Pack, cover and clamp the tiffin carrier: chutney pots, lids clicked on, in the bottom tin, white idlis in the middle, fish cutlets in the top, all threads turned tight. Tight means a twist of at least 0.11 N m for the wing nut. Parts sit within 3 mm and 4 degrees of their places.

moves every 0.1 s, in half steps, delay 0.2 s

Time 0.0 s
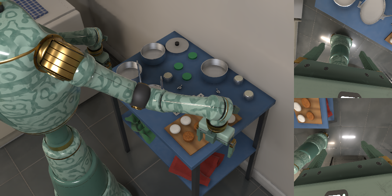C549 R538771420500600500579500439110e475732451 L421793544501600500579499439110e348739549

hold
L496500502
L486506517499504502500
L469514539499512502500e474488531
L448520564499518504500e458478552
R497498501 L427522588498522506500e441468564
L409518610497526505500e426458571
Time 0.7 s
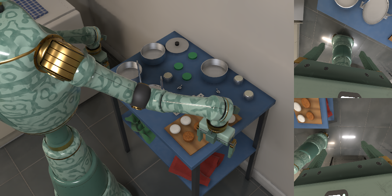C549 R538772420500600500579500439110e475732451 L417795550499600500576500435110e346738552

L396510623496526502500e415444573
L386500628496524502500e410434567
L381488627498522499500e408428559
L384478620499520497500e411426547
L394472605501516496500e420432533
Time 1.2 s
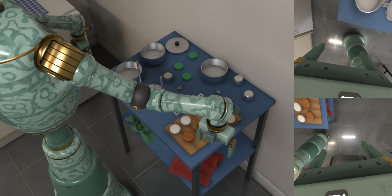C549 R538771420500600500579500439110e475732451 L391798580496600498559501420110e326726569

L412472585502512497500e433442520
L433476561502508497500e452458511
L458482537502504497500e469470506
L483490515
L495498504
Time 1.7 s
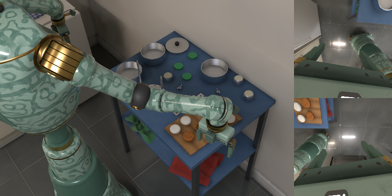C549 R538771420500600500579500439110e475732451 L368792603500600499550500413110e307710577

hold
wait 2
R499500497498498499500
R497500491494492501500
R493502481486484503500
R491504470475474505500e491508499
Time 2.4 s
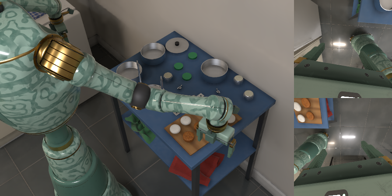C549 R538772420500600500579500439110e475732451 L367791604500600500549500413110e305708578

R491506460466464508500e487510501
R490502450458454513500e482514498
R491496441450444517500e477518494
R495486436444434523500e473522494
R502474436437428530500e468524493
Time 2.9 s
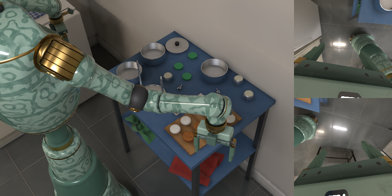C549 R536773411497597475593493464110e472735450 L367791604500600500549500413110e305708578

R510462442428420539500e462526492
R523448455420412548500e457526488 L500498500
R534436475413408558500e451528487
R545430501405406566500e447528486
R554430534396408573500e442528483
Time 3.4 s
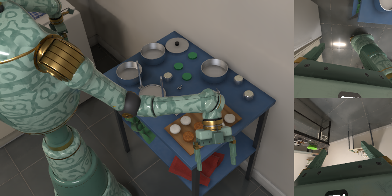C549 R538765396508566425593523529110e464741448 L367791604500600500549500413110e305708578

R563436576386408578500e440526479
R568448618378410578500e443524474
R570466658373412571500e452518468
R569490693370412562500e466512461
R561520719372410551500
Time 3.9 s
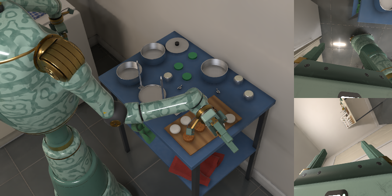C549 R552748409557503418519597517110e450747444 L367791604500600500549500413110e305708578

R540556731373408543500
R511594736379404537500
R478626735396400534500
R449638731426396535500e551480474
R430632720458400544500e572470490
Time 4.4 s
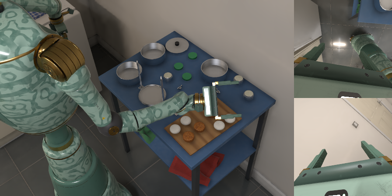C549 R564757466599487500507558419110e447748434 L367791604500600500549500413110e305708578

R421612690476412554500
R413578659474418550500
R403532635464414529500e582452514
R388492617454406501500e581446508
R378472589448400480500e576444505
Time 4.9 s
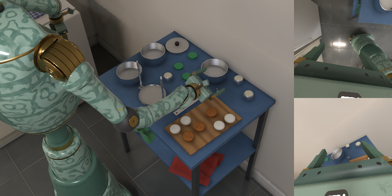C549 R546787520563532571561536430110e464741434 L367791604500600500549500413110e305708578

R379478551443398469500e567444504
R390492510443404467500e561444502
R408508472444412465500e553444500
R431516442445420468500e545446497
R451518422445428471500e539450495
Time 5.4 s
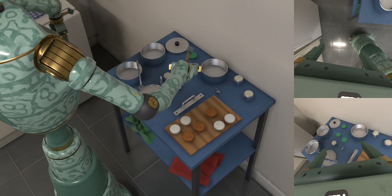C549 R516785539504566575600500494110e481728436 L367791604500600500549500413110e305708578

R469518410447438474500e533454493
R484514405451446477500e530456491
R495510407456452480500e524462492
R501506412459460482500e520466492
R506500422464468486500e514472493
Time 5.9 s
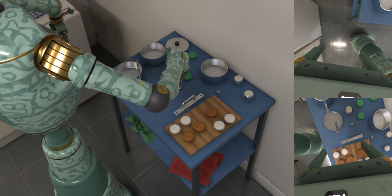C549 R503790519491594534581487557110e491715433 L367791604500600500549500413110e305708578

R510498435472474488500e512476493
R508496448477480492500e509482494
R506496463484486494500e507488497
R504498479491492496500
R501498491
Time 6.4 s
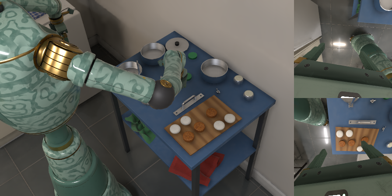C549 R505791500498600504559497580110e495709431 L367791604500600500549500413110e305708578

R499498497
hold
hold
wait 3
Re503502499 Le499504502
hold
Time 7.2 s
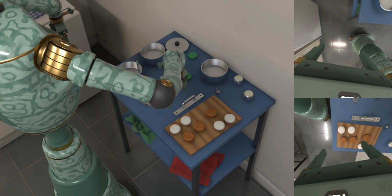C549 R505791497500600500556500583110e495708430 L367791604500600500549500413110e305708578

Re502508497 Le496506502
Re502508497 L500496500e496508502
Re505510496 Le493510503
R500496500e505510496 Le495510504
Re505512496 Le495512504
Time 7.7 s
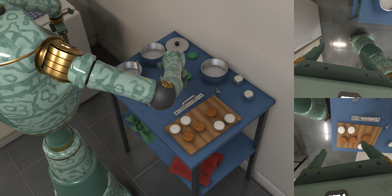C549 R505791497500600500556500583110e496709430 L367791604500600500549500413110e304710578

Re505512496 Le495512504
Re505514496 Le493514503
Re505516496 Le493516503
Re506516494 Le492516504
Re506518494 Le494518506
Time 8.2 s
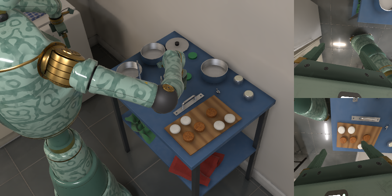C549 R505791497500600500556500583110e497712428 L367791604500600500549500413110e303713579

Re506520494 Le494518506
R499498502e506520494 Le492520504
Re505522496 Le494522506
Re506522494 Le494522506
Re506522494 L500498500e494522506
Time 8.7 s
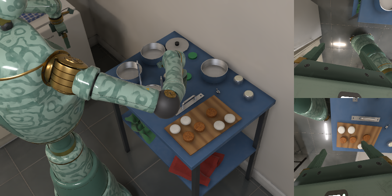C549 R505791497500600500556500583110e498717427 L367791604500600500549500413110e301717580

Re506524494 Le494524506
Re506526494 Le494526506
R498498499e506526494 Le494528506
Re505526496 Le497528505
Re504526498 Le497524505
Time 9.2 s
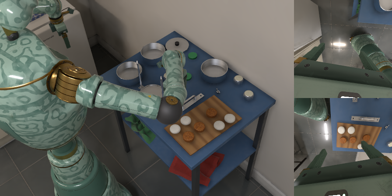C549 R505791497500600500556500583110e500723425 L367791604500600500549500413110e299723581

R500500500e506524499 Le497522505
Re506524499 Le497524505
Re506524499 Le498526506
Re506526499 Le498526506
R497500501e506528499 Le498526506
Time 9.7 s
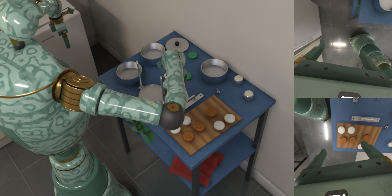C549 R505791497500600500556500583110e501730424 L367791604500600500549500413110e298730583

Re506526499 Le498526506
Re506526499 Le500526507
Re506528502 Le500528507
Re506530502 Le500528507
R500498500502500501500e506530502 Le500528507
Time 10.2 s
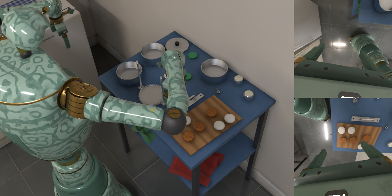C549 R505791497501600500556500583110e503736424 L367791604500600500549500413110e297737584

Re506530502 Le503530507
R498500499e507528504 Le503528507
Re506526506 Le503526507
Re506524506 Le503524507
R500500500e506524506 L500500500e503524507
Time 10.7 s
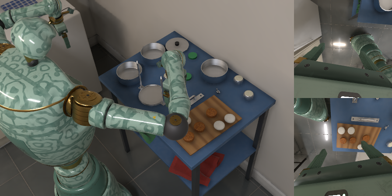C549 R505790497500600501556499583110e504744424 L367790604500600500549500413110e297744586

Re507524507 Le504522508
Re507526507 Le504524508
R497500501499500502500e507526507 Le504526508
Re507524507 Le504524508
Re507524507 Le504524508
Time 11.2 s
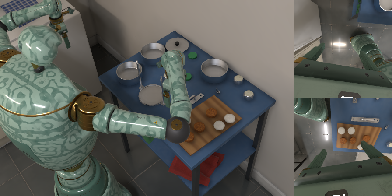C549 R505791497500600500556499583110e506751425 L367791604500600500549500413110e298751588

Re506524506 Le506524509
Re506522506 Le504522508
R500500500500500500500e506520506 L500502500e504520508
Re506522506 Le504520508
R500502500e506520506 Le504520508
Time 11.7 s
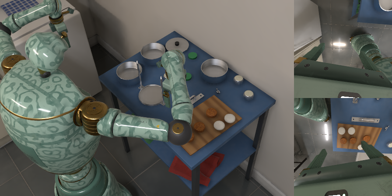C549 R505791497500600500556500583110e508757427 L367790604500600500549500413110e299757589

Re506516506 Le506516506
Re504514505 Le503514507
R498500499
Re502512504 Le502510504
Re502510504 Le502510504
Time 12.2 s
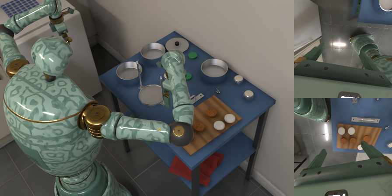C549 R505791497500600500556500583110e509761429 L367791604500600500549500413110e300761591

Re502510504 Le502510504
Re502506501 L501502498e501506503
Le503502502
hold
hold
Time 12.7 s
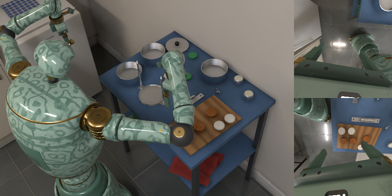C549 R505791497500600500556500583110e510763430 L367791604500600500549500413110e301763592

hold
B501499502
B504496508
L500500500 B509491517
B513485526
B518481534
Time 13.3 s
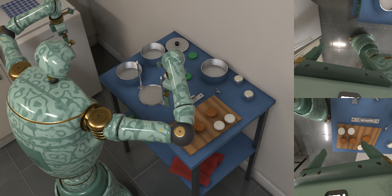C549 R506791498500600500556500583110e511764431 L366791604500600500550500414110e301763592

B522478541
B525475547
B527473551
B528471554
B529471555
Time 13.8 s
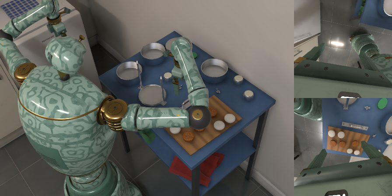C549 R515791517500600500544500590110e529764451 L363791604500600500561500421110e300763583

B529471554
B528472552
B525474548
B522477542
B519480536
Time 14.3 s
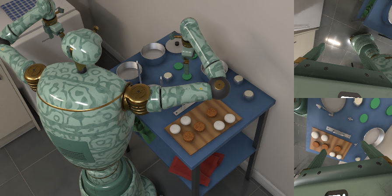C549 R525791548500600500526500597110e551764486 L358791603500600500575500434110e300763570

B515485528
B510490520
B505494511
hold
hold
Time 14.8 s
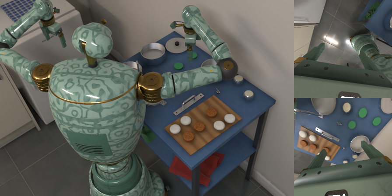C549 R527791568500600500514500599110e561764509 L356791602500600500583500444110e301763562

hold
hold
E497500
E478497
E448493
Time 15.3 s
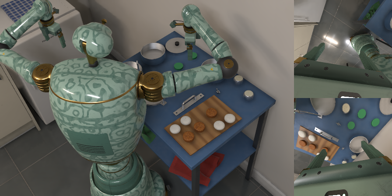C549 R527791568500600500513500599110e561764510 L355791602500600500583500444110e302763562

E416488
E396486
E395486
E417489
hold
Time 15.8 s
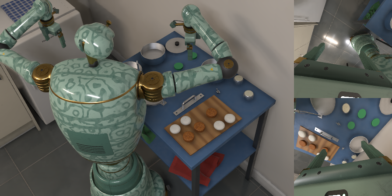C549 R527791568500600500514500599110e561764510 L355791602500600500583500444110e302763562

hold
hold
hold
hold
hold
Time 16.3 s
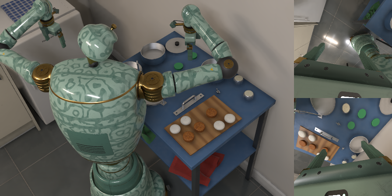C549 R527791568500600500514500599110e561764510 L355791602500600500583500444110e302763562

hold
R497520505500500500460
R496542512e500510500
R496568521
R496584525
R494598529
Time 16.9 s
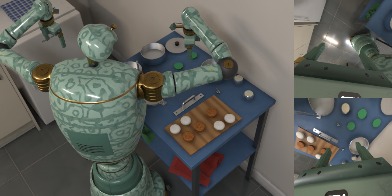C549 R527797570500600500514500599070e561765510 L355791602500600500583500444110e302763562

R495600531
R496600529501500498500
R494600529
R494600529e488554519
R494598529
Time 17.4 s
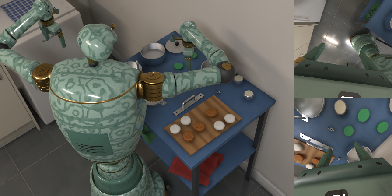C549 R525823578500600499513501599070e560775514 L355791602500600500583500444110e302763561

R495590527
R495574522
R496556516
R496538512
R497520505
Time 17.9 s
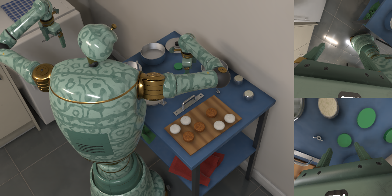C549 R523846584500600499513501599070e556788519 L355791602500600500583500444110e302763562

hold
hold
hold
hold
R497510501500502500500
R494522503
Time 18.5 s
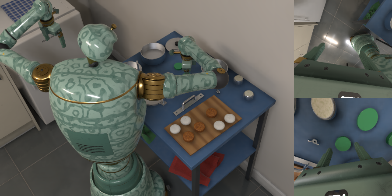C549 R523850585500600500514500599070e555790520 L355791602500600500583500444110e302763562

R495524502
R496518500
R498510499
hold
hold
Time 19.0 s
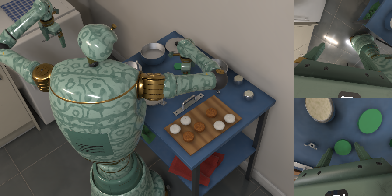C549 R522854586500600500514500599070e554792521 L355791602500600500583500444110e302763562

hold
R500500500500500500460
R500500500500500500460
R501498498500500500460
R501498498500500500490
R500498500500500500490
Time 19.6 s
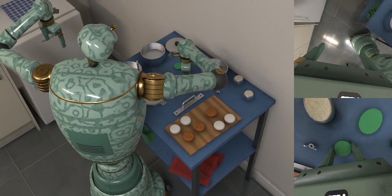C549 R522855586500600500514500599051e554793521 L355791602500600500583500444110e302763562

R498500499500500500490
hold
hold
hold
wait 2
R500474500
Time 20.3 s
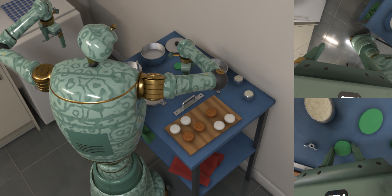C549 R522855586500600500514500599051e554793521 L355791602500600500583500444110e302763562

R500448500
R505420496500502500500
R514408490
R544418476500504500500
R573442459500506500500
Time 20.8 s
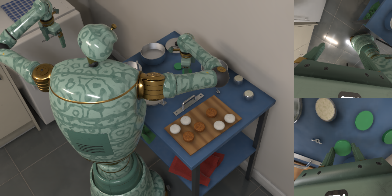C549 R523842585500600500515500599051e556788521 L355791602500600500583500444110e302763562

R590468448499508502500
R597486444499508502500
R599496443500508500500
R599502443499508497500
R601504444499508497500
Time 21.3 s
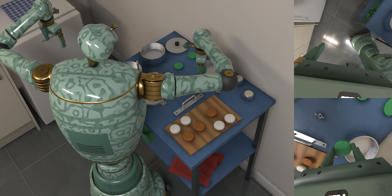C549 R543832574499600500521500598051e561778505 L355791602500600500583500444110e302763561

R599504443500508500500
R599502443500508500500
R598504445500508500500
R598506445501508498500
R596510446501508498500
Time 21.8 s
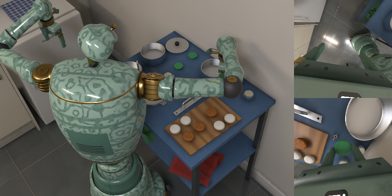C549 R570833560499600500528500596051e563771489 L355791602500600500583500444110e302763562

R585518449499508497500
R570526460498508499500
R544530476
R519532490
R504522497501500498500
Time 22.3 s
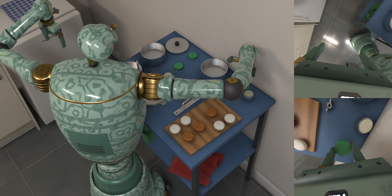C549 R592838548499600500535501594051e562768483 L355791602500600500583500444110e302763561

hold
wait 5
R500498500
hold
hold
hold
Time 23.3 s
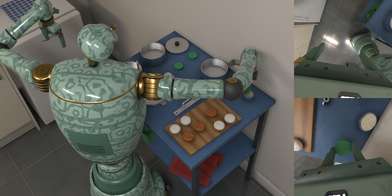C549 R593842548500600500535500594051e562768484 L355791602500600500583500444110e302763562

R507502495
R517508489
R523516487500498500500
R519522490
R510522494
R504518497
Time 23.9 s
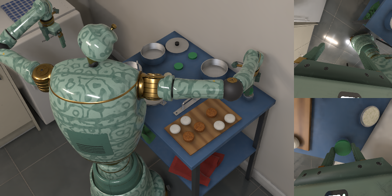C549 R597844546500600500534500594051e562769484 L355791602500600500583500444110e302763562

R501514498
R500510500
R500510500
R500508500
R498510499
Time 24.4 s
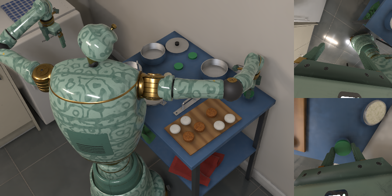C549 R598849545500600500534500594051e562770486 L355791602500600500583500444110e302763562

R498514499
R498518499
R498520499
R500520500
hold
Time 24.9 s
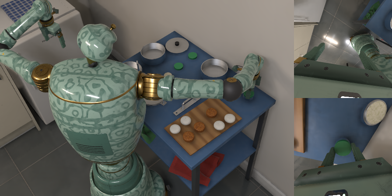C549 R598849545501600500534499594051e562771486 L355791602500600500583500444110e302763562

hold
R498486499
R496452500
R477420509
R453416516500502500500
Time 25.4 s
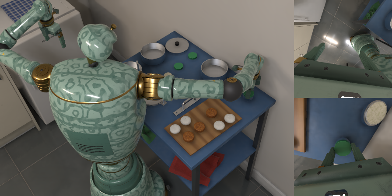C549 R597848545500600500534500594051e562771486 L356791602500600500583500444110e302763562

R427434527500506500500
R411458537499506502500
R400478540499506502500
R396486543499508502500
R395492542499508502500
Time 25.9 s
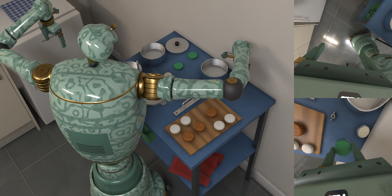C549 R581831552501600500537500593051e562766482 L355791602500600500583500444110e302763562

R395494542501506503500
R396494543502506501500
R396494545500508500500
R396494548500508500500e500532565
R399494551499506502500
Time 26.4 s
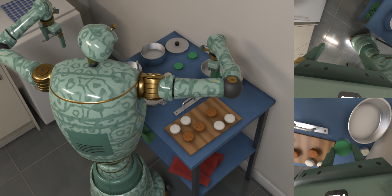C549 R554829562501600500543499590051e563771488 L355791602500600500583500444110e302763562

R403492556501506503500
R406494559501508503500
R409494566500508500500
R414494570500506500500
R416492576502506501500
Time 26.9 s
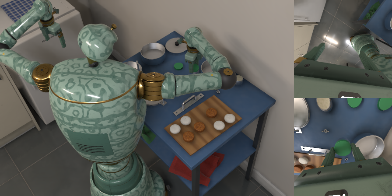C549 R528827577500600500550500587051e561779509 L355791602500600500583500444110e302763562

R421492578502508501500
R423492579502508501500
R424494580502506501500
R426494581502506501500
R426494581502508501500
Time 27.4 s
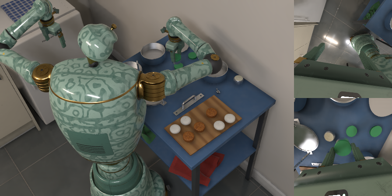C549 R507826597500600499555501584051e550782536 L355791602500600500583500444110e302763562

R425494583503508499500
R427500579503508499500
R435510572502506501500
R446518560502504501500
R467528537
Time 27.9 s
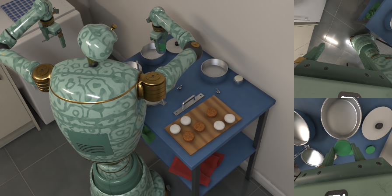C549 R487825618501600499560500580051e530781557 L355791602500600500583500444110e302763562

R487532516502502501500
R498522504
hold
hold
hold
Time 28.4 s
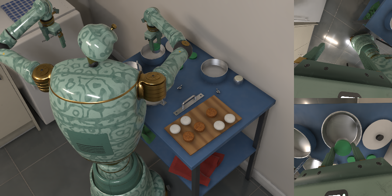C549 R481831625500600500562500579051e518784563 L355791602500600500583500444110e302763562

hold
hold
hold
R501498498
hold
hold
R501498498
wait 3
R507510495
R514522494
R512540495
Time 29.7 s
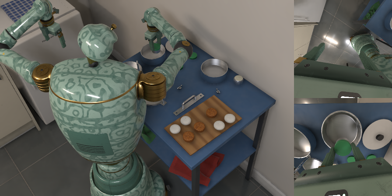C549 R481831625500600500562500579051e519784563 L355791602500600500583500444110e302763562

R505550496
R501552498
R500544500
R501532498
R501522498
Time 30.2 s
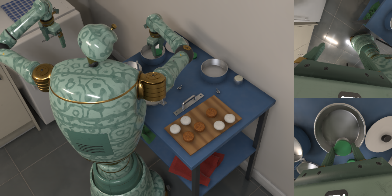C549 R483842624500600500562500579051e519790561 L355791602500600500583500444110e302763562

hold
hold
hold
R501502498500500500510
R501500498500500500507
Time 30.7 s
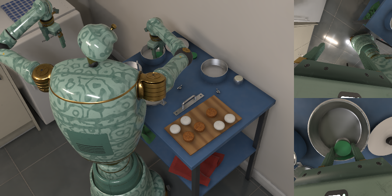C549 R483847624500600500562500579051e519793560 L355791602500600500583500444110e302763562

hold
hold
hold
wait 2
R499476497
R502454496
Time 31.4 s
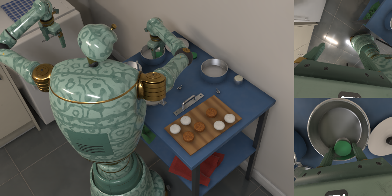C549 R483847624500600500562500579058e519793560 L355791602500600500583500444110e302763562

R518436487500498500500
R538436475500496500500
R563464461500494500500
R582498450500492500500
R589526447500490500500e566526438
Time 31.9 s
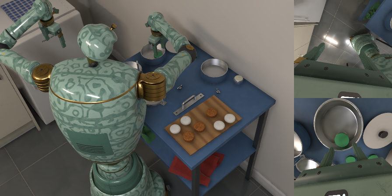C549 R487835622500600500561500580058e525787559 L355791602500600500583500444110e302763562

R586538448497492501500
R571546454497492501500
R554548465498494499500
R531544480500496500500
R514536491
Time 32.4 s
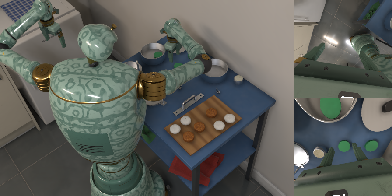C549 R508841609500600500554500584058e540792544 L355791602500600500583500444110e302763561

R504520497
hold
hold
hold
hold
R497514501499500497512
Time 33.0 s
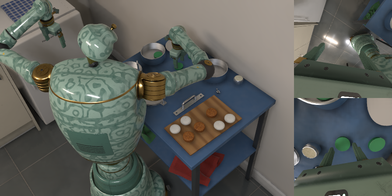C549 R512849607499600500553500585058e542795540 L355791602500600500583500444110e302763562

R495526502
R496528500
R498522499
hold
hold
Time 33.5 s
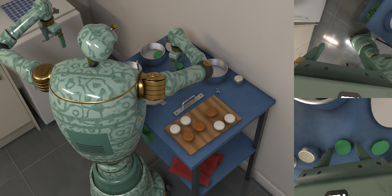C549 R511853607501600500553500585070e541797540 L355791602500600500583500444110e302763562

hold
R500500500500500500460
R500500500500500500460
R501500498500500500460
R501500498500500500490
R501500498500500500490
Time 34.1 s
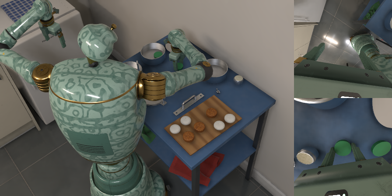C549 R511854607501600500553500585051e540798540 L355791602500600500583500444110e302763562

R500500500500500500490
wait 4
R498478499
R495458497
R484444487500494500500
R470444471500484500500
R454450458500476500500
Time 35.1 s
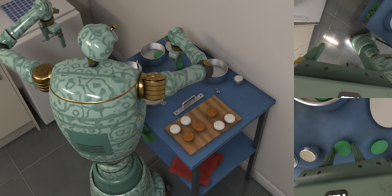C549 R511850607501600500553500585051e541796541 L355791602500600500583500444110e302763562

R444460448499468502500
R437468443497464501500
R437478440498464499500
R441492444498468499500
R450508454497474501500
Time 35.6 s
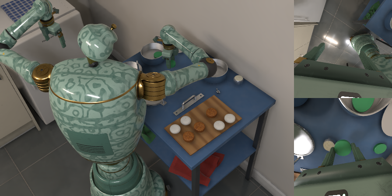C549 R499839596501600501532499595051e545791539 L355791602500600500583500444110e302763562

R468522470499484502500
R486528488
R497518496
hold
hold
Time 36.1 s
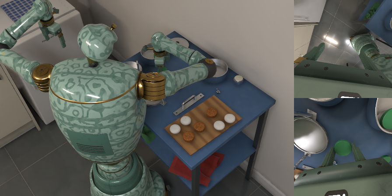C549 R489841586501600500514499599051e544793539 L355791602500600500583500444110e302763562

hold
hold
R513504498
R525506495497500501500
R531512492e513512475
R531516492
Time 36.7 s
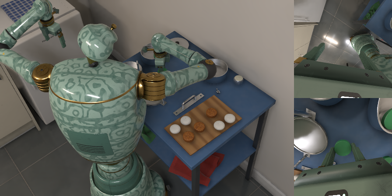C549 R490842586501600501514499599051e544794538 L355791602500600500583500444110e302763562

R521520495
R510518498
R503516499
R501512498
R499510497
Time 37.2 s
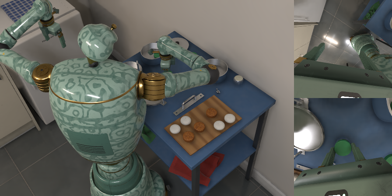C549 R496847585500600499514501599051e547797533 L355791602500600500583500444110e302763562

R500508500
R500512500
R500516500
R501522498
R501524498
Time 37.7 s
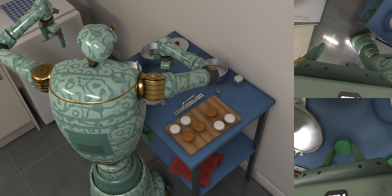C549 R496848585500600500514500599051e546797532 L355791602500600500583500444110e302763562

R501524498
hold
hold
hold
R501486498
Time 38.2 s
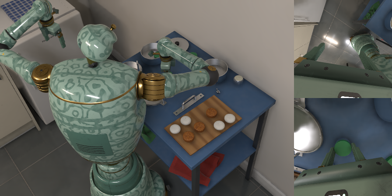C549 R496849585500600500514500599051e546798532 L355791602500600500583500444110e302763562

R496452503
R486422518500496500500
R474416534500490500500
R459428557500480500500
R446446578500472500500
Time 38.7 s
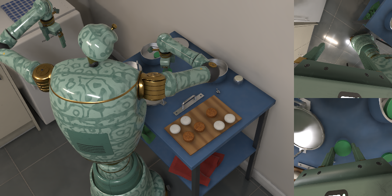C549 R495841586500600500513500599051e547793535 L356791602500600500583500444110e302763562

R440462588500466500500
R437472591502464501500
R437480591502464501500e409504567
R437486591503466499500e401506561
R443498583503470499500
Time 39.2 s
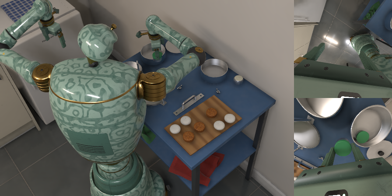C549 R481827606500600498487502599051e531786555 L355791602500600500583500444110e302763562

R451508569503474499500
R469522542502482501500
R488530519
R500522504
hold
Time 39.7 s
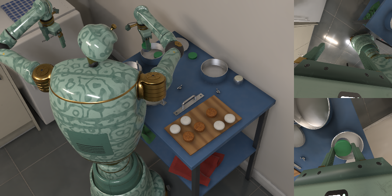C549 R468828625501600498463502593051e508787567 L355791602500600500583500444110e302763562

R500500500
hold
hold
hold
R499512502502500501500
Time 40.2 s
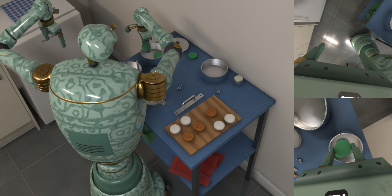C549 R467831626500600499463501593051e507789567 L355791602500600500583500444110e302763562

R500528504
R501544503
R500552500
R501552498
R501544498
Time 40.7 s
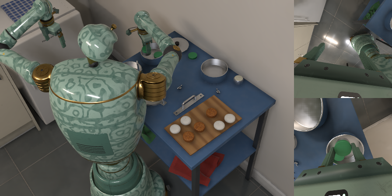C549 R467838627500600500463500593051e506792566 L355791602500600500583500444110e302763562

R501532498
R500522500
hold
R501504498
hold
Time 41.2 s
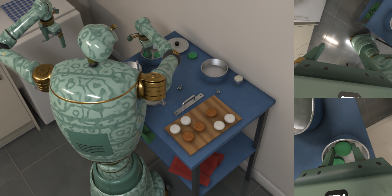C549 R467847627500600500463500593051e504798564 L355791602500600500583500444110e302763562

hold
R501502498500500500510
R501500498500500500507
hold
R500496500
hold
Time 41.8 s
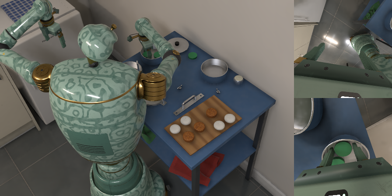C549 R467847627500600501463499593058e505798564 L355791602500600500583500444110e302763562

hold
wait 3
R501476498
R501454498500504500500
R509442500498516504500
R519446499497528505500
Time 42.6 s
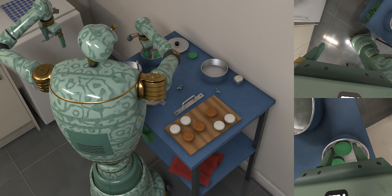C549 R467845627500600500463500593058e505797564 L355791602500600500583500444110e302763562

R538456497498534508500
R553470498500536509500
R564484497499538511500
R566494498499538511500
R568502499500536509500
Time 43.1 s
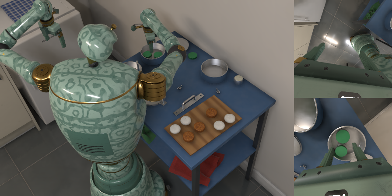C549 R475833627495600500486499599058e513791564 L355791602500600500583500444110e302763562

R568506499500536509500
R568510499502538510500
R566512498503538508500
R566510498503536508500
R568510499503536508500
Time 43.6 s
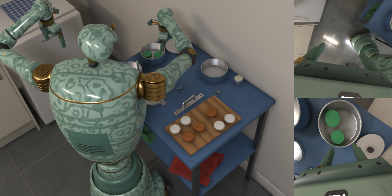C549 R492834627486599503520500598058e524792558 L355791602500600500583500444110e302763562

R568510499505538507500
R568512499505538507500
R568512499505536507500e524514472
R567512501505536507500
R565516500506536505500
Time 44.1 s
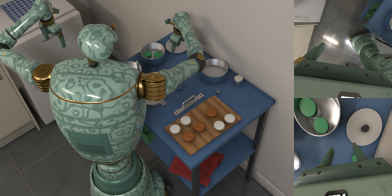C549 R510837627481597512552500585058e534794550 L355791602500600500583500444110e302763562

R565520500506538505500
R563524501508536506500
R554528501507532504500
R534532500505520503500
R516532499502508501500
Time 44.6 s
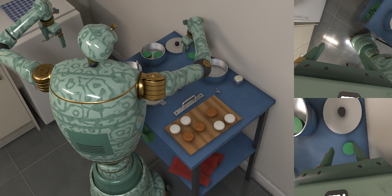C549 R528842628481595523577500563058e539797543 L355791602500600500583500444110e302763562

R504520500
R500506500
hold
hold
hold
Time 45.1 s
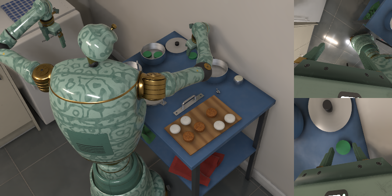C549 R532848628482595527583500556058e539799541 L355791602500600500583500444110e302763562

R499514497500500500512
R497526496
R499528497
R501522498
R499512497
R498502499
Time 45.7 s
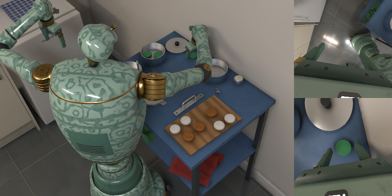C549 R532852628482595527583500556070e539801540 L355791602500600500583500444110e302763562

hold
hold
hold
R500500500502500501460
R500500500502500501460
R501498498500500500460
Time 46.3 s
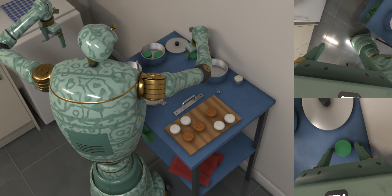C549 R532854628482595527583500556070e538802540 L355791602500600500583500444110e302763562

R501498498500500500490
R500498500501500498490
R498500499501500498490
R499500497500500500500
hold
hold
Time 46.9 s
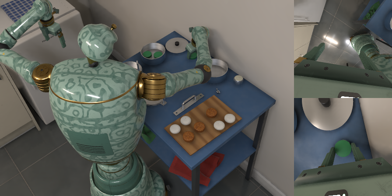C549 R532854628482594528583499556051e539802540 L355791602500600500583500444110e302763562

hold
hold
R500474500
R499448497
R500418491
R501406480500502500500
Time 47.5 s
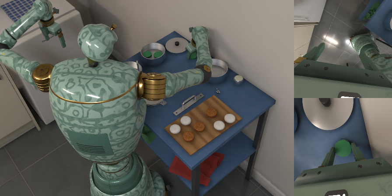C549 R532852628482594527583500556051e539802540 L355791602500600500583500444110e302763562

R506416454500512500500
R508442423499524502500
R513468401499532502500
R514484390499534502500
R514494386499534502500
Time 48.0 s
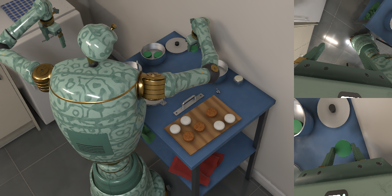C549 R533833618485594530588498548051e549795531 L355791602500600500583500444110e302763562

R519498386499534502500
R529502389499536502500
R542502393499536502500
R566502413499536502500
R590502436497534501500
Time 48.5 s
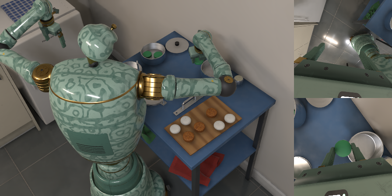C549 R539831589495594533598499518051e561784501 L355791602500600500583500444110e302763562

R606502461499536502500
R615500479500536500500
R618500485501536498500
R616500486501536498500
R606500487501532498500
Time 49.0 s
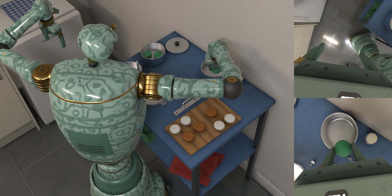C549 R562832575504595532599501486051e562768485 L355791602500600500583500444110e302763562

R594500488501528498500
R570500491499522497500
R548500494499516497500
R524500497
R507500499500504500500
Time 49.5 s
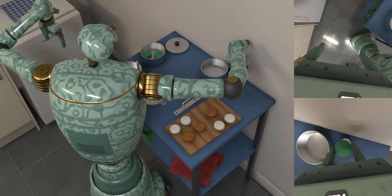C549 R588832572513595530592500460051e562769486 L355791602500600500583500444110e302763562

hold
R500498500
hold
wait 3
R492510503502498501500
R484522505
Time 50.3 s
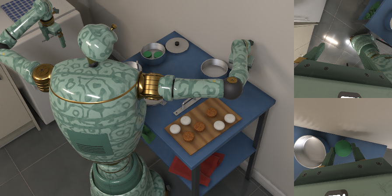C549 R591832572515595529590499456051e563770487 L355791602500600500583500444110e302763562

R487534504
R495542502
R500546500
R500544500
R500534500
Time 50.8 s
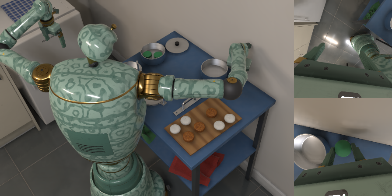C549 R589839573514594530590500456051e563772488 L355791602500600500583500444110e302763562

R499524497
R499516497
R500510500
R500508500
R500510500
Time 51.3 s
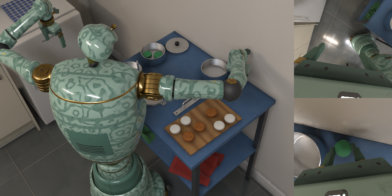C549 R589848573514594530590500456051e562775489 L355791602500600500583500444110e302763562

R500510500
R500514500
R500518500
R501520498
hold
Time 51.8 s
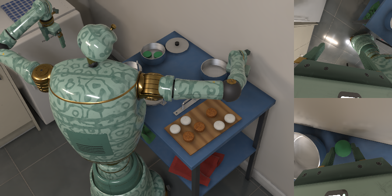C549 R589849573514594530590500456051e562776489 L355791602500600500583500444110e302763562

R500520500
hold
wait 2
R498486499
R498450499
R494408503
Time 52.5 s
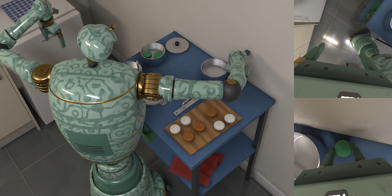C549 R589849573515594531590500456051e562776489 L355791602500600500583500444110e302763562

R480396508
R453412525500496500500
R428440544499494502500
R411466555499494502500
R402482557500492500500e497544553
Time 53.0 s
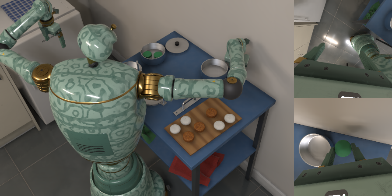C549 R584830575514594530590500457051e563771488 L355791602500600500583500444110e302763562

R400492558500492500500e495542558
R399496560500492500500
R401498561500492500500
R401498561500492500500
R400498558502492501500
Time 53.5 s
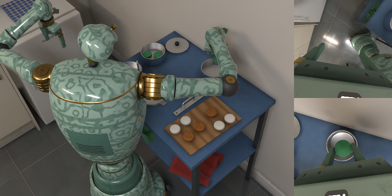C549 R559825590512595530593500463051e561782501 L355791602500600500583500444110e302763562

R400498558502492501500
R400498558500490500500
R400498558500490500500
R400498558502492501500
R401498557502492501500
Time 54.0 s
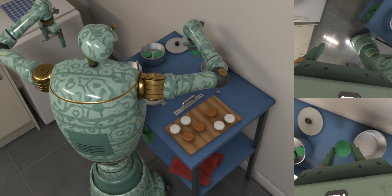C549 R533824606510595531596500471051e554790523 L355791602500600500583500444110e302763562

R402498557500492500500
R402498559500492500500
R400498558502492501500
R401498557502492501500
R401498557502492501500
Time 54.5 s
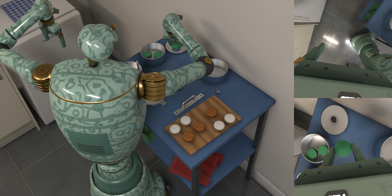C549 R507824621508595531597500478051e540792544 L355791602500600500583500444110e302763562

R403502556502492501500
R411512550502492501500
R426520543502494501500
R455530526502496501500
R480532512
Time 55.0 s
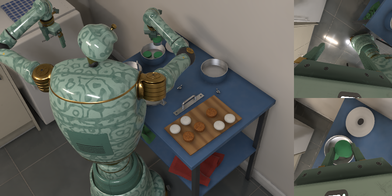C549 R481825636505595532599500485051e519791561 L355791602500600500583500444110e302763562

R496522503
R501508498
hold
hold
hold
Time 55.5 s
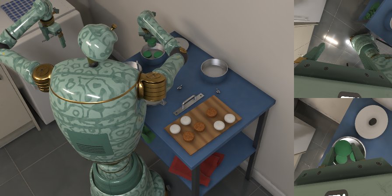C549 R475831639504594533599500486051e513794563 L355791602500600500583500444110e302763562

R510508498498500499500
R515520497498502499500
R513538498
R505550498
R501550498
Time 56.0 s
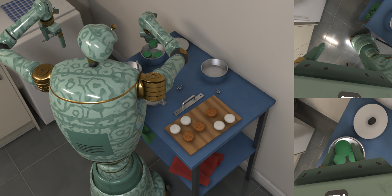C549 R477834639505595532599500486051e514795562 L355791602500600500583500444110e302763562

R499544497
R499532497
R501520498
R500508500
hold
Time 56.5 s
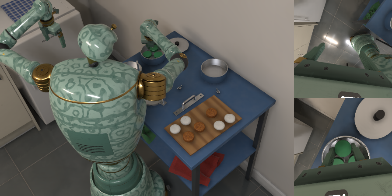C549 R477845639505595532599500486051e513800560 L355791602500600500583500444110e302763562

hold
R500502500498500499510
R501502498498500499507
hold
hold
hold
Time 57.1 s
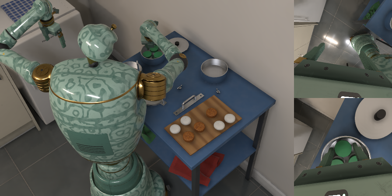C549 R477846639505595532599499486058e513801560 L355791602500600500583500444110e302763562

hold
R500478500
R498458499499498502500
R498452499493488501500
R500458496486478502500
R507460495483472502500
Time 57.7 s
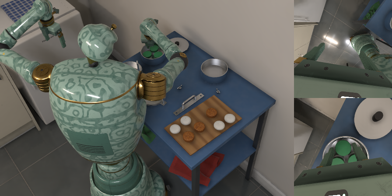C549 R477842639505595532599500486058e513799560 L355791602500600500583500444110e302763562

R515462492481470501500
R527470491480470499500
R536482492479470498500
R542496493479470498500
R542504493481470497500
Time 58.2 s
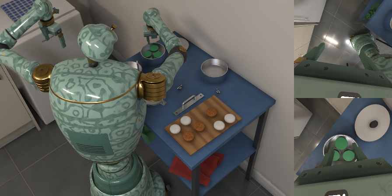C549 R480832638498598517599500510058e512791564 L355791602500600500583500444110e302763562

R540508492484472496500
R535508493487478495500
R521504495491486495500
hold
hold
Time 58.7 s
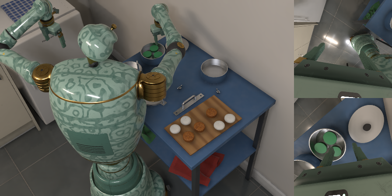C549 R491833636499600501594501535058e510787566 L355791602500600500583500444110e302763562

R500500500
hold
hold
hold
R501510498502502501464
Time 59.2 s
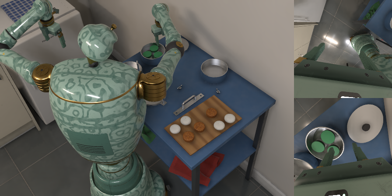C549 R492834636500600499593500538058e509786566 L355791602500600500583500444110e302763562

R502524501
R502538501
R500544500
R500542500
R501538498
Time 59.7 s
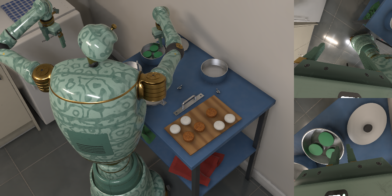C549 R492839637500600500593500537022e509789566 L355791602500600500583500444110e302763562

R500528500
R500518500
R500508500
hold
hold
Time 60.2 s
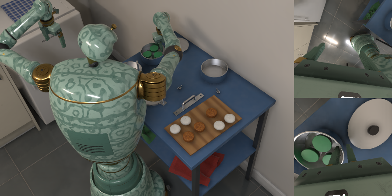C549 R492847637500600500593500537022e507792566 L355791602500600500583500444110e302763562

R499498497501500498478
hold
hold
hold
hold
hold
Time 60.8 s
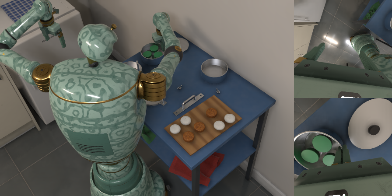C549 R492847637500600500593500537002e507792565 L355791602500600500583500444110e302763562

R502476496
R503454490500498500500
R509442466501494503500
R520442436501488503500
R530456412499480502500
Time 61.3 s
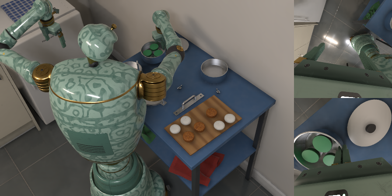C549 R492842635501600500593499538002e509792565 L355791602500600500583500444110e302763562

R532472399497476501500
R530486394497476501500
R527492392496476503500
R518498392496474503500
R508506394496476503500
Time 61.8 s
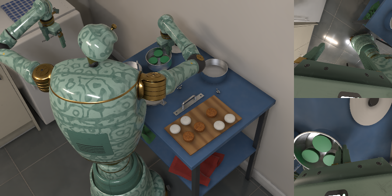C549 R500835611501600502584498555002e533795550 L355791602500600500583500444110e302763562

R493516406496478503500
R479522424497482501500e520520456
R476522447497488501500
R480516465
R487508482
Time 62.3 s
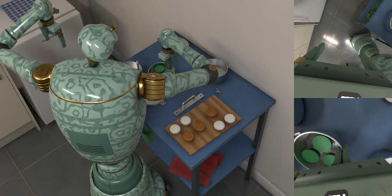C549 R499839588501600502571498570002e546798534 L355791602500600500583500444110e302763562

hold
hold
hold
hold
R489498486496500503500
R481498472
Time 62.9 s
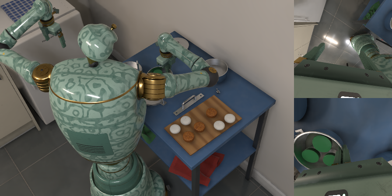C549 R497841585500600501571499571002e546799532 L355791602500600500583500444110e302763562

R472500458
R467500451
R466502448496502503500
R467504451
R475514462
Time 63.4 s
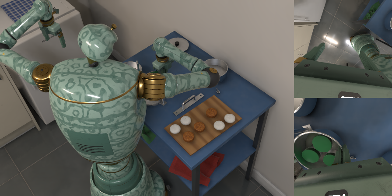C549 R491841576500600500571500571002e547799530 L355791602500600500583500444110e302763562

R482524475
R491526486
R497520494e494522490
R500510500
hold
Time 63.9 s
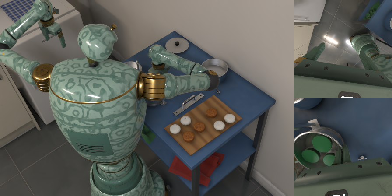C549 R486846569499600499571502570002e546802529 L355791602500600500583500444110e302763562

hold
R500500500
R499490497
R498484499
R498482499
R497488496
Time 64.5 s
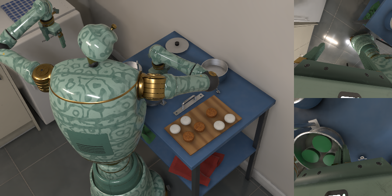C549 R486846569499600499571501570002e546803528 L355791602500600500583500444110e302763562

R497494496
R498502499
R498508499
R499510497
R499508497
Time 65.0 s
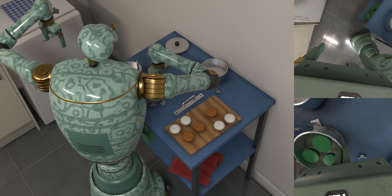C549 R486844568499600499571501570002e546802529 L355791602500600500583500444110e302763562

R499508497
R499508497
hold
hold
hold
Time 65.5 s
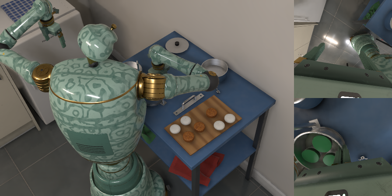C549 R486846568499600499571501570002e546803528 L355791602500600500583500444110e302763562

R499500497
R499492497
R499484497
R497480496
hold
R496494498
R496502498
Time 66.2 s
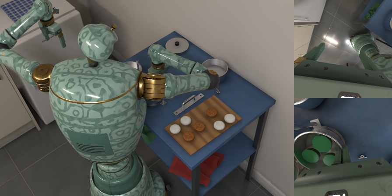C549 R486844568499600499571501570002e547801529 L355791602500600500583500444110e302763562

R498508499
R499510497
R499510497
R499512497
R499512497
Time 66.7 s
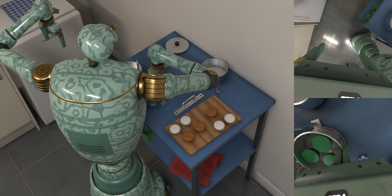C549 R485845568499600499571502570002e546802529 L355791602500600500583500444110e302763562

hold
hold
hold
R504486502
R510468507
R518464523e504482509
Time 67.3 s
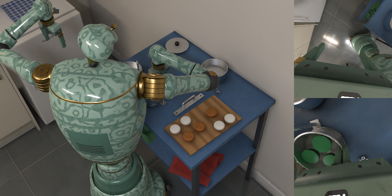C549 R486846568497600498572503570002e546803528 L355791602500600500583500444110e302763562

R524476533
R527490539
R529494540
R529494540
R528494537
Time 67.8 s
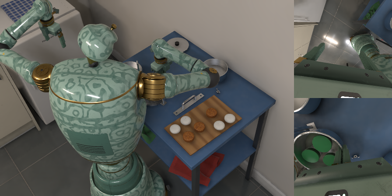C549 R491841575499600499571501570002e547799530 L355791602500600500583500444110e302763562

R522494532
R516494522
R508496511
hold
hold
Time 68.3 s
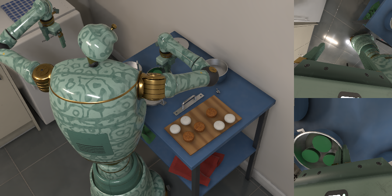C549 R497841584499600499571501570002e546799532 L355791602500600500583500444110e302763562

hold
hold
R499500493
R498504490500502500500
hold
R500498496
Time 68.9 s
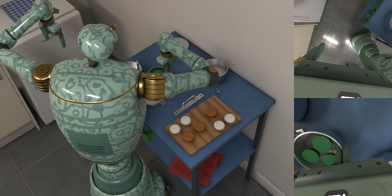C549 R497841584500600499572501570002e546799532 L355791602500600500583500444110e302763562

R499496497
hold
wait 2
R490498486
R480500474499498502500
R473500461
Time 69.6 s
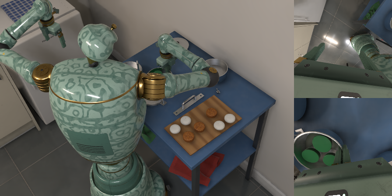C549 R497842583500600500572500569002e546799531 L355791602500600500583500444110e302763562

R467500456e499508493
R464500452e498510495
R463502454e498506499
R470512462e497510496
R480520474e497516494
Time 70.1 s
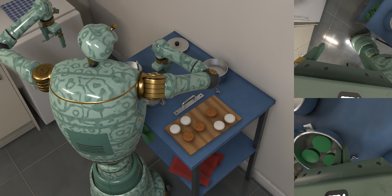C549 R490842574500600500571500570002e547801529 L355791602500600500583500444110e302763562

R490522486e496516491
R497518494e497512492
R497512496e498508495
Re499508497
hold
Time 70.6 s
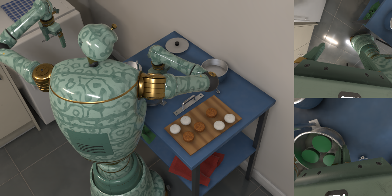C549 R486846568499600499572501570002e546803528 L356791602500600500583500444110e302763562

hold
hold
R497502494
R497492494
R496486495
R496482495
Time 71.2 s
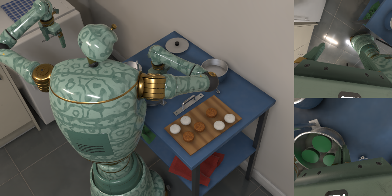C549 R486846568499600500572501570002e546804528 L355791602500600500583500444110e302763562

R496486495
R497494496
R499502497
R499508497
R498510499
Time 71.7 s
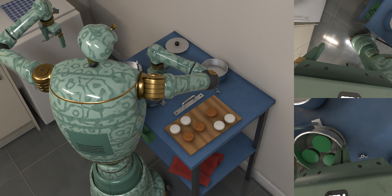C549 R485844568500600500571500570002e546802529 L355791602500600500583500444110e302763562

R500512500
R501514498
R501514498
hold
hold
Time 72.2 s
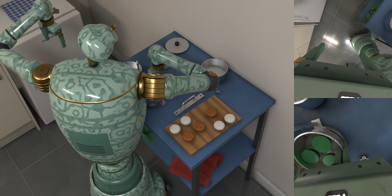C549 R485846568497600498571503570003e546803528 L355791602500600500583500444110e302763562

hold
R501500498
R501492498
R500486500
R502486501
R499488502
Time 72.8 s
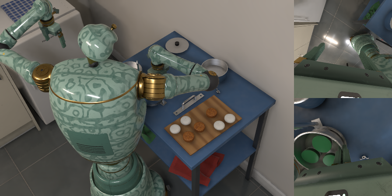C549 R485845567499600499571502570002e546803529 L355791602500600500583500444110e302763562

R499494502
R500502500
R500508500
R500510500
R499512497500500500500
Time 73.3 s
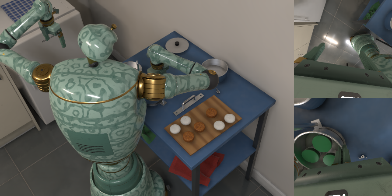C549 R485845568500600500571500570002e546802530 L355791602500600500583500444110e302763562

R499512497
R499512497
R499510497
hold
hold
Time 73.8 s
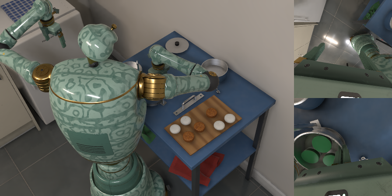C549 R485846568498600499572502570003e546803528 L355791602500600500583500444110e302763562

R503490499
R508472506
R517470520
R525480531e502494501
R529490535e498502499
R530494538e499500502
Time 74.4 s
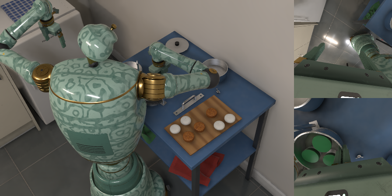C549 R488842571500600500571500570002e547800530 L355791602500600500583500444110e302763562

R528496537
R527494534
R522494527
R517494520
R508496511
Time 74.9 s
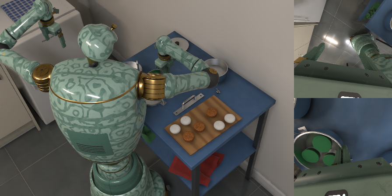C549 R496842581500600500571500570002e546800530 L355791602500600500583500444110e302763562

hold
hold
hold
hold
R491498486
R482500475
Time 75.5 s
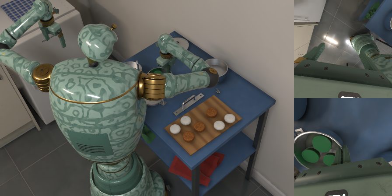C549 R497842583500600500571500570002e546800531 L355791602500600500583500444110e302763562

R474500464
R468500458
R465500455
R467502456
R474508464
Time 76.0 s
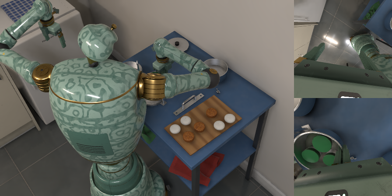C549 R491842576500600501571499570002e547800530 L355791602500600500583500444110e302763562

R481514472
R489518483e493520492
R495516493
R498508499
hold
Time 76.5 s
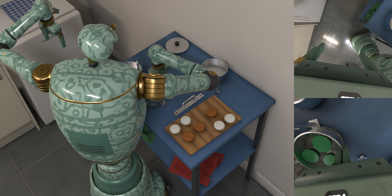C549 R486846568500600500571500570002e546802529 L355791602500600500583500444110e302763562

hold
R501502498501500498514
R501500498
hold
hold
hold
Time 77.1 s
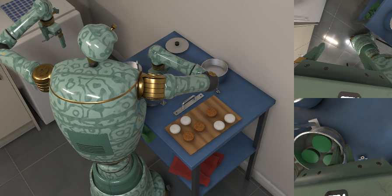C549 R486847568500600499571501570016e546803528 L355791602500600500583500444110e302763562

R500478500
R501456498
R513432498502500501500
R528416499
R547410500
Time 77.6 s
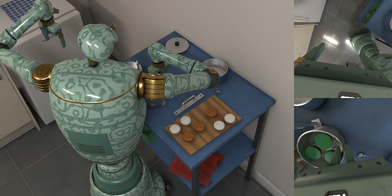C549 R486840568500600500571500570016e547800530 L355791602500600500583500444110e302763562

R559414499
R565418500e531444467
R568418499e526448464
R568418499e525448461
R570418500e519442463
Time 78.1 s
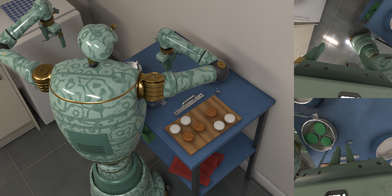C549 R500818568500600501571500570016e555783525 L355791602500600500583500444110e302763562

R570420500e519436460
R568420499499500502500e514436460
R562426498e510444464
R555434499e506452471
R544450498e503466481
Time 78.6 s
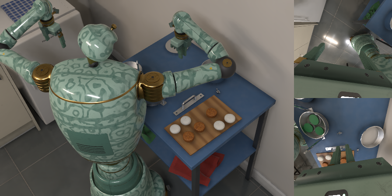C549 R518797569499600500571501570016e560768515 L355791602500600500583500444110e302763562

R530464498e502472488
R516482499
R504492500
hold
hold
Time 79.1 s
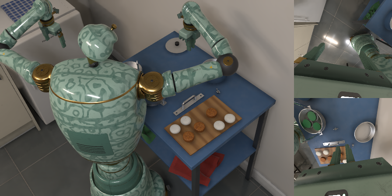C549 R527787569500600500571500570016e561759510 L355791602500600500583500444110e302763562

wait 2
B500500499
B500499493
B501499484
B501498475
B501497467
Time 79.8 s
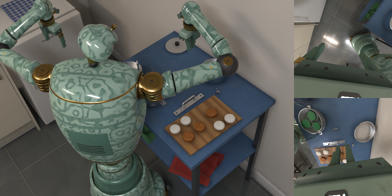C549 R527787568500600500572500570016e561759509 L356791602500600500583500444110e302763563

B500497460
B500497452
B501496445
B502495438
B501495432
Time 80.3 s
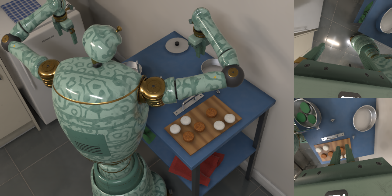C549 R539788554500600500580500560016e564759491 L373791610500600500575500434110e315763577

B501494428
B501494424
B501494420
B501494417
B502493415
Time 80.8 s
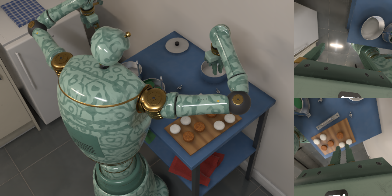C549 R555787522500600500592500538016e564759455 L408791618500600500556500417110e344763601

B502493414
B501494415
B501494416
B501494418
B501494420
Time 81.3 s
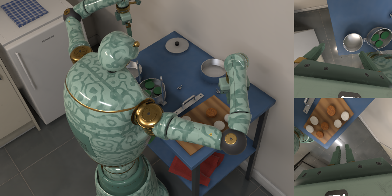C549 R563788480500600500600500508016e551759413 L453791615500600500528500404110e386763619

B501494423
B502494428
B501495434
B501495440
B501496446
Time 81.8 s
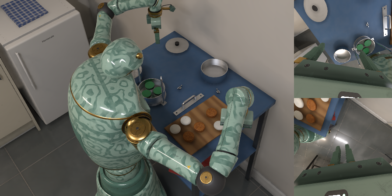C549 R558788439500600500598500479016e528759379 L492791601500600500499500400110e428763624

B501497453
B501497460
B501497468
B500498477
B500499486
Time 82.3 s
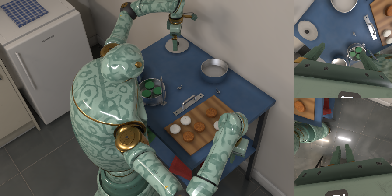C549 R549788415500600500592500461016e508759361 L514791586500600500480500402110e456763620

hold
hold
hold
hold
hold
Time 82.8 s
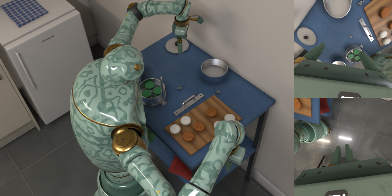C549 R546788409500600500590500457016e502759357 L519791581500600500476500403110e463763618

E506500
E524500
E553500
E585500
E615500
E639500
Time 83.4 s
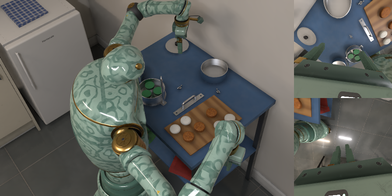C549 R546788409500600500590500457016e502759357 L519791581500600500476500403110e463763618

E655500
E662500
E659500
E647500
E626500
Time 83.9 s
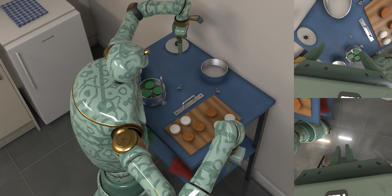C549 R546788409500600500590500457016e502759357 L519791581500600500476500403110e463763618

E598500
E564500
hold
hold
hold
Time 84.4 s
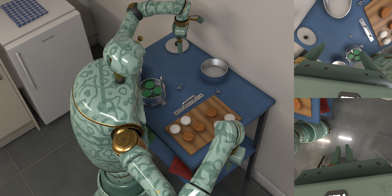C549 R546788409500600500590500457016e502759357 L519791581500600500476500403110e463763618

hold
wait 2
L499500499500502500460
L497506486500514500500
L494514471500526497500e503504500
L493520461500534497500e507504498
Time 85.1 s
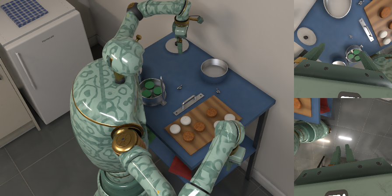C549 R546788409500600500590500457016e502759357 L519791581500600500475500403101e463764618

L492520458499538499500
L492520458497540497500
L492520458497538497500
L492520458497538497500
L494520456499538499500
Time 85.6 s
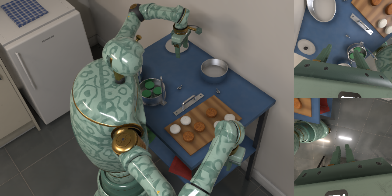C549 R546788409500600500590500457016e502759357 L518796572502600499448500415070e465765617

L494522456499538499500
L492520458497540497500
L490520458496540499500
L492520458496538499500
L494522456499538499500
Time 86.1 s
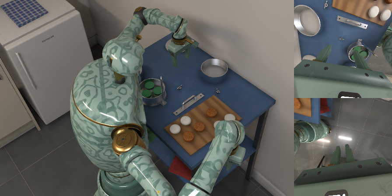C549 R546788409500600500590500457016e502759357 L516802560503600497421500439070e471770616

L494522456499538499500
L491520457497538500500
L491520459496538499500
L491520459496538499500e529534480
L491520457497538500500
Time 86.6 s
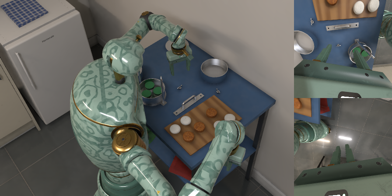C549 R546788409500600500590500457016e502759357 L514808549502600494405500470070e478775612

L491520457497538500500
L491522457497538500500
L491522459497538500500
L491520459497538500500
L492520458497538500500
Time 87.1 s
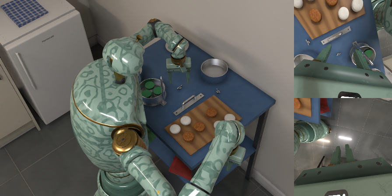C549 R546788409500600500590500457016e502759357 L512813538499600491400500505070e487783606

L491522457497540500500
L491520457497540500500
L490520458497538500500
L491520459496538502500
L491522459496538502500
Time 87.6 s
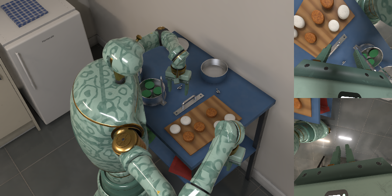C549 R546788409500600500590500457016e502759357 L510819527495599490408500540070e494790598

L491522459497538500500
L490520458497538500500e522514464
L490520458497538503500e522506464
L491520459497538503500
L491520459499538501500
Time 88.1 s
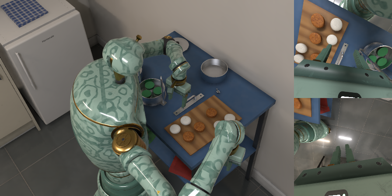C549 R546788409500600500590500457016e502759357 L507825516490599490428500569070e501797588

L491520459499538501500
L491520459499538501500e518512460
L491522459497538503500e515514460
L491524462497538503500
L491528465499538501500
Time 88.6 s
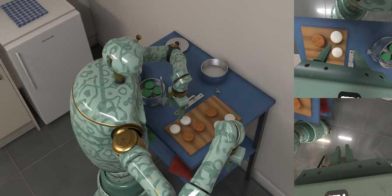C549 R546788409500600500590500457016e502759357 L505830505485599493456499590070e506800577

L493530469499538501500e507516466
L495534476499534501500
L497536486499522501500
L497534494
L499520499
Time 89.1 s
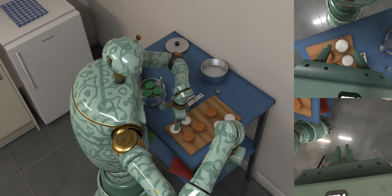C549 R546788409500600500590500457016e502759357 L504838496481598498489500599070e508805566

hold
hold
hold
hold
L497510503
L499522504
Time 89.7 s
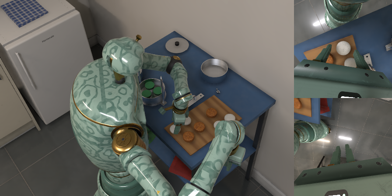C549 R546788409500600500590500457016e502759357 L503843495481598499493500600070e506809565

L499530504
L500530503
L500526503500500497500
L500518500
hold
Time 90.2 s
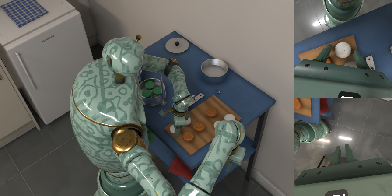C549 R546788409500600500590500457016e502759357 L503849496481598499493500600070e503814566

L500502500
hold
hold
L497498500500500500475
hold
L500498500
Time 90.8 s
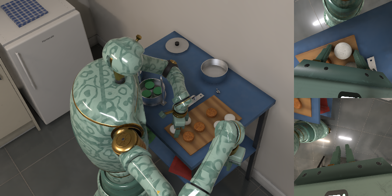C549 R546788409500600500590500457016e502759357 L503851496482598498493500600070e501816566

hold
hold
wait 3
L500494500
L499476501e511486499
L500456503
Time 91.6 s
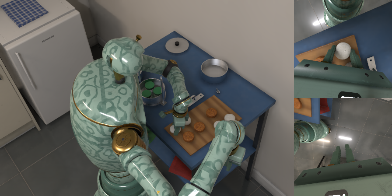C549 R546788409500600500590500457016e502759357 L503851496482598498493500600045e501816566

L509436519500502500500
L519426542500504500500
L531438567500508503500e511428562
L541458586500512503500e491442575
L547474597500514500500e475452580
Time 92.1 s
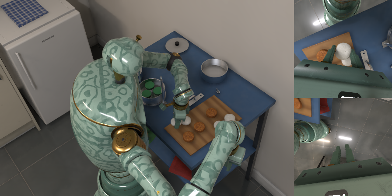C549 R546788409500600500590500457016e502759357 L505839500482598499494500600045e507805570

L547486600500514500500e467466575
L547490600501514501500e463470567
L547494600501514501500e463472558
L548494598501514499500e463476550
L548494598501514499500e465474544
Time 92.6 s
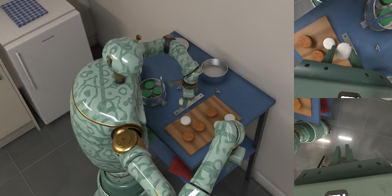C549 R546788409500600500590500457016e502759357 L517832525481598501506501600045e500794590

L547492600501516499500
L547494600500516500500e472480531
L548494598500514500500e477482525
L548494598501514499500
L548494598501514499500e488488513
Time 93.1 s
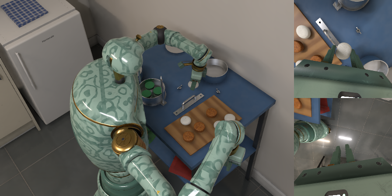C549 R546788409500600500590500457016e502759357 L530830551481598503519501598045e491788601

L547496600503514500500e492488509
L548496598501514499500
L548500595501514499500
L544510586501512499500
L534520572501512499500
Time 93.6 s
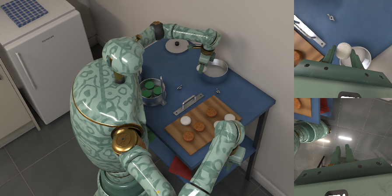C549 R546788409500600500590500457016e502759357 L543829577482598505532501595045e488785604

L520528543
L508532518
L503520503
L501508499
hold
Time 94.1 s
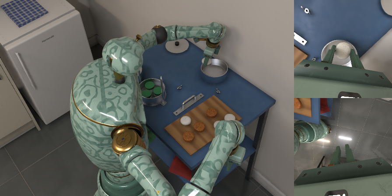C549 R546788409500600500590500457016e502759357 L551835593482598506539501592045e490790602

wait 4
L499498499
hold
hold
hold
L501510496501500501500
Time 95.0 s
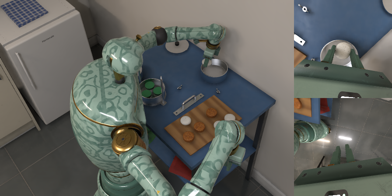C549 R546788409500600500590500457016e502759357 L551836592483598507539500592045e490791601

L504526493
L503542494
L500550500
L497550500
L499542499
L500532500
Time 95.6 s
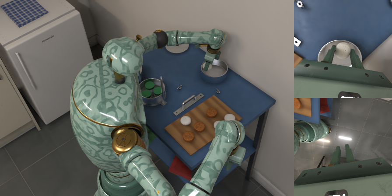C549 R546788409500600500590500457016e502759357 L552844591482598507539500592045e490795599

L500520500
L499510499
hold
hold
hold
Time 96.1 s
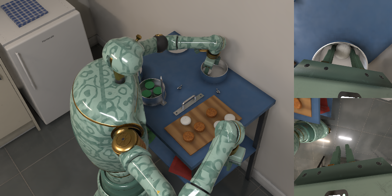C549 R546788409500600500590500457016e502759357 L552851591482598507539500592045e490800597

L499498501500500500511
hold
hold
hold
hold
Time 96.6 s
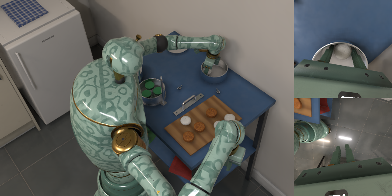C549 R546788409500600500590500457016e502759357 L552851591482598507539500592056e489800597

L500500500
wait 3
L500476500
L499448499
L497420494
L494408486
L484420455500494497500
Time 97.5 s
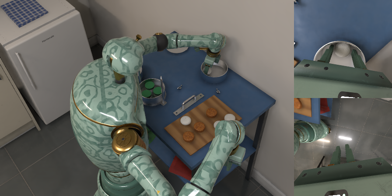C549 R546788409500600500590500457016e502759357 L552846591482598508539500592056e490797599

L470444424498488496500
L460472404497484497500
L459490397496484496500
L458502394497484494500
L458506394497482494500
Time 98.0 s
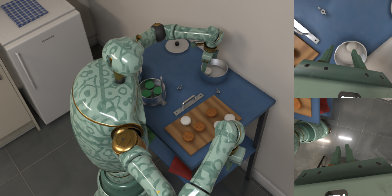C549 R546788409500600500590500457016e502759357 L546830577485599506532499595056e489786603

L460508393497482494500
L460510393497482494500
L460510393497482494500
L457510393497484494500e534514466
L458508394498484493500e538514459
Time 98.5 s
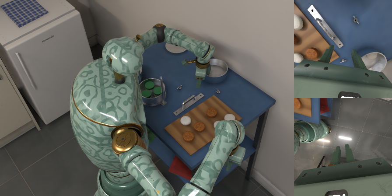C549 R546788409500600500590500457016e502759357 L536831550490599503517499598056e492787601

L458510394498484493500
L460512396498482493500
L460516398498484493500
L466522410500486494500
L471528428498488496500
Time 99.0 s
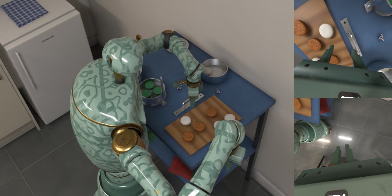C549 R546788409500600500590500457016e502759357 L525834523496600501502499600056e502789590

L481532456497492497500
L491532481499496499500
L498522496
hold
hold
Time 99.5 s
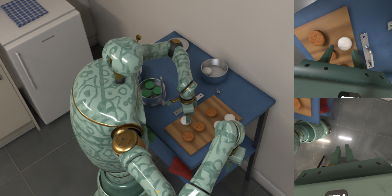C549 R546788409500600500590500457016e502759357 L519841507500600501493499600056e508794578

hold
hold
hold
L493510505500502500514e492516503
L488522508
L490530508
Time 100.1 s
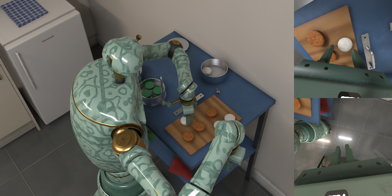C549 R546788409500600500590500457016e502759357 L519843507500600500493500600056e508795578

L495532506
L497528503
L497520500
hold
L499502499
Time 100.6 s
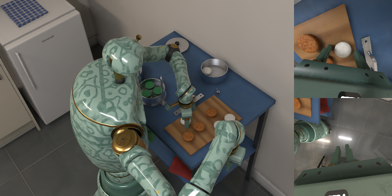C549 R546788409500600500590500457016e502759357 L517850508499600500493500600070e504801579

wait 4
L499500501
hold
hold
hold
L499498501499500499475
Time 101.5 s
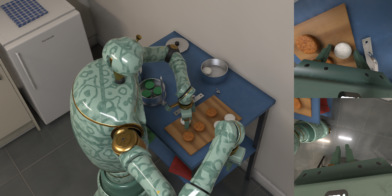C549 R546788409500600500590500457016e502759357 L517851508500600500493500600070e504802579

hold
hold
hold
L500500500500500500497
hold
hold
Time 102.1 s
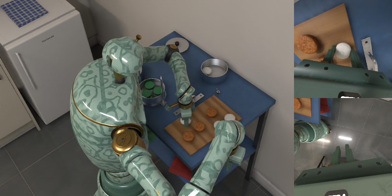C549 R546788409500600500590500457016e502759357 L517851508500600500493500600045e503802580

L499498499
hold
hold
L499486501500498500503
L499466501
L505444510500490500500
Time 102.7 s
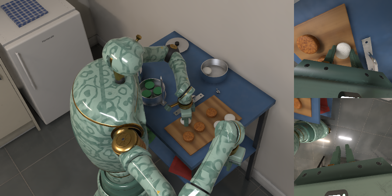C549 R546788409500600500590500457016e502759357 L517851508500600500493500600043e503802579

L512428525500478500497
L525430547500468500500
L537446569501464501500e480454552
L546466586501462501500
L549480591500460500500
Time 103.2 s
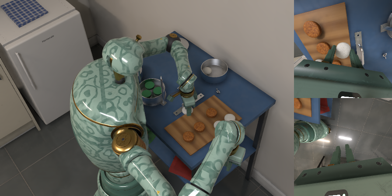C549 R546788409500600500590500457016e502759357 L521836515501600500476501597043e506790585

L550486594500462500500
L550490594500462500500
L551492593500462500500
L550492594503462500500
L550492594503462500500
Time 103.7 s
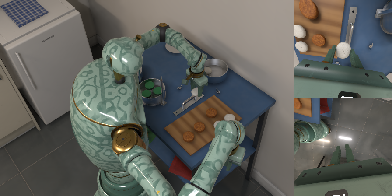C549 R546788409500600500590500457016e502759357 L534831539500600499444501583043e495784599

L551492593501462499500
L551494593501462499500
L550496594501460499500
L546504588501462499500
L542512579501468499500
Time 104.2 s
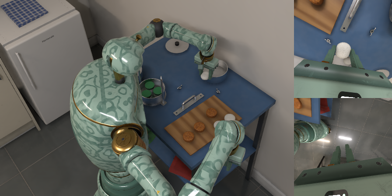C549 R546788409500600500590500457016e502759357 L548829564500600500419500558043e489781605

L529522557501476499500
L517530529
L506526508
L501514501
L499504499500500500500
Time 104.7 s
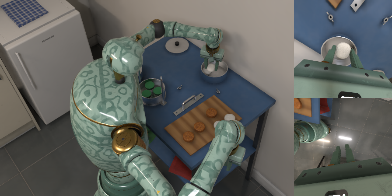C549 R546788409500600500590500457016e502759357 L556835579500600500408500539043e488782605

hold
L500498500
hold
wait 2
L504510496
L507526493501498499500
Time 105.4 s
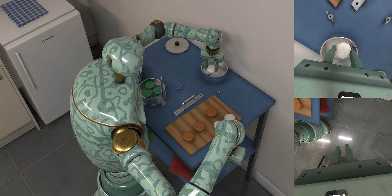C549 R546788409500600500590500457016e502759357 L556836579500600500408500539043e488783605

L505542494
L500552497
L497550500500500500500
L497544500
L500532500
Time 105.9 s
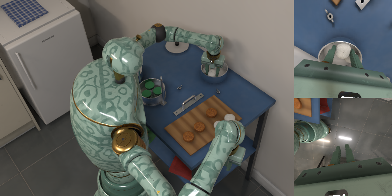C549 R546788409500600500590500457016e502759357 L557845578500600500408500539043e489787603

L500522500
hold
L499502499
hold
hold
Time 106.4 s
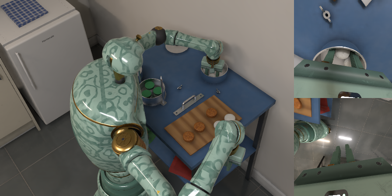C549 R546788409500600500590500457016e502759357 L557852578500600500408500539043e489791602

L499500501500500500513
hold
hold
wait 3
L499474499
L499448499
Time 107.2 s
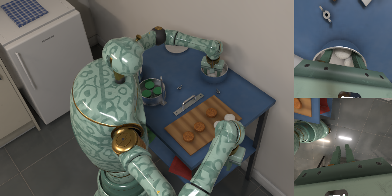C549 R546788409500600500590500457016e502759357 L557852578500600500408500539056e489791602

L500420494
L501410482500498500500
L502422450500496500500
L502446418499496501500
L502472397499494501500
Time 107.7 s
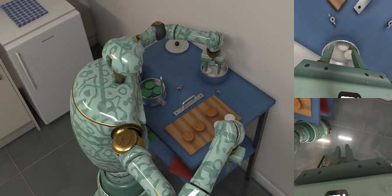C549 R546787409500600500590500457016e502759357 L557835576501600500407501538056e489784604

L503490389501494501500
L505502388500494500500
L503506389500494500500
L503508389500494500500
L502510388500494500500
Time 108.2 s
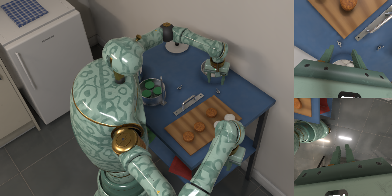C549 R546788409500600500590500457016e502759357 L558831548500600501406500533056e500780595

L502510388499494499500
L503510389499494499500
L503510389499494499500
L502516391
L501522404499496499500
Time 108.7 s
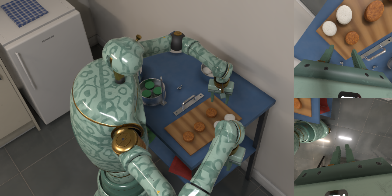C549 R546788409500600500590500457016e502759357 L559833519500600501404500527056e512781577

L501530422500496500500
L502534453500496500500
L500534479
L500522497
hold
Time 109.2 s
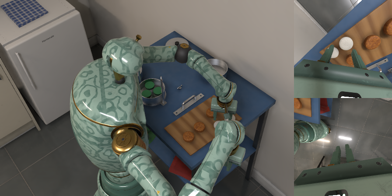C549 R546788409500600500590500457016e502759357 L560841499500600501403499524056e518784558

hold
hold
hold
L490508499499500499514
L483520498497502500500
L483530498
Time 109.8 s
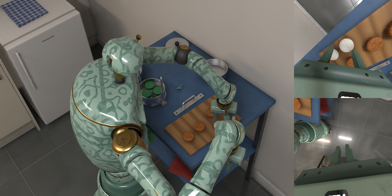C549 R546788409500600500590500457016e502759357 L560843499500600501403500524056e518786558

L489534501
L493530499
L497520500
hold
hold
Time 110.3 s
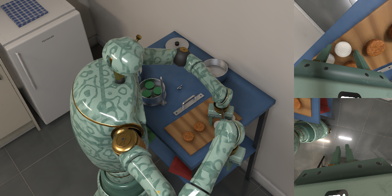C549 R546788409500600500590500457016e502759357 L557850498500600500403500524070e516790559

hold
L500500500500500500475
hold
hold
L499498501500500500497
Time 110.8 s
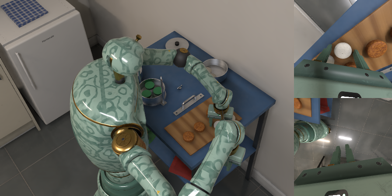C549 R546788409500600500590500457016e502759357 L557851498500600500403500525052e516791559

hold
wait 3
L500498500
L499498499500500500503
L499486499
L499466501501498499500
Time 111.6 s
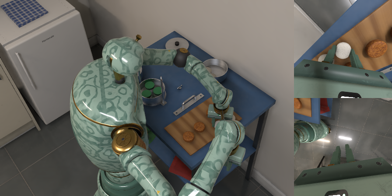C549 R546788409500600500590500457016e502759357 L557851498500600499403500525043e516791559

L500446508500490500497
L501434520500476500500
L505438539500466500509
L507450563500464500500
L508464578500462500500e484478559
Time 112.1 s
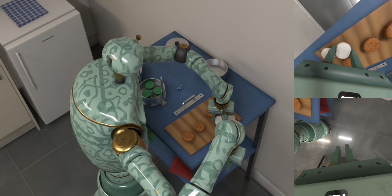C549 R546788409500600500590500457016e502759357 L557841500500600500401500516043e517785561

L509476585500460500500
L511484586501462501500
L512488587501462501500
L511492586500462500500
L510494587500462500500
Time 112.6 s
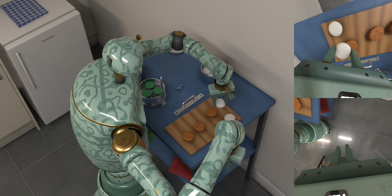C549 R546788409500600500590500457016e502759357 L559832520501600500402501482045e513778576

L510494587500462500500
L511494589500460500500
L511494589500460500500
L510494587501462501500
L511494586501462501500
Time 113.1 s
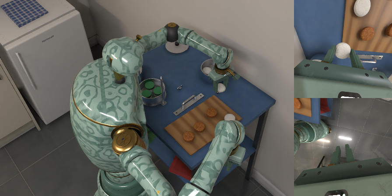C549 R546788409500600500590500457016e502759357 L563831543501600499414500448045e506775589

L511494586500462500500
L510494587501462499500
L510496587501462499500
L509504585500462500500
L511512580500464500500
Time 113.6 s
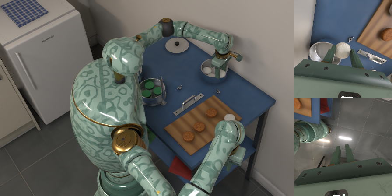C549 R546788409500600500590500457016e502759357 L566830566500600500438500422045e499774596

L507522561501472499500
L504528534501484499500
L501526511
hold
L499502499
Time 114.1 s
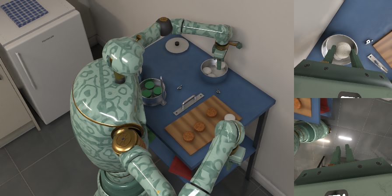C549 R546788409500600500590500457016e502759357 L568834583501600500461500408045e497775599

hold
hold
hold
L506510503501500501500
L513524504
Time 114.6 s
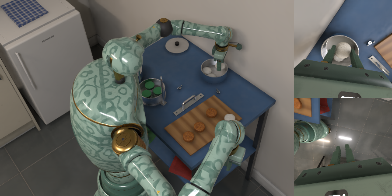C549 R546788409500600500590500457016e502759357 L568836583501600500461500408045e497776599

L510542501
L504552501
L499552501500500500500
L499544499
L499534499
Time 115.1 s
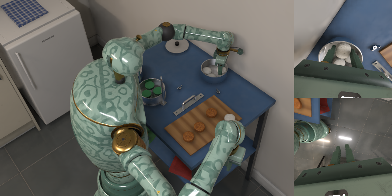C549 R546788409500600500590500457016e502759357 L570845584500600500461500408045e499780596

L500522500
L500510500
hold
hold
hold
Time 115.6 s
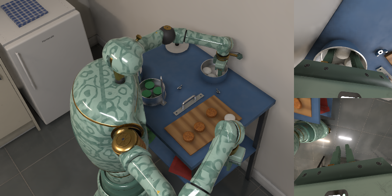C549 R546788409500600500590500457016e502759357 L570852584500600500461500408045e499784594

L499498501500500500511
hold
hold
L499500499
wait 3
L500478500
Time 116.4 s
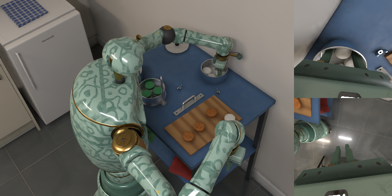C549 R546788409500600500590500457016e502759357 L570852584500600500461500408056e499785594

L500452500
L500424497
L498410487
L501420455500494500500
L502442423499488501500
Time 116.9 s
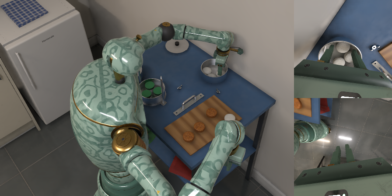C549 R546788409500600500590500457016e502759357 L570841583500600501461501408056e499780596

L503470402499484501500
L502488394500482500500e531482466
L502502391500480500500e534486460
L501506392500480500500
L501508392500480500500
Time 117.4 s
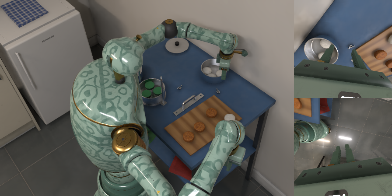C549 R546788409500600500590500457016e502759357 L571831561500600500473500404056e504773592

L502508391500482500500
L502508391499482501500
L501510392497480500500
L501512395499480499500
L501516398499482499500
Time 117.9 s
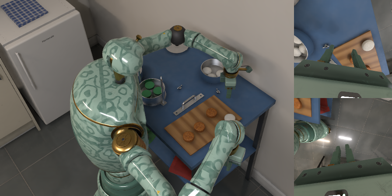C549 R546788409500600500590500457016e502759357 L571833532499600500491500400056e513772577

L502522409500484500500
L500530426500486500500
L501534455
L501530482
L500518497
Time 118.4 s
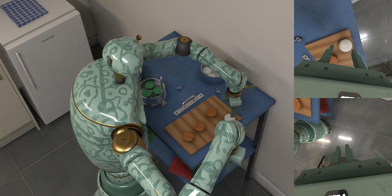C549 R546788409500600500590500457016e502759357 L572839509499600500506500400056e519774559

L500506500
hold
hold
hold
L494510500501498499514
L491522498
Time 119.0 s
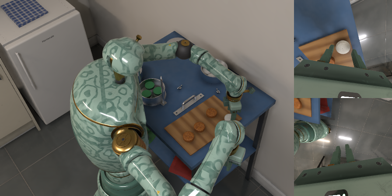C549 R546788409500600500590500457016e502759357 L572843508499600500506500400056e520777557

L491530498500498497500
L494532497
L497526500500500500500
L497518500
L500508500
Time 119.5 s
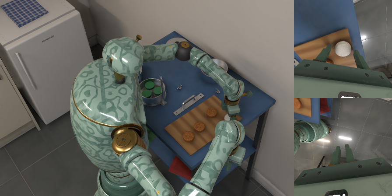C549 R546788409500600500590500457016e502759357 L570849508501600500508500400070e519780557

L500502500
hold
hold
L499498501500500500475
hold
hold
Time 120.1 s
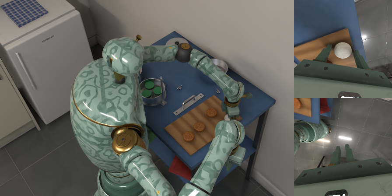C549 R546788409500600500590500457016e502759357 L570851507500600500508500400070e519782557

hold
L500500500500500500497
hold
hold
hold
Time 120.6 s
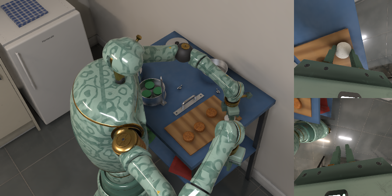C549 R546788409500600500590500457016e502759357 L570851508500600500508500400043e519782557

hold
L499498501
L499494501500500500503
L499474504
L498454511500498500500
L495446536499490499497
L494450565500480500500
L493460588500470500500
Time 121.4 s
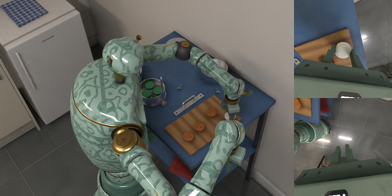C549 R546788409500600500590500457016e502759357 L570846509500600500508500400046e519779559

L492470601500462500500
L491478608499460501500
L492482609500460503500
L492484609501460501500
L491484608501460501500
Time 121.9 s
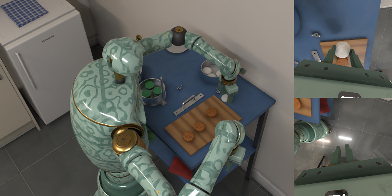C549 R546788409500600500590500457016e502759357 L569837531501600500535499406043e513772578

L491486608500460500500
L492484609500460500500
L491484608500460500500
L491486608501460501500e462484539
L492488607501460501500
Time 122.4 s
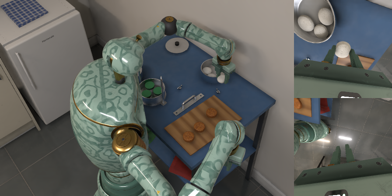C549 R546788409500600500590500457016e502759357 L567833560501600500566499425043e503768593

L493490605500460500500
L493500599500464500500
L493510585500470500500
L494522554503480500500
L497528524
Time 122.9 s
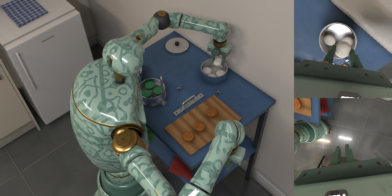C549 R546788409500600500590500457016e502759357 L565831588500600500588500453043e494767602

L499520507
L500506500500500500500
hold
L499498499
hold
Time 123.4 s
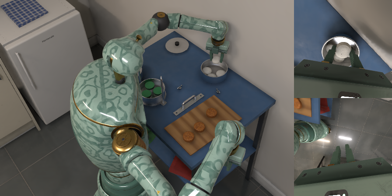C549 R546788409500600500590500457016e502759357 L565836595500600500592500462043e493769603

hold
L500512506
L503528508499500499500
L502544507
L500552503
L499550499
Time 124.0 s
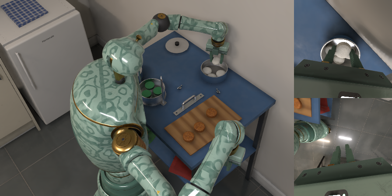C549 R546788409500600500590500457016e502759357 L565840596500600500592500462043e494771602

L499542499
L499532499
L499522501
L499510501
hold
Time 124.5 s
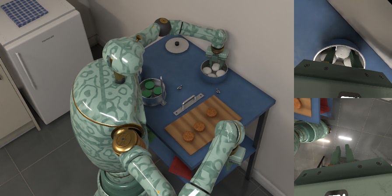C549 R546788409500600500590500457016e502759357 L565851596500600500592500461043e495777601

hold
L499500499500500500513
hold
hold
L499498501
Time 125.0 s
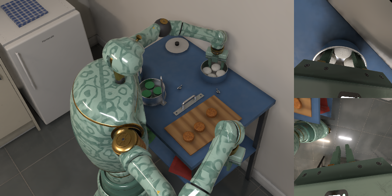C549 R546788409500600500590500457016e502759357 L565852596500600500592500462056e495778601

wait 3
L500478500
L499456499
L500434492500502500500
L502428483500506500500e500458503
L503442476500518500500e503466500
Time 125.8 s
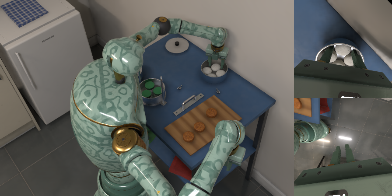C549 R546788409500600500590500457016e502759357 L565846596500600500592500461056e494776602

L502462472500528500500
L501478469500534500500
L504484466500536500500
L504490460499538501500
L502494459499536501500
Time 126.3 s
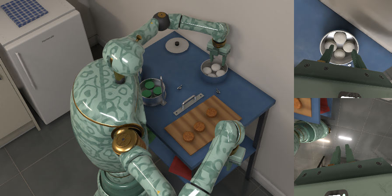C549 R546788409500600500590500457016e502759357 L566835589501600500582499443056e494769602

L504496460500536500500
L504496460500536500500
L502496459500536500500
L504498460500536500500
L503496464500534500500
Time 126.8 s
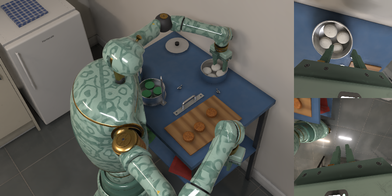C549 R546788409500600500590500457016e502759357 L567833579500600500558500419056e497769599

L503496467500528500500
L501498482500516500500
L500500494
hold
L500498500500500500500
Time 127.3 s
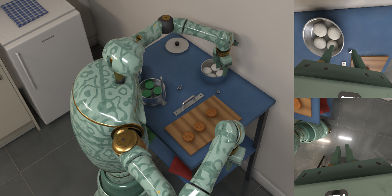C549 R546788409500600500590500457016e502759357 L567833571500600500538500407056e500770597

hold
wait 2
L497512500500500500466
L497526500
L497538500
L500542500
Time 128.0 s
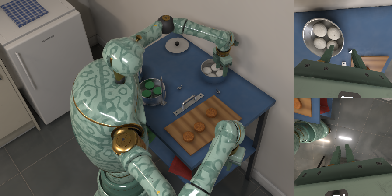C549 R546788409500600500590500457016e502759357 L568834571500600500538500407054e500770596

L500542500
L500536500
L497526500
L499518501
hold
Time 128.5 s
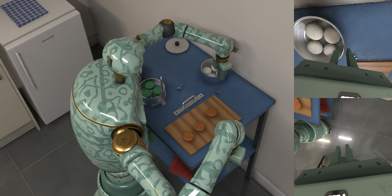C549 R546788409500600500590500457016e502759357 L567844571500600500538500407022e500776595

L499502499
hold
hold
L499498501500500500478
hold
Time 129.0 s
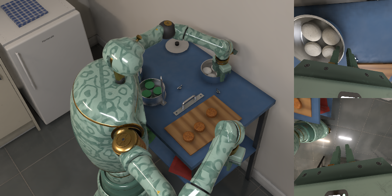C549 R546788409500600500590500457016e502759357 L567847571500600500538500407022e500777595

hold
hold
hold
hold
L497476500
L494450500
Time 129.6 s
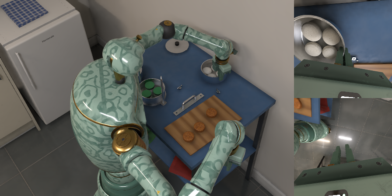C549 R546788409500600500590500457016e502759357 L567847571500600500538500407003e500777595

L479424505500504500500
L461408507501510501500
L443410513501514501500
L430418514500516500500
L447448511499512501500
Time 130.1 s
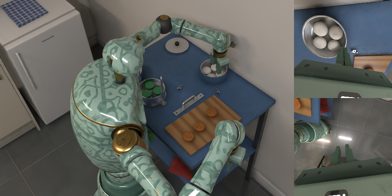C549 R546788409500600500590500457016e502759357 L563833572500600500535500406000e496770600

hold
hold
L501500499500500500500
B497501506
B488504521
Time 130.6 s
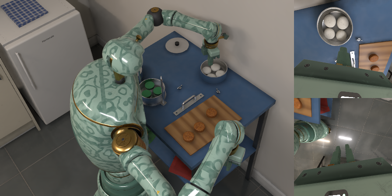C549 R546788409500600500590500457016e502759357 L554822574500600500527500404000e488765606

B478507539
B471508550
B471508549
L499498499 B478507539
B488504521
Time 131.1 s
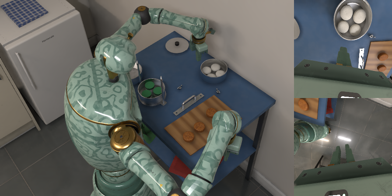C549 R544787421500600500594500466016e506759365 L535821587501600500536499407000e467765612

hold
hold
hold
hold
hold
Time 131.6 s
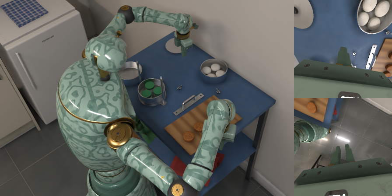C549 R542788430500600500596500473016e508759372 L521821595501600500543499410000e451765615

hold
L506502495500486500522
L514506492500472500500
L520510490500464500500
L521510488500462500500
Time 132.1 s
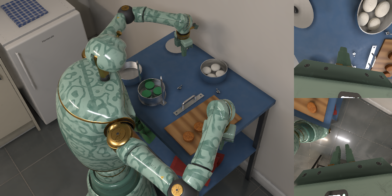C549 R542788430500600500596500473016e508759372 L522822594501600500546499411003e451765615

L520510487500462500500
L520508487500462500500
L521510488500462500500
L521510488502460499500
L523510487502460499500
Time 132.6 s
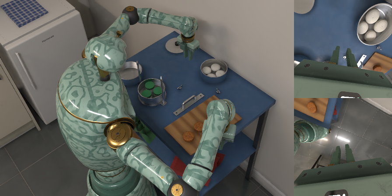C549 R542788430500600500596500473016e508759372 L527824591500600500573500432022e457764612

L520510487500462500500
L520510487500462500500
L520510487500462500500
L521510488500462500500
L521510488499462498500
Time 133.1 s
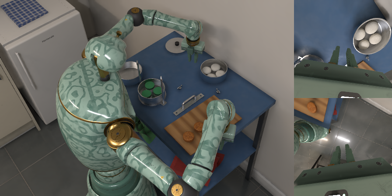C549 R542788430500600500596500473016e508759372 L533827588500600500593500462022e464764608

L521510488500462497500
L520510487502462499500
L520508487500462500500
L521508488500462500500
L520510490500464500500
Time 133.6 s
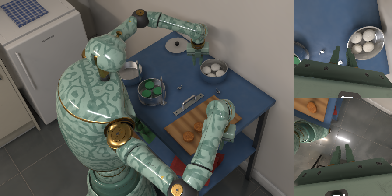C549 R542788430500600500596500473016e508759372 L539830585500600500600500497022e470764603

L517508489500468500500
L509504493500480500500
hold
hold
hold
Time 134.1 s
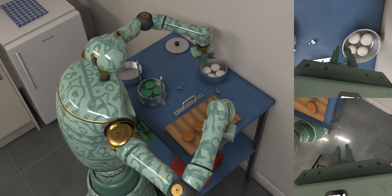C549 R542788430500600500596500473016e508759372 L544833582499600500597501526022e475764598

hold
hold
hold
L498498501
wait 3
L498512501
L498526501500498497500
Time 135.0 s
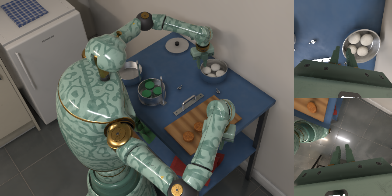C549 R542788430500600500596500473016e508759372 L544833582499600500597501526022e474764598

L498538501
L500544503
L500542500
L500536500
L498526501
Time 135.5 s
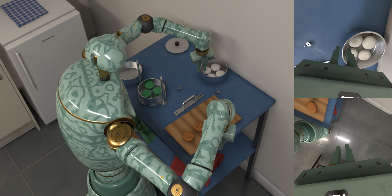C549 R542788430500600500596500473016e508759372 L544841583500600500596500527022e474768599

L498518501
L499508498
hold
L499500498
hold
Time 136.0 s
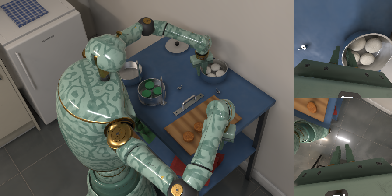C549 R542788430500600500596500473016e508759372 L544847583501600500596499527022e475772598

L500500500500500500478
L500498500
hold
hold
hold
hold
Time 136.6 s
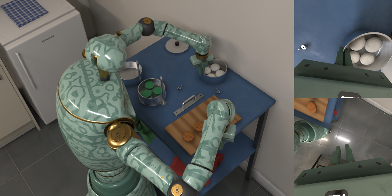C549 R542788430500600500596500473016e508759372 L544847583500600500596500527003e475772598

L497484500500504500500
L497470500500510500500
L497464500499522498500
L496466501500532497500
L491470502502536499500
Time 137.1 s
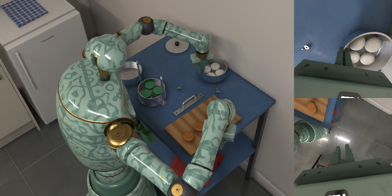C549 R542788430500600500596500473016e508759372 L543843583500600500598500521002e475771598

L488474501502538499500
L488476501499540498500
L487476503499540498500
L484478502500538500500
L481480502500538500500e481488515
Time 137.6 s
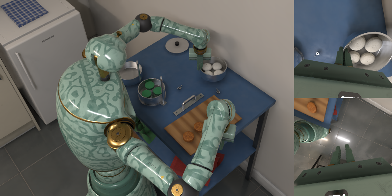C549 R542788430500600500596500473016e508759372 L541837583500600500599500487002e472768601

L481480502500538500500e481490515
L480480503499538498500e484492515
L480482503499538498500
L478484502499538498500
L478484502500538500500
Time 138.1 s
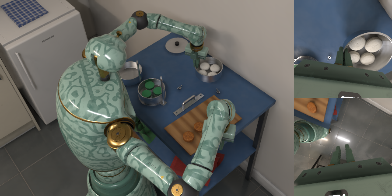C549 R542788430500600500596500473016e508759372 L536832584500600499588500453002e468766605

L480484503500538500500
L480484503499538498500
L478484502499538498500
L477484503499538498500
L477486503500538500500
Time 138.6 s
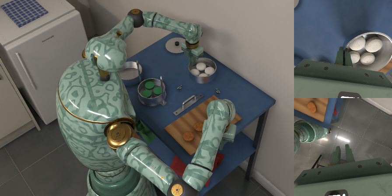C549 R542788430500600500596500473016e508759372 L531829585500600500566500425002e463766608

L477486503500538500500
L478486502499538498500
L476488501497538500500
L476488501498540501500
L477488500500540500500
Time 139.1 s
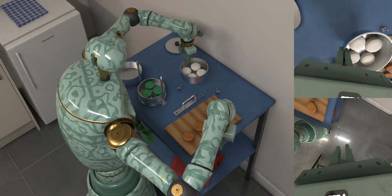C549 R542788430500600500596500473016e508759372 L525826586500600500535500406002e458766612

L476490498500538500500
L474492500497538500500
L473492498497538500500
L475492497498538501500
L475492494500538500500
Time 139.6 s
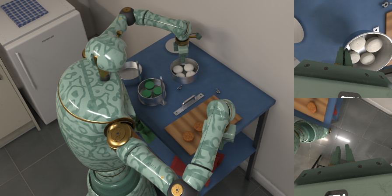C549 R542788430500600500596500473016e508759372 L519824586500600500500500400002e453767615

L475496494498538501500
L475498494498538501500
L474500492498538501500
L475500491497538500500
L477504490497538500500
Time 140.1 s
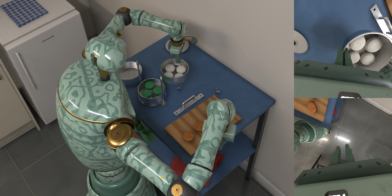C549 R542788430500600500596500473016e508759372 L512823585500600500465500406003e448768617

L479506489498538501500
L480506488498538501500
L480506488500534500500
L478510484498520501500
L476512483
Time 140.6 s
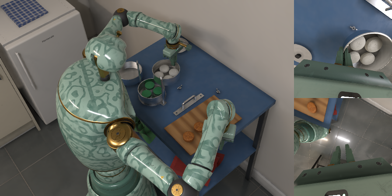C549 R542788430500600500596500473016e508759372 L507825582500600500434500425003e444771618

L484508489498502501500
L494502495
L499498498498500501500
hold
hold
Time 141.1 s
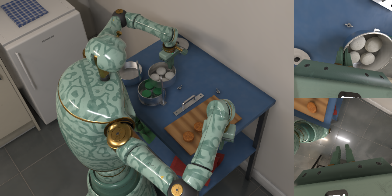C549 R542788430500600500596500473016e508759372 L503827579500600500430500429003e442772619

hold
L499476498
L499452498
L499426498
L499408498
L500396500
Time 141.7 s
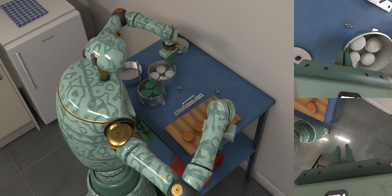C549 R542788430500600500596500473016e508759372 L503823579500600500430500429003e442770619

L500394500
L499402498
L499414498
L500432500
L500450500
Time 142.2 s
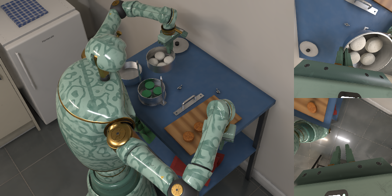C549 R542788430500600500596500473016e508759372 L503798579500600500430499429003e443757618

L499472498
L499488498
hold
hold
B499498502
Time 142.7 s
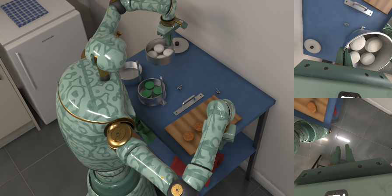C549 R542788430500600500596500473016e508759372 L503787579500600500430500429003e443750616

B499493508
B498485516
B498476525
B497468532
B496461539
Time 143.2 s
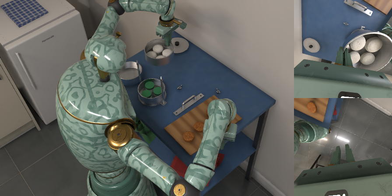C549 R544787431500600500597500475016e511759371 L501787579500600500432500427003e441750614

L499496498 B496455545
B496450551
B496447554
B496445555
B495444556
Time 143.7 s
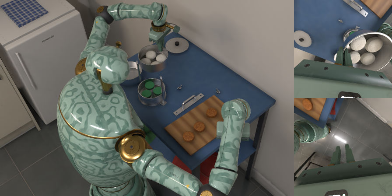C549 R556787429500600500599500490016e532759365 L492787569500600500443500418003e427750595

B495445556
B496448553
B496451549
B496456544
B497462539
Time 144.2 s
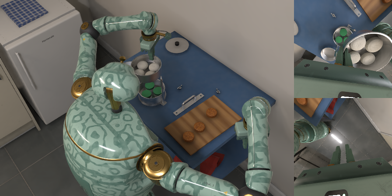C549 R572787430500600500600500510016e561759363 L481787555500600500461500408002e412750567

B497469532
B497477523
B498486514
B499494506
hold
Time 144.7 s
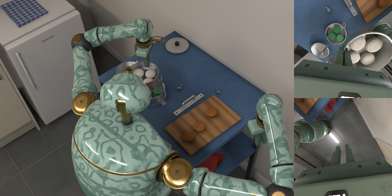C549 R582788433500600500597500523016e580759365 L476787544500600500473500404002e405750548

hold
hold
hold
L512490514498504500500
L527482534498510500500
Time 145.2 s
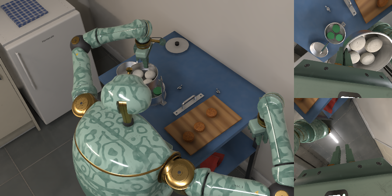C549 R583788433500600500597500524016e582759365 L475787543500600500474500403002e405750546

L544474554500516500500
L557470569500522500500
L564466576500524500500
L566464577502524498500
L566464579502524498500
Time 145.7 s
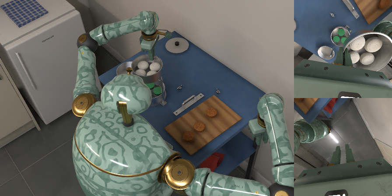C549 R583788433500600500597500524016e582759365 L484783554499600499464498407002e415749547

L564470580502524498500
L559502570502524500500
L547540558502524500500
L527576534502524500500
L508596513502522500500
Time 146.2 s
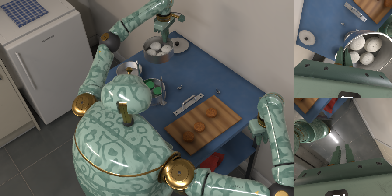C549 R583788433500600500597500524016e582759365 L501777574500600498444499417002e441748543

L496604501500520500500
L496604499498516500500
L500604498498510500500
L500602498
L497592496
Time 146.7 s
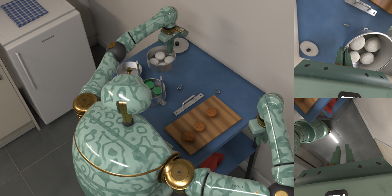C549 R583787433500600500597500524016e582759365 L504801579500600500430500429003e443765545

L498578498
L498558498
L498540498
L498518498
hold
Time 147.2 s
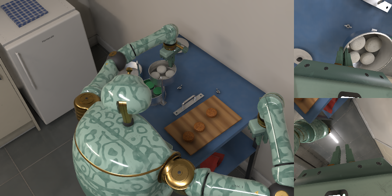C549 R583788433500600500597500524016e582759365 L504825579500600499428500430003e441778545

hold
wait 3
L500498498
hold
L499496496500500502500
hold
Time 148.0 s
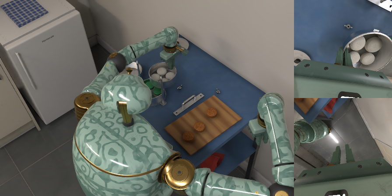C549 R583788433500600500597500524016e582759365 L504827579500600499428500430003e440780545

hold
hold
L485498492
L471500482
L458500476
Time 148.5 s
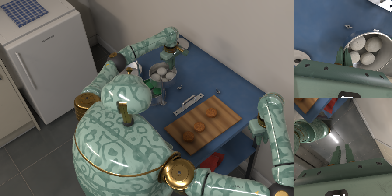C549 R583788433500600500597500524016e582759365 L504827578500600500428500430003e441780545

L453500470498498500500
L449502469
L449504469
L458512474e454516501
L471518480e465518497
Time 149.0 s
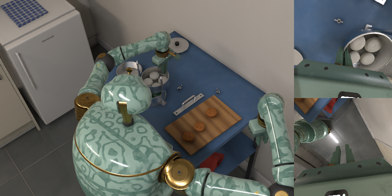C549 R583788433500600500597500524016e582759365 L493828572500600501429501430003e426781548

L484522490
L495518497
hold
hold
hold
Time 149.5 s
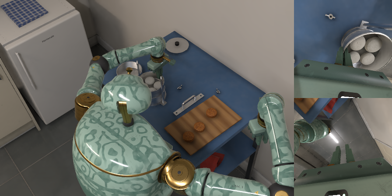C549 R583788433500600500597500524016e582759365 L488833569500600500429500430003e419785548

L498500498
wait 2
L498502498500500500513
L500500500
L500498500
hold
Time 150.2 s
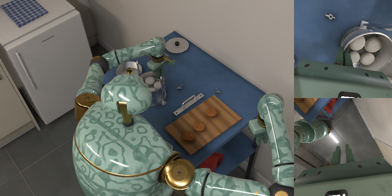C549 R583788433500600500597500524016e582759365 L488833569500600500429500430016e419785548

hold
hold
L498476500
L504454497
L525438492
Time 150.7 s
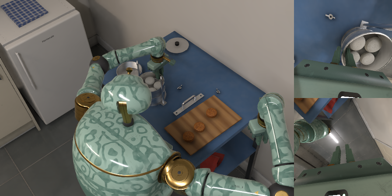C549 R583788433500600500597500524016e582759365 L488833569500600500429500430016e419785548

L550438483
L577464475
L595496470
L600518467
L600528465
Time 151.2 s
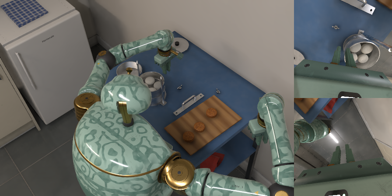C549 R583788433500600500597500524016e582759365 L500821565500600500429500430016e428778548

L597534461
L594534454
L587534443
L579534434
L567536421502498498500
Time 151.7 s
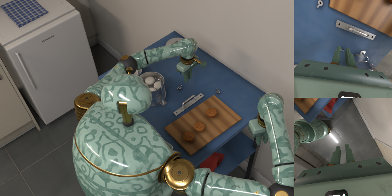C549 R583788433500600500597500524016e582759365 L526828555499600499429499430016e454780540

L556534413
L551534408
L549532408
L544530417
L538524430
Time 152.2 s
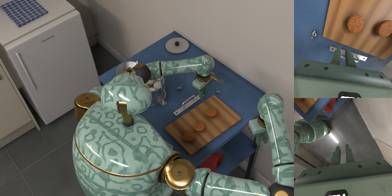C549 R583788433500600500597500524016e582759365 L542837533500600500430500429016e469784529

L529516447
L519512463
L509506480
hold
hold
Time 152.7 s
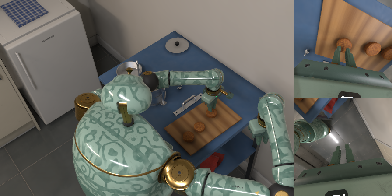C549 R583788433500600500597500524016e582759365 L550843518500600500430500429016e477787519

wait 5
L500500500
hold
hold
hold
L498498500500500500540
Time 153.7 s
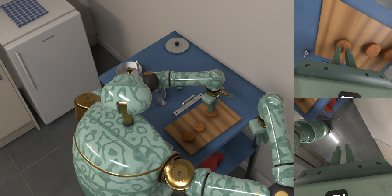C549 R583788433500600500597500524016e582759365 L551843518500600500430500429016e478787518

L498498500500500500540
L500498500500500500540
L500500500500500500523
hold
hold
hold
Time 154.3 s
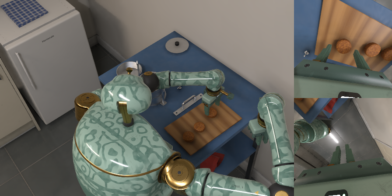C549 R583788433500600500597500524016e582759365 L551843518500600500430500429071e478787518

hold
L498504498
L498516498
L498526498
L498530498
L498528498502500500500
L498522500
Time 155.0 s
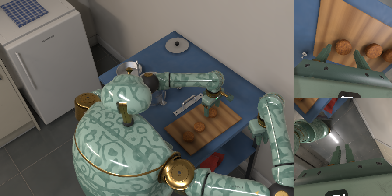C549 R583788433500600500597500524016e582759365 L550846518500600500430500429071e478789518

L500512500
L500504500
hold
hold
L498498500500500500475
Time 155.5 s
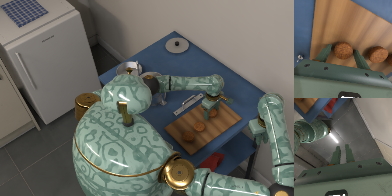C549 R583788433500600500597500524016e582759365 L550851518500600500430500429071e478791517

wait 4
L500498498
hold
hold
L498486502
L497462505
L485444522500498500500
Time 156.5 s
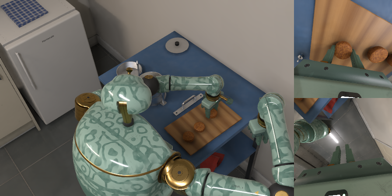C549 R583788433500600500597500524016e582759365 L550851518500600500430500429047e478791517

L469438551500494500500
L452444576498490500500
L444452589498486500500
L441462594500486500500
L441468594500486502500
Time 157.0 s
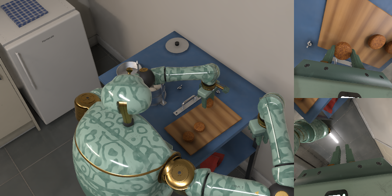C549 R583788433500600500597500524016e582759365 L545838527501600500432501426047e472786526

L439472594500486502500
L439472596500486500500
L439470596500484500500
L441472594500484502500
L441472594500486502500
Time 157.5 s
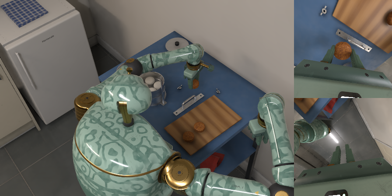C549 R583788433500600500597500524016e582759365 L529830552500600500443501418047e458782537

L441470594500486500500
L435470592500486500500
L430470587502486500500
L420470574502486500500
L410470564502484500500
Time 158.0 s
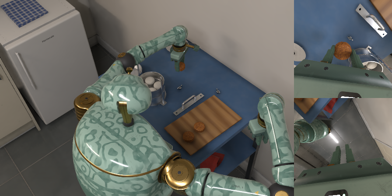C549 R583788433500600500597500524016e582759365 L513823577500600499454499411047e451776542

L402470549500484500500e423486523
L393472532500486502500e406488524
L389474516500486500500e392492520
L387476502500486500500
L386484494500486500500
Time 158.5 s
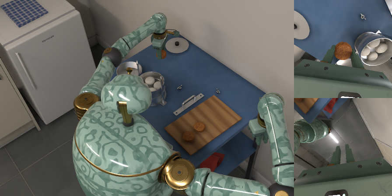C549 R583788433500600500597500524016e582759365 L489815593500600500467500406047e433773548

L385494490498486502500
L398520491498486502500
L420556492498486500500
L450582493498488500500
L479588497
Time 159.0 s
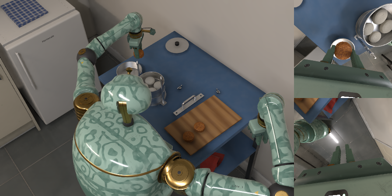C549 R583787433500600500597500524016e582759365 L460813592500600501479501402047e404773548

L496578499
L500560498
L500536498
hold
hold
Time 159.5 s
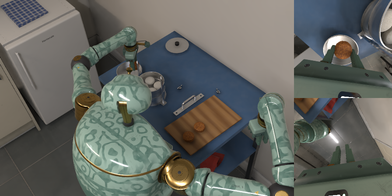C549 R583788433500600500597500524016e582759365 L454834592500600500484500401047e398781546

hold
hold
hold
L500514500
L500530500500498500500
L500544500
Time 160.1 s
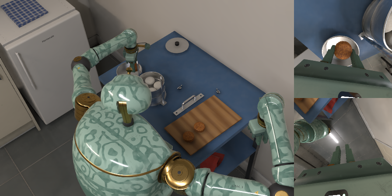C549 R583788433500600500597500524016e582759365 L454836592500600500484500401047e398782546

L500550500
L500550500
L500544500
L500532498
L500520498
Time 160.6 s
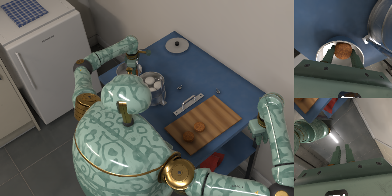C549 R583788433500600500597500524016e582759365 L454848592500600500485500401047e399786545

hold
L500502500
hold
hold
L498500500500500500511
hold
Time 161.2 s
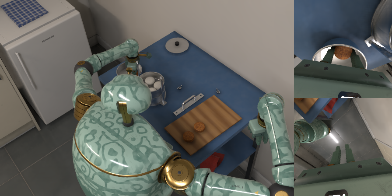C549 R583788433500600500597500524016e582759365 L454852592500600500485500401047e400788545

hold
L500498498
hold
hold
hold
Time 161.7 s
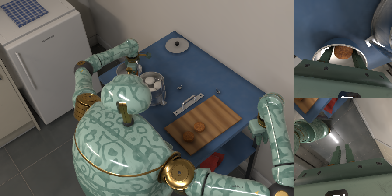C549 R583788433500600500597500524016e582759365 L454852592500600500485500401058e400788545

L500474500
L500446500
L498416500
L500396498
L500386500
L500386500
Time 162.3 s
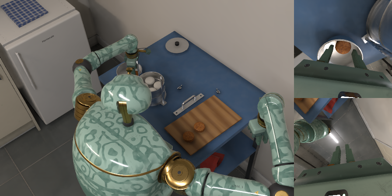C549 R583788433500600500597500524016e582759365 L454842592500600500485500401058e398785545

L500384500
L500384498498498500500
L504384497
L511392492500496500500
L540424472500496500500
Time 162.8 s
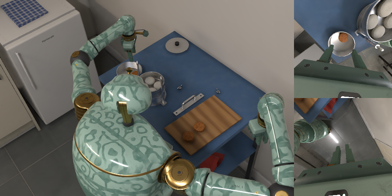C549 R583788433500600500597500524016e582759365 L454812592500600500486500401058e399773547

L570464451500496500500
L586502441500496502500
L590526436500494500500
L588540437
L586544437498496500500
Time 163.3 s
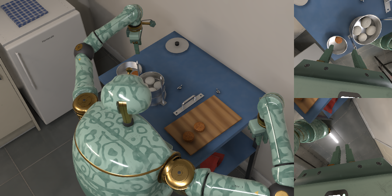C549 R583788433500600500597500524016e582759365 L467796583500600501489501401058e407764548

L586544439498496500500
L586544439500496498500
L584546435500496498500
L581544434500496498500
L578544428500496500500
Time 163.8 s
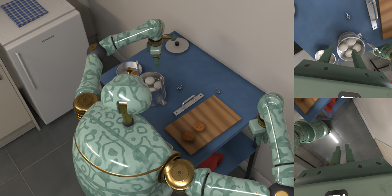C549 R583788433500600500597500524016e582759365 L490808567500600500493500400058e421768549

L572544423500496500500
L563544416500496498500
L553544409500496498500
L547544406500496498500
L545544405500494498500
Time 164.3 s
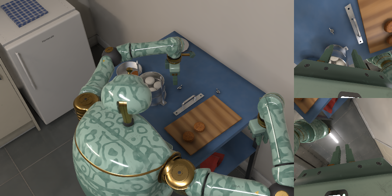C549 R583788433500600500597500524016e582759365 L509820547499600500497500400058e437772547

L545544405
L545544405500496500500e558530471
L544542403500496500500
L545542405500496500500
L542538413500496498500
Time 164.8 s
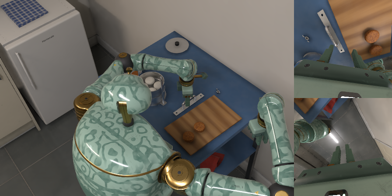C549 R583788433500600500597500524016e582759365 L522832522500600500502500400058e452778541

L535534424500496498500
L526526440
L518518459
L509510478
hold
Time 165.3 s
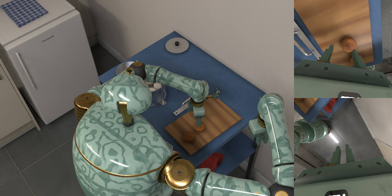C549 R583788433500600500597500524016e582759365 L532842501500600500505500400058e466784531

hold
L500498500
L500498500500498500500
hold
L498498500500500500500
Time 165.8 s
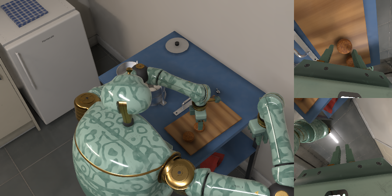C549 R583788433500600500597500524016e582759365 L533843498500600500505500400058e468785530

hold
L500500498500500500514
L499510496
L499522494500502500500
L499530494
L499532496
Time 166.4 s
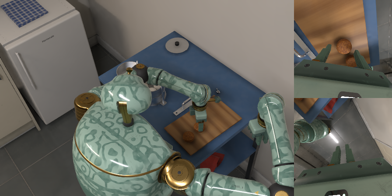C549 R583788433500600500597500524016e582759365 L533844498500600500506500400072e468785529

L500526498
L500516500
L500508500
hold
hold
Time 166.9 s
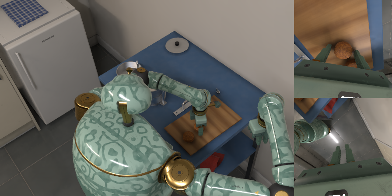C549 R583788433500600500597500524016e582759365 L533851497500600500505500400072e468790528

hold
L498498498500500500475
hold
hold
L500500500500500500497
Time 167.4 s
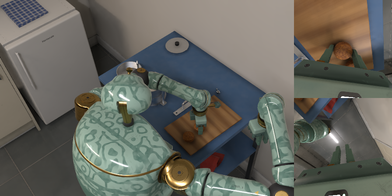C549 R583788433500600500597500524016e582759365 L533851497500600500505500400047e468790528

hold
L500498500
hold
hold
L498486500
L498462500
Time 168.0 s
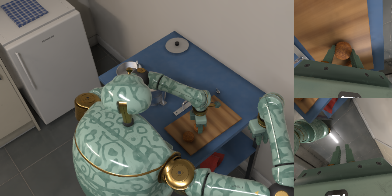C549 R583788433500600500597500524016e582759365 L533851497500600500505500400045e468790528

L489438506500498500500
L468422513500496500500
L441422525500492500500e452452545
L418438536500486500500
L405454540500482500500
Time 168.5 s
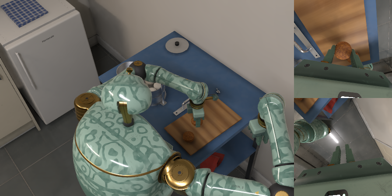C549 R583788433500600500597500524016e582759365 L529838499500600500507500400045e466782532

L397468543498482502500
L395474544498482502500
L393478544498480502500
L393478544500480502500
L393478544500482502500e389486516
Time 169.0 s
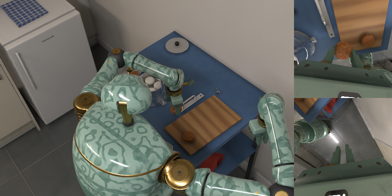C549 R583788433500600500597500524016e582759365 L504828510501600500522500403045e443773545

L395478544500482502500
L396480546498482502500
L396478546498480502500
L394478546501480504500
L398478551501482504500
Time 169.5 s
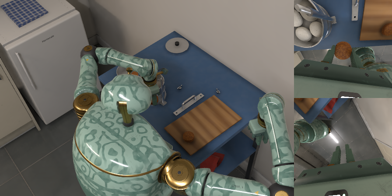C549 R583788433500600500597500524016e582759365 L477822522501600500539499408045e412769549

L403478559500482502500
L413478571500482502500
L423478582500482502500
L437478594500480502500
L452480602500480502500
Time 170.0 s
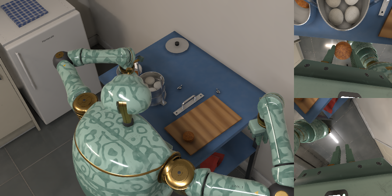C549 R583787433500600500597500524016e582759365 L452816538501600500553500415045e382767540

L465482608500480502500
L476484613500482502500
L482490614502482502500
L484500613502482500500
L486526601502480500500
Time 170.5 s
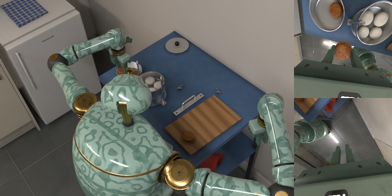C549 R583788433500600500597500524016e582759365 L443812565500600499567499426045e376767537

L491560576502480502500
L493584548504486501500
L495590521
L497580505502498500500
L498560500
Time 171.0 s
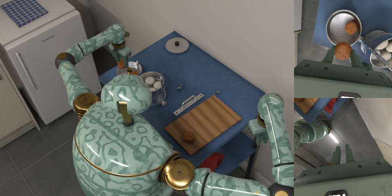C549 R583788433500600500597500524016e582759365 L440824585500600499577500437045e383770541

L500538500
hold
hold
hold
hold
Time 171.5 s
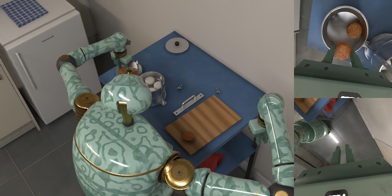C549 R583788433500600500597500524016e582759365 L440836585500600499578500437045e383774541

hold
L498512502
L499528504502500500500
L498544502
L500552500
L500550500
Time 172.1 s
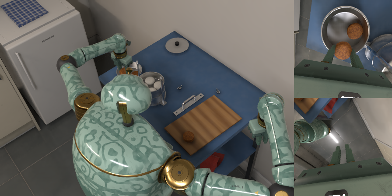C549 R583788433500600500597500524016e582759365 L440839586500600500578500437045e384775541

L500542500
L498532498
L498522498
hold
L500502500
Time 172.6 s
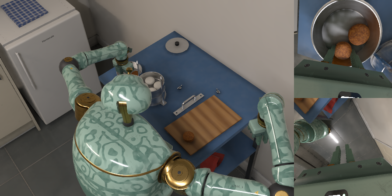C549 R583788433500600500597500524016e582759365 L440851586500600500578500437045e385778541

hold
hold
L500500498500500500512
hold
hold
hold
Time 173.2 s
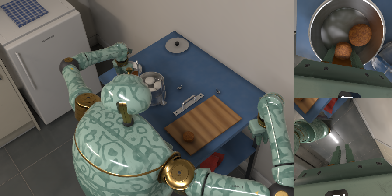C549 R583788433500600500597500524016e582759365 L440852586500600500578500437056e385779542

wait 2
L500476500
L500450498
L500420498e490470497
L502402500e492464499
L500390500
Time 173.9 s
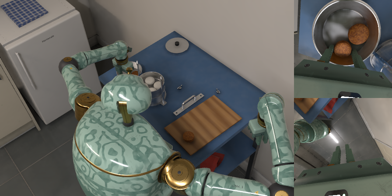C549 R583788433500600500597500524016e582759365 L440847586500600501578500437057e384777541

L501392494
L508404473
L516424443
L522456418
L528484401
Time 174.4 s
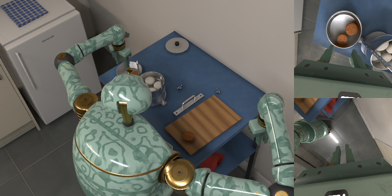C549 R583788433500600500597500524016e582759365 L441821584500600501578500437057e382769540

L531506394
L535516394
L543520397
L552520399
L559520404
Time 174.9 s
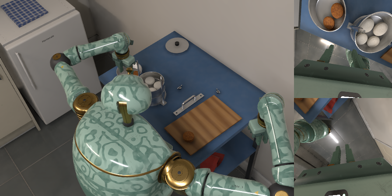C549 R583788433500600500597500524016e582759365 L448817559500600501578501437057e379768539

L566520410
L572520415
L577520418
L581520421
L582520423
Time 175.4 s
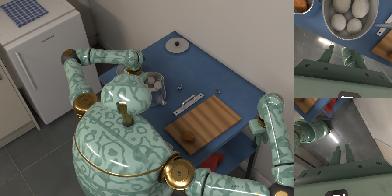C549 R583787433500600500597500524016e582759365 L464822535500600501578501437057e392769545

L584520423
L584520425
L582520425
L582518425
L584520423
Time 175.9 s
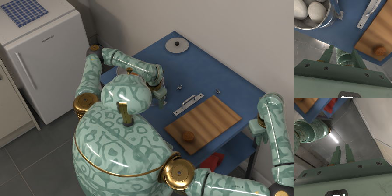C549 R583788433500600500597500524016e582759365 L485827516499600501578501437057e421769549

L584520425
L582524425
L580526428
L571532435
L559536445e562534457
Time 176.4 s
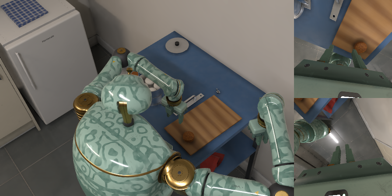C549 R583788433500600500597500524016e582759365 L506833497499600501578501437057e451771542

L536538467
L516536484
L505524495
hold
L500500498
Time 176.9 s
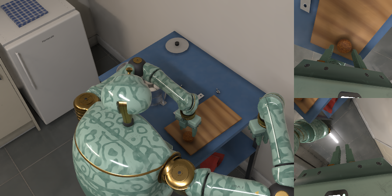C549 R583788433500600500597500524016e582759365 L519842485499600500578501437057e465778533

hold
hold
hold
L499510496500498498515
L499522494
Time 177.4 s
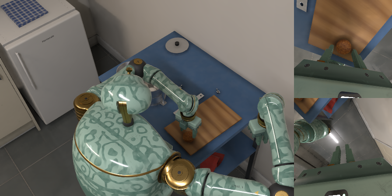C549 R583788433500600500597500524016e582759365 L519843485500600500578500437057e465779533

L499530494
L499532496
L500526498
L500518498
hold
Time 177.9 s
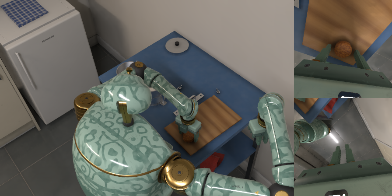C549 R583788433500600500597500524016e582759365 L519850484500600500578500438072e465783532

L498502500
hold
hold
L500498500500500500475
hold
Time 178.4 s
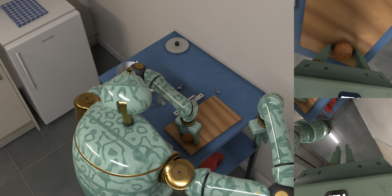C549 R583788433500600500597500524016e582759365 L519851484501600500578500438072e465785532

hold
L500498498500500500497
hold
hold
L498500500
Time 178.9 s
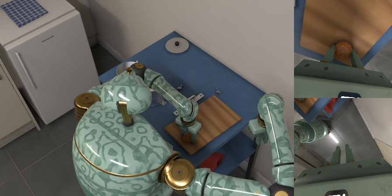C549 R583788433500600500597500524016e582759365 L519851484501600500578500438045e465784531

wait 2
L500498500
L500494500
L496476503
L491456507
L467442525500494500500
L444440545500488500500e442458545
L426450559500482500500e419464552
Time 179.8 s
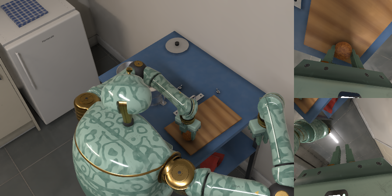C549 R583788433500600500597500524016e582759365 L518847485501600500578500438045e465781533

L418462564500480502500e408468550
L415470567500478502500e401472543
L413474567500478502500
L411476568500478502500
L411476568500480502500
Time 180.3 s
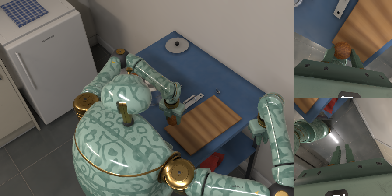C549 R583788433500600500597500524016e582759365 L500835500501600500587499450045e444772545

L413476569500480502500
L413478567498478502500
L411478568500478502500
L411476570500478502500
L413476569500480502500
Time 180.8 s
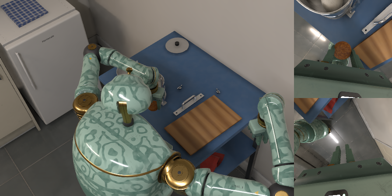C549 R583788433500600500597500524016e582759365 L478828517501600500595499468045e412767549

L413476569500480502500
L415476571500478502500
L418476577500478502500
L428476585500478502500
L439476592500478502500
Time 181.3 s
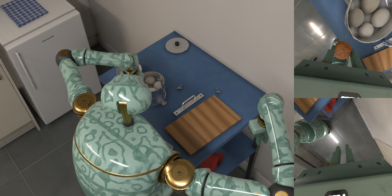C549 R583788433500600500597500524016e582759365 L455822536501600500599499486045e382766541

L454476600500480502500
L465476604500480502500
L479478608502478502500
L492478610502478500500
L500480613502478500500
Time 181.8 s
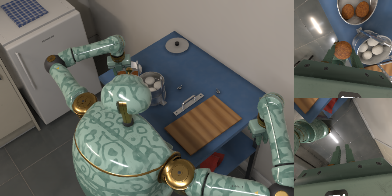C549 R583788433500600500597500524016e582759365 L441816560501600499600500505045e373767535

L504484613502478502500
L506496612502480502500
L507510606502480502500
L506542584502478500500
L504574558504480499500
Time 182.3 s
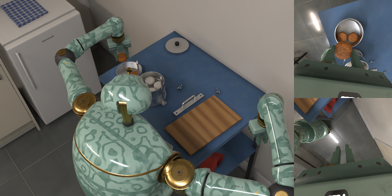C549 R583788433500600500597500524016e582759365 L441812589500600499597500524045e386765542

L498588531504488501500
L497584510
L498568500
L500550500
L500526500
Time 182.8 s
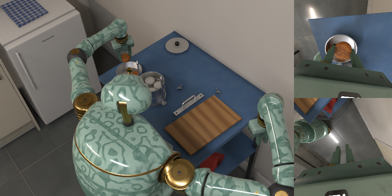C549 R583788433500600500597500524016e582759365 L442829602500600500593500536045e396770546

hold
hold
hold
hold
L500512498
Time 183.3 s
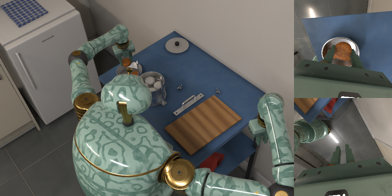C549 R583787433500600500597500524016e582759365 L442836602500600501593500536045e397773546

L499528496
L497544496
L498550498
L498548498e508512503
L500542498500500498500
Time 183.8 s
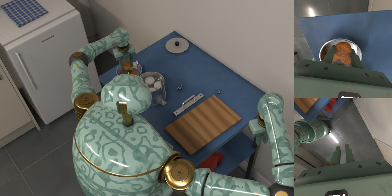C549 R583788433500600500597500524016e582759365 L442843602500600500593500536045e397775546

L500530500
L500520500
L500508500
hold
hold
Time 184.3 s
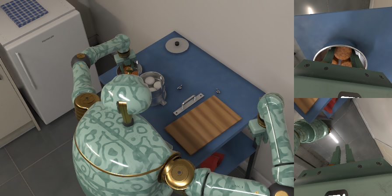C549 R583788433500600500597500524016e582759365 L442852602501600500593499536045e399778546

L500500498500500500512
hold
hold
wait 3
L498478500
L498454500
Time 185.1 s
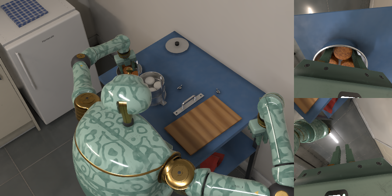C549 R583788433500600500597500524016e582759365 L442852602501600500593499536057e399778546

L500434498500494500500
L500426498500484500500
L502420500500474500500
L504422501498466500500
L521436507498464500500
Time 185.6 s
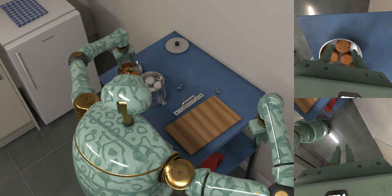C549 R583788433500600500597500524016e582759365 L442840602501600501591499541057e396774546

L540460514500464500500
L553498518500464502500
L553526518500466502500
L544534514500474500500
L530526510502482500500
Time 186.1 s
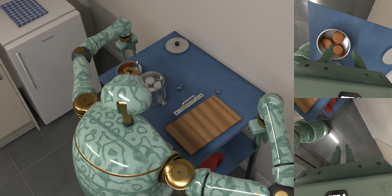C549 R583788433500600500597500524016e582759365 L449827604500600500573500568057e404769548

L515514506502490500500
hold
hold
hold
hold
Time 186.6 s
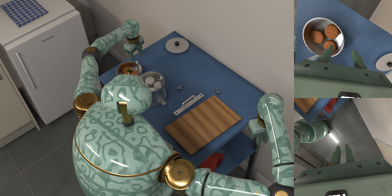C549 R583788433500600500597500524016e582759365 L457833607500600500563500578057e413771549

L500512500500500500464
L500524500
L500538500
L500544500500502500500
L500544498
L500536498
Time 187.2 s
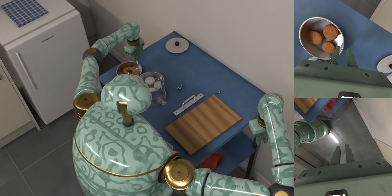C549 R583788433500600500597500524016e582759365 L457837607500600500562500578021e413774549

L498526500
L498518500
hold
L500502498
hold
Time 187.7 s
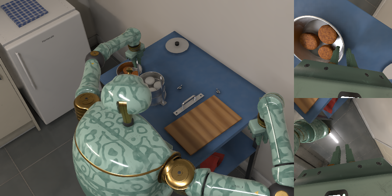C549 R583788433500600500597500524016e582759365 L457846607500600500563500578021e415778549

hold
L500500500500500500478
hold
hold
hold
hold
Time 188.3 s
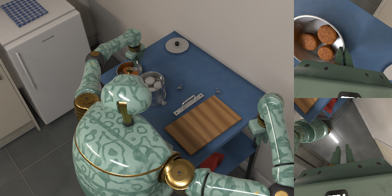C549 R583788433500600500597500524016e582759365 L457847607500600500563500578002e415778549

hold
L500476500e500482502
L500450500
L500420498
L497402496
L500390498498500500500
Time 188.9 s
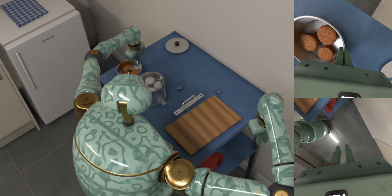C549 R583788433500600500597500524016e582759365 L457843607500600501563499578002e414775549

L500388498
L500388498
L500388500
L500388500
L504390497
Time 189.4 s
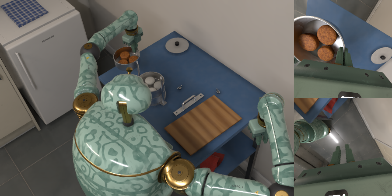C549 R583788433500600500597500524016e582759365 L457816607501600500563499578002e412764549

L522398487500504500500
L547414475500510502500
L571442463498512502500
L589468457498512502500
L596488454500512500500
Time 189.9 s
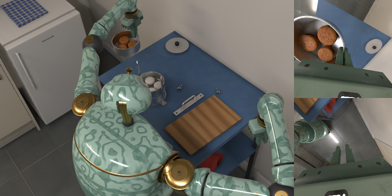C549 R582787433500600500597500524016e582759365 L461790605501600501566499576002e420752547

L598498451500510500500
L596504452498510500500
L596510452498512500500
L592524454500512500500
L585538457500510500500
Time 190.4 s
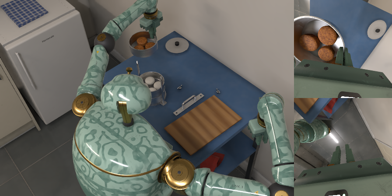C549 R583787433500600500597500524016e582759365 L486787593500600500573500569003e434749545

L560562469498510500500e539524492
L536582481498510500500
L513588492
L499580496
L496560499
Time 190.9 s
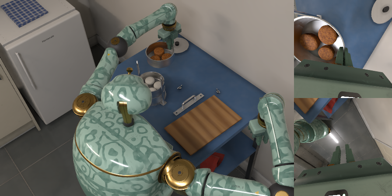C549 R583788433500600500597500524016e582759365 L505800584500600500579500561003e446755543

L496540499
L498518498
hold
hold
hold
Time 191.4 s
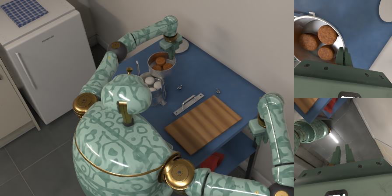C549 R583788433500600500597500524016e582759365 L506815584501600500580500561002e444762545

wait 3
L497496496
hold
L497496496498500502500
hold
hold
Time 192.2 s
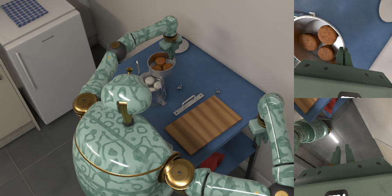C549 R583788433500600500597500524016e582759365 L505815584501600500580500561002e444762545

L488498488
L474498474
L462498461500502502500
L457500454
L455502452
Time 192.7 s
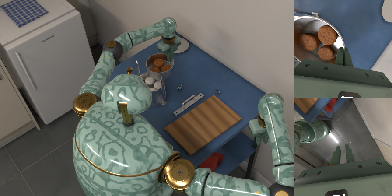C549 R583788433500600500597500524016e582759365 L502815580500600500580500561002e439762546

L455502454
L460506459
L467512464
L481518479
L493518491
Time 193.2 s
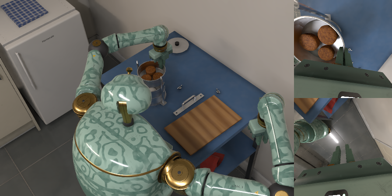C549 R583788433500600500597500524016e582759365 L491817569500600501580500560002e423761549

L499510496
L500502498
hold
hold
hold
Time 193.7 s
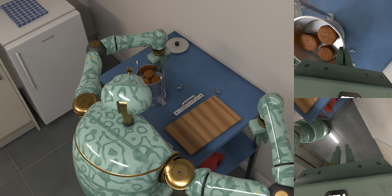C549 R583788433500600500597500524016e582759365 L490820567500600500580500560003e420763549

hold
L498500498
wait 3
L500496500
hold
hold
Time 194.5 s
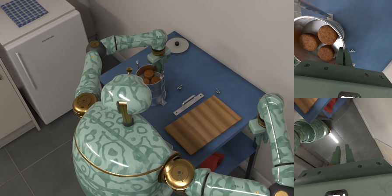C549 R583788433500600500597500524016e582759365 L490821567500600500580500560002e420763549

hold
L498500498500500500513
hold
L498498498500500500500
hold
hold
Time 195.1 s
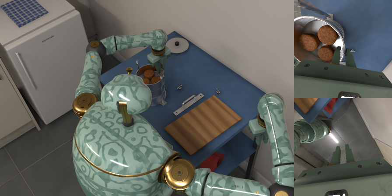C549 R583788433500600500597500524016e582759365 L490821567500600500580500560015e420763549

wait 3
L500500500
L502500500
hold
hold
L500480500
L500458500500502500500
L493434497500512500500
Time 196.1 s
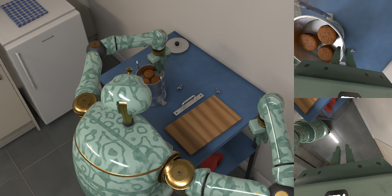C549 R583788433500600500597500524016e582759365 L490821567500600500580500560015e420763549

L482420490500522500500
L461420481500528500500
L441432472500530500500
L424446465500532500500
L415458460498532500500
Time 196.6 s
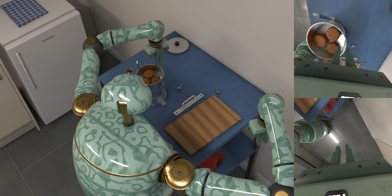C549 R583788433500600500597500524016e582759365 L486804566500600501587500549015e416755548

L411462458498532502500
L413464458498530502500
L420468461498528502500
L428472466498524502500
L444478474498520502500
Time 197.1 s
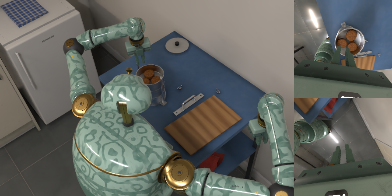C549 R583788433500600500597500524016e582759365 L465793556501600501598499522015e395753544

L461484481498514502500
L478492489498508502500
hold
hold
hold
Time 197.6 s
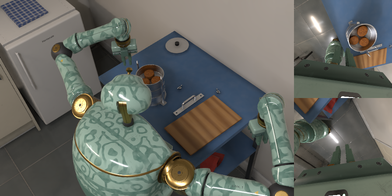C549 R583788433500600500597500524016e582759365 L453787550500600501600500506015e384754540

hold
B501502502
B504506505
B507511509
B510516513
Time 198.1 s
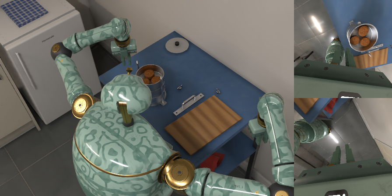C549 R582788434500600500597500524016e582759365 L452787550500600500600500507015e383754540

B513521517
B516525520
B518529523
B520532526
B522536529
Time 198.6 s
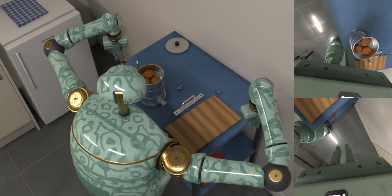C549 R578788453500600500595500530016e581759383 L440787562500600500599500512015e374754547

B524539532
B526541534
B527544535
B527545536
B528546537
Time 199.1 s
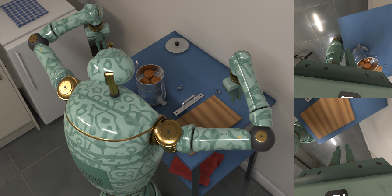C549 R565788490500600500591500540016e577759419 L417787582500600500597500524015e353754559

B528547538
B528547538
B528546537
B528545537
B527544535
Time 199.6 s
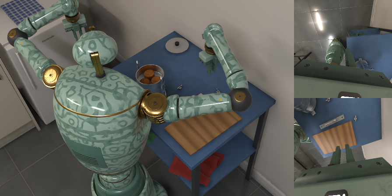C549 R545788532500600500585500553016e566759463 L385788603500600500593500537015e325754571

B526542534
B524539532
B522536529
B520533526
B518529523
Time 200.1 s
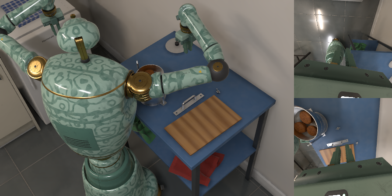C549 R521788568500600500578500563016e551759502 L354788618500600500588500548015e298754579

B516525520
B513521517
B510516514
B507511510
B504506505
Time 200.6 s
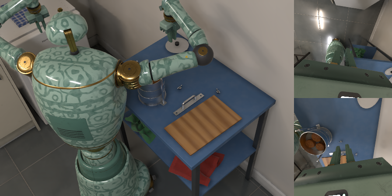C549 R504788588500600500573500568016e538759527 L334788626500600500584500554015e280754583

hold
hold
hold
hold
hold
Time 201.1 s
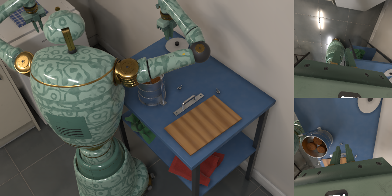C549 R502788591500600500572500569016e535759532 L330787626500600500583500556015e276754583

E488500
E464500
E431500
E398500
E372500
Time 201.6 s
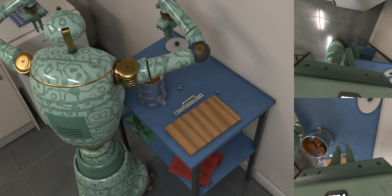C549 R502788591500600500572500569016e535759532 L330787626500600500583500556015e276754583

E355500
E351500
E359500
E379500
E409500
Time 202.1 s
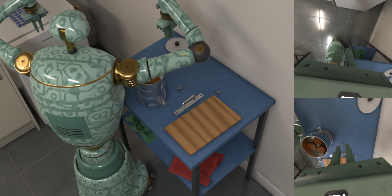C549 R502788591500600500572500569016e535759532 L330788626500600500583500556015e276754583

E444500
hold
hold
hold
hold
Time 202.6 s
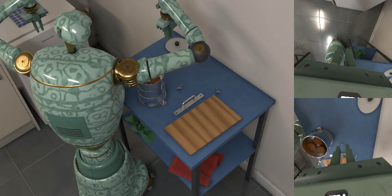C549 R502788591500600500572500569016e535759532 L330788626500600500583500556015e276754583

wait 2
R503514517500500500530
R507532538e497506520
R511550559
R516562575
R517570582501498499500
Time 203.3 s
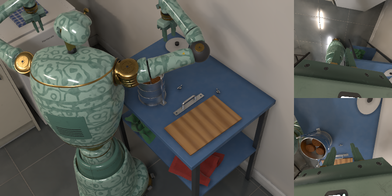C549 R502791595500600499572501569046e535760534 L330787626500600500583500556015e276754583

R519570583
R519570583
R517570585
R517572585e466550565
R519572586501498499500
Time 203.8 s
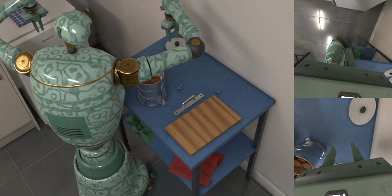C549 R506808616500600499571501570046e530768548 L330788626500600500583500556015e276753583

R519574586
R517570585
R514564576
R511556565
R510542549
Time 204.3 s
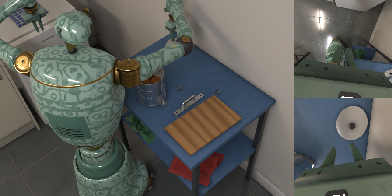C549 R511828638499600498571502571046e518779567 L330788627500600500583500556015e276754583

R509530534
R504514518
hold
R501498501501498499500
R500498500
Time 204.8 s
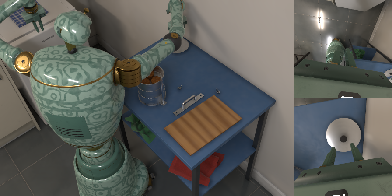C549 R513838650500600499571501571046e506783578 L330788627500600500583500556015e276754583

hold
hold
hold
R497510503
R496524507
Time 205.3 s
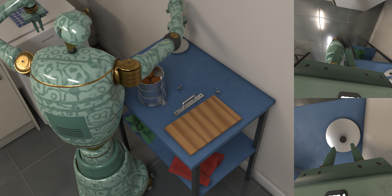C549 R513838650500600500570500571046e506783578 L330788627500600500583500556015e276754583

R493538510
R493544510503502500500
R494544506
R499538501
R500528500
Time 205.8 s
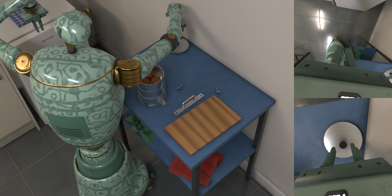C549 R511846652500600500571500571046e502785580 L330788627500600500583500556015e276754583

R500518500
hold
R500502500
hold
hold
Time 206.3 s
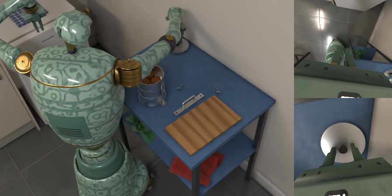C549 R511852653500600501571500571046e500788581 L330788627500600500583500556015e276754583

hold
hold
R500498497500500500472
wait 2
R500500500
hold
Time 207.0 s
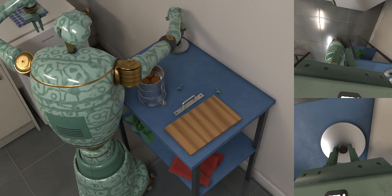C549 R511852653500600501571499571025e500788581 L330788626500600500583500556015e276754583

R500500500500500500492
hold
hold
R500476497
R500448492
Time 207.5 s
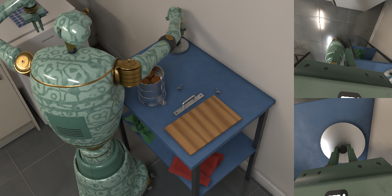C549 R511852653500600501571500571025e500788581 L330788626500600500583500556015e276754583

R497422477
R493410456e566472453
R490410436e575468439
R489418421
R486424415
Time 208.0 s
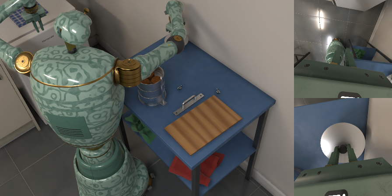C549 R510836646501600502571498571025e510784574 L330787627500600500583500556015e276754583

R484424414
R483424412
R486424412
R486426412
R484426414499500501500
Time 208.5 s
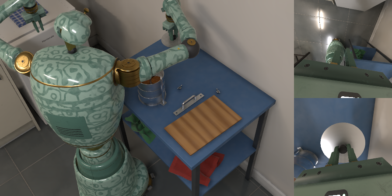C549 R507816624500600501571499571025e526775556 L330788627500600500583500556015e276754583

R484424414
R484424414
R484430419
R487438428
R490450442499500501500
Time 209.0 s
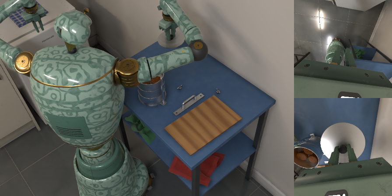C549 R503797602501600501571499571025e533765540 L330788626500600500583500556015e276754583

R493464459
R496480476
hold
hold
hold
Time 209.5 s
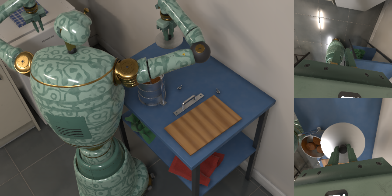C549 R502788591500600501571499571025e535759531 L330788626500600500583500556015e276754583

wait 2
B499499499
R500498500 B495495497
B489490495
B483484492
B477479488
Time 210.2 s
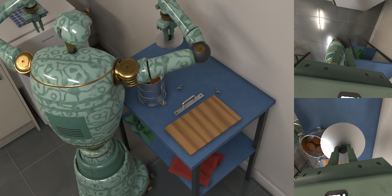C549 R502788590500600500571500570025e536759530 L331788626500600500583500555015e277754583

B472475485
B468471484
B465468482
B462465481
B460464480
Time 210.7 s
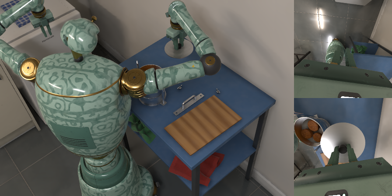C549 R514788570500600500574500567025e545759509 L345788614500600500586500551015e289754573

B459464479
B460464479
B462465480
B464467482
B467470484
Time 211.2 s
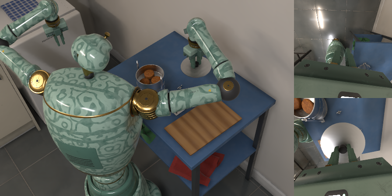C549 R532788537500600501579499562025e558759473 L367787593500600500589500545015e308753557

B472474486
B476478488
B482483490
B488489493
B494495497
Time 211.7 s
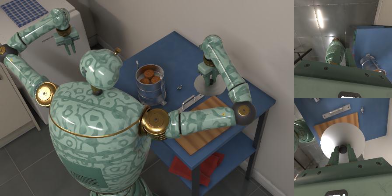C549 R545788510500600501582499557025e567759445 L383787575499600500592500540015e321753542

hold
hold
hold
hold
hold
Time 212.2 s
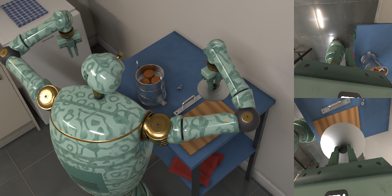C549 R547788504500600500583499556025e568759439 L385788572500600500592500539015e324754540

hold
R488502518500502500500
R475508536e499490538
R463514559500504500500e495486557
R452516574500506500500
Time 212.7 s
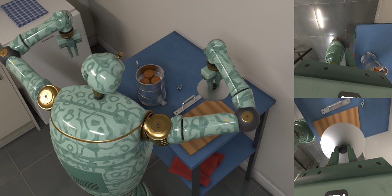C549 R546788505500600501583500556025e568759441 L386787572500600500592500539015e324754540

R446520584500506500500
R444522587502506501500
R442520589503506499500
R444520587503508499500
R444520587502508501500
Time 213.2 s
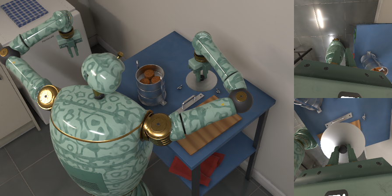C549 R534793525500600499586500552025e565757461 L386788572500600500592500539015e324753540

R444522587502506501500
R444520587503506499500
R444520587501506498500
R444520587500506500500e435524579
R442522586502506501500e429528577
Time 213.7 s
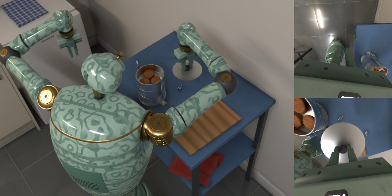C549 R519799548500600500589500546025e554757485 L386788572499600500592500539015e324753540

R437522578503508499500e424522570
R429518566503508499500e425512561
R424512533
R427506504503504499500
R443500488502504501500
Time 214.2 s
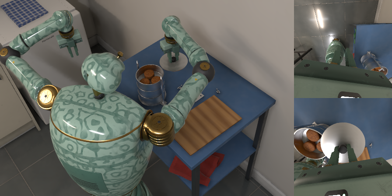C549 R503805569500600499591500540025e534762504 L386788572500600500592500539015e324753540

R462498484
R481498489
hold
hold
hold
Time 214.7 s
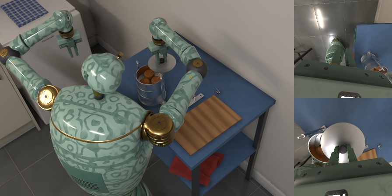C549 R490806568500600500592500538025e530761507 L386788572500600500592500539015e324754540

hold
R488500489
R473500479
R458500469
R449500465500502500500
R444504462
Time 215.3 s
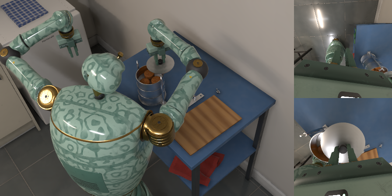C549 R487806566500600500592500538025e530761507 L386788572500600500592500539015e324754540

R447508464
R463520473
R481532485
R494532494
R498522499
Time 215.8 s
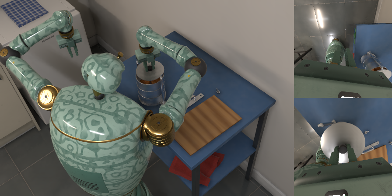C549 R475808557500600500593500537025e529760508 L385788572500600500592500539015e324754540

R500510500
hold
hold
hold
R501502498500500500517
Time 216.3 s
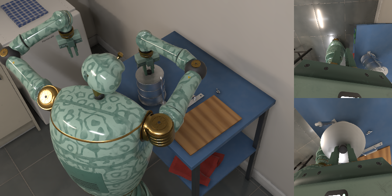C549 R474813556500600500593500537025e529763508 L385787572500600500592500539015e324754540

R501498498
hold
hold
hold
R500476500
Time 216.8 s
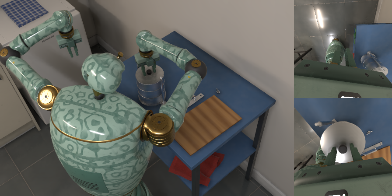C549 R474813556500600500593500537042e529763508 L385788572500600500592500539015e324754540

R503454499500504500500
R514440505500514500500
R530444513500526500500
R551468527500534500500
R569498537500538500500
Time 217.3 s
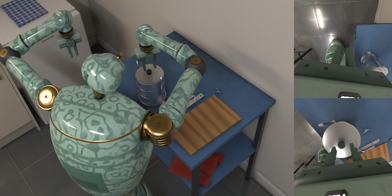C549 R476804557500600500595500531042e529757507 L385787572500600500592500539015e324754540

R577520540500538500500e516520494
R578530538500538500500
R574538533500536500500
R575542529501536498500
R575546517501538498500
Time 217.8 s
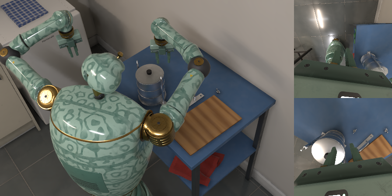C549 R494806567500600499600500497042e532757505 L386787572500600500592500539015e324753540

R573548503501538498500
R561548474501538498500
R545544448503538499500
R533542430502536501500
R525538423500536500500
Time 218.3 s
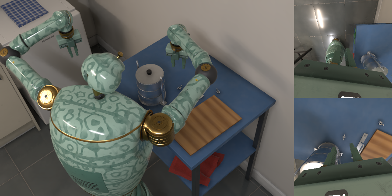C549 R512818567501600500593499463042e539763501 L386788572500600500592500539015e324753540

R521538418500538500500
R520536420500538500500
R521534422499534502500
R518532430497530501500
R514526444497524501500
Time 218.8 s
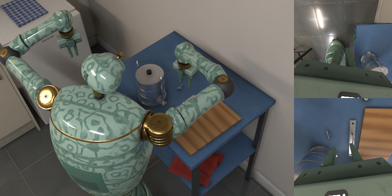C549 R519829547501600501575500434042e554766485 L386788572500600500592500539015e324753540

R510516461500518500500
R505508479500510500500
hold
hold
hold
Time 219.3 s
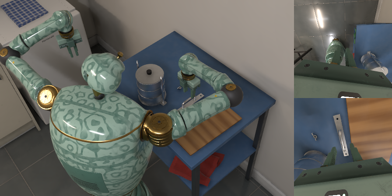C549 R522834536500600500563500423042e561767475 L386787572500600500592500539015e324753540

hold
R498510499500500500488
R497526501
R496540502
R499544502500498500500
R500542500
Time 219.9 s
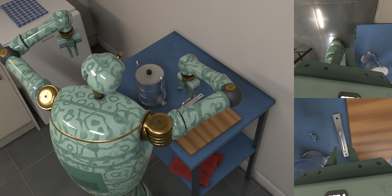C549 R521836536500600500563500423030e560769476 L386787572500600500592500539015e324753540

R500536500
R500528500
R498520499
hold
hold
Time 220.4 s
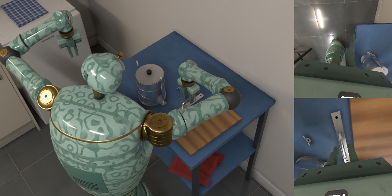C549 R521846537500600500564500423030e559774477 L386788572500600500592500539015e324753540

hold
R501500498500500500470
hold
hold
R500498500
hold
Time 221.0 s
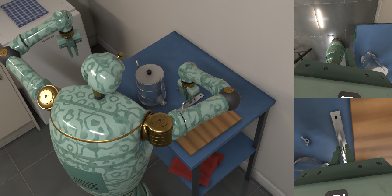C549 R521848537500600500564500423009e559775477 L386788572500600500592500539015e324753540

hold
R498476499
R498454499500496500500
R499440502500484500500
R496440507500470500500
R493440517500464500500
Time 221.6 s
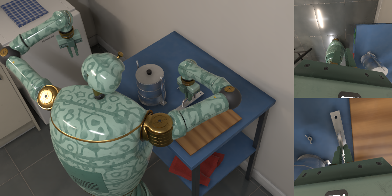C549 R521842537500600500566500425009e560773477 L386788572500600500592500539015e324753540

R490442525500462500500
R489446531500460500500
R487450537500460500500
R486456542500462500500
R484458545500462500500
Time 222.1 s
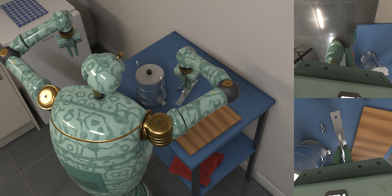C549 R519827543500600500587500451009e558766480 L386788572500600500592500539015e324753540

R483460547500462500500
R480462547500460500500
R477462545501460498500
R474462543501462498500
R470460538500462500500
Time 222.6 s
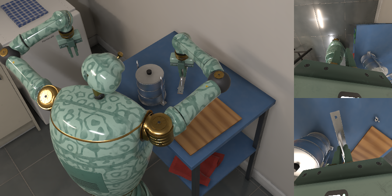C549 R515817555500600499599500486009e550763490 L386788572500600500592500539015e324753540

R466460533502462501500
R459460525503462499500
R454460518501462498500
R450462510500460500500
R448462506500460500500
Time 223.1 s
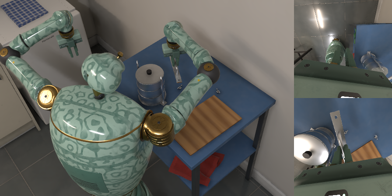C549 R506807564500600500598500521009e541760499 L386788572500600500592500539015e324753540

R447464503500462500500
R448464501500462500500
R447464500500462500500
R448464501502462501500
R454470503502468501500
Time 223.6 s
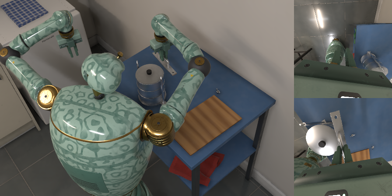C549 R492798565500600499584500554009e532756505 L386788572500600500592500539015e324753540

R464476503500474500500
R481486499500486500500
R494492498
hold
R501498498500500500500
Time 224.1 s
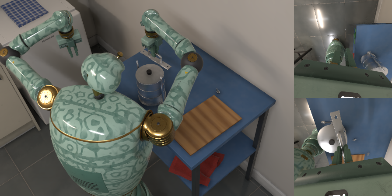C549 R483792566500600500570500572009e525753508 L385788572500600500592500539015e324753540

hold
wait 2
R487498487
R473500472e507504497
R461504457
R459512453500498500500
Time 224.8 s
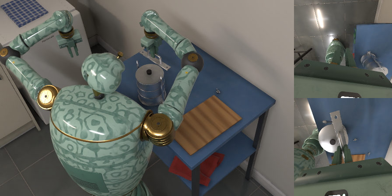C549 R482793564500600500570500572009e525752508 L386788572500600500592500539015e324753540

R469526467
R484540484
R496538495
R501526498
R499510497
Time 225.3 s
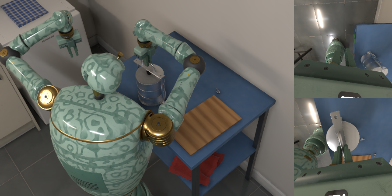C549 R474799556500600500569500572009e527755508 L385788572500600500592500539015e324754540

hold
R500500500
hold
hold
hold
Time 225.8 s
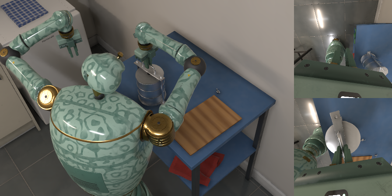C549 R475802556500600500569500572009e528758508 L385788572500600500592500539015e324754540

R501502498500500500521
hold
hold
R498498499
hold
hold
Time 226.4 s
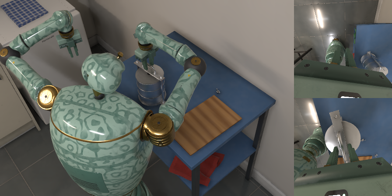C549 R475802556500600500569500572030e528758508 L386788572500600500592500539015e324754540

hold
R500474500500500500504
R501448498
R505422496
R518416495500502500500
R553450497
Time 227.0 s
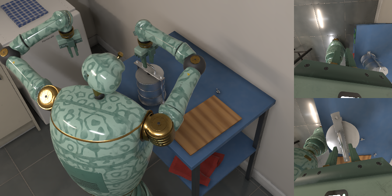C549 R475797556500600500569500572034e527754507 L386788572500600500592500539015e324754540

R586500498500502500500
R602540496500502500500e566548470
R599558497500504500500
R593564495
R591564494499504497500
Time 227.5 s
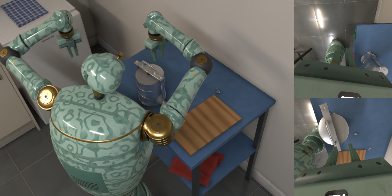C549 R490790556500600500570500571034e536751501 L386788572500600500592500539015e324754540

R593564495
R592566497500504500500
R592566497500504500500
R591564494
R591564494499502497500
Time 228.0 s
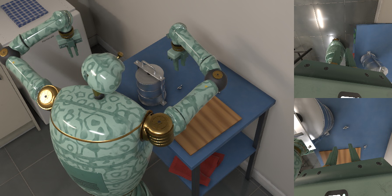C549 R514807555500600500573500569034e549766492 L386788572500600500592500539015e324754540

R591564494499504497500
R592564497
R592566497500504500500
R590568495
R584568497501504498500
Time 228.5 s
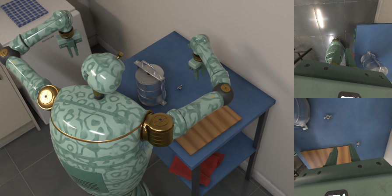C549 R539824555500600499574500567034e555778484 L386788572500600500592500539015e324754540

R573566496
R557562498
R534552499
R513540502
R502522501
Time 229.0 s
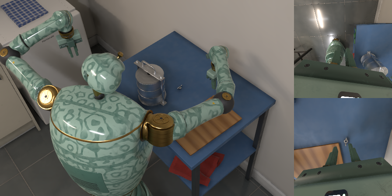C549 R559842554500600499576501565034e554787482 L386788572500600500592500539015e324754540

hold
hold
hold
hold
R495508504500504500500
R494520508502508501500
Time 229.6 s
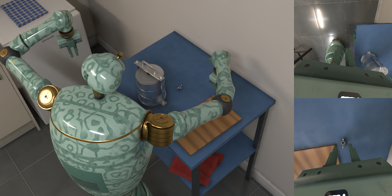C549 R561848554500600500576500565034e554790482 L386788572500600500592500539015e324754540

R496528507
R498526503500502500500
R498522503
R499516502
R501508498
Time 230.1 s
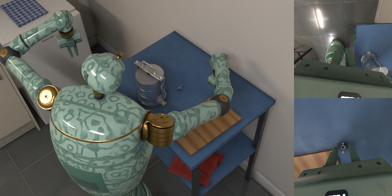C549 R560853556500600500578500562034e552792483 L386788572500600500592500539015e324754540

hold
hold
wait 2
R498498499500500500466
hold
hold
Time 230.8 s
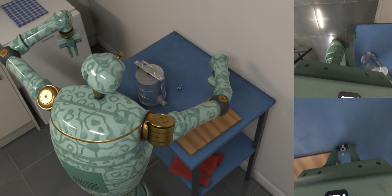C549 R560855556500600500578500562034e551793484 L386788572500600500592500539015e324754540

hold
hold
hold
R498476499
R491452496
R475434488500492500500
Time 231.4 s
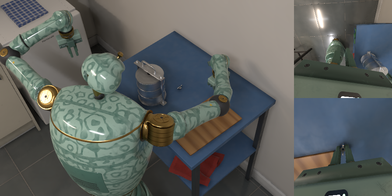C549 R560855556500600500578500562014e551793484 L386788572500600500592500539015e324754540

R457428478500480500500
R441428470499470502500
R427432465499466502500
R420436461499462502500
R417438459499460502500
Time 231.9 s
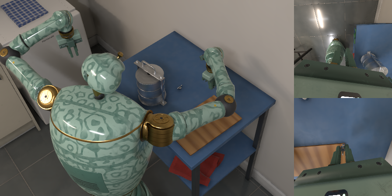C549 R550838551500600501568499573014e556787478 L386788572500600500592500539015e324754540

R414440459497460501500
R413440458497462501500
R411440460496462502500
R412440462498460503500
R412440470499460502500
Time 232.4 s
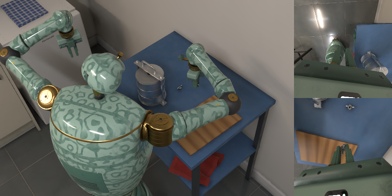C549 R528822540501600501539499592014e560780475 L386788572500600500592500539015e324754540

R409438477499460502500
R406438490499462502500e471462550
R402440502499462502500
R404442517500460500500
R409448528500460500500
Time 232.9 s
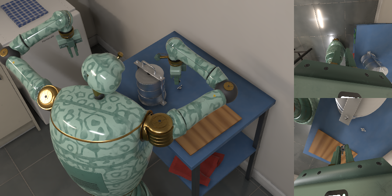C549 R505806534500600500505500600014e557769482 L386788572500600500592500539015e324754540

R416462532499464502500
R427480530500470500500
R453506519502482501500e462516535
R480524508
R496520502
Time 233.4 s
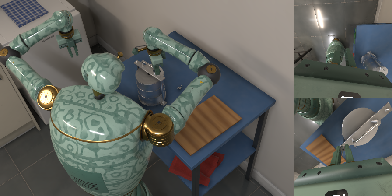C549 R484797541501600499474501596014e542761499 L385788572500600500592500539015e324754540

hold
R498500499
hold
hold
hold
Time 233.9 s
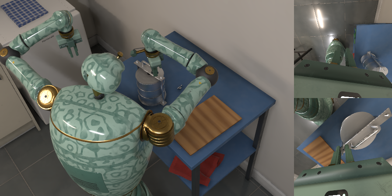C549 R482800541499600500473500596014e540765501 L385788572500600500592500539015e324753540

R511502498
R520504499
R527506499
R527506499499500497500
R520512499
R513516499
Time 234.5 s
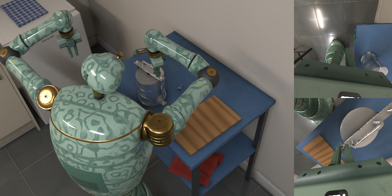C549 R486801541499600500473500596014e542766499 L386788572500600500592500539015e324753540

R507520500
R503516499
R501510498
hold
hold
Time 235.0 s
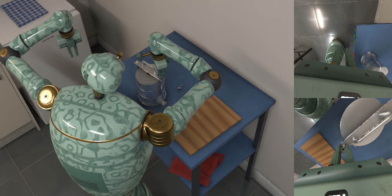C549 R489805542500600500473500596014e544769497 L386788572500600500592500539015e324753540

hold
R498502499
R498506499
R500508500
R501506498500504500500
R501506498500526500500
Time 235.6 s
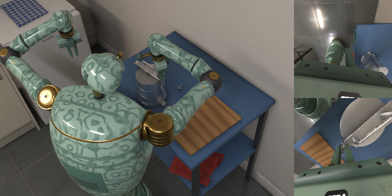C549 R489806542501600500473500596014e544770497 L386788572500600500592500539015e324753540

R501506498500552500500e504492498
R500506500500576500500
R500506500499592502500
R498506499501598503500
R499506497502600501500e507472490
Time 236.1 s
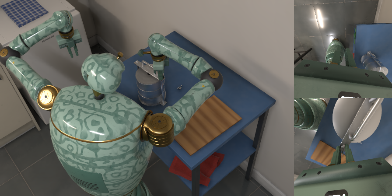C549 R489806542501600500514500599014e544767497 L386788572500600500592500539015e324754540

R499506497500600500500
R498504499499600502500
R498504499499600502500
R498504499499600502500
R498504499499600502500e496470495
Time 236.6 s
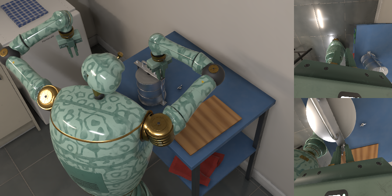C549 R489807542500600500586500551014e545758495 L386787572500600500592500539015e324754540

R498504499499596502500
R498504499499586502500
R497504498502570501500
R497504498502540501500
R497504498499514502500
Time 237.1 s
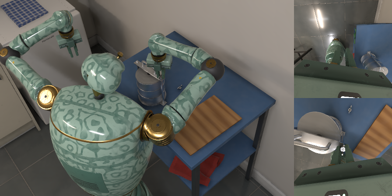C549 R489807542500600500595500470014e544749493 L386787572500600500592500539015e324753540

hold
hold
R498500499499500502524
R500500500
R501498498
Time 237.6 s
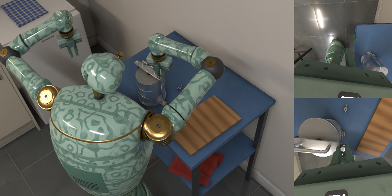C549 R489807542500600500591500460014e544746493 L386787572500600500592500539015e324753540

R501498498
hold
hold
hold
R518496512
R536494522
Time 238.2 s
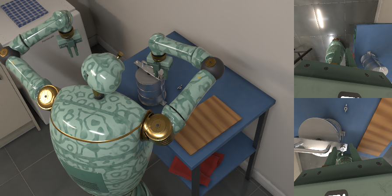C549 R489807542500600500591500460038e544747493 L385787572500600500592500539015e324753540

R543496515
R542498499
R533498479
R519498465
R503498456
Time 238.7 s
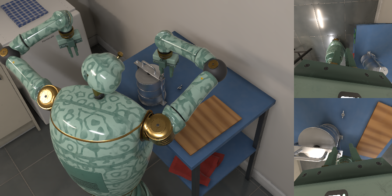C549 R497806545499600499592500460038e547748490 L386788572500600500592500539015e324753540

R488500453
R471500461
R461498476500500500500
R459498496
R464500514
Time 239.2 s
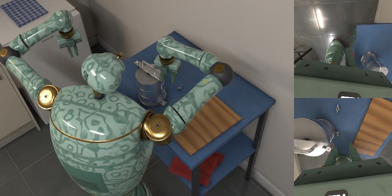C549 R497806534500600500591500459038e551746485 L386787572500600500592500539015e324753540

R477500530
R494498542
R511498544
R526500540e499518509
R536500525
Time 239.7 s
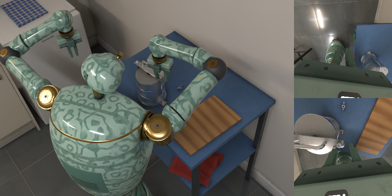C549 R490806539500600500591500459038e545745491 L385787572500600500592500539015e324753540

R542500506
R536498486
R526500469
R507500457
R491500453
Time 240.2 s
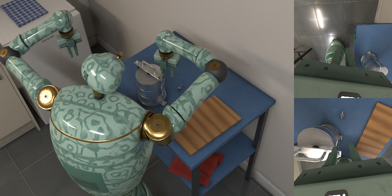C549 R498806544499600500591501459038e548748489 L385788572500600500592500539015e324754540

R475498459
R465498469
R461498490
R462500510
R472500527
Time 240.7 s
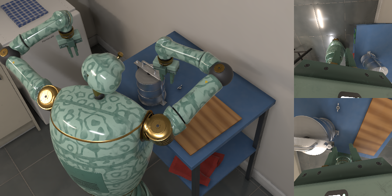C549 R496806534500600500591500459038e550746485 L386787572500600500592500539015e324754540

R486498539
R507498543
R523498542
R536500529
R540500512
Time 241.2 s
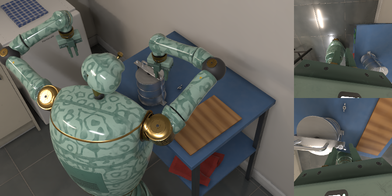C549 R491806541500600500591500459038e545746492 L385788572500600500592500539015e324753540

R538500490
R528498473
R514498458
R498498453
R479500457
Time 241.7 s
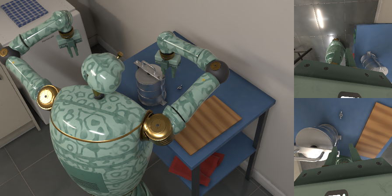C549 R499806542499600500591501459038e549748488 L385788572500600500592500539015e324754540

R465500467
R460498485
R461498505e480500525
R470500523
R483500537
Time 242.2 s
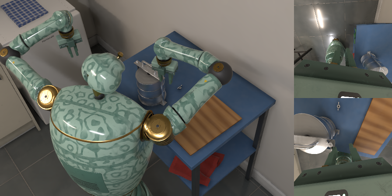C549 R494806533500600500591500459038e549745486 L386787572500600500592500539015e324754540

R501500544
R517498543
R532500531
R539500517
R539498495
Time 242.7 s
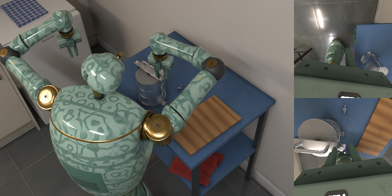C549 R492806543500600499591500459038e544747492 L385788572500600500592500539015e324754540

R533498479
R519500462
R502500453
R484498456
R470498463
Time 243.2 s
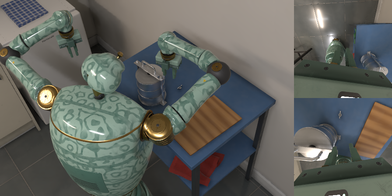C549 R500806541499600500591501459038e550748487 L386788572500600500592500539015e324754540

R462498482
R462496499
R473484504
R488472504
R499478519
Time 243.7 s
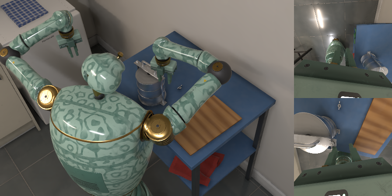C549 R493806534500600500591500459038e549746487 L386788572500600500592500539015e324754540

R503492536500496500500
R500502529500472500500
R499502512500444500500
R501500498501418498500e506536509
R502498497501404498500
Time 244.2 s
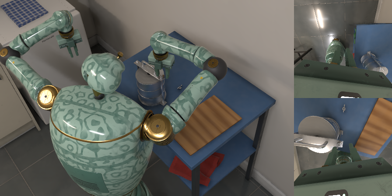C549 R492802539500600500594500467038e546745490 L386788572500600500592500539015e324754540

R501500498500396500500
R500502500500394500500
R500500500501394498500e499542512
R501500498499396497500
R499500497499396497500
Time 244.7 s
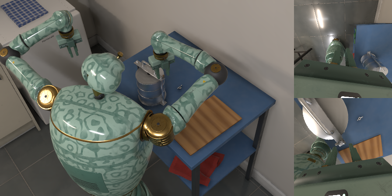C549 R492802540499600500587501550038e547754492 L385788572500600500592500539015e324753540

R498502499500394500500e495540511
R498500499500394500500
R501500498501396498500
R501500498501410498500
R498500499498428499500
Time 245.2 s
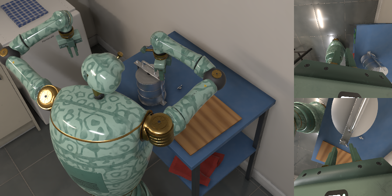C549 R492802540500600500508500600038e547765494 L386788572500600500592500539015e324753540

R490500508498458499500
R486502514
R489510509
R496520502
R500524500
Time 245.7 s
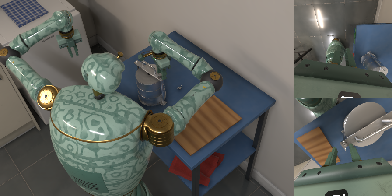C549 R490803541500600499456501590038e544769497 L386788572500600500592500539015e324753540

R500522500
hold
hold
hold
hold
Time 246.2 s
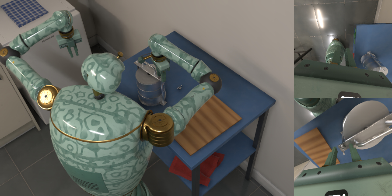C549 R490807542500600500456500590038e544773497 L386788572500600500592500539015e324753540

hold
hold
R497502498
R494502498
hold
R496502499
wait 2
R498502499500500500462
hold
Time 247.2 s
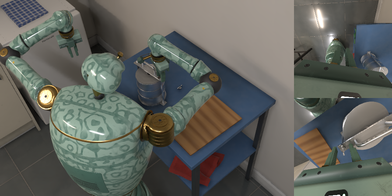C549 R489807542500600500457500590038e543773498 L386787572500600500592500539015e324753540

hold
hold
R498502499500516500500
R498502499500548500500
R498502499499574502500
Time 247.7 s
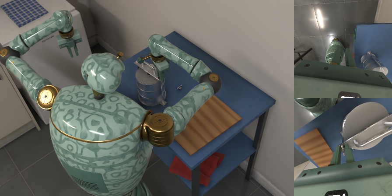C549 R489807542500600500457500590015e543773498 L385788572500600500592500539015e324753540

R498502499499582502500
R498502499500576500500
R498502499500564500500e501482498
R498502499500550500500
R498500499500540500500
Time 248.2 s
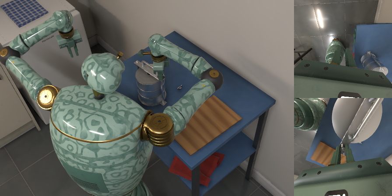C549 R489807542500600500513500599015e544766497 L386787572500600500592500539015e324753540

R498500499501534503500
R498500499501528503500
R498500499500520500500
hold
R499500497500506500500
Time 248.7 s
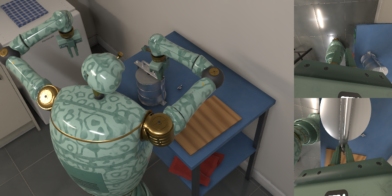C549 R489807542500600500547500588015e545763496 L386788572500600500592500539015e324753540

hold
R499500497500504500500
hold
R499500497500502500500
hold
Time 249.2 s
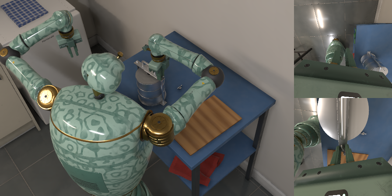C549 R489807542500600500552500585015e545762496 L385788572500600500592500539015e324753540

hold
R499500497500502500513
R499498497
R500500500500500500500
hold
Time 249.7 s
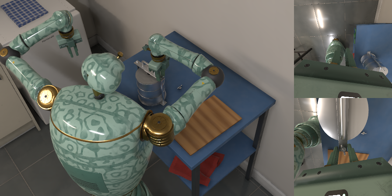C549 R489807542500600500553500585028e545761496 L386788572500600500592500539015e324753540

hold
hold
E509500
E532500
E565500
E596500
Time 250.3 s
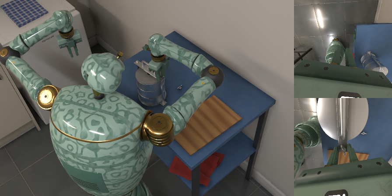C549 R489807542500600500553500585028e545762496 L386788572500600500592500539015e324753540

E613500
E610500
E587500
E553500
hold
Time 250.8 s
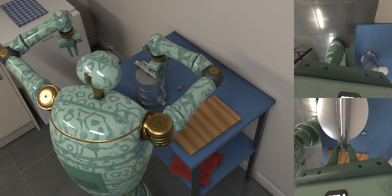C549 R489807542500600500553500585028e545762496 L385788572500600500592500539015e324753540

hold
hold
hold
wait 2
R499476498
R499452498500498500500
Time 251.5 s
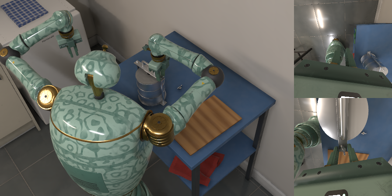C549 R489807542500600500553500585028e545762496 L386788572500600500592500539015e324753540

R499430498500492500500
R499418498500484500500
R506414504500474500500
R512426511500466500500e491472499
R526480525500462500500
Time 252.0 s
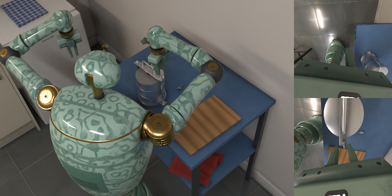C549 R489794542500600500548500588028e544752495 L385788572500600500592500539015e324753540

R536540538500462500500
R542576541499462498500
R540584537499462498500
R537584534500464500500
R535586534502464499500
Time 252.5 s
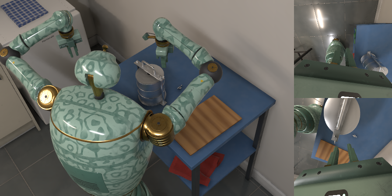C549 R496794549500600499517501599028e543758497 L386788572500600500592500539015e324754540

R535588532501462497500e489592504
R535588532501462497500e482592502
R532588531502464499500e479588501
R531592527500462500500e474584498
R527594524499462498500e469580496
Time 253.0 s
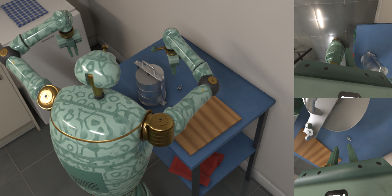C549 R505815559500600499482501598028e541780499 L386787572500600500592500539015e324753540

R522592520501464497500e468574494
R513584513502474499500e473564490
R508572506502484499500e479552488
R504556501
R500542500
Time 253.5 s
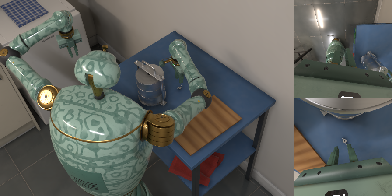C549 R511838565499600499453501588028e534799498 L385788572500600500592500539015e324754540

R500524500
hold
hold
hold
hold
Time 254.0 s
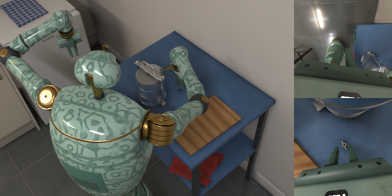C549 R511848565500600500450500587028e531805496 L385788572500600500592500539015e324754540

R496510501502498499506
R495520504
R495526504
R499526503
R500522500499500498500
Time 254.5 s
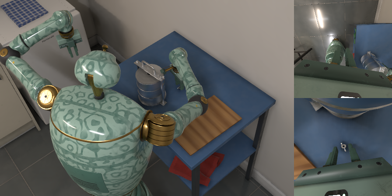C549 R511850566500600501450500586034e530806496 L386788572500600500592500539015e324754540

R500516500
hold
hold
hold
hold
hold
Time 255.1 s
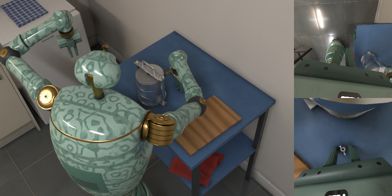C549 R511855566501600500450500586034e529808496 L386788572500600500592500539015e324754540

R499502498500500500466
hold
hold
hold
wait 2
R500476500
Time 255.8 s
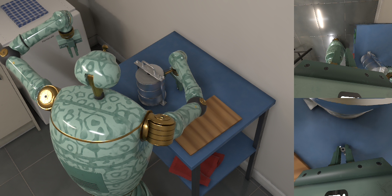C549 R511855566501600500450500586014e529808496 L385788572500600500592500539015e324754540

R497448499
R498416501
R499398498
R500388500
R496386501499498503500
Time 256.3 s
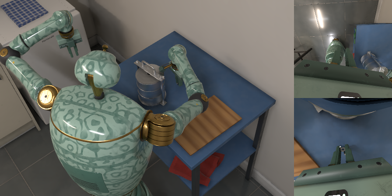C549 R510842566501600501450500586014e531804497 L385788572500600500592500539015e324754540

R482390510499492503500
R467396520500484500500e488412534
R445412532500478500500e464420542
R430424541501476502500e444426545
R418436543501474502500e425436545
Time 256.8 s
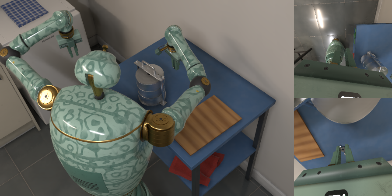C549 R506815569501600500443500582014e533784504 L386788572500600500592500539015e324754540

R412440539502474499500
R405444524502474499500
R401444509502474499500
R405446488503474501500
R407448471501474502500e469456502
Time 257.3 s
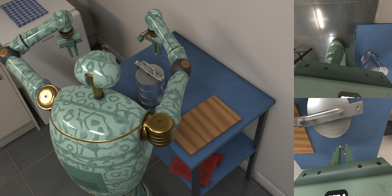C549 R483799578501600500425500566014e514767515 L385788572500600500592500539015e324753540

R407456456501474502500
R409472451500474500500
R431512460498480501500
R457548475498486501500
R481556488
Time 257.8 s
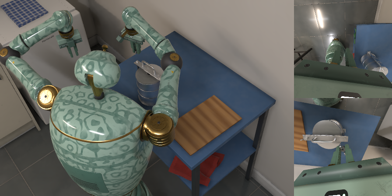C549 R459789569501600501412500547014e504758516 L385787572500600500592500539015e324753540

R494544496
R499522498
R499508498
hold
hold
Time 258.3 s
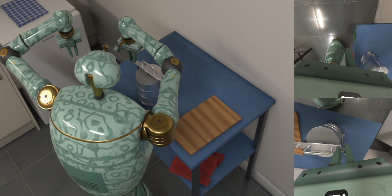C549 R455799567500600501410500543014e504766517 L385788572500600500592500539015e324754540

hold
R510502509
R517506518
R520512521
R517516519500500500500
R510520511
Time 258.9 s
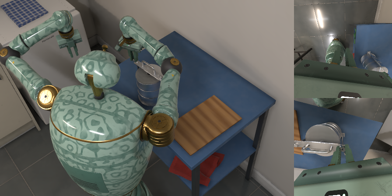C549 R457800568500600500410500543014e504767517 L385788572500600500592500539015e324753540

R503520503
R502514499
hold
hold
hold
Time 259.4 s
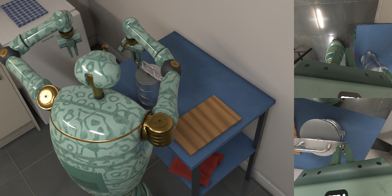C549 R459805571500600500410500543014e504770517 L385788572500600500592500539015e324753540

R499502498
R500506500
R500508500
R501506497499504498500
R502504499500526500500
R502504499500554500500
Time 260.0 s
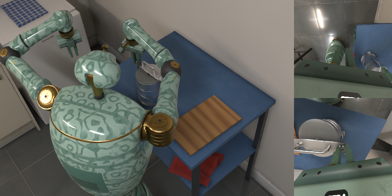C549 R459806571500600500410500543014e504771517 L385788572500600500592500539015e324753540

R502504499500580500500
R502502499500596500500
R502502499500604500500
R500502500500606500500
R500502500500606500500
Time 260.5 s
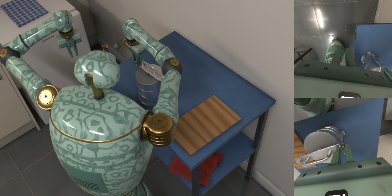C549 R459806571500600500444500583014e505767517 L385788572500600500592500539015e324754540

R500500500500604500500
R500500500500604500500
R500500500501604502500
R499500498501604502500
R499500498500604500500
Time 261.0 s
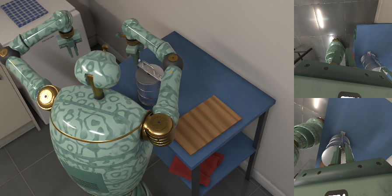C549 R459807571500600500535500594014e506759516 L386788572500600500592500539015e324754540

R499498498500602500500
R499498498501602502500
R497498499501602502500
R497498499500600500500
R497498499500588500500
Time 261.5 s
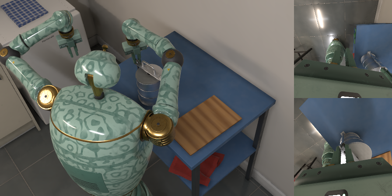C549 R459807571500600500597500526014e506752515 L386788572500600500592500539015e324754540

R497496499501570502500
R497496499501542502500
hold
hold
hold
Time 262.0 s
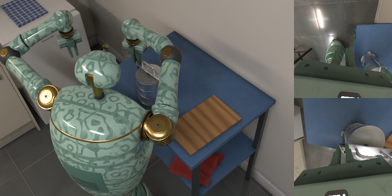C549 R460807571500600500591500457014e504747514 L386788572500600500592500539015e324753540

R499496498
R500494500
R502494499500500500500
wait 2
R500496500501500502524
R500498500
hold
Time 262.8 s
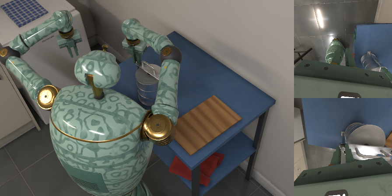C549 R460807571500600500590500456015e504747514 L385788572500600500592500539015e324753540

hold
hold
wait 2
R501500496
hold
hold
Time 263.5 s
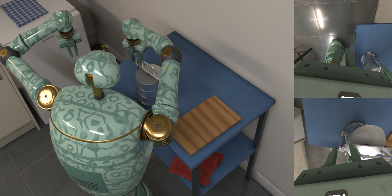C549 R460807571499600500590501456038e505747514 L385788572500600500592500539015e324753540

R500498500
hold
R497498497
R481496488
R465494478
R457496485
R460498499
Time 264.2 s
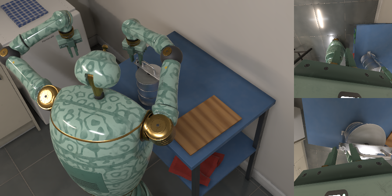C549 R458807570499600500590501456038e504746513 L386788572500600500592500539015e324753540

R468500517
R478500533e456534513
R496500544e457542515
R515502543e464540512
R531500536e482526508
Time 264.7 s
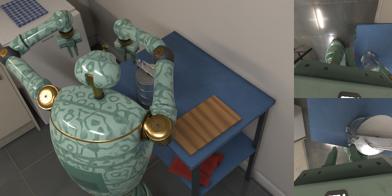C549 R449806572500600500590500456038e495749515 L386787572500600500592500539015e324753540

R541500520
R540500501
R535498484
R523498469
R506498458499500498500
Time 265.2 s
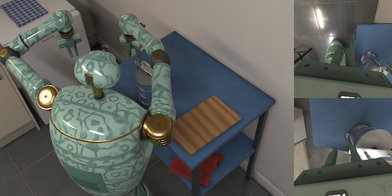C549 R456806579499600500590501456038e494755517 L385788572500600500592500539015e324754540

R488498453
R473498459
R461498473
R459500491
R464500512
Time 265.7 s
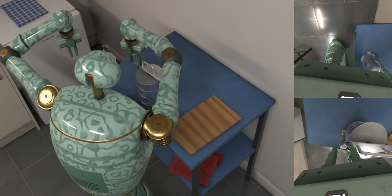C549 R457806570500600500590500456038e505751515 L386788572500600500592500539015e324754540

R474500528
R493498541
R509500544
R526500538
R537500527
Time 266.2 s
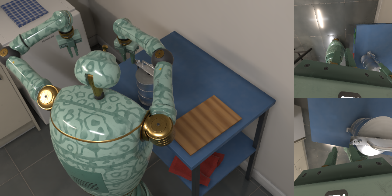C549 R449806574500600499590500456038e494753516 L385788572500600500592500539015e324754540

R541498507
R538498489
R526498472
R512498460
R493498454
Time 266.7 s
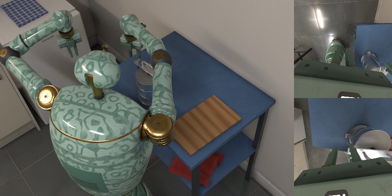C549 R457806579500600500590500456038e496754517 L385788572500600500592500539015e324754540

R476498455
R464498468
R461498486
R462500507
R470500523
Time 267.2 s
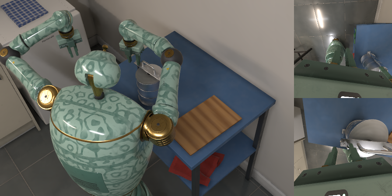C549 R455806569500600500590500456038e504751515 L386787572500600500592500539015e324754540

R485500537
R503500546
R523500541
R536500530
R541500513
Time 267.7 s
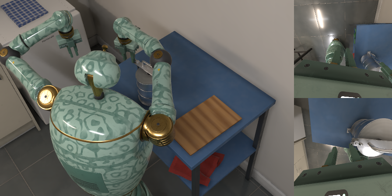C549 R450806575500600499590500456038e492754517 L385788572500600500592500539015e324754540

R539498497
R530498477
R519498462
R499498454e547474488
R482498453e528480490
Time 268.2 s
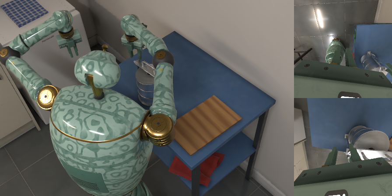C549 R458806578500600500590500456038e498754516 L385788572500600500592500539015e324754540

R467498465e504486494
R459498480
R460498501
R466498518
R482500534
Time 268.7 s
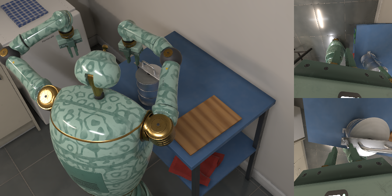C549 R454806568500600500590500456038e503750515 L386787572500600500592500539015e324753540

R497498539
R505484528
R508472510
R531478491
R553492482502496499500
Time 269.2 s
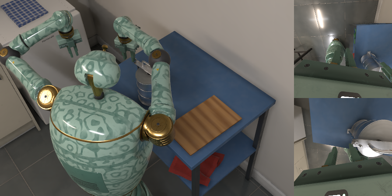C549 R450805576500600499590500456038e492753516 L385788572500600500592500539015e324753540

R544500487500478500500
R519500493500456500500
R499500498500436500500
R497500499500426500500
R501500497499430498500
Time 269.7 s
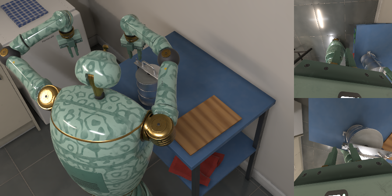C549 R458803574500600500596500471038e502751515 L386788572500600500592500539015e324753540

R503500497499444498500
R507498491500468500500
R514502485
R513512487
R506522494
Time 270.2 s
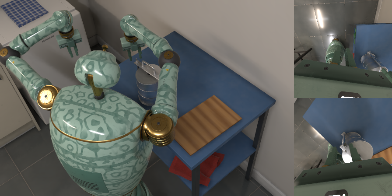C549 R458803573500600500597500524038e503755516 L385788572500600500592500539015e324753540

R499524498
R499520498
R499512498
hold
hold
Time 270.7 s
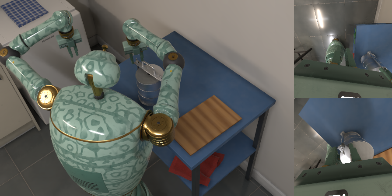C549 R460807571500600500597500524038e507758516 L385788572500600500592500539015e324753540

hold
hold
R498502501
R496502501
hold
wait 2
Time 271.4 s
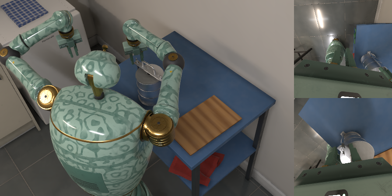C549 R460808571500600500597500524038e506758516 L386787572500600500592500539015e324753540

R498502501500500500462
hold
R497502499
hold
R499502498500524500500
R499502498500568500500
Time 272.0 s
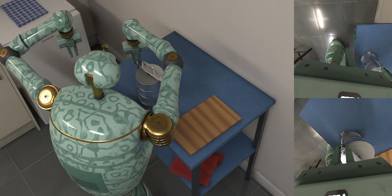C549 R459808572499600500597501524015e506758516 L385788572500600500592500539015e324753540

R499502498500592500500
R497502499500588500500
R497500499500572500500
R497500499500558500500
R497500499501546502500
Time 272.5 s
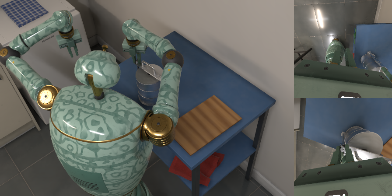C549 R459808572500600500596500471015e506754515 L386787572500600500592500539015e324753540

R496500499501536502500
R496500499501528502500
R496500499501520502500
R496500499500512500500
hold
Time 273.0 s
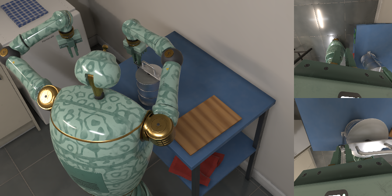C549 R460808572500600500577500436014e505751514 L386787572500600500592500539015e324753540

R496500499501502502500
hold
hold
R496500499501518502500
R496500499501534502500
R496500499501540502500
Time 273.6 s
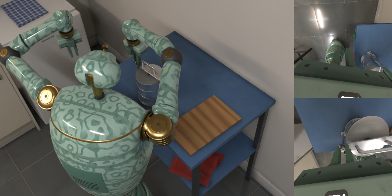C549 R460808572500600500574500432014e505750514 L386787572500600500592500539015e324753540

R494500500501538502500
R494500500501532502500
R494500502501526502500
R494500502501518502500
R494500502501514502500
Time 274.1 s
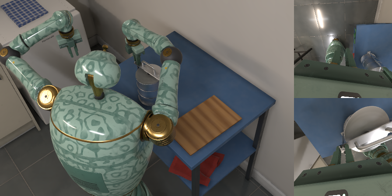C549 R460808571501600500550500414014e504748514 L386787572500600500592500539015e324753540

hold
hold
R496498501501502502514
R497498499
hold
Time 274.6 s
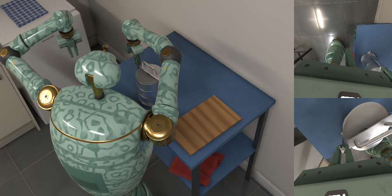C549 R460808571501600500542500409014e504748514 L386787572500600500592500539015e324753540

hold
hold
hold
hold
R499474498
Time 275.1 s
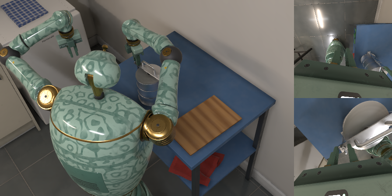C549 R459808571500600500542500409028e504747514 L385787572500600500592500539015e324753540

R499446498
R501416496
R507404491
R533414472500490500500e535462477
R560440452500482500500
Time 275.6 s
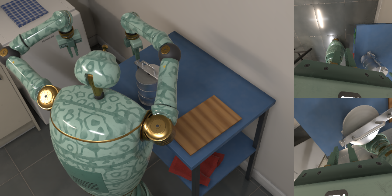C549 R460795571500600500542500409028e503743512 L385788572500600500592500539015e324753540

R580470438500476500500
R588492431498474501500
R590502429497474499500
R592504428497474499500
R592506428497472499500
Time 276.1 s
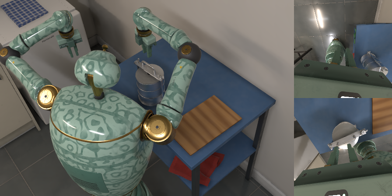C549 R477785558499600501557501418028e522735503 L386788572500600500592500539015e324753540

R592506428497472499500
R592506428497474499500
R592506428497474499500
R591506426498474501500
R591506426498472501500
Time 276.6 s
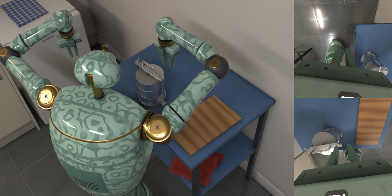C549 R501786540500600501575501434028e546738486 L386788572500600500592500539015e324753539

R591506426497472499500
R592506428499474498500
R592506428499474498500
R592506428497474499500
R587506432497476499500
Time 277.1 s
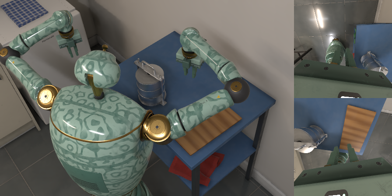C549 R525787521499600501589501454028e562746462 L385788572500600500592500539015e324753539

R576504438497478499500
R561504449497482499500
R544504463497486499500
R525502481
hold
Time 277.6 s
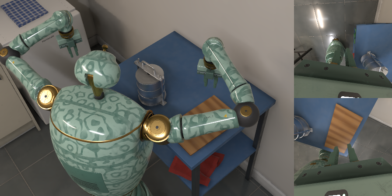C549 R545787506499600501596501472028e568754441 L386787572500600500592500539015e324753540

R499500498
hold
hold
hold
hold
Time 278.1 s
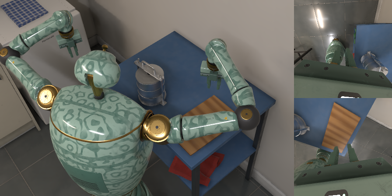C549 R547788505500600500597500474028e568755438 L386788572500600500592500539015e324753540

hold
hold
hold
hold
hold
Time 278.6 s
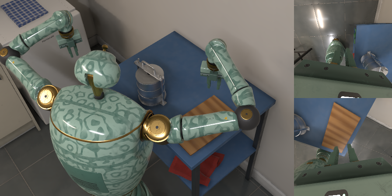C549 R547788505500600500597500474028e568755438 L386788572500600500592500539015e324753540

done
